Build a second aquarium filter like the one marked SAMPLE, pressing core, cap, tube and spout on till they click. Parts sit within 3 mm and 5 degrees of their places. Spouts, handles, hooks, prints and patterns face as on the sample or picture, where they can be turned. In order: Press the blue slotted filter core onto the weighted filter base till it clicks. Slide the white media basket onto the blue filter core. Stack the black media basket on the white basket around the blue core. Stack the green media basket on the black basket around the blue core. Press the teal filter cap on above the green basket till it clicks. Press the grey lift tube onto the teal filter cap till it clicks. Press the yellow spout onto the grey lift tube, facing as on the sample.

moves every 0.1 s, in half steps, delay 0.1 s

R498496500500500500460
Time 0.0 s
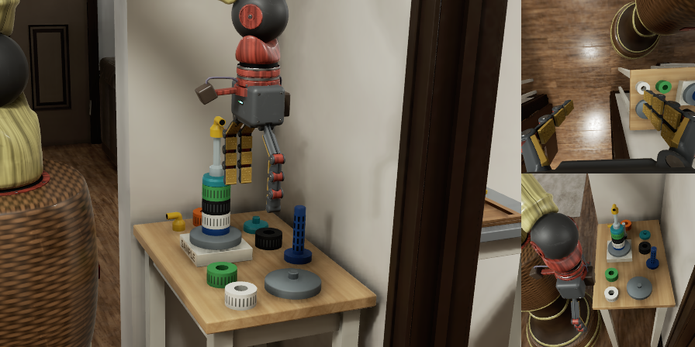C517 R499600546499600500461500592132e424464572

R498498509500500500460
R501502520500500498460
R505508544
R513514567
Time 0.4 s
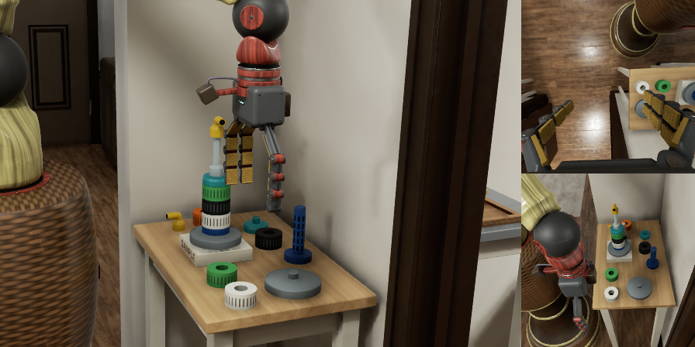C517 R500602550500600500462500592126e424464573

R518520588500500500460
R521522600500500500460
R522524604501500498460
R520524606501500498460
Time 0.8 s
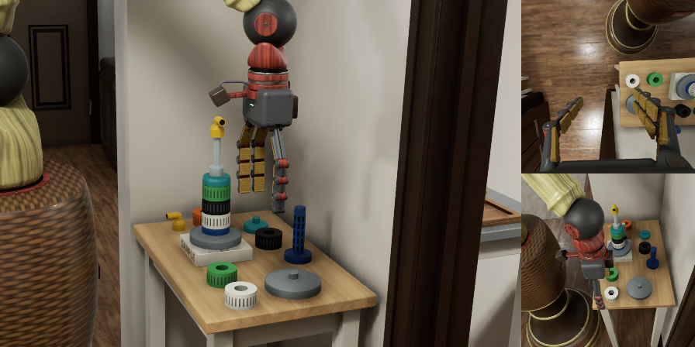C517 R505606569500600499462501592092e429465579

R520526606502500500460
R522526606502500500460
R524526605502500500468
R526524605
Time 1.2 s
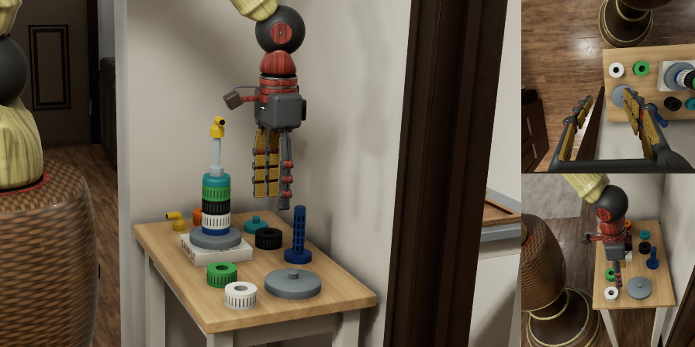C517 R509612587500600499462501592060e433468585

R526522605
R526520605
R524518605
R526514605
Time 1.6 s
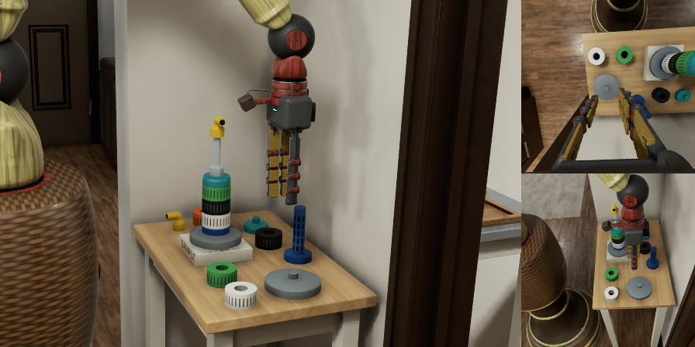C517 R515617611500600498462501592042e442473596

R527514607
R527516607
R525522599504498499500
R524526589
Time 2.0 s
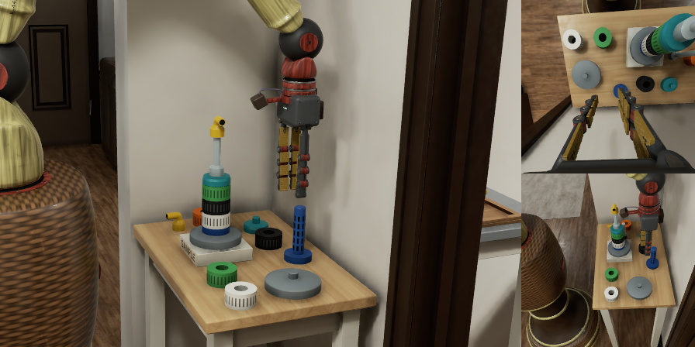C517 R519621630500600498462501592041e447478604

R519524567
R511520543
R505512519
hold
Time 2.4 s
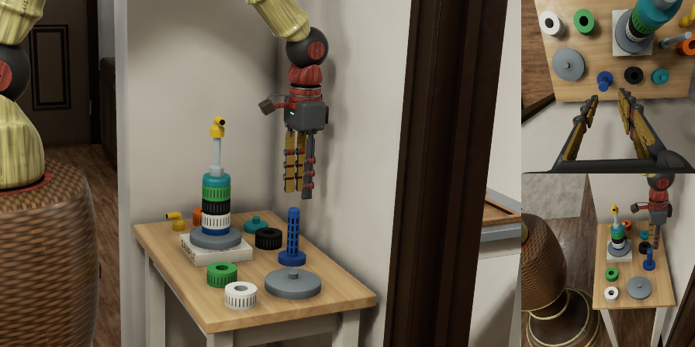C517 R523626643500600499461501592042e452484612

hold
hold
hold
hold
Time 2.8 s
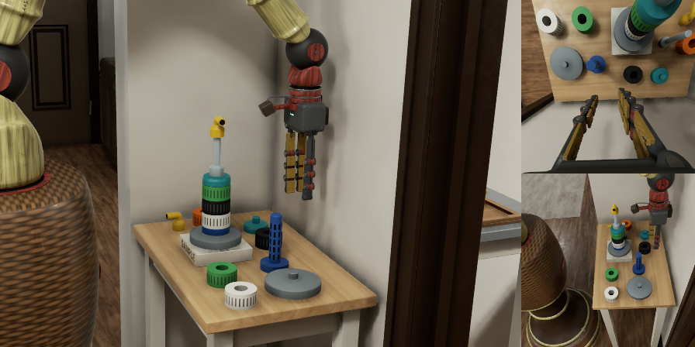C517 R523626643500600500461500592042e453484612

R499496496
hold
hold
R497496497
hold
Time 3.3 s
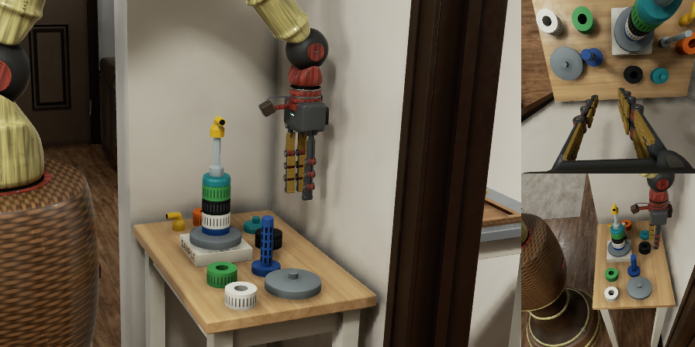C517 R523626643500600500461500592042e452484612

hold
R496494493
R487492483
R479490472500510500500
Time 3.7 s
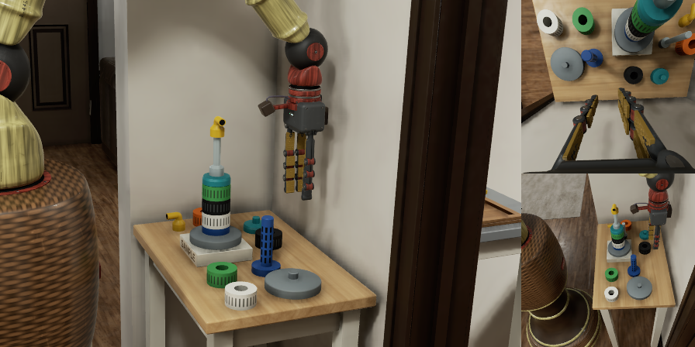C517 R522626642500600500461500592042e452483611

R471490466500522500500
R468494465500532500500
R469496467500536500500
R472496470500538500500
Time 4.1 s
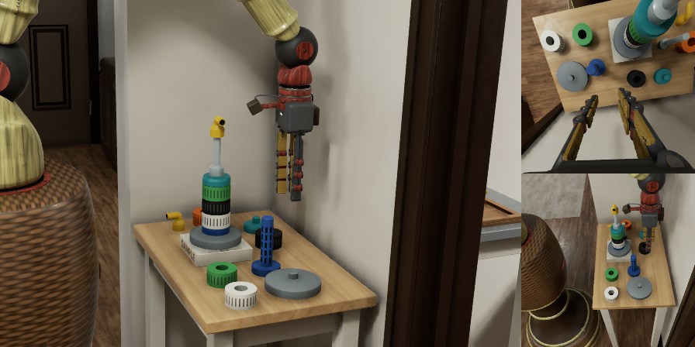C517 R517625636501600500476500597041e449480609

R472490470500538500500
R472486470500538500500
R472484470500538502500
R472490472500538502500
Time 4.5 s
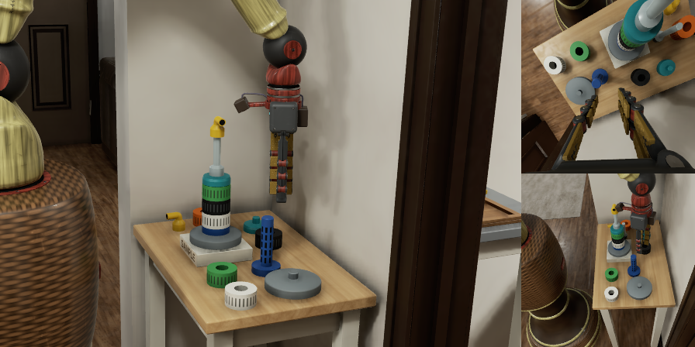C517 R511623630501600500503500600041e444477605

R472500472500538500500
R475510473500530500500
R480514478500522500500
R488512486500512500500
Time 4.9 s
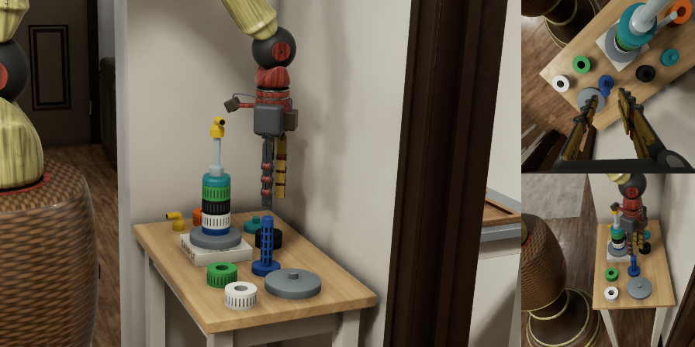C517 R506624625500600500526500596042e441475603

hold
hold
hold
R500506498
R500520498
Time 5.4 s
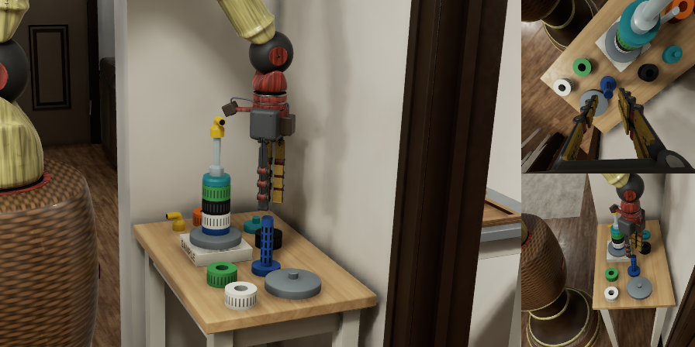C517 R505626624500600500530500595042e442476602

R500546498
R500566498
R500582498
R498588499500500500500
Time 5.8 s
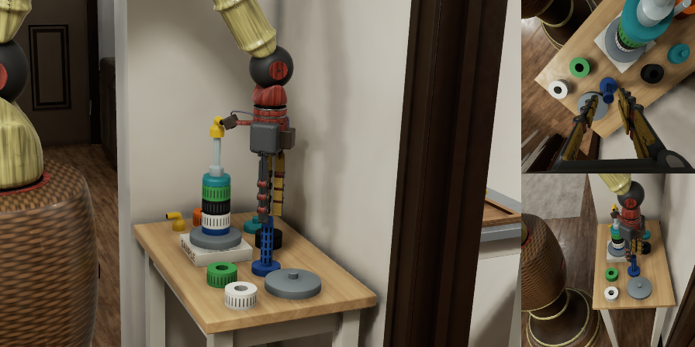C517 R506634624500600500530500595042e447480604

R498584499
R498572499502500500471
R498552499
R497532497
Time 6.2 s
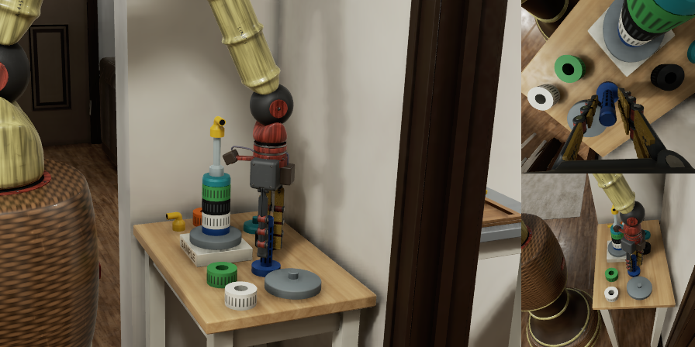C517 R506652624499600500530500595042e456491607

R500512498500500498500
hold
hold
R498496499
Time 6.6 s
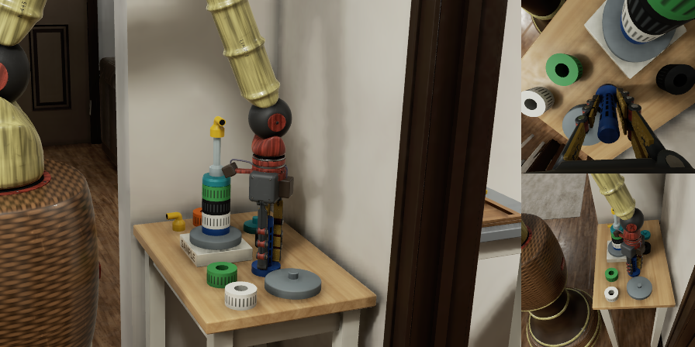C517 R506656624500600500530500595028e459494608

hold
hold
hold
R500484498
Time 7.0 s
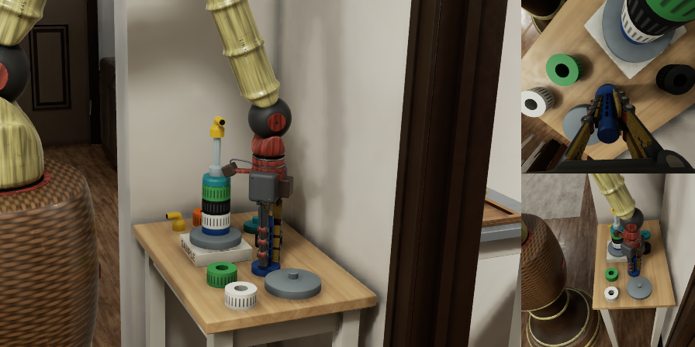C517 R506656624500600500530500595022e459494608

R499470496
R502452491500498500500
R508444482500496500500
R523446459500494500500
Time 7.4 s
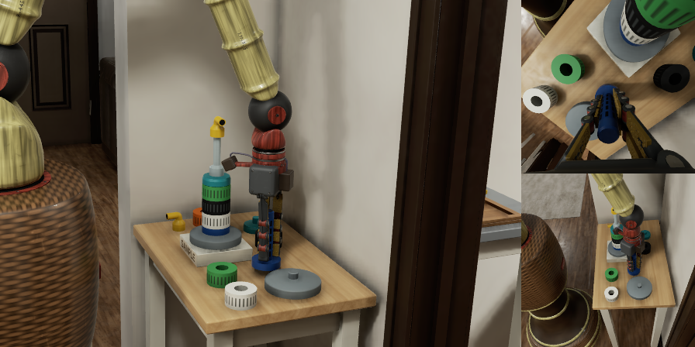C517 R506650623500600500529500596021e455489606

R539460434500492500500
R547478422500490502500
R549490424500492500500
R535502444498494500500
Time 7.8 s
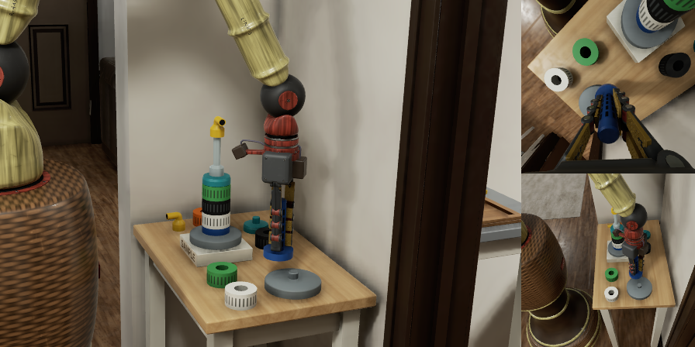C517 R514643611500600501523499597021e457488597

R520508466
R505508486
R501500496
hold
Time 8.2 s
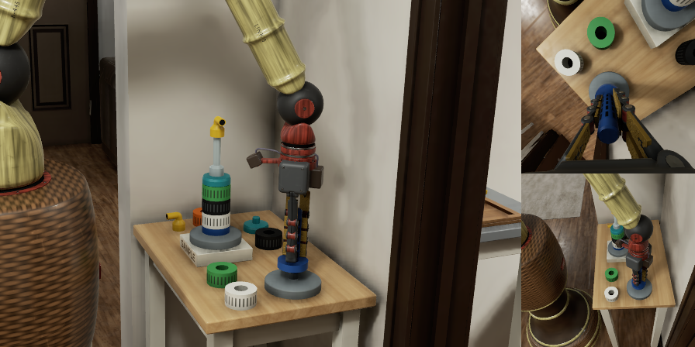C517 R518645605499600500522500598021e459489595

hold
hold
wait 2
R498496500
R497496503
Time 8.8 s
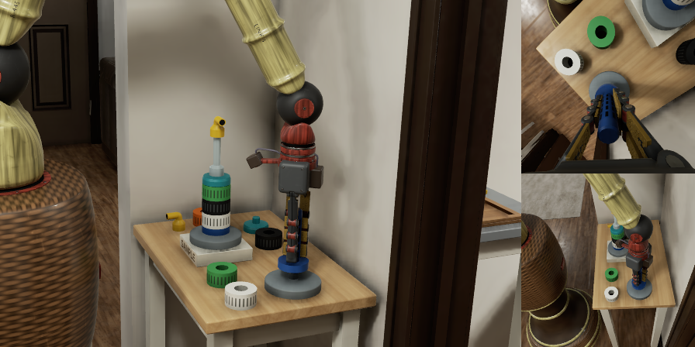C517 R518645605500600500522500598021e459489595

hold
hold
hold
R500504500
R502510500
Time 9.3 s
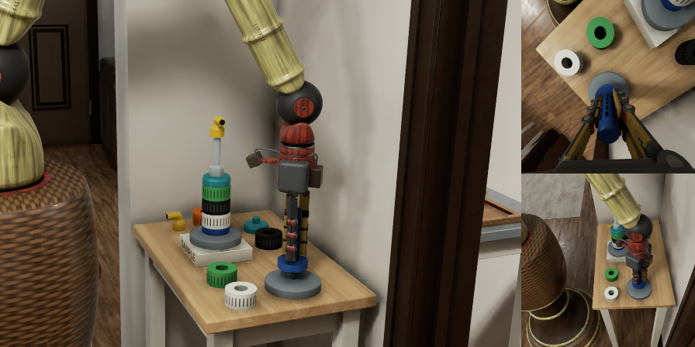C517 R518645605500600500522500598021e459489596

R500516500
R500516500
R496518501
R498516500
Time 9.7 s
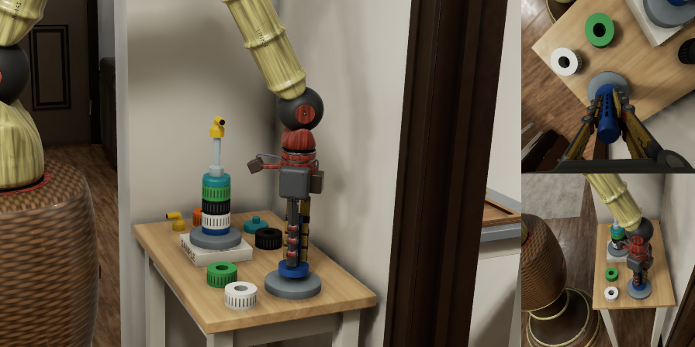C517 R518648605499600500522500598021e461492596

R498510499
hold
hold
R498510500
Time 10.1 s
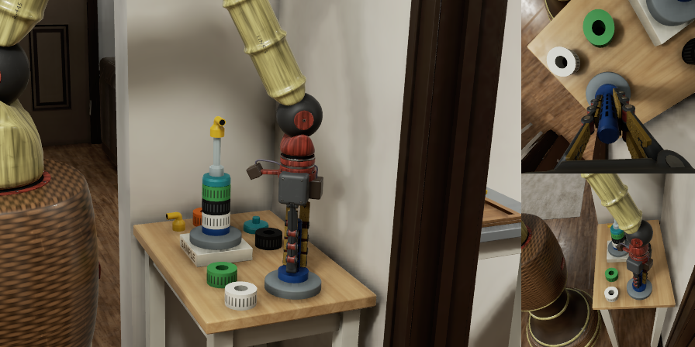C517 R518650605500600500522500598021e462493596

R498520500
R498530500
R498538499
R498540499
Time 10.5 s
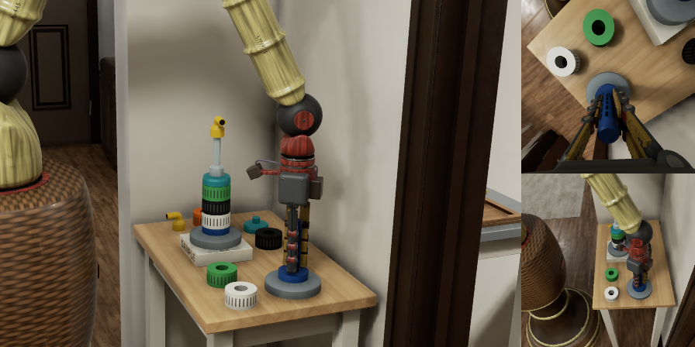C517 R518651605500600500522500598021e463494596

hold
R498528499
R498518499
R498508499
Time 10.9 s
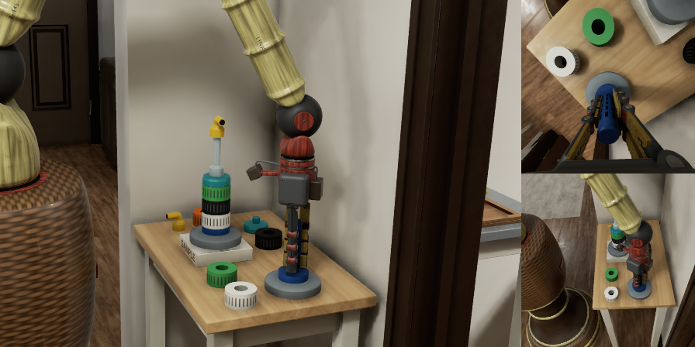C517 R518651605500600500522500598021e463494596

R498500499
R498494500
R498490500
hold
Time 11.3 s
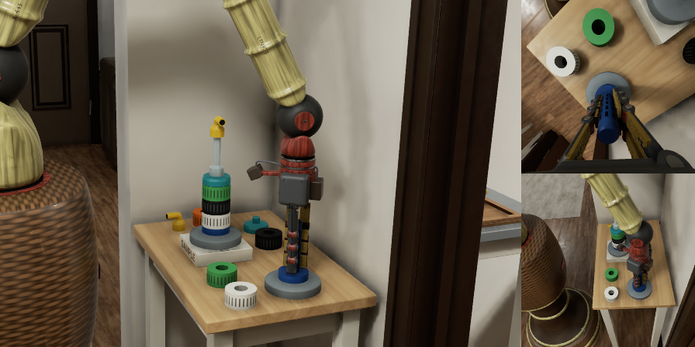C517 R518651605500600500522501598021e462493596

hold
R498490499501498498516
hold
R498490499500500500500
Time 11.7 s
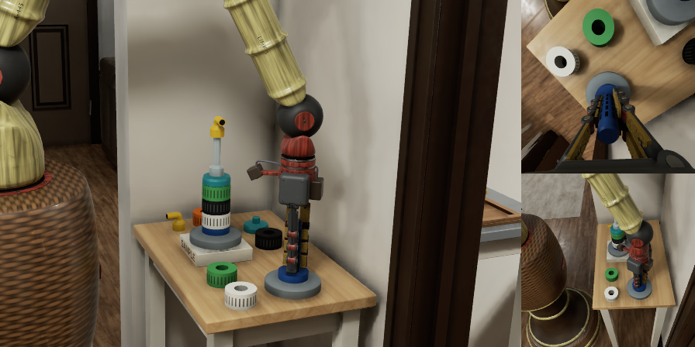C517 R518651605500600500521500598021e462493596

hold
hold
hold
hold
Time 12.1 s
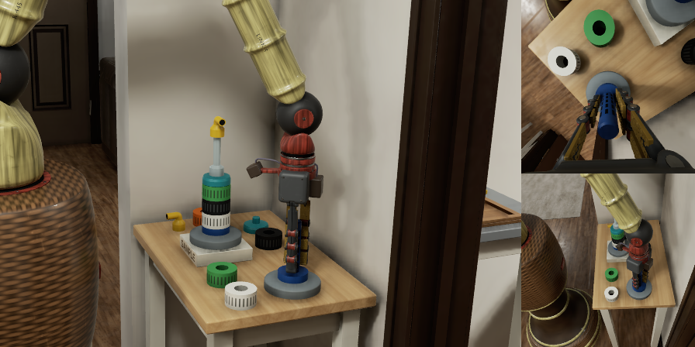C517 R518650605500600500521500598038e462493596

hold
R496492501500500500537
R494484501
R482476502
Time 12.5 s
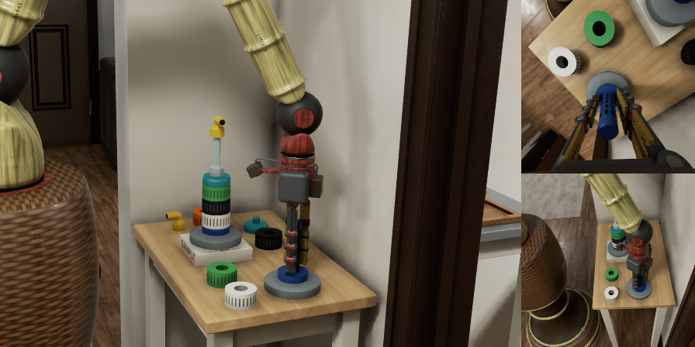C517 R518649606500600500521500598037e461492596

R462476505
R443480502
R430484493
R429486470
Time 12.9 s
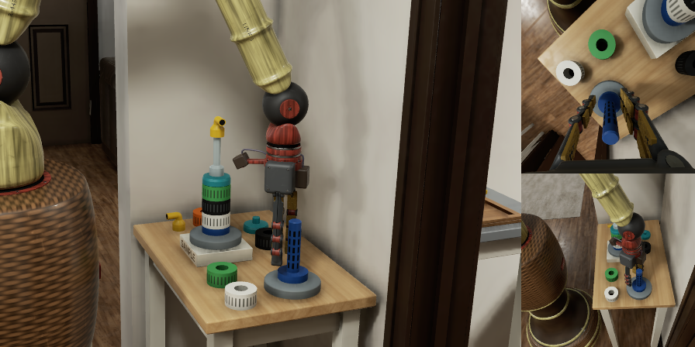C517 R510645606500600500521500598056e456488596

R434488444
R447492427
R452502425
R464510439
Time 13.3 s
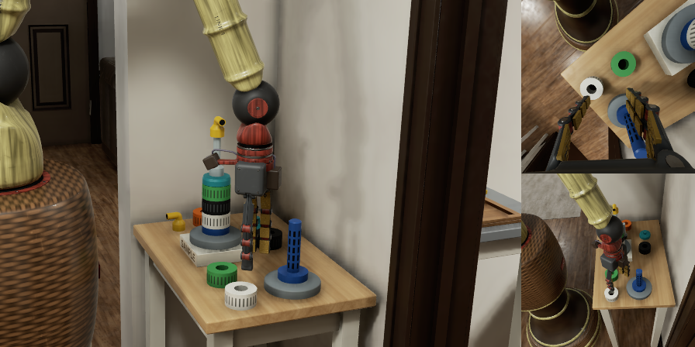C517 R497644593500600500521499598074e448482589

R478514460
R489512480
hold
hold
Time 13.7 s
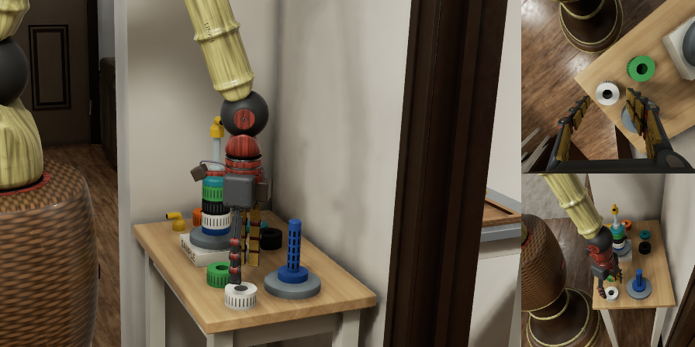C517 R494647588500600500521500598074e449483586

R498496499
hold
R498498499
R498508500
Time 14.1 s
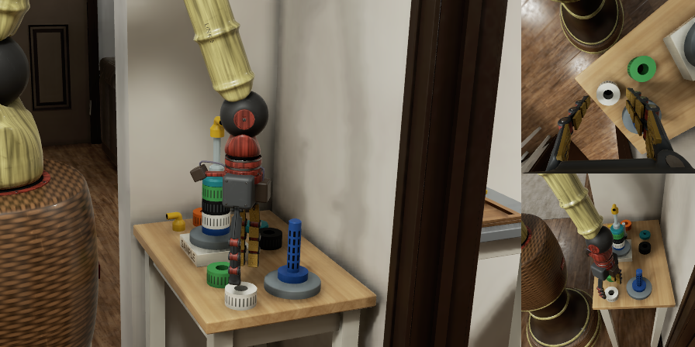C517 R494647587500600500521500598074e449483586

R500520500
R500540500
R502550500500500498478
R498548499
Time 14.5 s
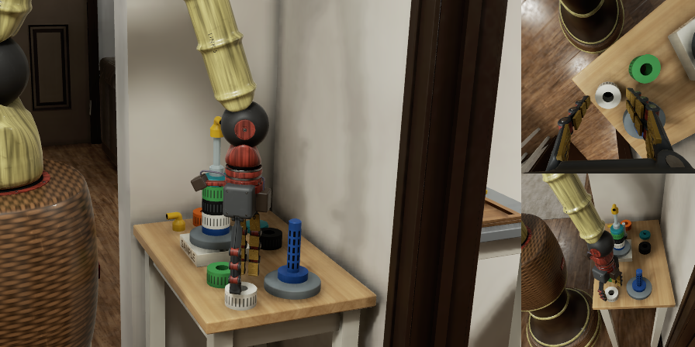C517 R494653587500600500521500598074e452486586

R498530499
R498512499
hold
hold
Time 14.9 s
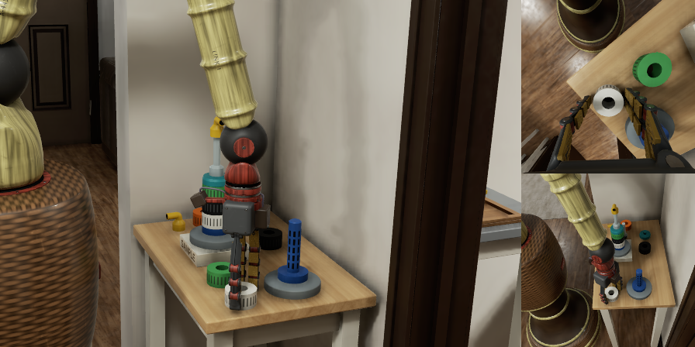C517 R494659587500600500521500598063e457492586

hold
hold
R498498500
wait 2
R498486500
R498470500
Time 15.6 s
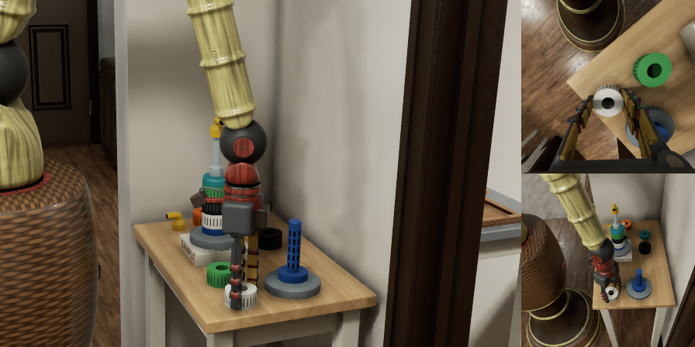C517 R494659587500600500521500598055e456491586

R503442505
R507420511
R513404519
R521400528
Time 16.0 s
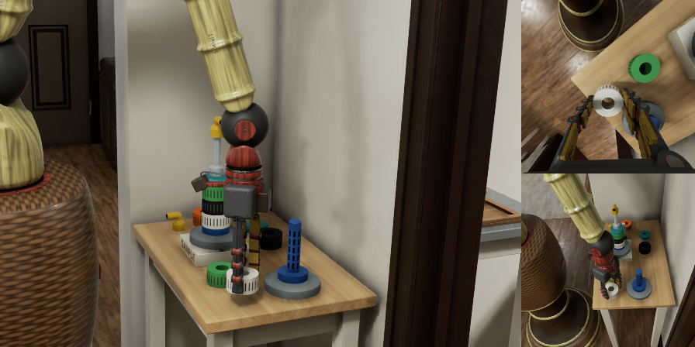C517 R495647589500600500521500598055e448482587

R529400534
R538404538
R551414541
R565430544
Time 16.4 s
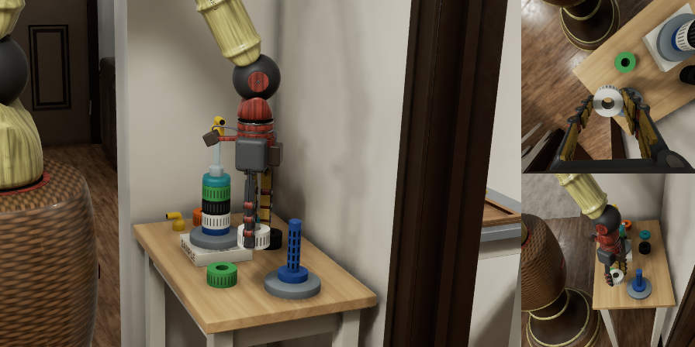C517 R502628596501600499521500598055e440473590

R573454544
R572478540
R552498528
R531510515
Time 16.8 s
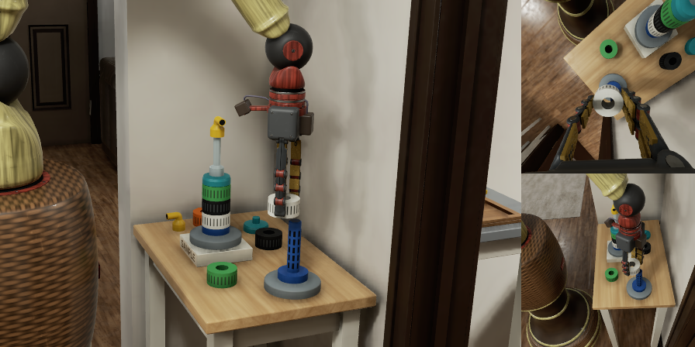C517 R516620604500600499521501598055e445475593

R509508504
hold
hold
hold
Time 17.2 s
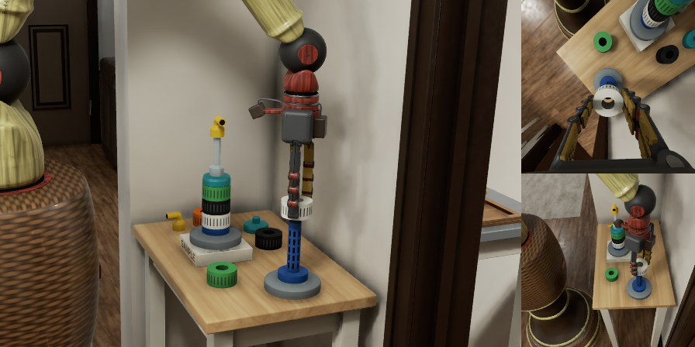C517 R519622605500600499521501598055e447476594

hold
R498504500
R496510499
R496516499500500498500
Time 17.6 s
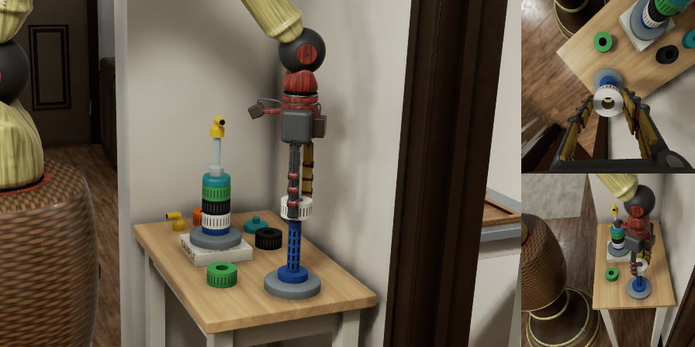C517 R518623606500600500521500598055e447477594

R498520499
R498534499
R498552499
R498568499
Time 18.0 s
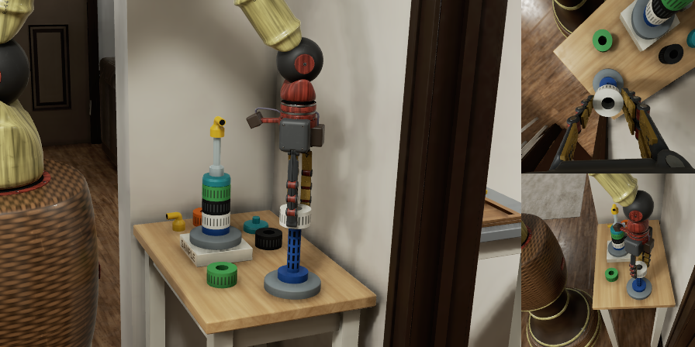C517 R518629605501600499521500598055e451481595

R498574500
R498572499
R498566499
R498548499
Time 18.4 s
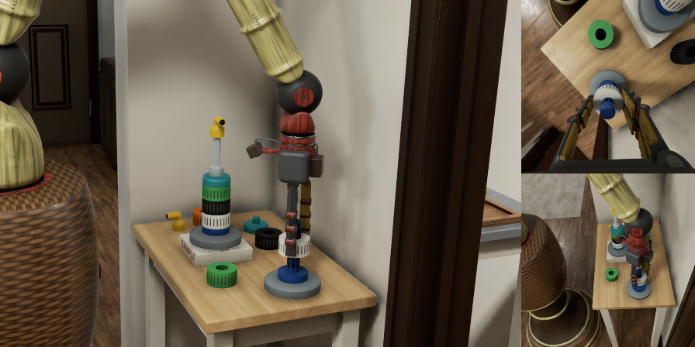C517 R518644605501600499521501598055e459489596

R498530500502500500515
R498510500
hold
hold
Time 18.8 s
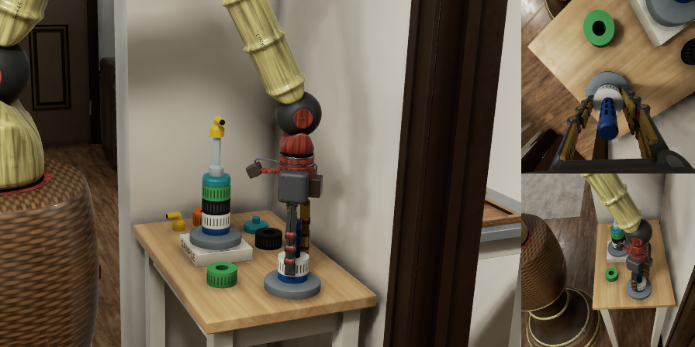C517 R518650605501600500521500598055e461492596

hold
hold
hold
hold
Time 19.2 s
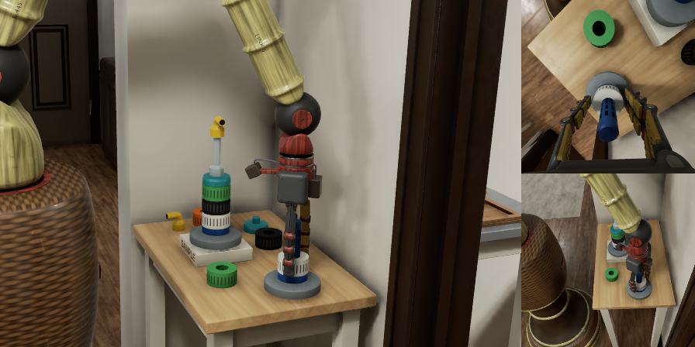C517 R518650605501600500521500598070e461492596

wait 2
R498484500500500500504
R496468501
R484444512500502500500
R465428525
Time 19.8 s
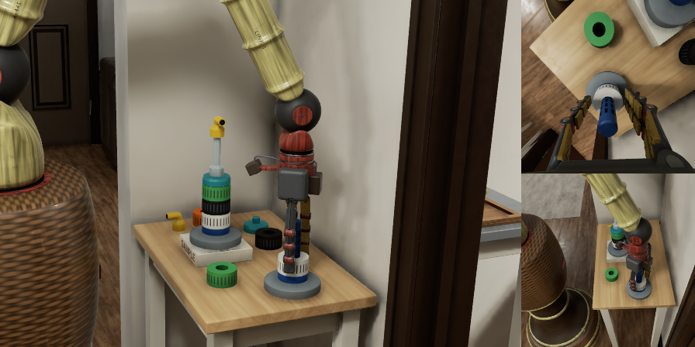C517 R518646606501600500521500598070e458488596

R451418541500504500500
R441418552500506502500
R439422563500508502500
R446424571500508502500
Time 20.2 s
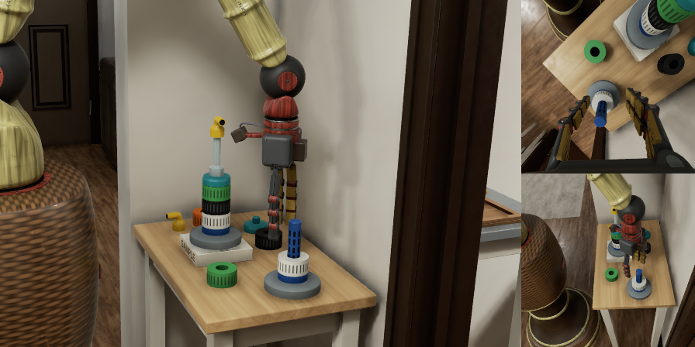C517 R508631614501600500525500597074e444477599

R459434582500506502500
R472446594500506502500
R493472603500506502500
R510498607502508501500
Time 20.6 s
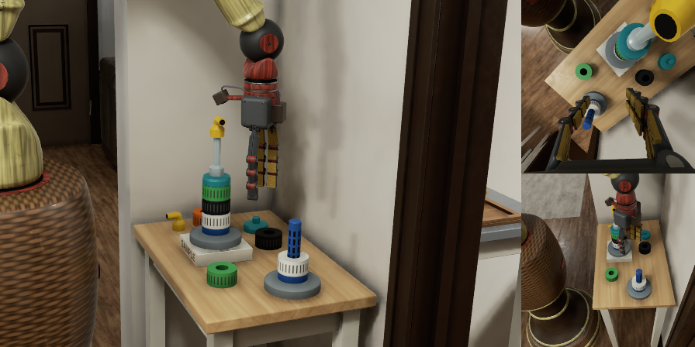C517 R500619631501600499529500596074e435472605

R524528603502508501500
R530548596502506501500
R529568583502506501500
R525582568502506500500
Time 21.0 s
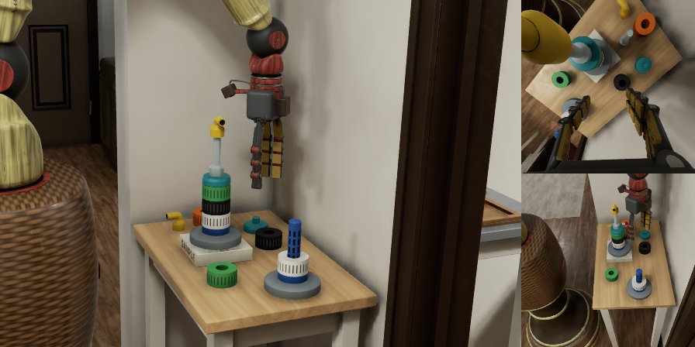C517 R504623650500600499534501594074e441478614

R513592544502506500500
R504590524
R497570505503504497500
R495544495
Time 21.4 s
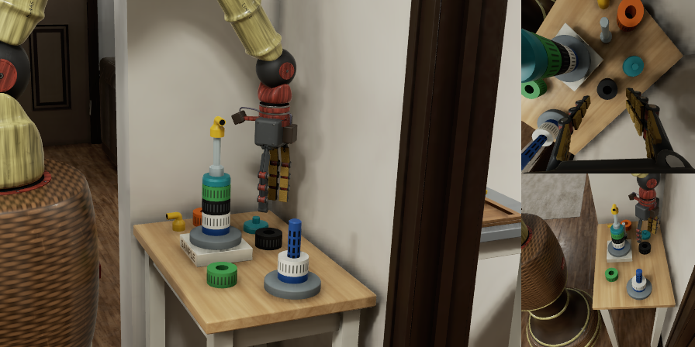C517 R508641660499600499537501593074e451490624

R496520493
hold
hold
hold
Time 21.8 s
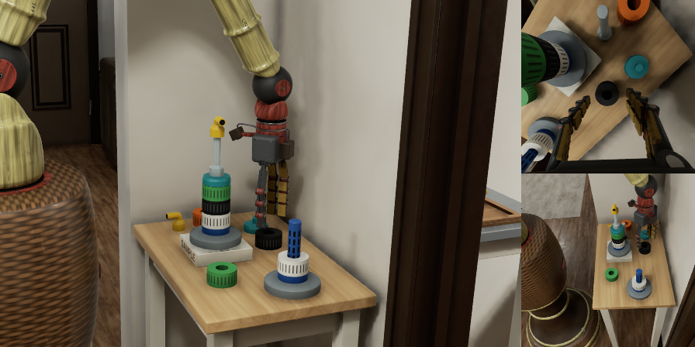C517 R507647660501600500538500592074e453494625

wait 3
R499496496
hold
R499496496
hold
hold
R499506496
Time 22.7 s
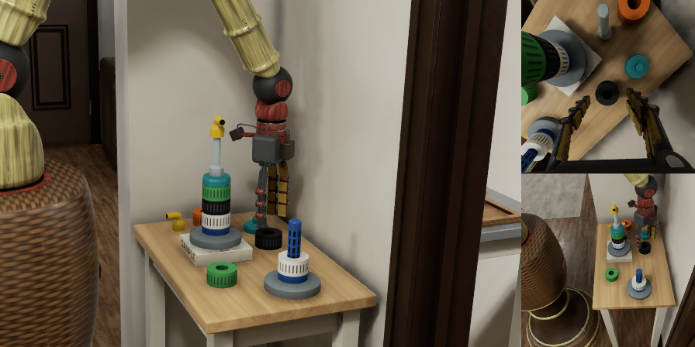C517 R507647659501600500538499592074e453494625

R499520494
R499540494
R499550496500500500478
R499546496
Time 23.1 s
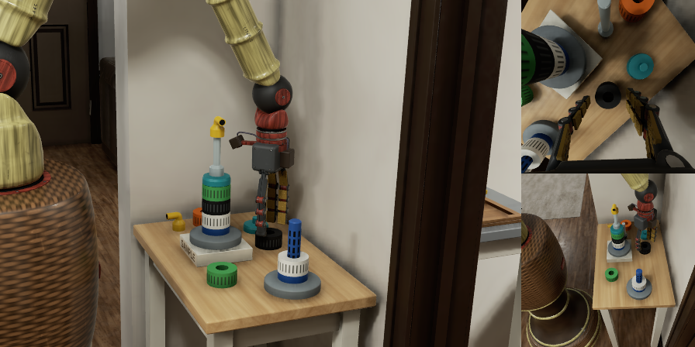C517 R507653659500600500538500592074e455496626

R500530498
R500512498
hold
hold
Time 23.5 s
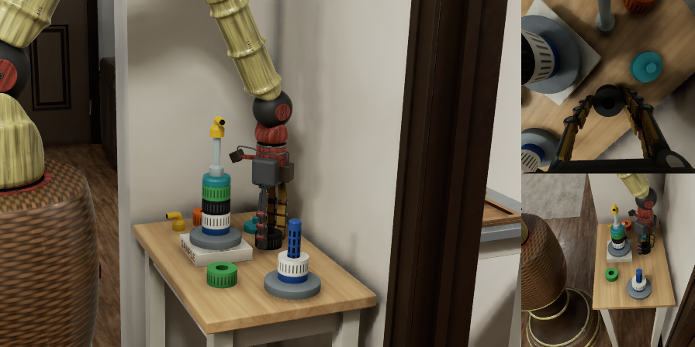C517 R507659659500600500538500592056e458502628

hold
hold
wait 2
R500482498
R499466496
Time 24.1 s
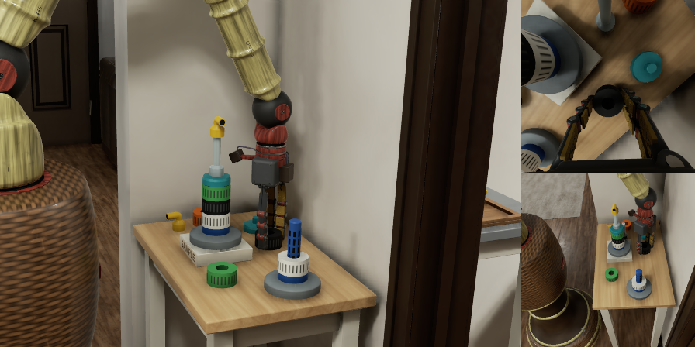C517 R507659659500600500538500592055e458502628

R502442485
R506428467
R515418443
R518418423
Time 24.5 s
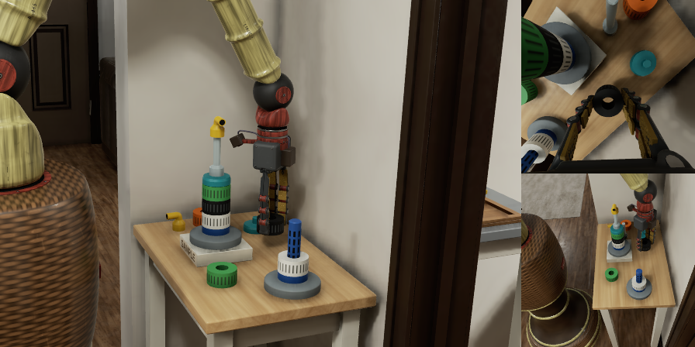C517 R509646653501600500538499592055e454492621

R519424411499500502500
R517430405
R519436402
R518438401
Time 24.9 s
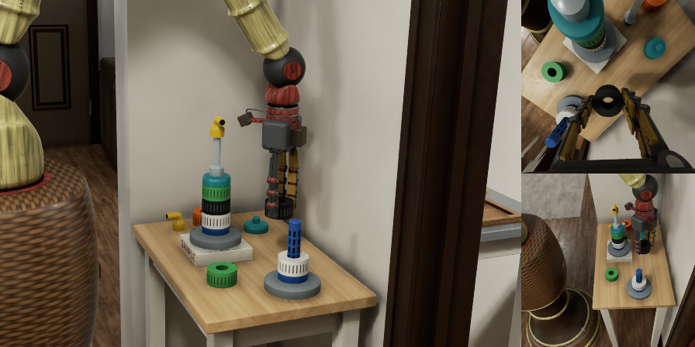C517 R513632635500600501538499592055e449482609

R515440397
R515444397
R516458399
R517476405
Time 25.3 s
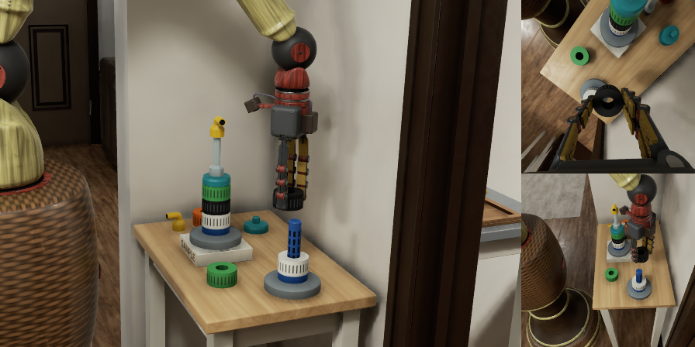C517 R516621615500600501538499592055e446476598

R513496429
R508508457
R502510483
hold
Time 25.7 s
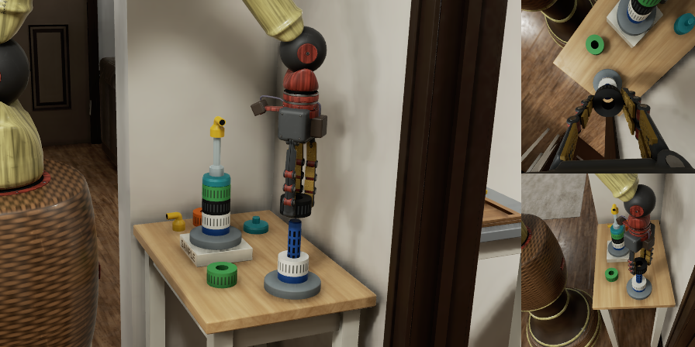C517 R519622605499600500538500592055e447477593

hold
hold
hold
hold
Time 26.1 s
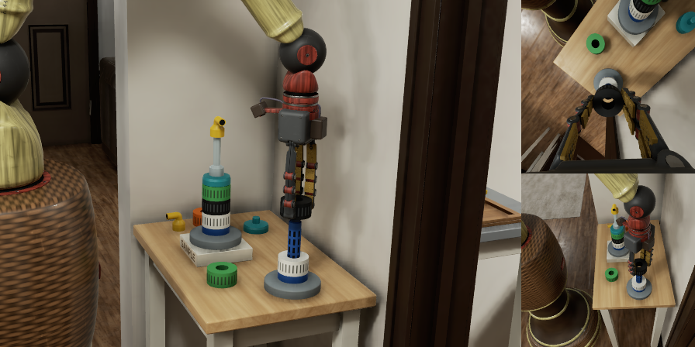C517 R518622605500600500538500592055e447476593

hold
hold
R498498500
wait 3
R498502499
R496510499
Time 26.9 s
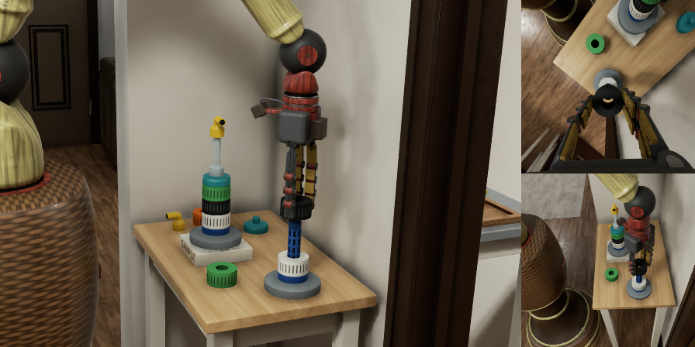C517 R519622605500600500538500592055e447477594

R496518499
R498522500
R498538500
R496554501
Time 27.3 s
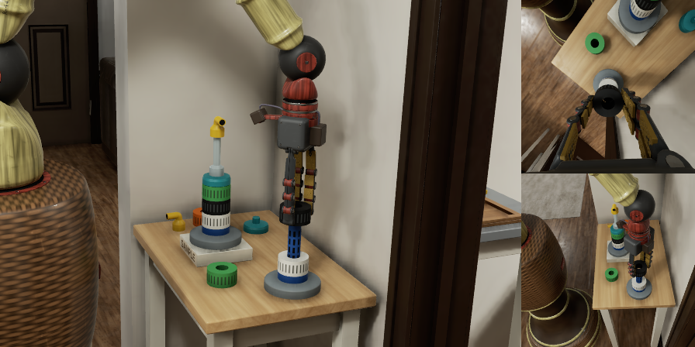C517 R518627605500600500538500592055e450480594

R496566499
R498564499
R498548499
R498530500501500498515
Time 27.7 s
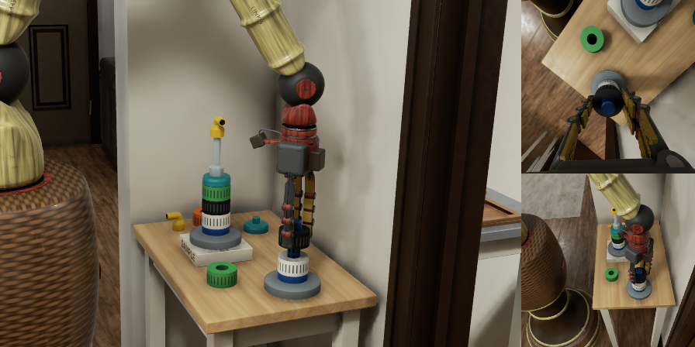C517 R518640605499600500538500592055e457487595

R498510500
hold
hold
hold
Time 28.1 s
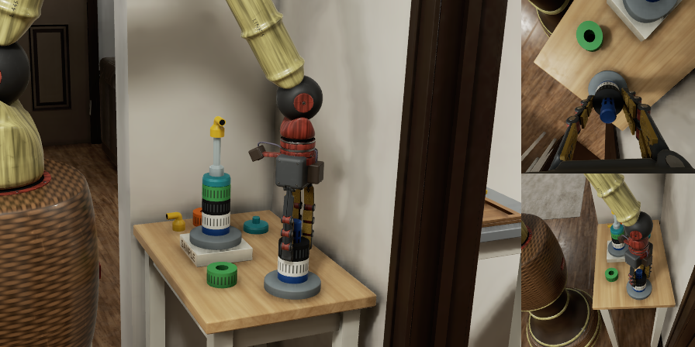C517 R518643605500600500538499592059e458488595

hold
hold
hold
R496488499500500500504
R490478500
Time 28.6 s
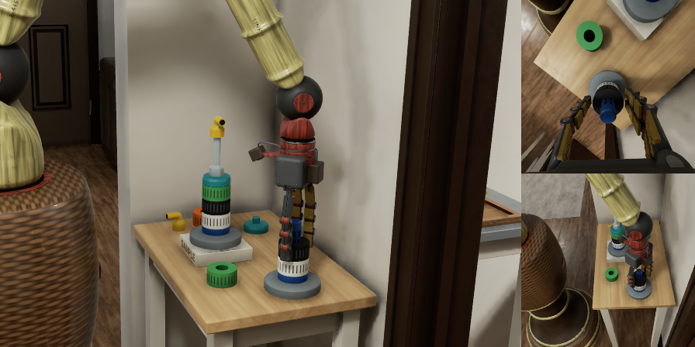C517 R518643605500600500538500592071e458487595

R473472509
R453478518
R434494531
R421512538
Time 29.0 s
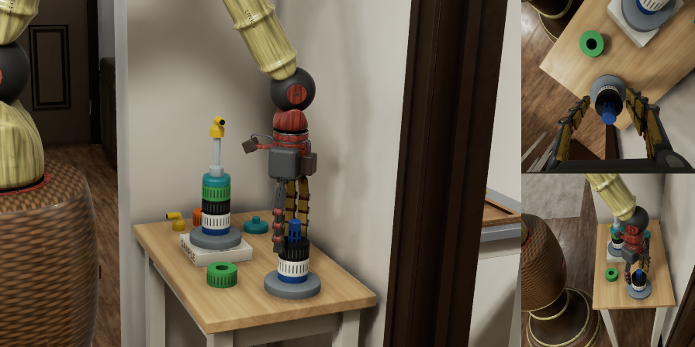C517 R512639608501600500538499592075e451483597

R416526534
R414532519
R415528497
R421520483
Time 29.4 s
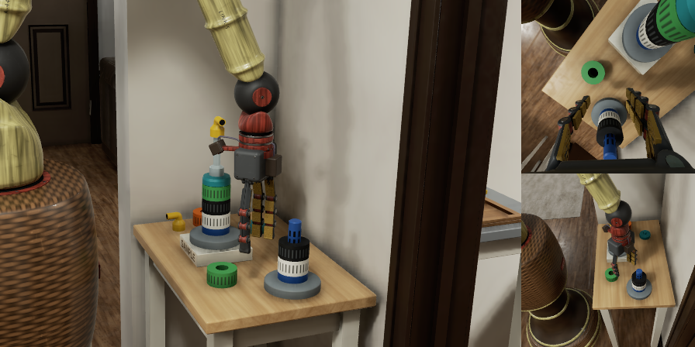C517 R495644613501600500538500592075e447482600

R441510480
R461506485
R482502492
hold
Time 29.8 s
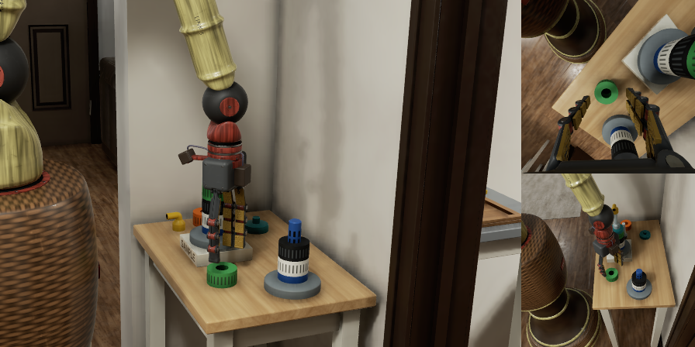C517 R484647610501600500538499592075e444481599

hold
hold
R500506498
R500520498
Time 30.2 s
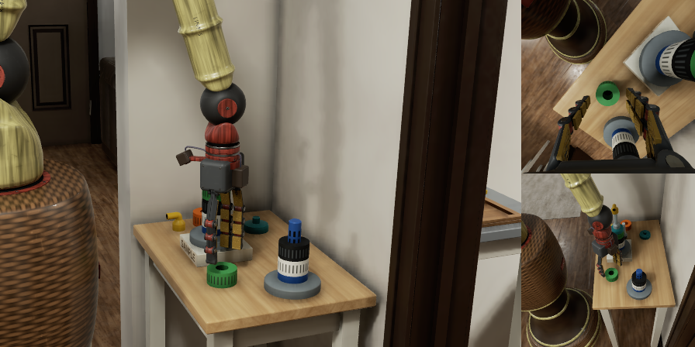C517 R484647610500600500538500592075e445482599

R500540498
R500552498500500500478
R501546498
R500532498
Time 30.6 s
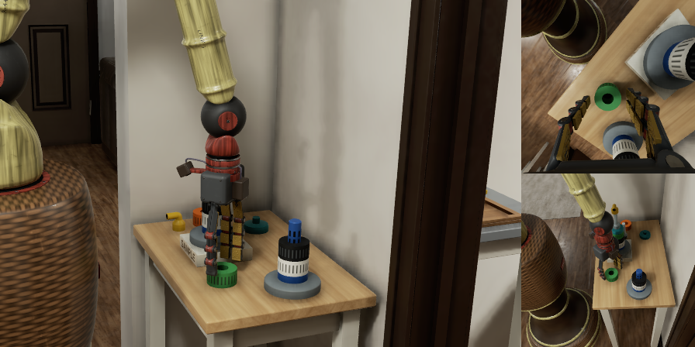C517 R484656610500600500538500592075e451489601

hold
R495502497
hold
hold
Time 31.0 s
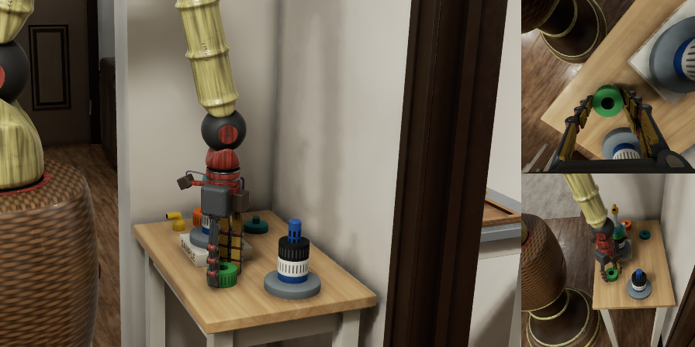C517 R484659610500600500538500592056e452490601

hold
R500498500
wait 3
R500486498
R500470498
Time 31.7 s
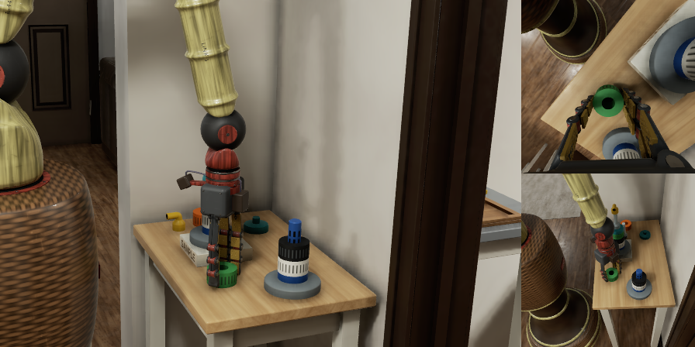C517 R485659610500600500538500592056e452490601

R508442498
R516420500
R533404500
R545402499
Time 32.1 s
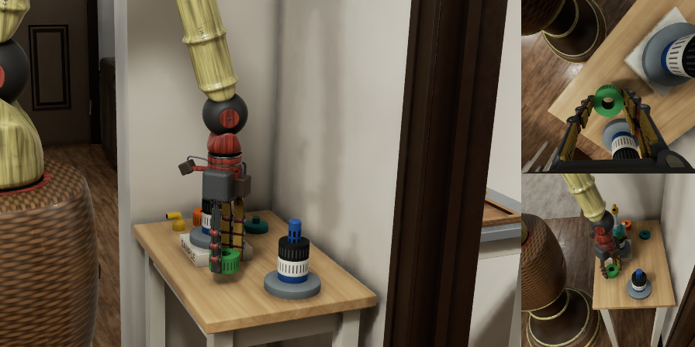C517 R486649610501600500538499592056e447483599

R557402496
R564406492
R571416486
R580428482
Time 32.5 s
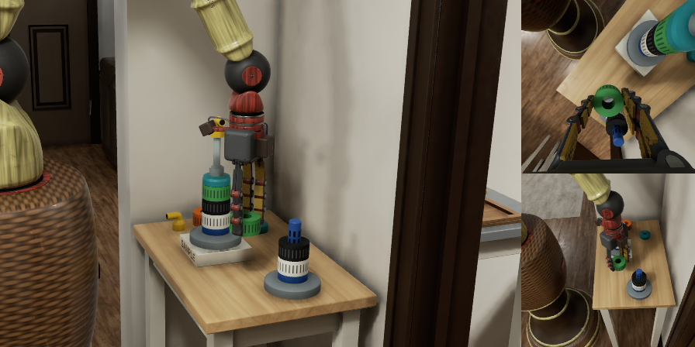C517 R498628609500600500538500592056e439473595

R584454483
R583478485
R561498487
R536506489
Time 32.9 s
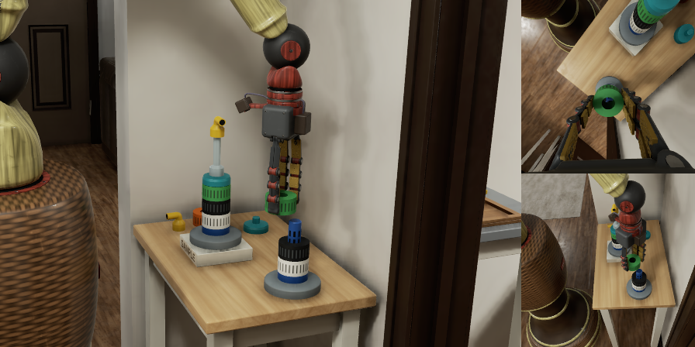C517 R515621606499600500538500592056e445475594

R511506493
hold
hold
hold
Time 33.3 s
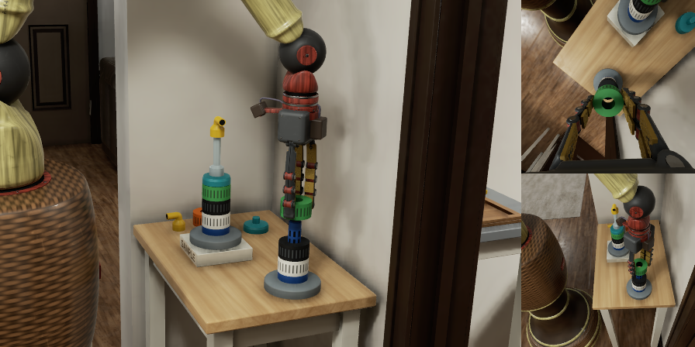C517 R518622605500600500538500592056e447476593

hold
R500506500
R498512499500500498500
R496518499
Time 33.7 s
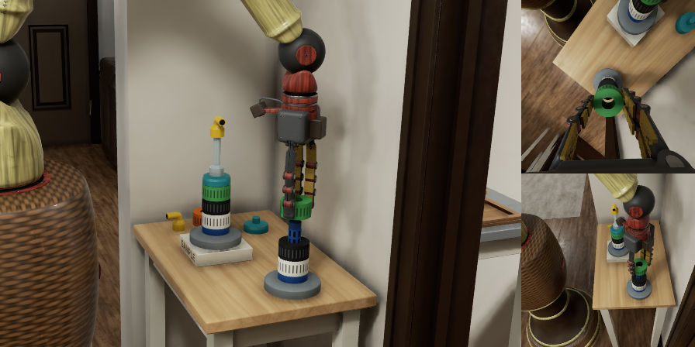C517 R518623605500600500538500592056e448477594

R498520500
R498534500
R498548499
R498546499
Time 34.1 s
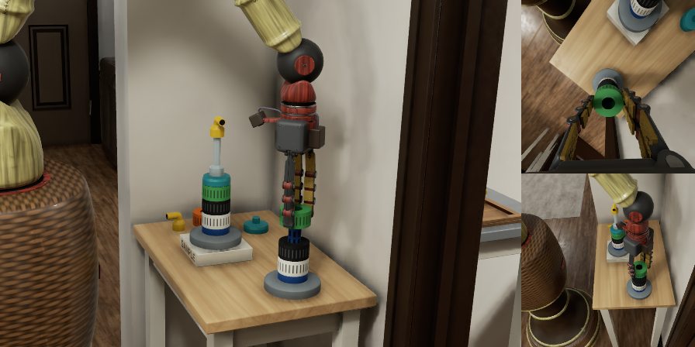C517 R518629605501600500538500592056e451481594

R498530499500500500515
R498510499
hold
hold
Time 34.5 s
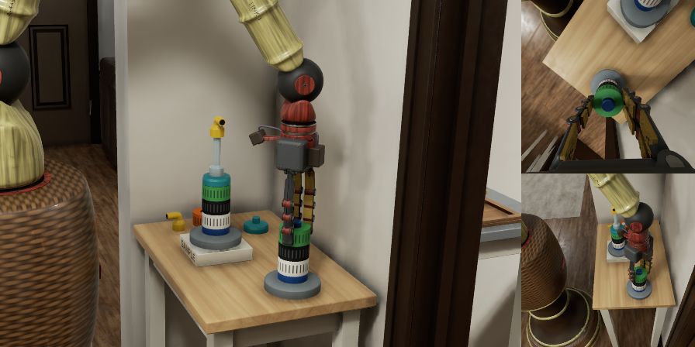C517 R518635605500600500538500592056e454483595

R498498500
hold
hold
hold
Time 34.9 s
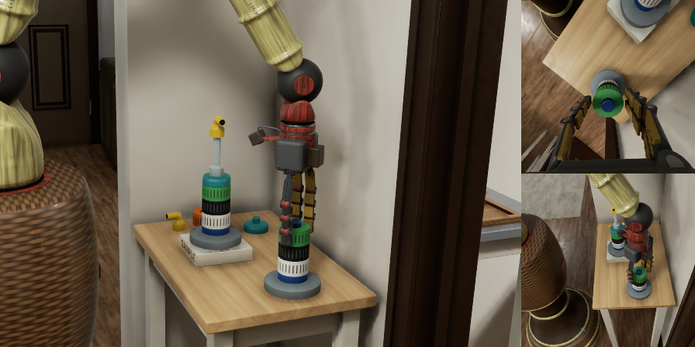C517 R518635605501600500538500592071e454483595

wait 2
R498482499
R498464500
R497438505
R493426514500500502464
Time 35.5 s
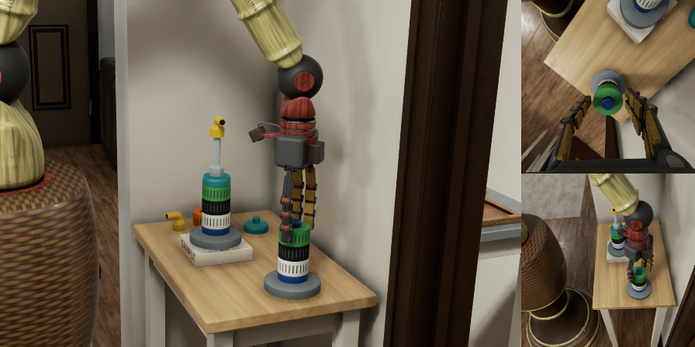C517 R518631606501600500538500592071e450480594

R490430542
R483452570
R481480598
R481502612
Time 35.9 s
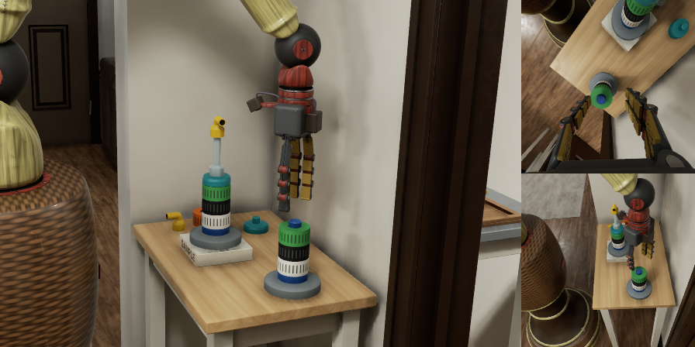C517 R516619615500600500538500592071e444475599

R484524615
R488540610
R489552604
R486556602
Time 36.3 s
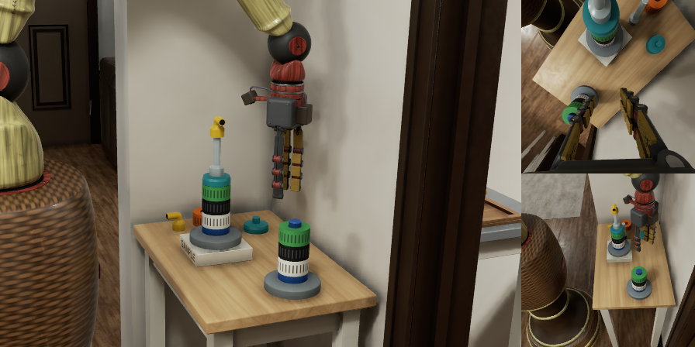C517 R513625638500600499538501592041e448480611

R478556602
R472552602
R464544602
R457538601
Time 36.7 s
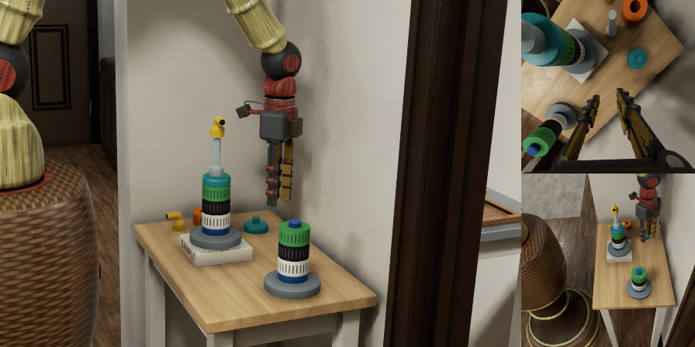C517 R509636659500600499538501592035e450489625

R456536598
R465536589
R477532564
R491522539
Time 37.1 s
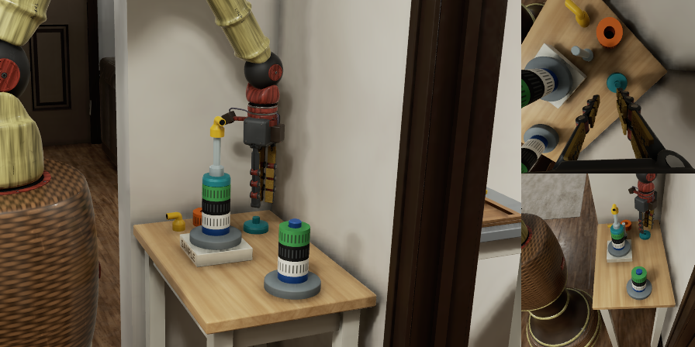C517 R501644679500600499538501592035e449495636

R498510515
hold
hold
hold
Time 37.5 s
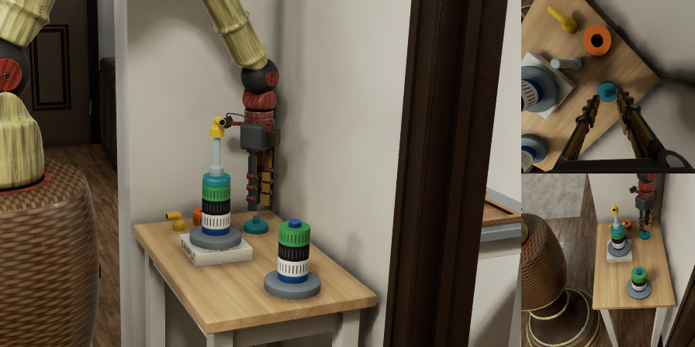C517 R500647682500600499538501592035e449497638

hold
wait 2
R501496496
hold
hold
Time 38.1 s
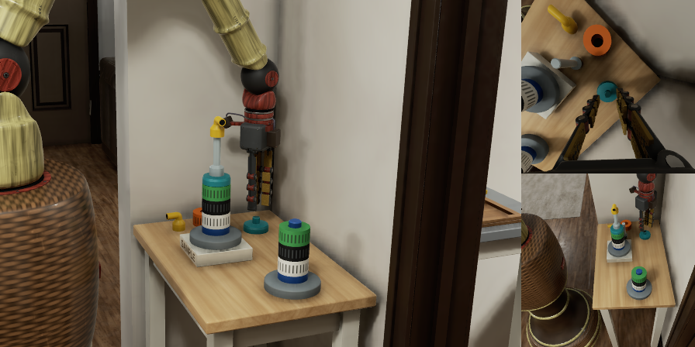C517 R500647682500600500538500592035e449497638

hold
R498504499
R498516499
R497532497
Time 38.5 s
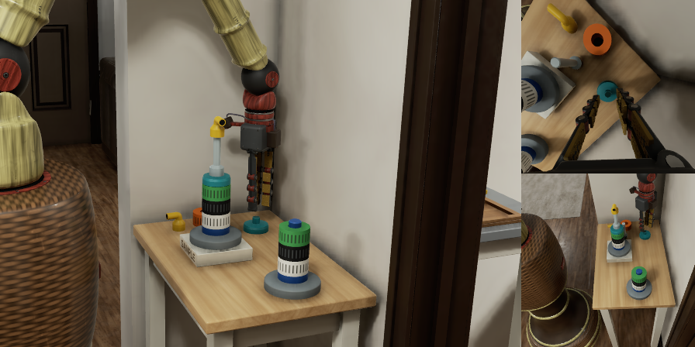C517 R500648682500600500538500592035e450498638

R499540496500500500473
R499536496
R500524498
hold
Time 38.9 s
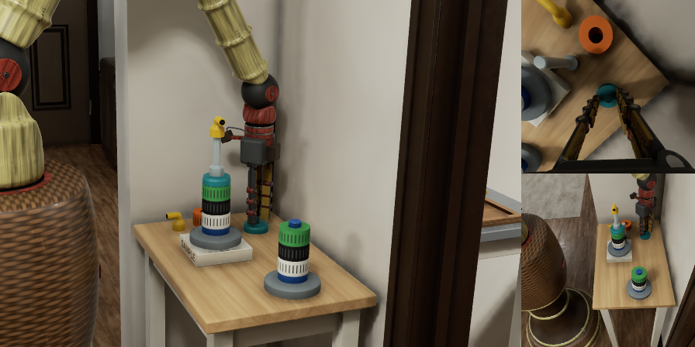C517 R500656682500600499538501592033e452503640

hold
hold
hold
R500498498
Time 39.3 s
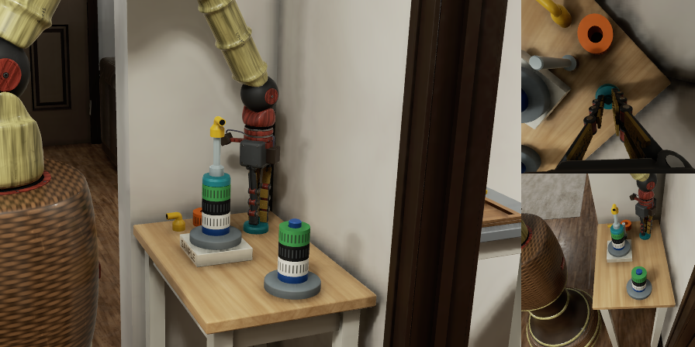C517 R500656682500600499538501592015e452503640

hold
hold
R500484498
R500470494
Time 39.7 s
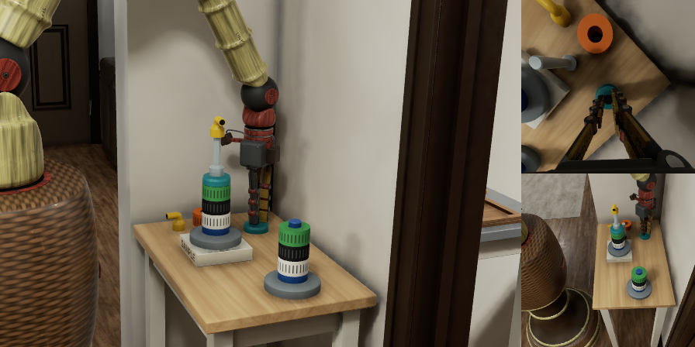C517 R500656682500600499538501592014e452503640

R504448483
R508434465
R516426440
R521430418
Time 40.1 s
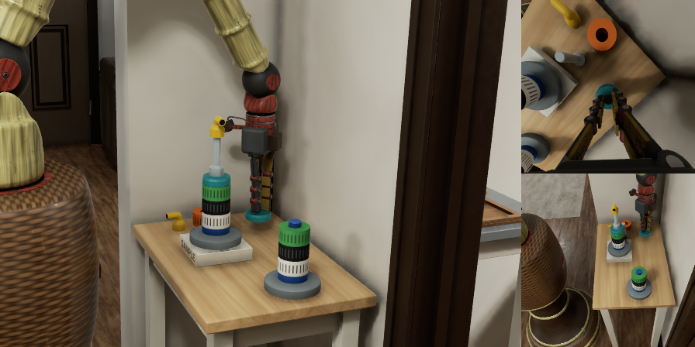C517 R502644676500600500538500592014e449494633

R526438407
R527442402
R526448399
R526452397
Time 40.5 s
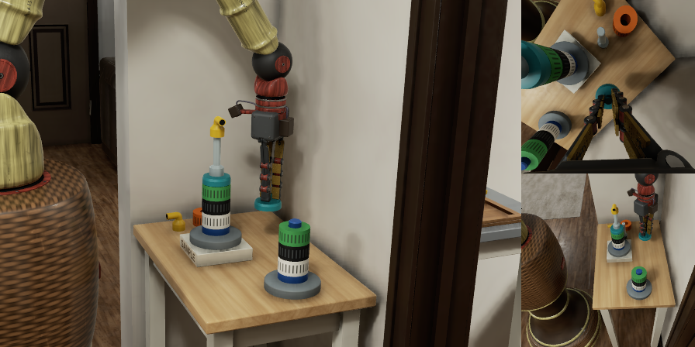C517 R508633657500600501538500592014e448485620

R525456395
R525456395
R523458393
R520456392
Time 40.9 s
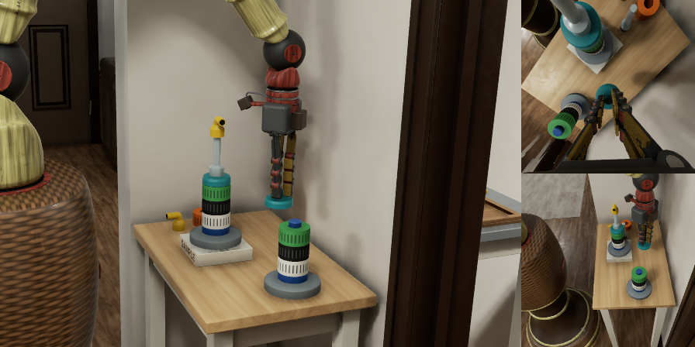C517 R513625636500600501538499592014e446479608

R518458390
R518460392
R515472395
R515486405
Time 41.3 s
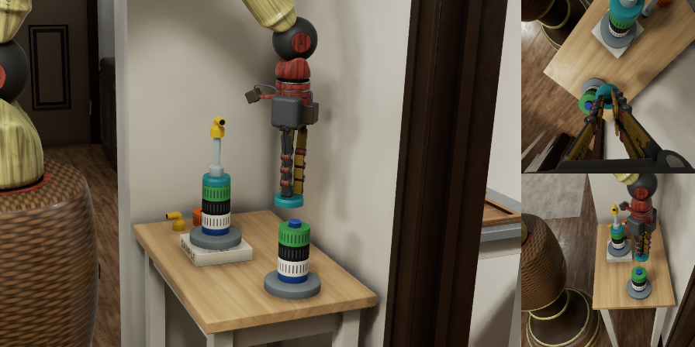C517 R516617615500600501538499592014e444474597

R512502431
R508510459
R502510483
hold
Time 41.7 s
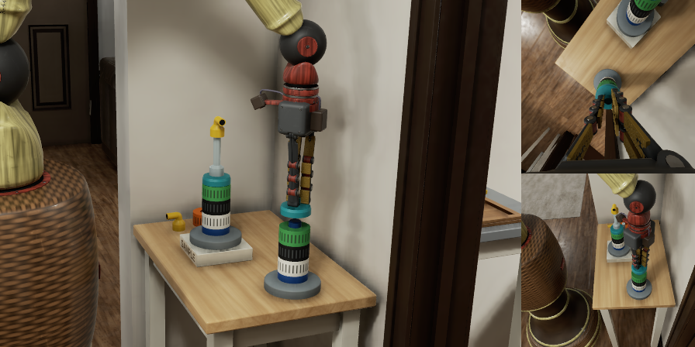C517 R518619605499600500538500592014e446475593

hold
hold
hold
hold
hold
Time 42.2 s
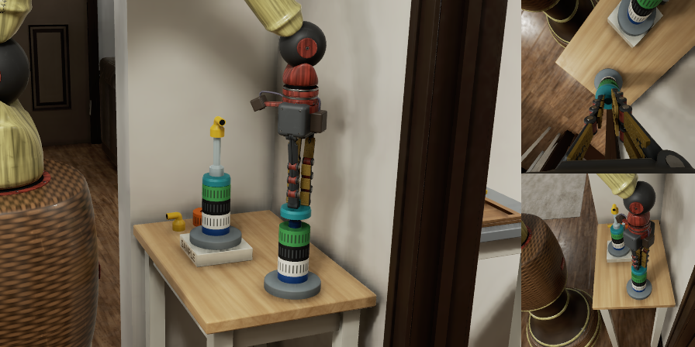C517 R518619605500600500538500592014e445475593

R498498500
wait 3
R496502499500500498500
R496508499
R496514499
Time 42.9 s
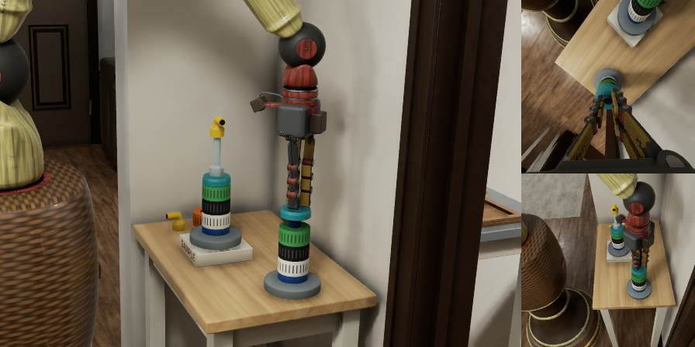C517 R518620605500600500538500592014e445475593

R498516499
R498516499
R500514500
R498510500
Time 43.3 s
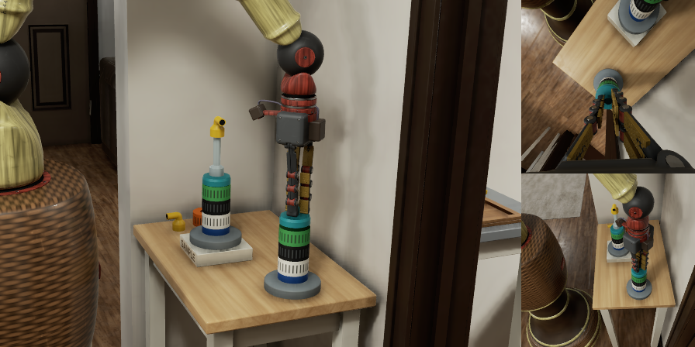C517 R518624605501600500538500592014e448477594

hold
hold
R498510499
R498520499
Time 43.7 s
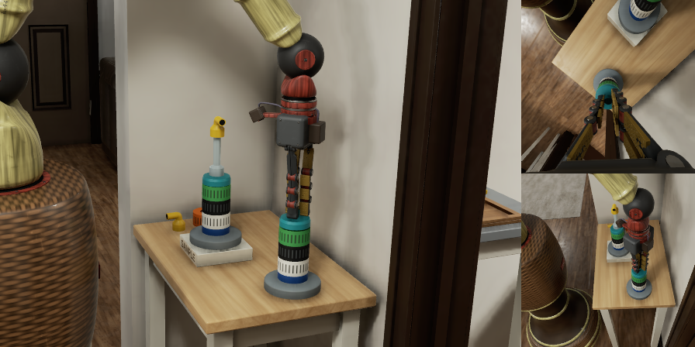C517 R518624605500600500538500592014e448477594

R496532499
R496538499
R496540499
hold
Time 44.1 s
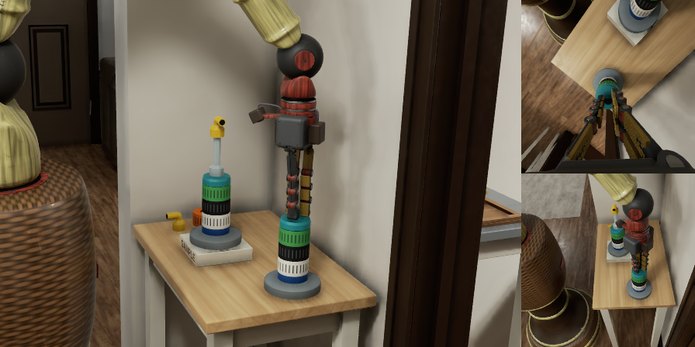C517 R518624605501600500538500592014e449478594

R496532499
R496522499
R496512499
R496504499
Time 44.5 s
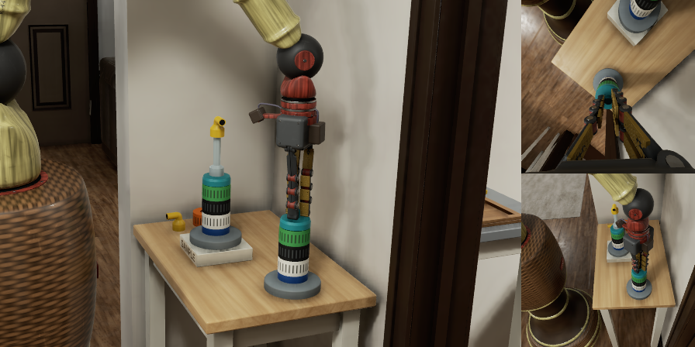C517 R518624605501600500538500592014e449478594

R496498499
R496494499
R496492499
hold
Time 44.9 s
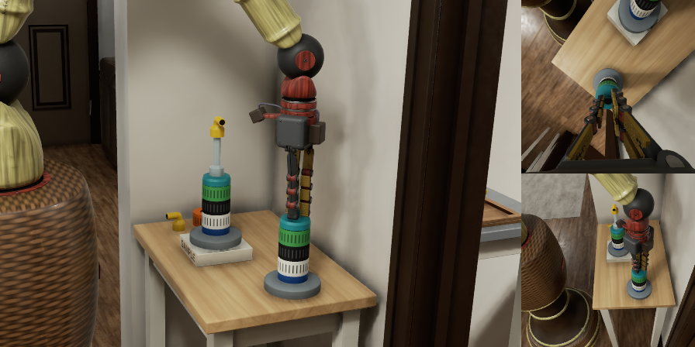C517 R518624605501600500538500592014e448477594

hold
R496492499500500500516
hold
hold
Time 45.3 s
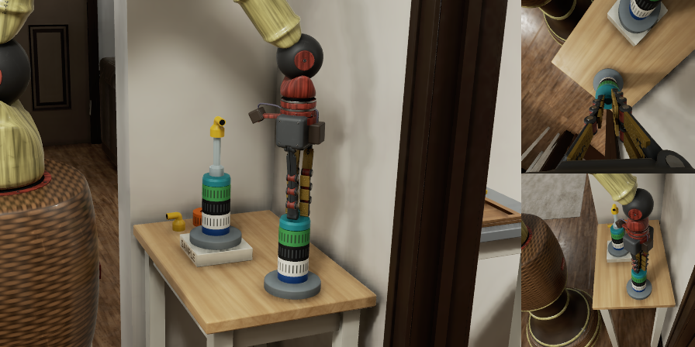C517 R518624605501600500538500592014e447477594

hold
hold
hold
hold
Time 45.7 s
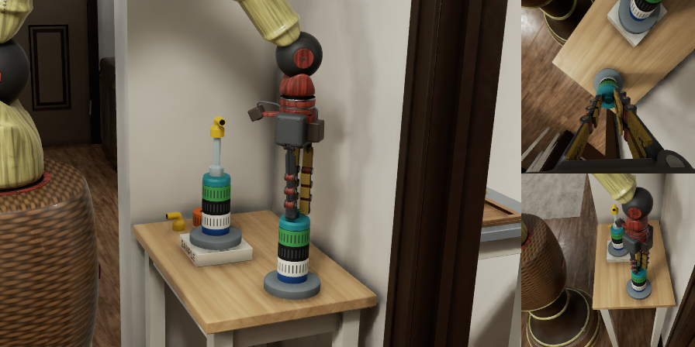C517 R518624605501600500538500592030e447477594

hold
R498492500500500500504
R496480501
R491470513
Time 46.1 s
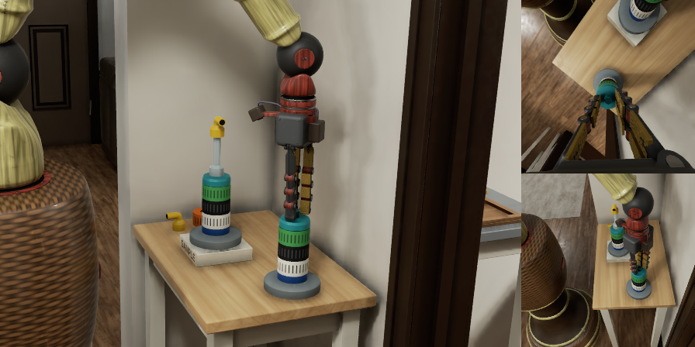C517 R518623605501600500538500592030e447477594

R481470532500504502500
R469474557500512502500
R458478581500524502500
R454480598502532500500
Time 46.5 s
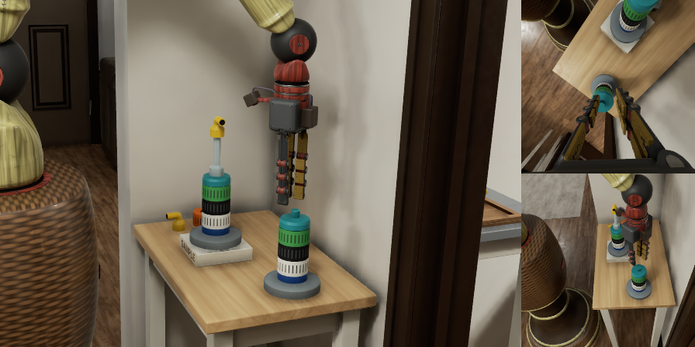C517 R513618616500600499546501589034e441473598

R458484603502534500500
R465490606502536500500
R469496607502536501500
R469500607502538501500
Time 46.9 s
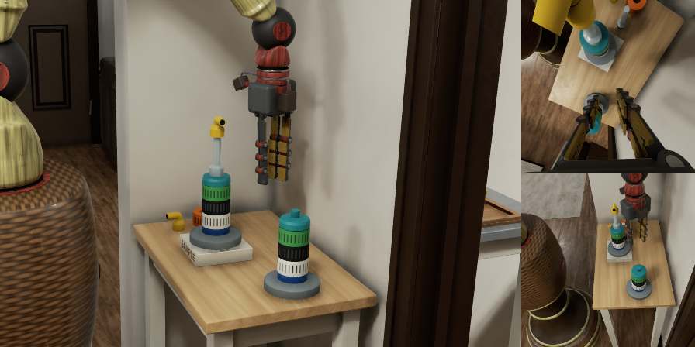C517 R505616637501600499566500575034e437472606

R466506603502538501500
R454512598502536500500
R442518591502536500500
R430524582502536501500
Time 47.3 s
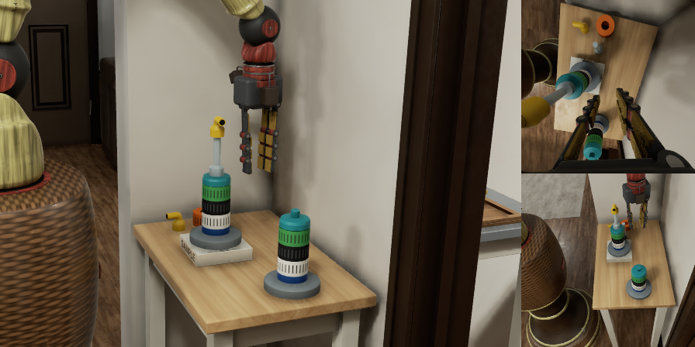C517 R498618655501600499581500558034e436474614

R423530573502536501500
R422536559502534501500
R425540548502530500500
R438538532502520501500
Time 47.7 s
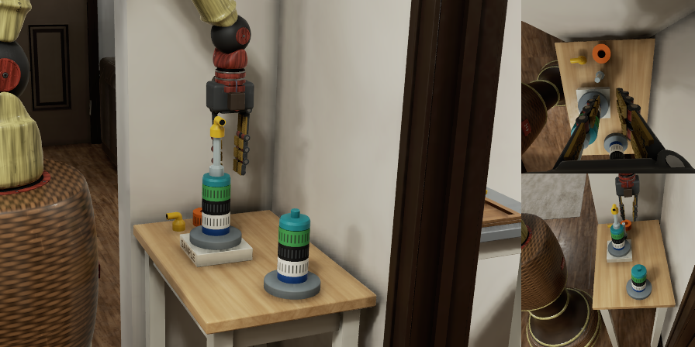C517 R481625670500600499594500535034e431476624

R458530515502510501500
R478518501
hold
R497500497
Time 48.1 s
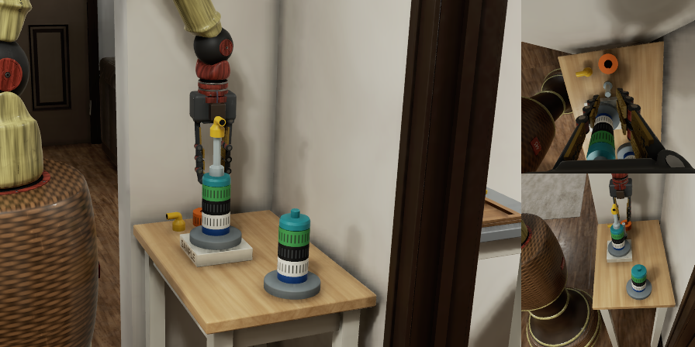C517 R475630672500600499595500530034e430478627

R500496498502500500500
hold
hold
hold
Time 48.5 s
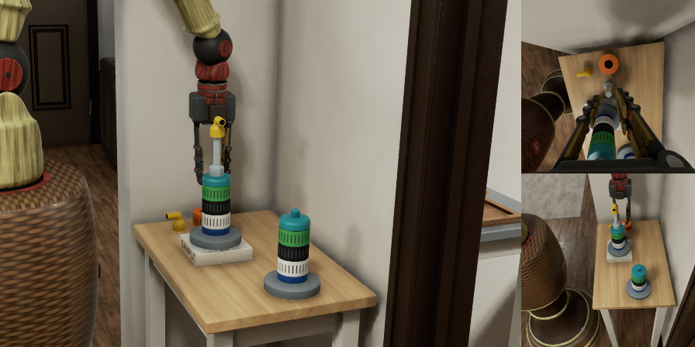C517 R475630673500600500595500530034e430478627

hold
hold
R501496496
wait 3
R498508499
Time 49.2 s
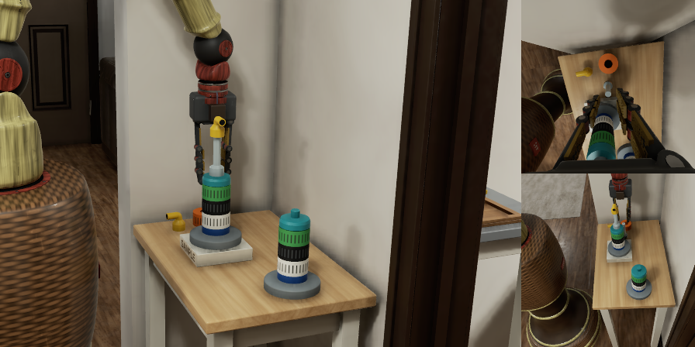C517 R476630672500600500595500530034e430478626

R498526499
R497554497
R499574496
R499586496
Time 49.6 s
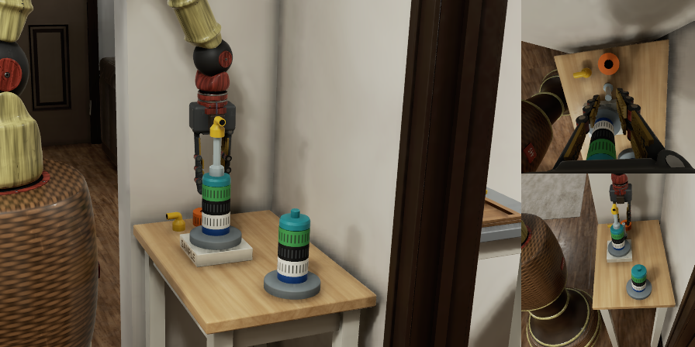C517 R475638672500600500595500530034e433481629

R500582498500500500473
R498560499
R497538497
R499514496
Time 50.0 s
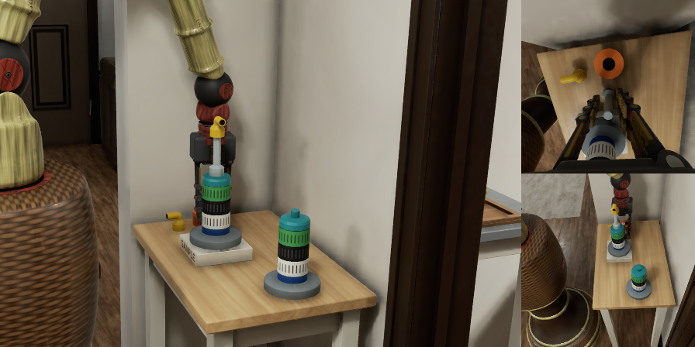C517 R476654672500600499595501530033e440492636

hold
R500496498
hold
hold
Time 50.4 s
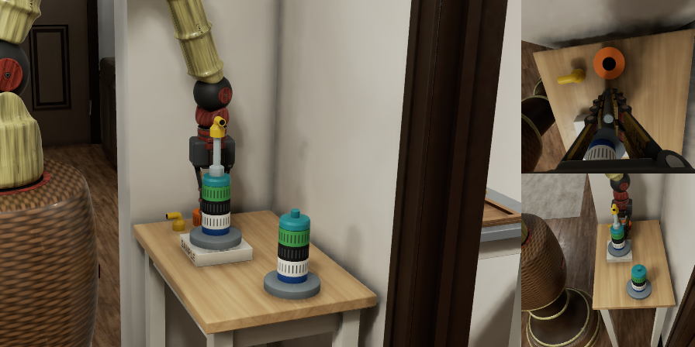C517 R475654672500600500595500530013e440493637

hold
hold
R500484498
R501468496
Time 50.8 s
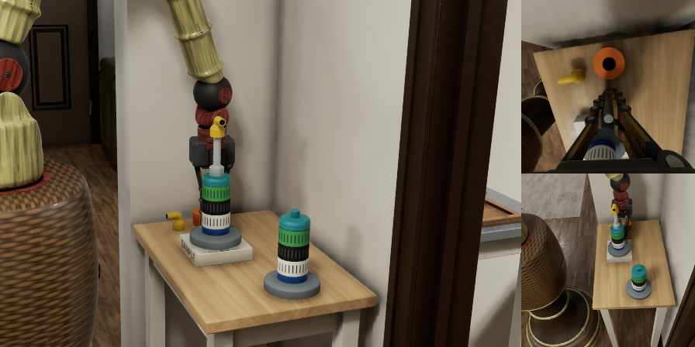C517 R475654672500600500595500530012e440493636

R516444490502494500500
R532430482500486500500
R553424472500476500500
R567430463498466500500
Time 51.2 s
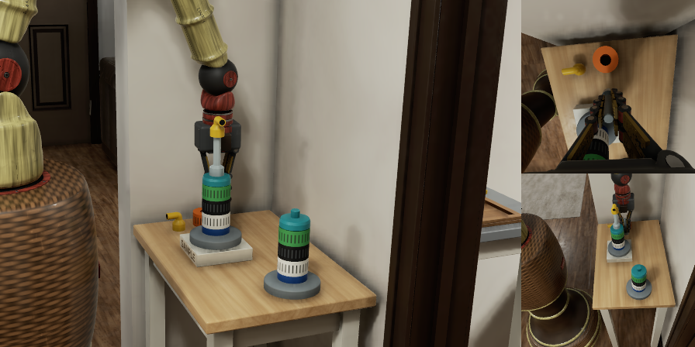C517 R481642669500600500592500539012e438485630

R574436457500462500500
R574442449498460500500
R567446440498460499500
R559450430498460499500
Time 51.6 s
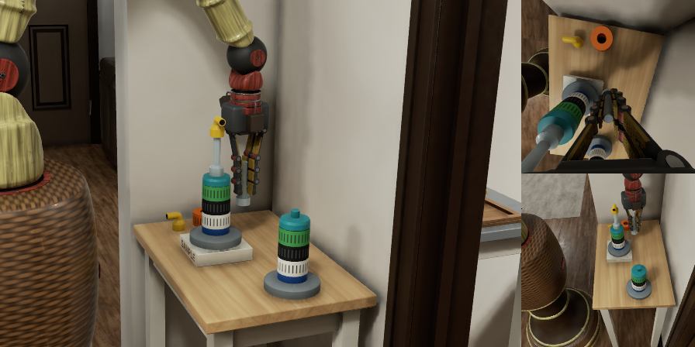C517 R495632661499600500580500560012e440481623

R547458418500460498500
R539464408500460498500
R531470402498460500500
R529468400498460500500
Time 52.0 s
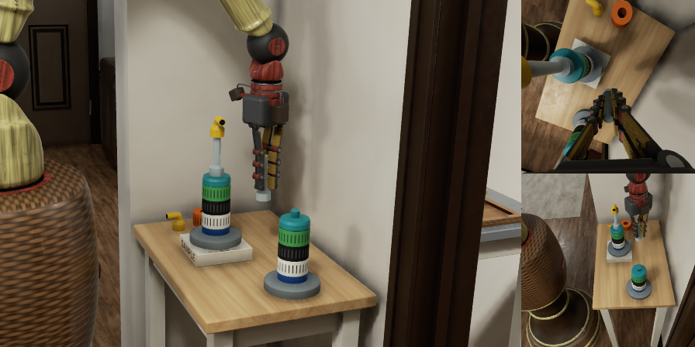C517 R504624645500600501561499580012e441477613

R527466401498460499500
R527462402498460499500
R528458406498460499500
R532458407498460500500
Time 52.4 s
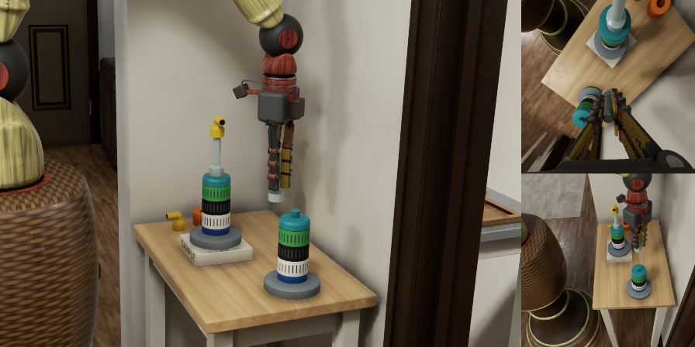C517 R511616623500600501533499594012e440473600

R535464409498466500500
R532474416498472500500
R524492438498482499500
R513506462
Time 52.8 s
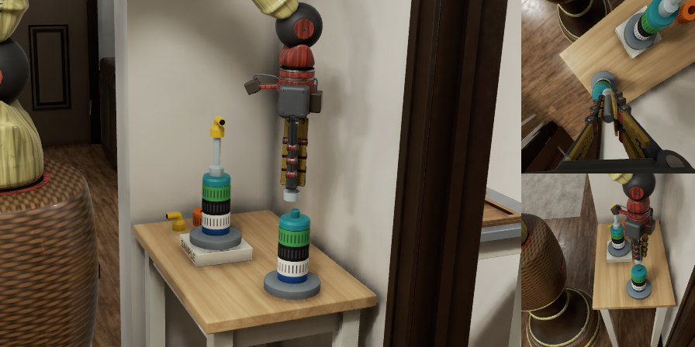C517 R518611607500600501513499599012e441471593

R504508484
hold
R498496500500500500500
hold
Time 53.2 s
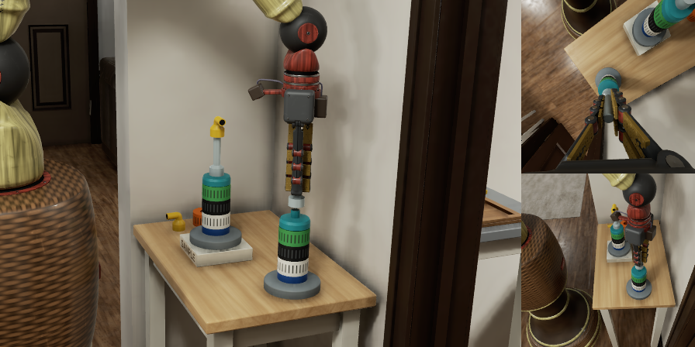C517 R519613605500600500513500599012e442472593

R498498499
R500502498
R500508498500500502500
R500514498
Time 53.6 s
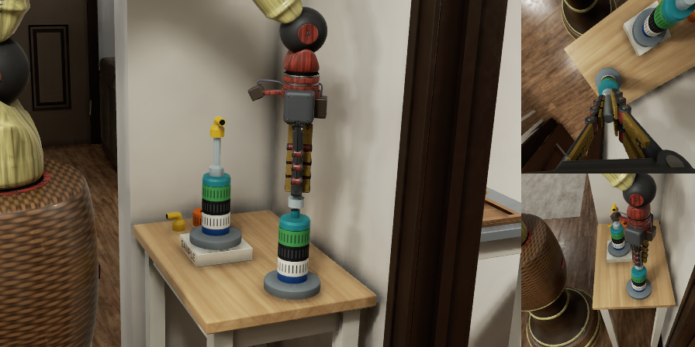C517 R519614605499600500512500599012e443473593

R498518499
R498518500
R496524499
R496530499
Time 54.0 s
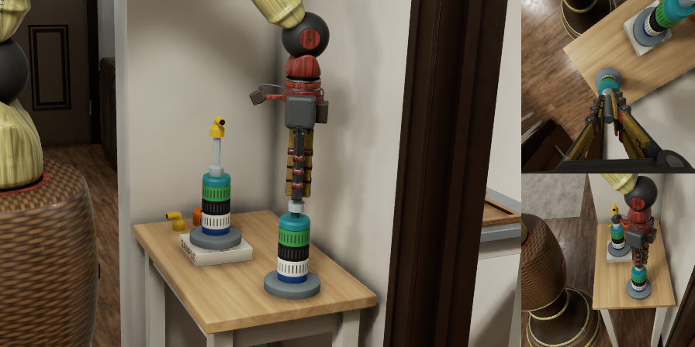C517 R519615605499600500512500599012e445474593

hold
hold
R496518501
R494506501
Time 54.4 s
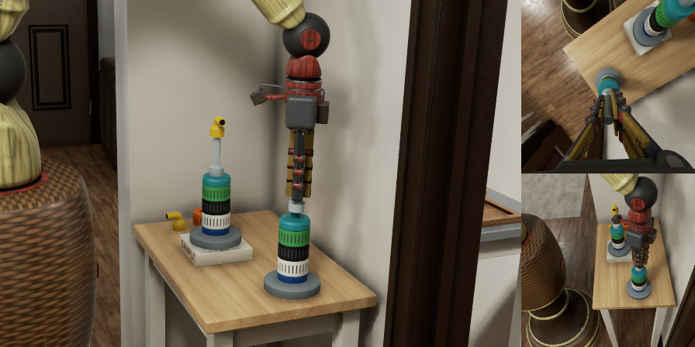C517 R519615605499600501512500599012e445474593

R494496500
R494488500
R495484497
hold
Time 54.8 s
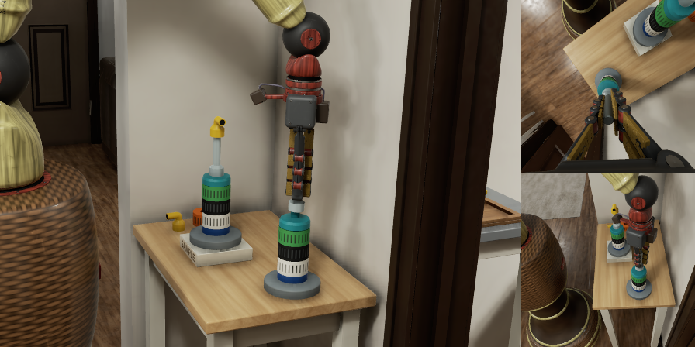C517 R519615605499600500512500599012e444474593

hold
R498498500
hold
hold
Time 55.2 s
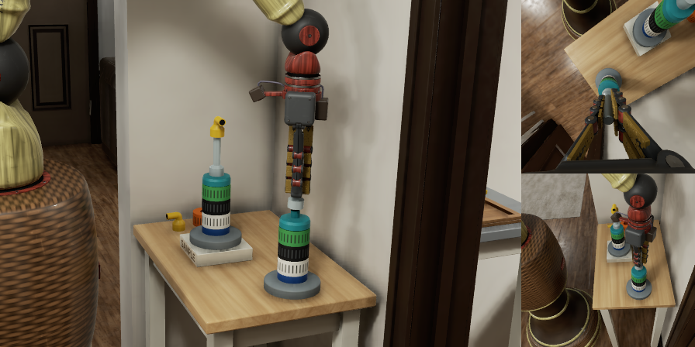C517 R519614605499600500512500599012e443473593

hold
R496496501
hold
hold
hold
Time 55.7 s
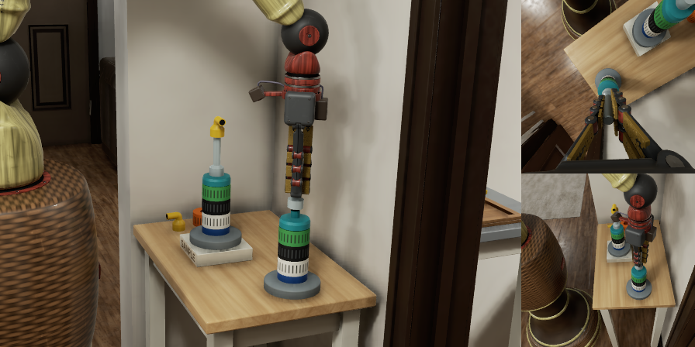C517 R518614605499600500512500599012e443473593

R498498499500500498500
R498500499499500494500
R496500499500500492500
hold
R496498499499500496500
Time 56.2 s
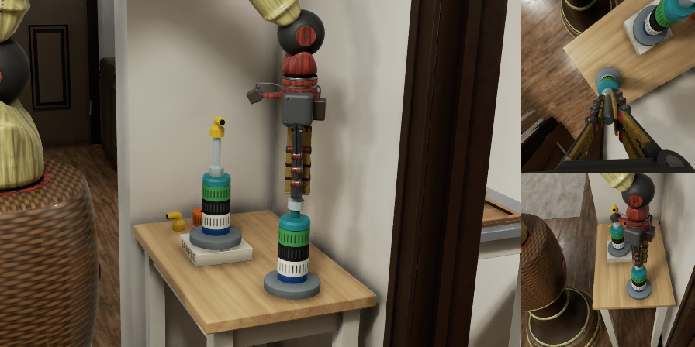C517 R518614605503600500513500599012e441472593

hold
hold
hold
R498500500
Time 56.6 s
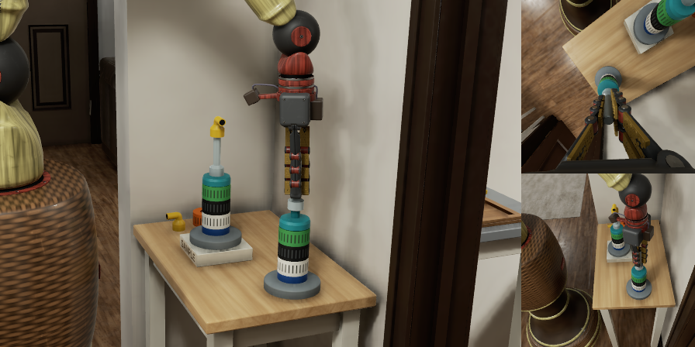C517 R518614605504600499513500599012e441472593

R498502500
R498506500
R498506499
R498508499
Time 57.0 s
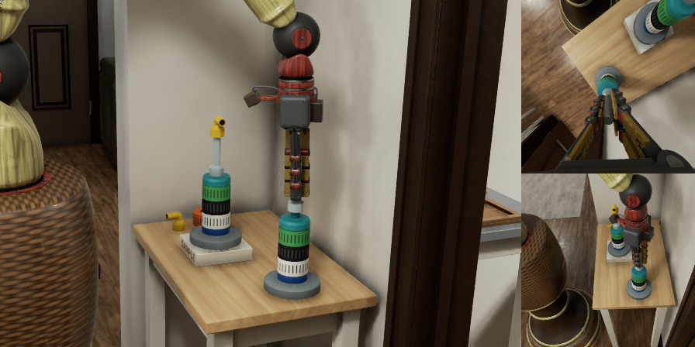C517 R518615605504600499513501599012e442472593

R498514499
R500512500
R498508499
R498504499
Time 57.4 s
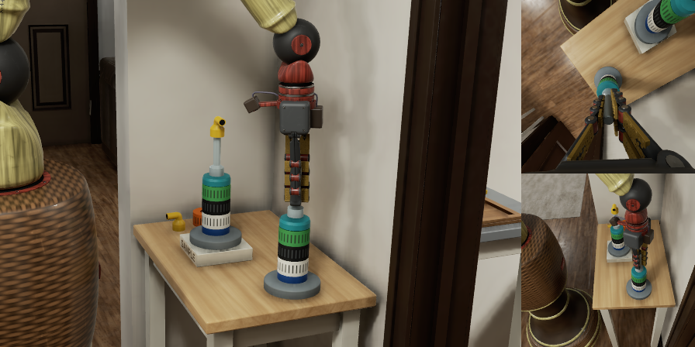C517 R518618605503600499513501599012e443474593

hold
hold
R498510500
R498520499
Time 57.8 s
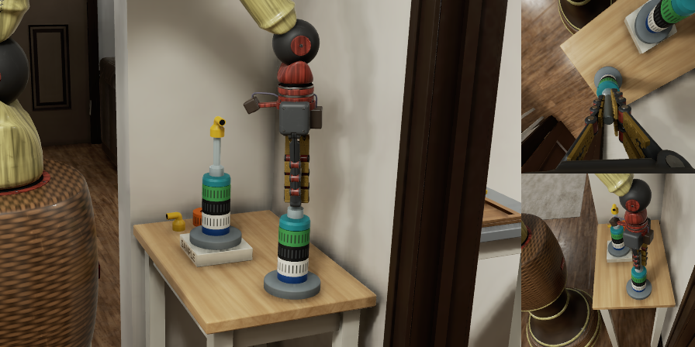C517 R518618605504600499513500599012e443474593

R498530499
R498540499
R498540500
hold
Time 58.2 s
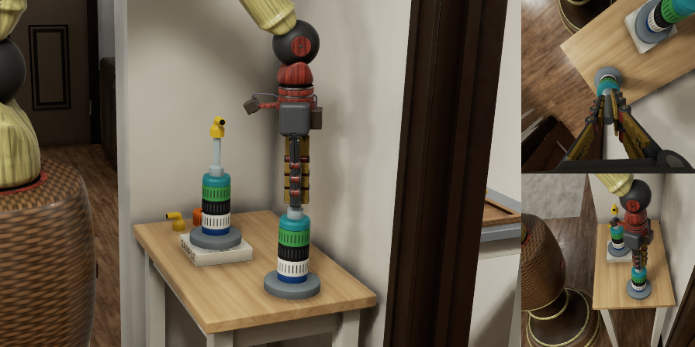C517 R518619605504600499513501599012e445475594

R498530499
R498520499
R498510499
R498502499
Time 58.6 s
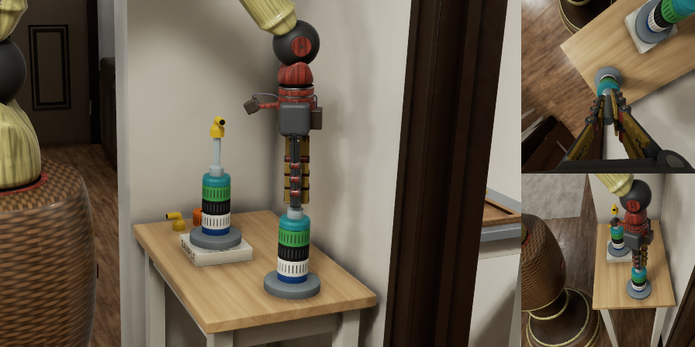C517 R518619605504600499513501599012e445475594

R498496500
R498492499
hold
hold
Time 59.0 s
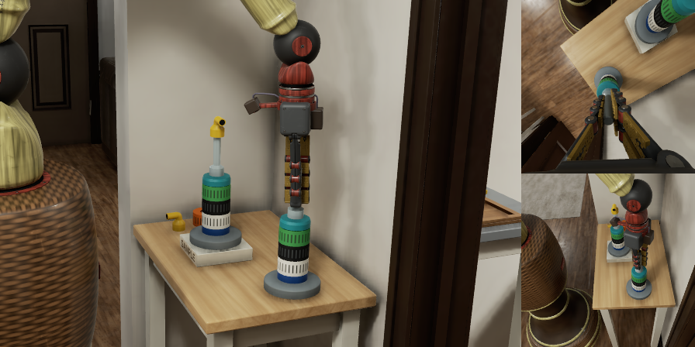C517 R518619605503600499513501599012e443474593

R498492500500500500516
hold
hold
hold
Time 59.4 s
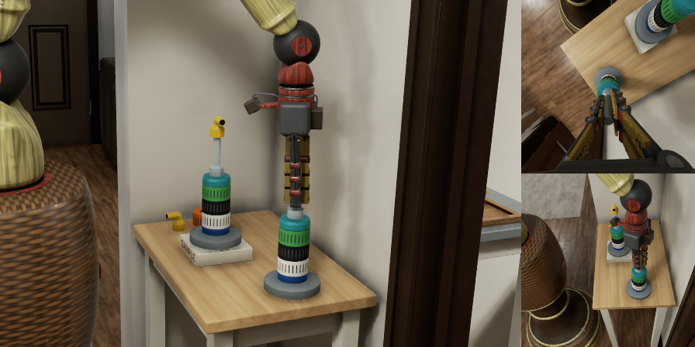C517 R518619605503600499513501599012e443474594

R498492499
hold
hold
hold
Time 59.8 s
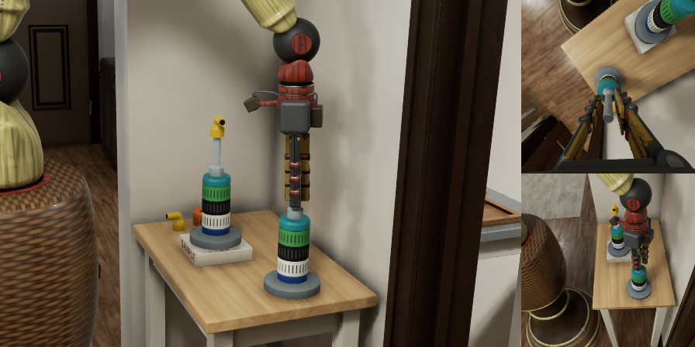C517 R518618605503600499513501599028e443474593

R496494501500500500506
R492488502
R481484505
R463486509
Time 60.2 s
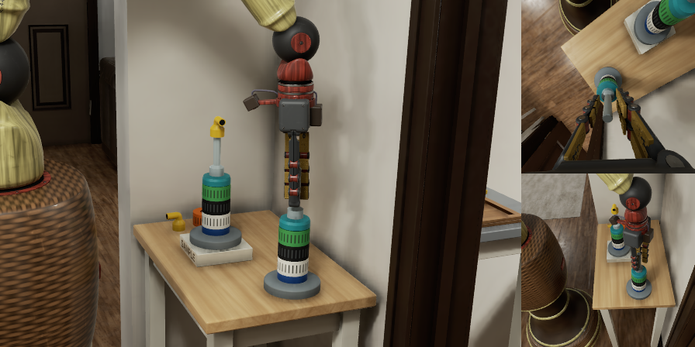C517 R517617606503600499513501599034e441473593

R446490516500496502500
R433494521500494502500
R424496525500490502500
R417500529500488502500
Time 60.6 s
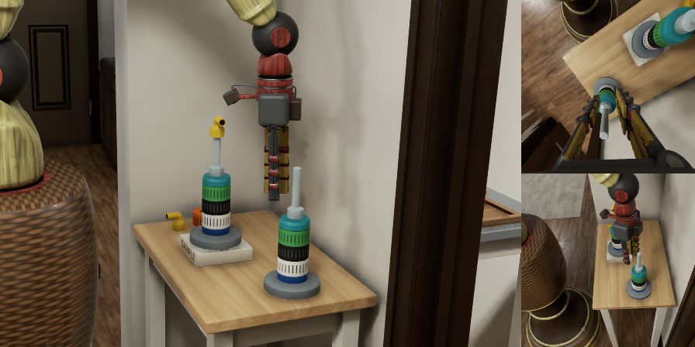C517 R507615609503600499510501600034e436470594

R413502530500486502500
R411502533500486502500
R411500533500486502500
R412502535500484502500
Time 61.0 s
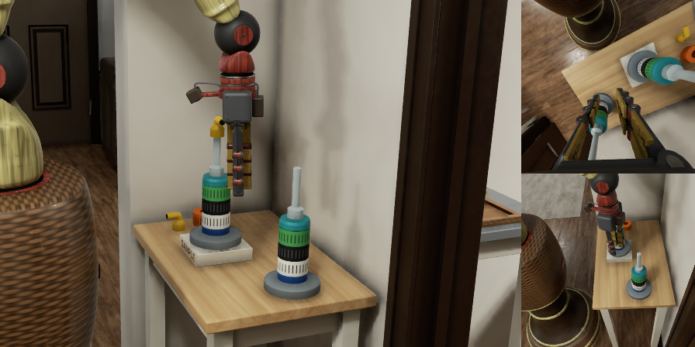C517 R487616616503600499499501600034e423465596

R417504537500484502500
R420506543502484501500
R426508550502486501500
R432512556500486502500
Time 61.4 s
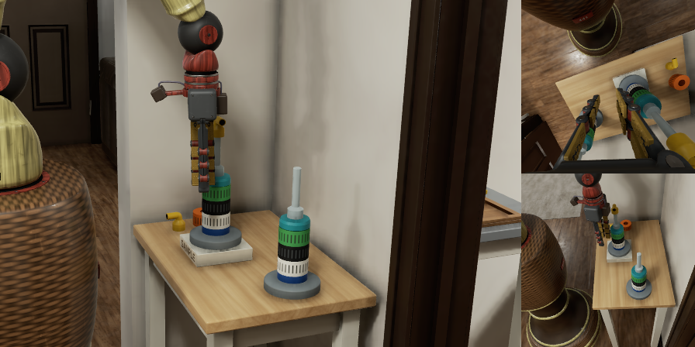C517 R471618625503600499488501599034e414464598

R438518565501484504500
R448520571503484503500
R459524576502484501500
R469528580502486501500
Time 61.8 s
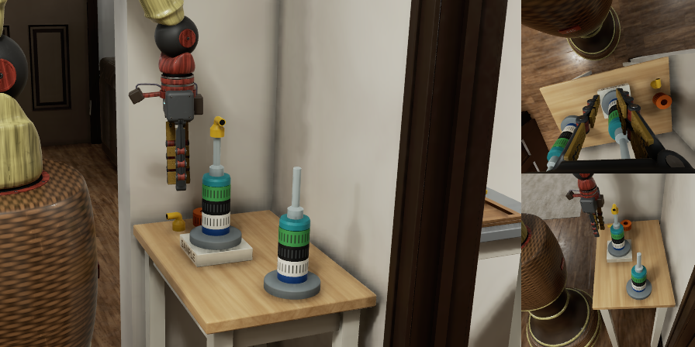C517 R460622639502600499477501597034e413465604

R477532582502486501500
R486534584502484501500
R494536584502484501500
R496538583502484501500
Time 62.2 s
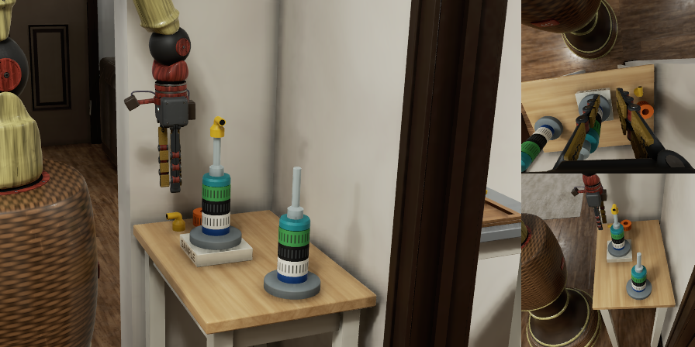C517 R456629656502600499467502594034e418471617

R500538581502486501500
R501540576502486501500
R501540570502490501500
R501538560502492501500
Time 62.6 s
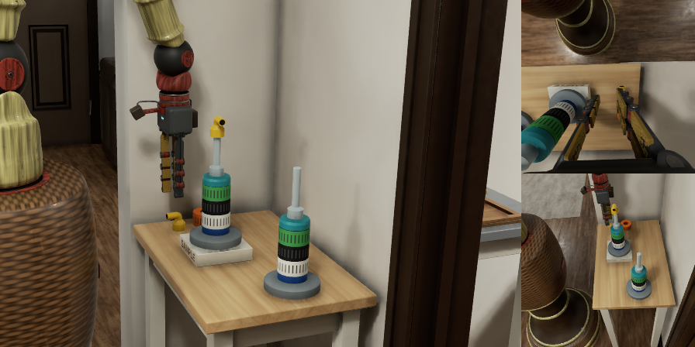C517 R456638671501600499458501591034e423479630

R501532547
R503524530502496500500
R502514516
hold
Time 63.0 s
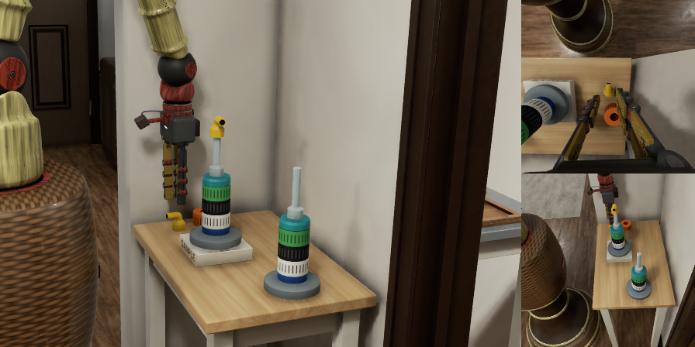C517 R457644679500600499456501590034e425484636

hold
R499498496
hold
hold
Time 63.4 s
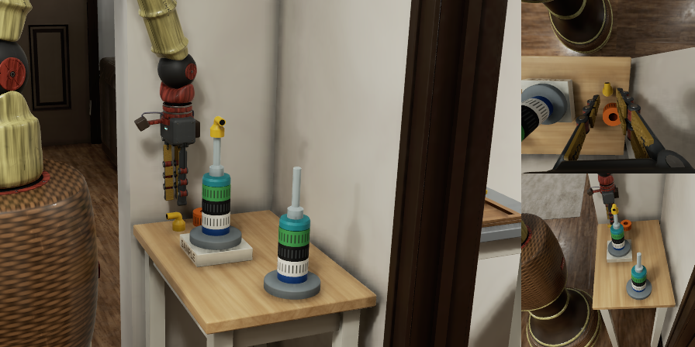C517 R457644679500600500456501590034e425484636

R500504498
R501516498
R501532498
R500542498500500502473
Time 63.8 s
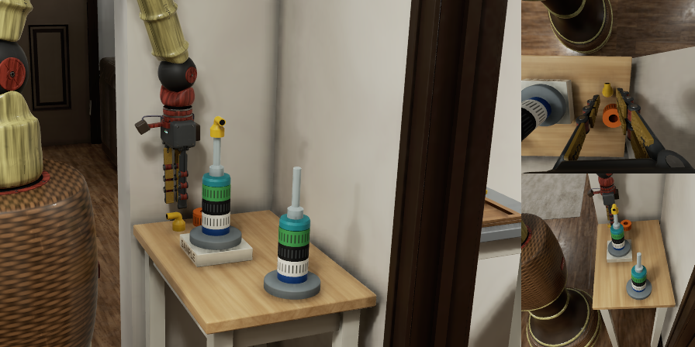C517 R457648679500600500456501590034e427487638

R500538498
R500526498502500500500
hold
R497500497
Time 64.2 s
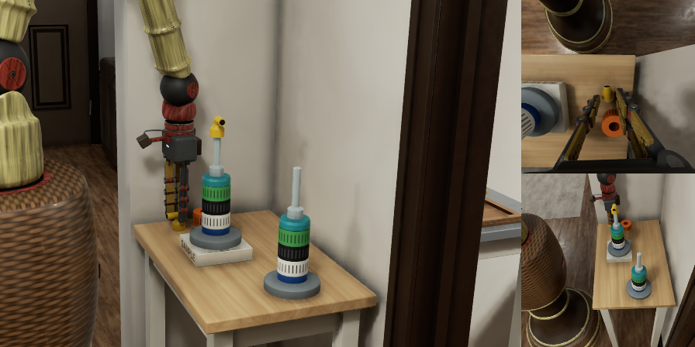C517 R457654679500600500456500590033e429491641

hold
hold
hold
hold
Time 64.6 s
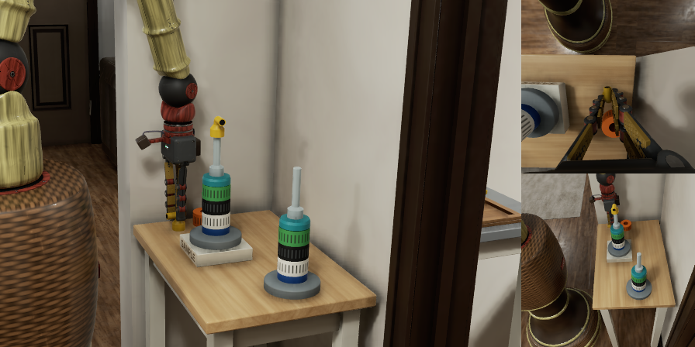C517 R457654679500600500456500590014e429491641

hold
hold
hold
hold
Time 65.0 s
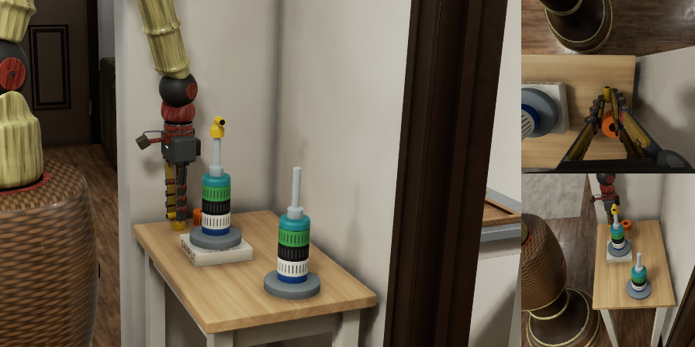C517 R457654679500600500456500590013e429491641

R499498496
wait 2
R499484496
R503468495
R515442492500496500500
R529426484500488500500
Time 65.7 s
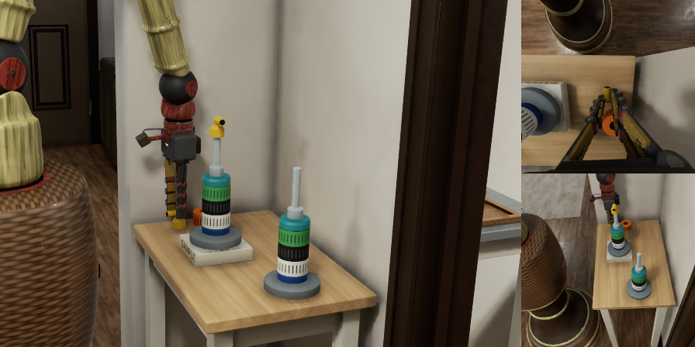C517 R457651679500600500456500590013e428487638

R548418476500478500500
R558422469498468500500
R564426466498464500500
R565430465498462499500
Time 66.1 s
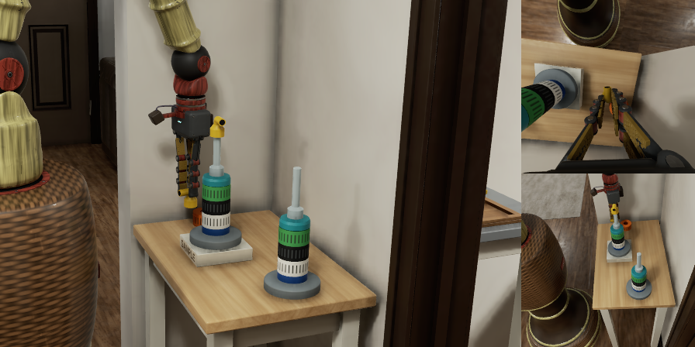C517 R467635674499600501441499581013e428479628

R566432461500460498500
R566436459500460498500
R565438455500460498500
R566442450498462499500
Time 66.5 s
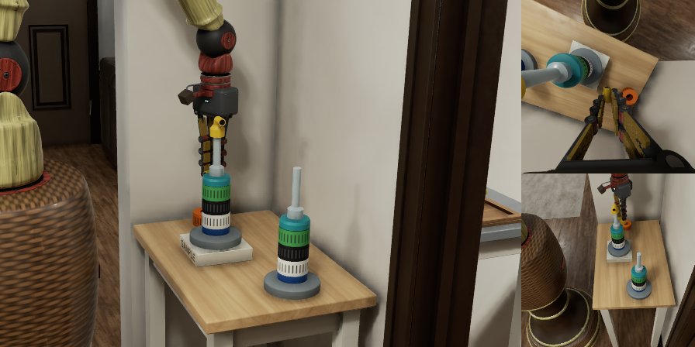C517 R479624668500600501424499565013e429474621

R565446447498462499500
R566450442498462499500
R562454435500460498500
R559456430500460500500
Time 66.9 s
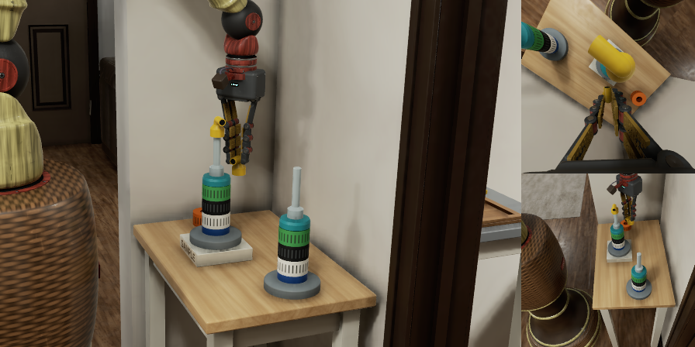C517 R494612656500600500408500539013e431470612

R551460425500460500500
R548460422498462499500
R544460419498462499500
R539458416498462499500
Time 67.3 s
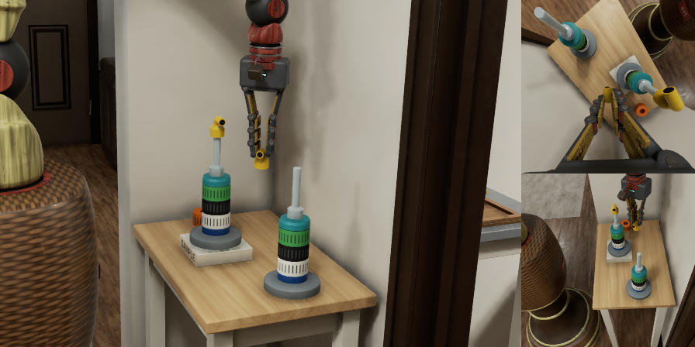C517 R505605641500600501401500512013e432468604

R534458415498460499500
R534456415500460498500
R530456414498462500500
R530460412498464500500
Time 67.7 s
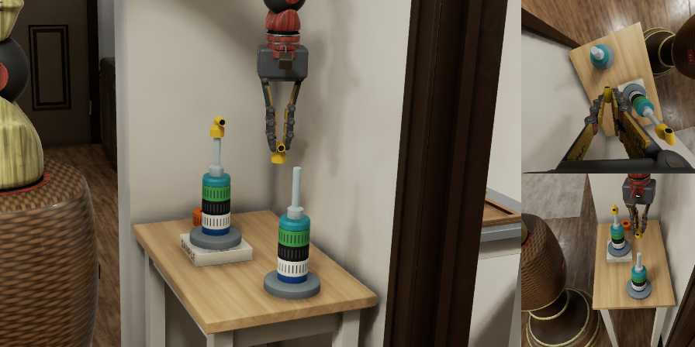C517 R512596625500600501401500484013e431465597

R528466413498470499500
R525474418500476498500
R515490438
R509504463498494500500
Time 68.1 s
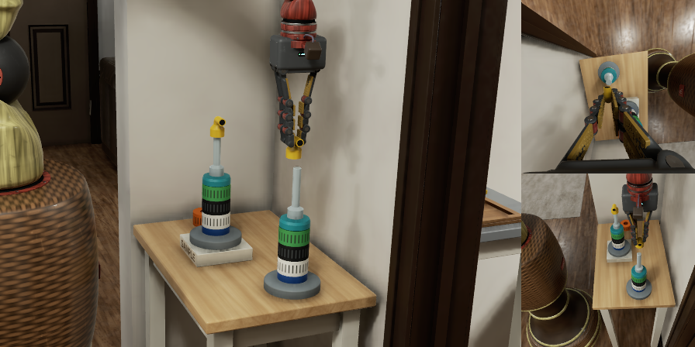C517 R518590608500600501406501465013e431464591

R502508485
hold
hold
hold
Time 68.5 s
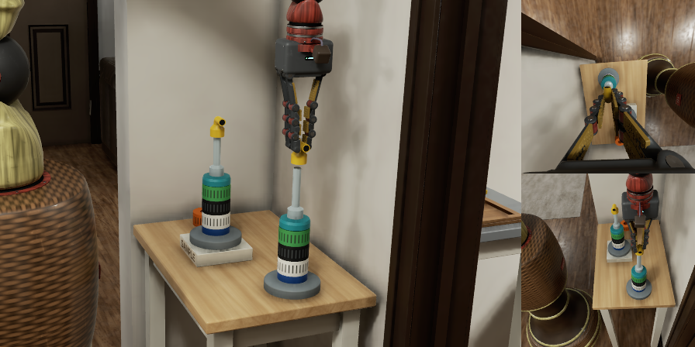C517 R519592605500600500407500464013e432465591

hold
hold
R500498500
hold
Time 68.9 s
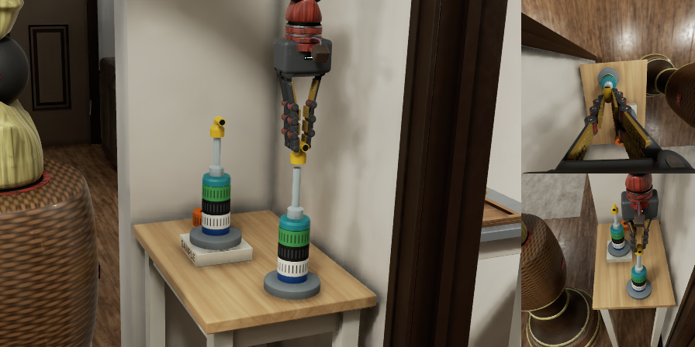C517 R519592605500600500407500464013e432465591

R498498500
hold
hold
hold
R496502499
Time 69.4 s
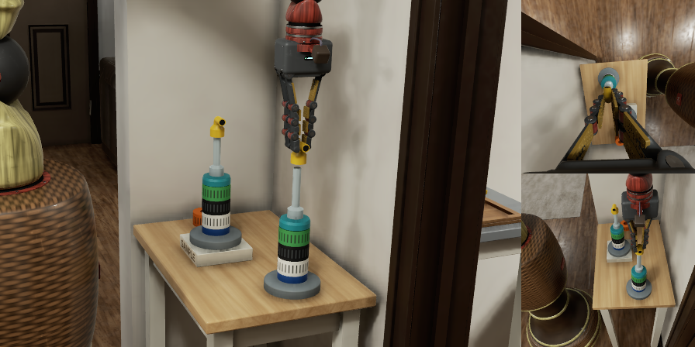C517 R519592605500600500407500464013e432465591

R496510499502500500500
R496516499
R498518499
R498520499
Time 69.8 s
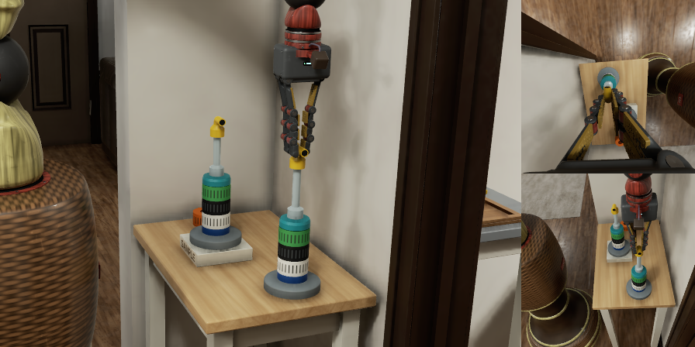C517 R518595605500600501407500464013e433466591

R498518499
R498510499
hold
hold
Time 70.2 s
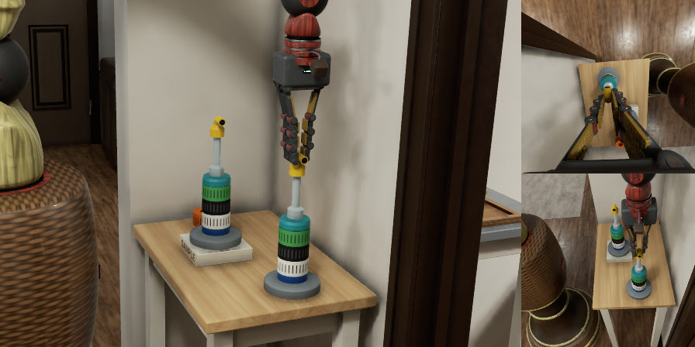C517 R518598605500600501407500464013e434467591

R498512500
R498522500
R496532499
R496540499
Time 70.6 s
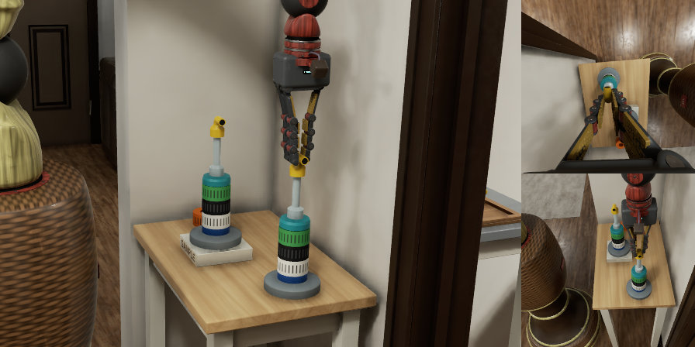C517 R519598605501600501407501464013e435467592

R496542499
R496538499
R496530499
R496520499
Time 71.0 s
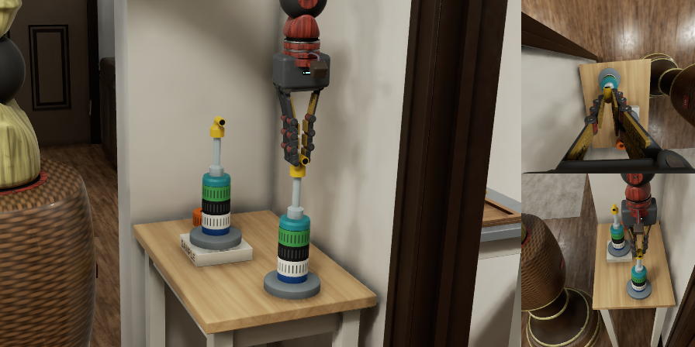C517 R519598605501600500407501464013e436468592

R494510500
R493500498
R495496497
R495490497
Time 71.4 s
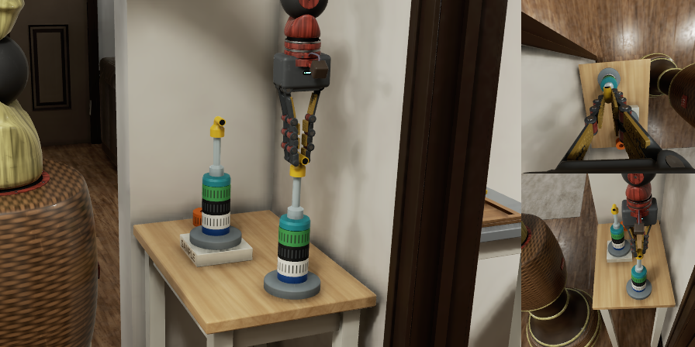C517 R519598605500600501407501464013e435467591

hold
R496490499
hold
hold
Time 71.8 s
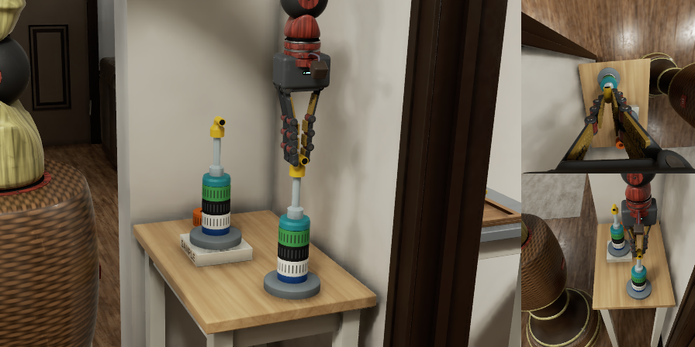C517 R518598605500600501407501464013e434467591

hold
hold
hold
R498494500
R498498500500500500515
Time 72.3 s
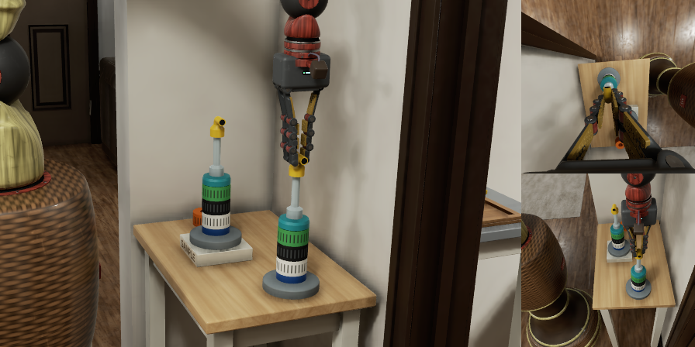C517 R518598605500600501407500464013e434467591

hold
hold
R500498498
hold
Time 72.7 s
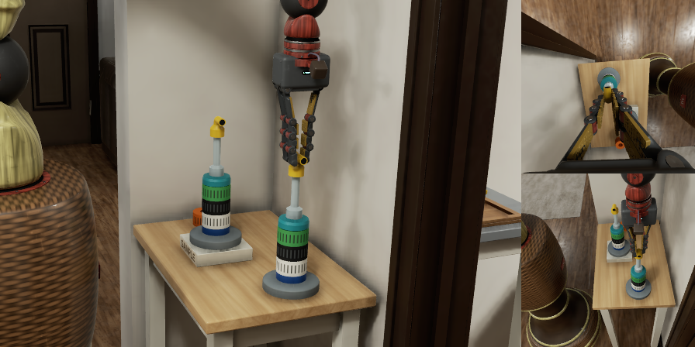C517 R518598605500600501407500464017e434467591

R498500499
hold
hold
R498494499500500500540
R498480499500500500540
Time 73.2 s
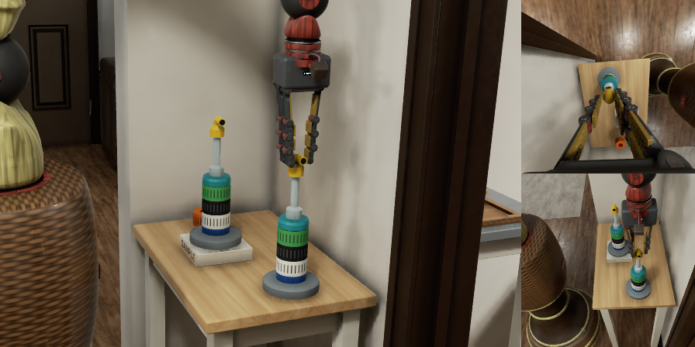C517 R518599605500600501407500464028e435467591

R498460499500500500540
R491438498500500500540
R481422497500500498537
R454420491
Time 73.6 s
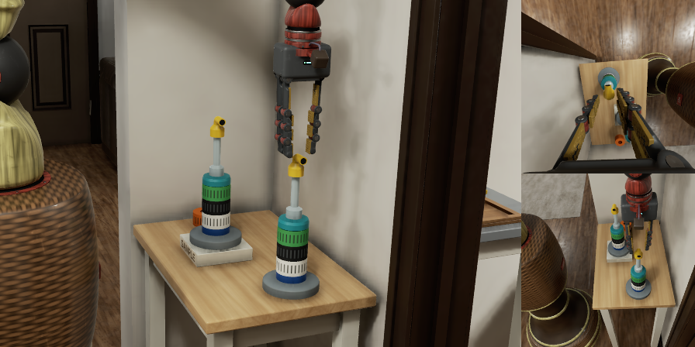C517 R518590605500600501407500464044e428463590

R429428487
R412442487
R412458487499500502500
R432480490
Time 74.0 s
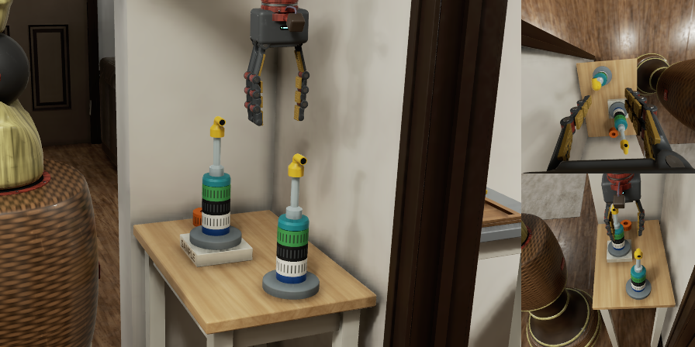C517 R504577603501600501407501464069e410457588

R459498492
R483506496
R495502497
hold
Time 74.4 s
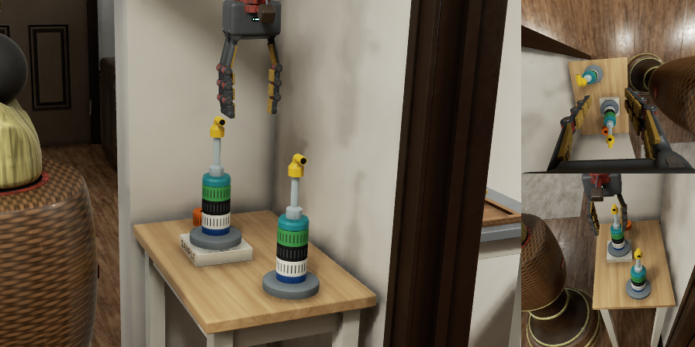C517 R496576602500600500407500464069e406456587

R495496497
hold
hold
hold
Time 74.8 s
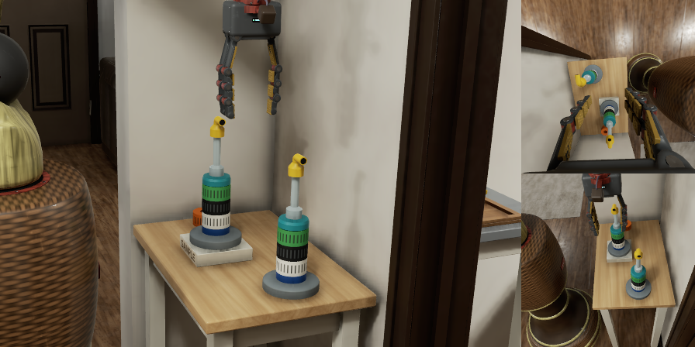C517 R496576601500600500407500464069e405456587

hold
hold
hold
hold
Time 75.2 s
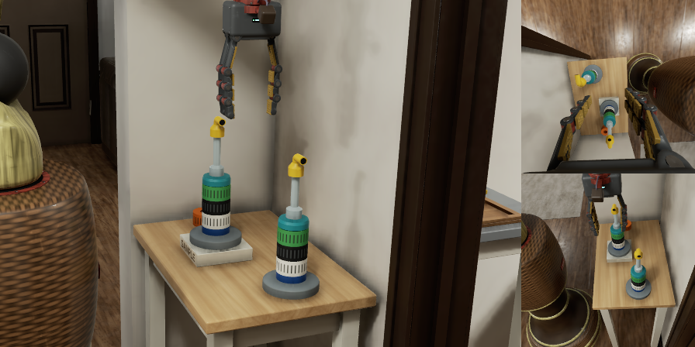C517 R496576601500600500407500464069e405456587

hold
hold
hold
hold
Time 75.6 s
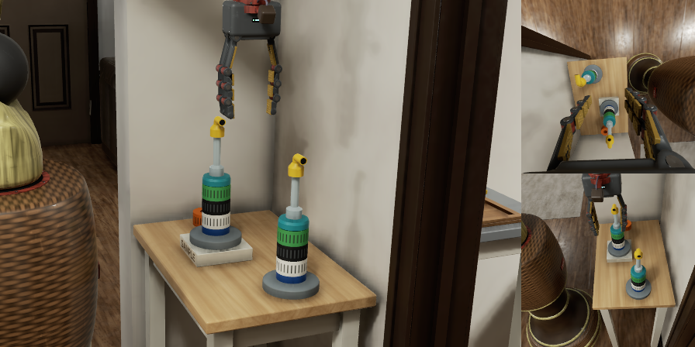C517 R496576601500600500407500464069e405456587

hold
hold
hold
hold
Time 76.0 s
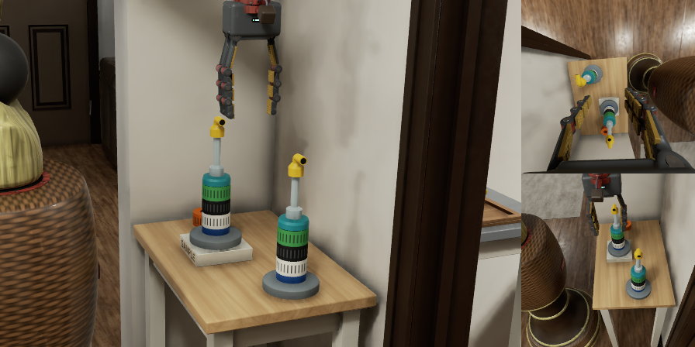C517 R496576601500600500407500464069e405456587

done
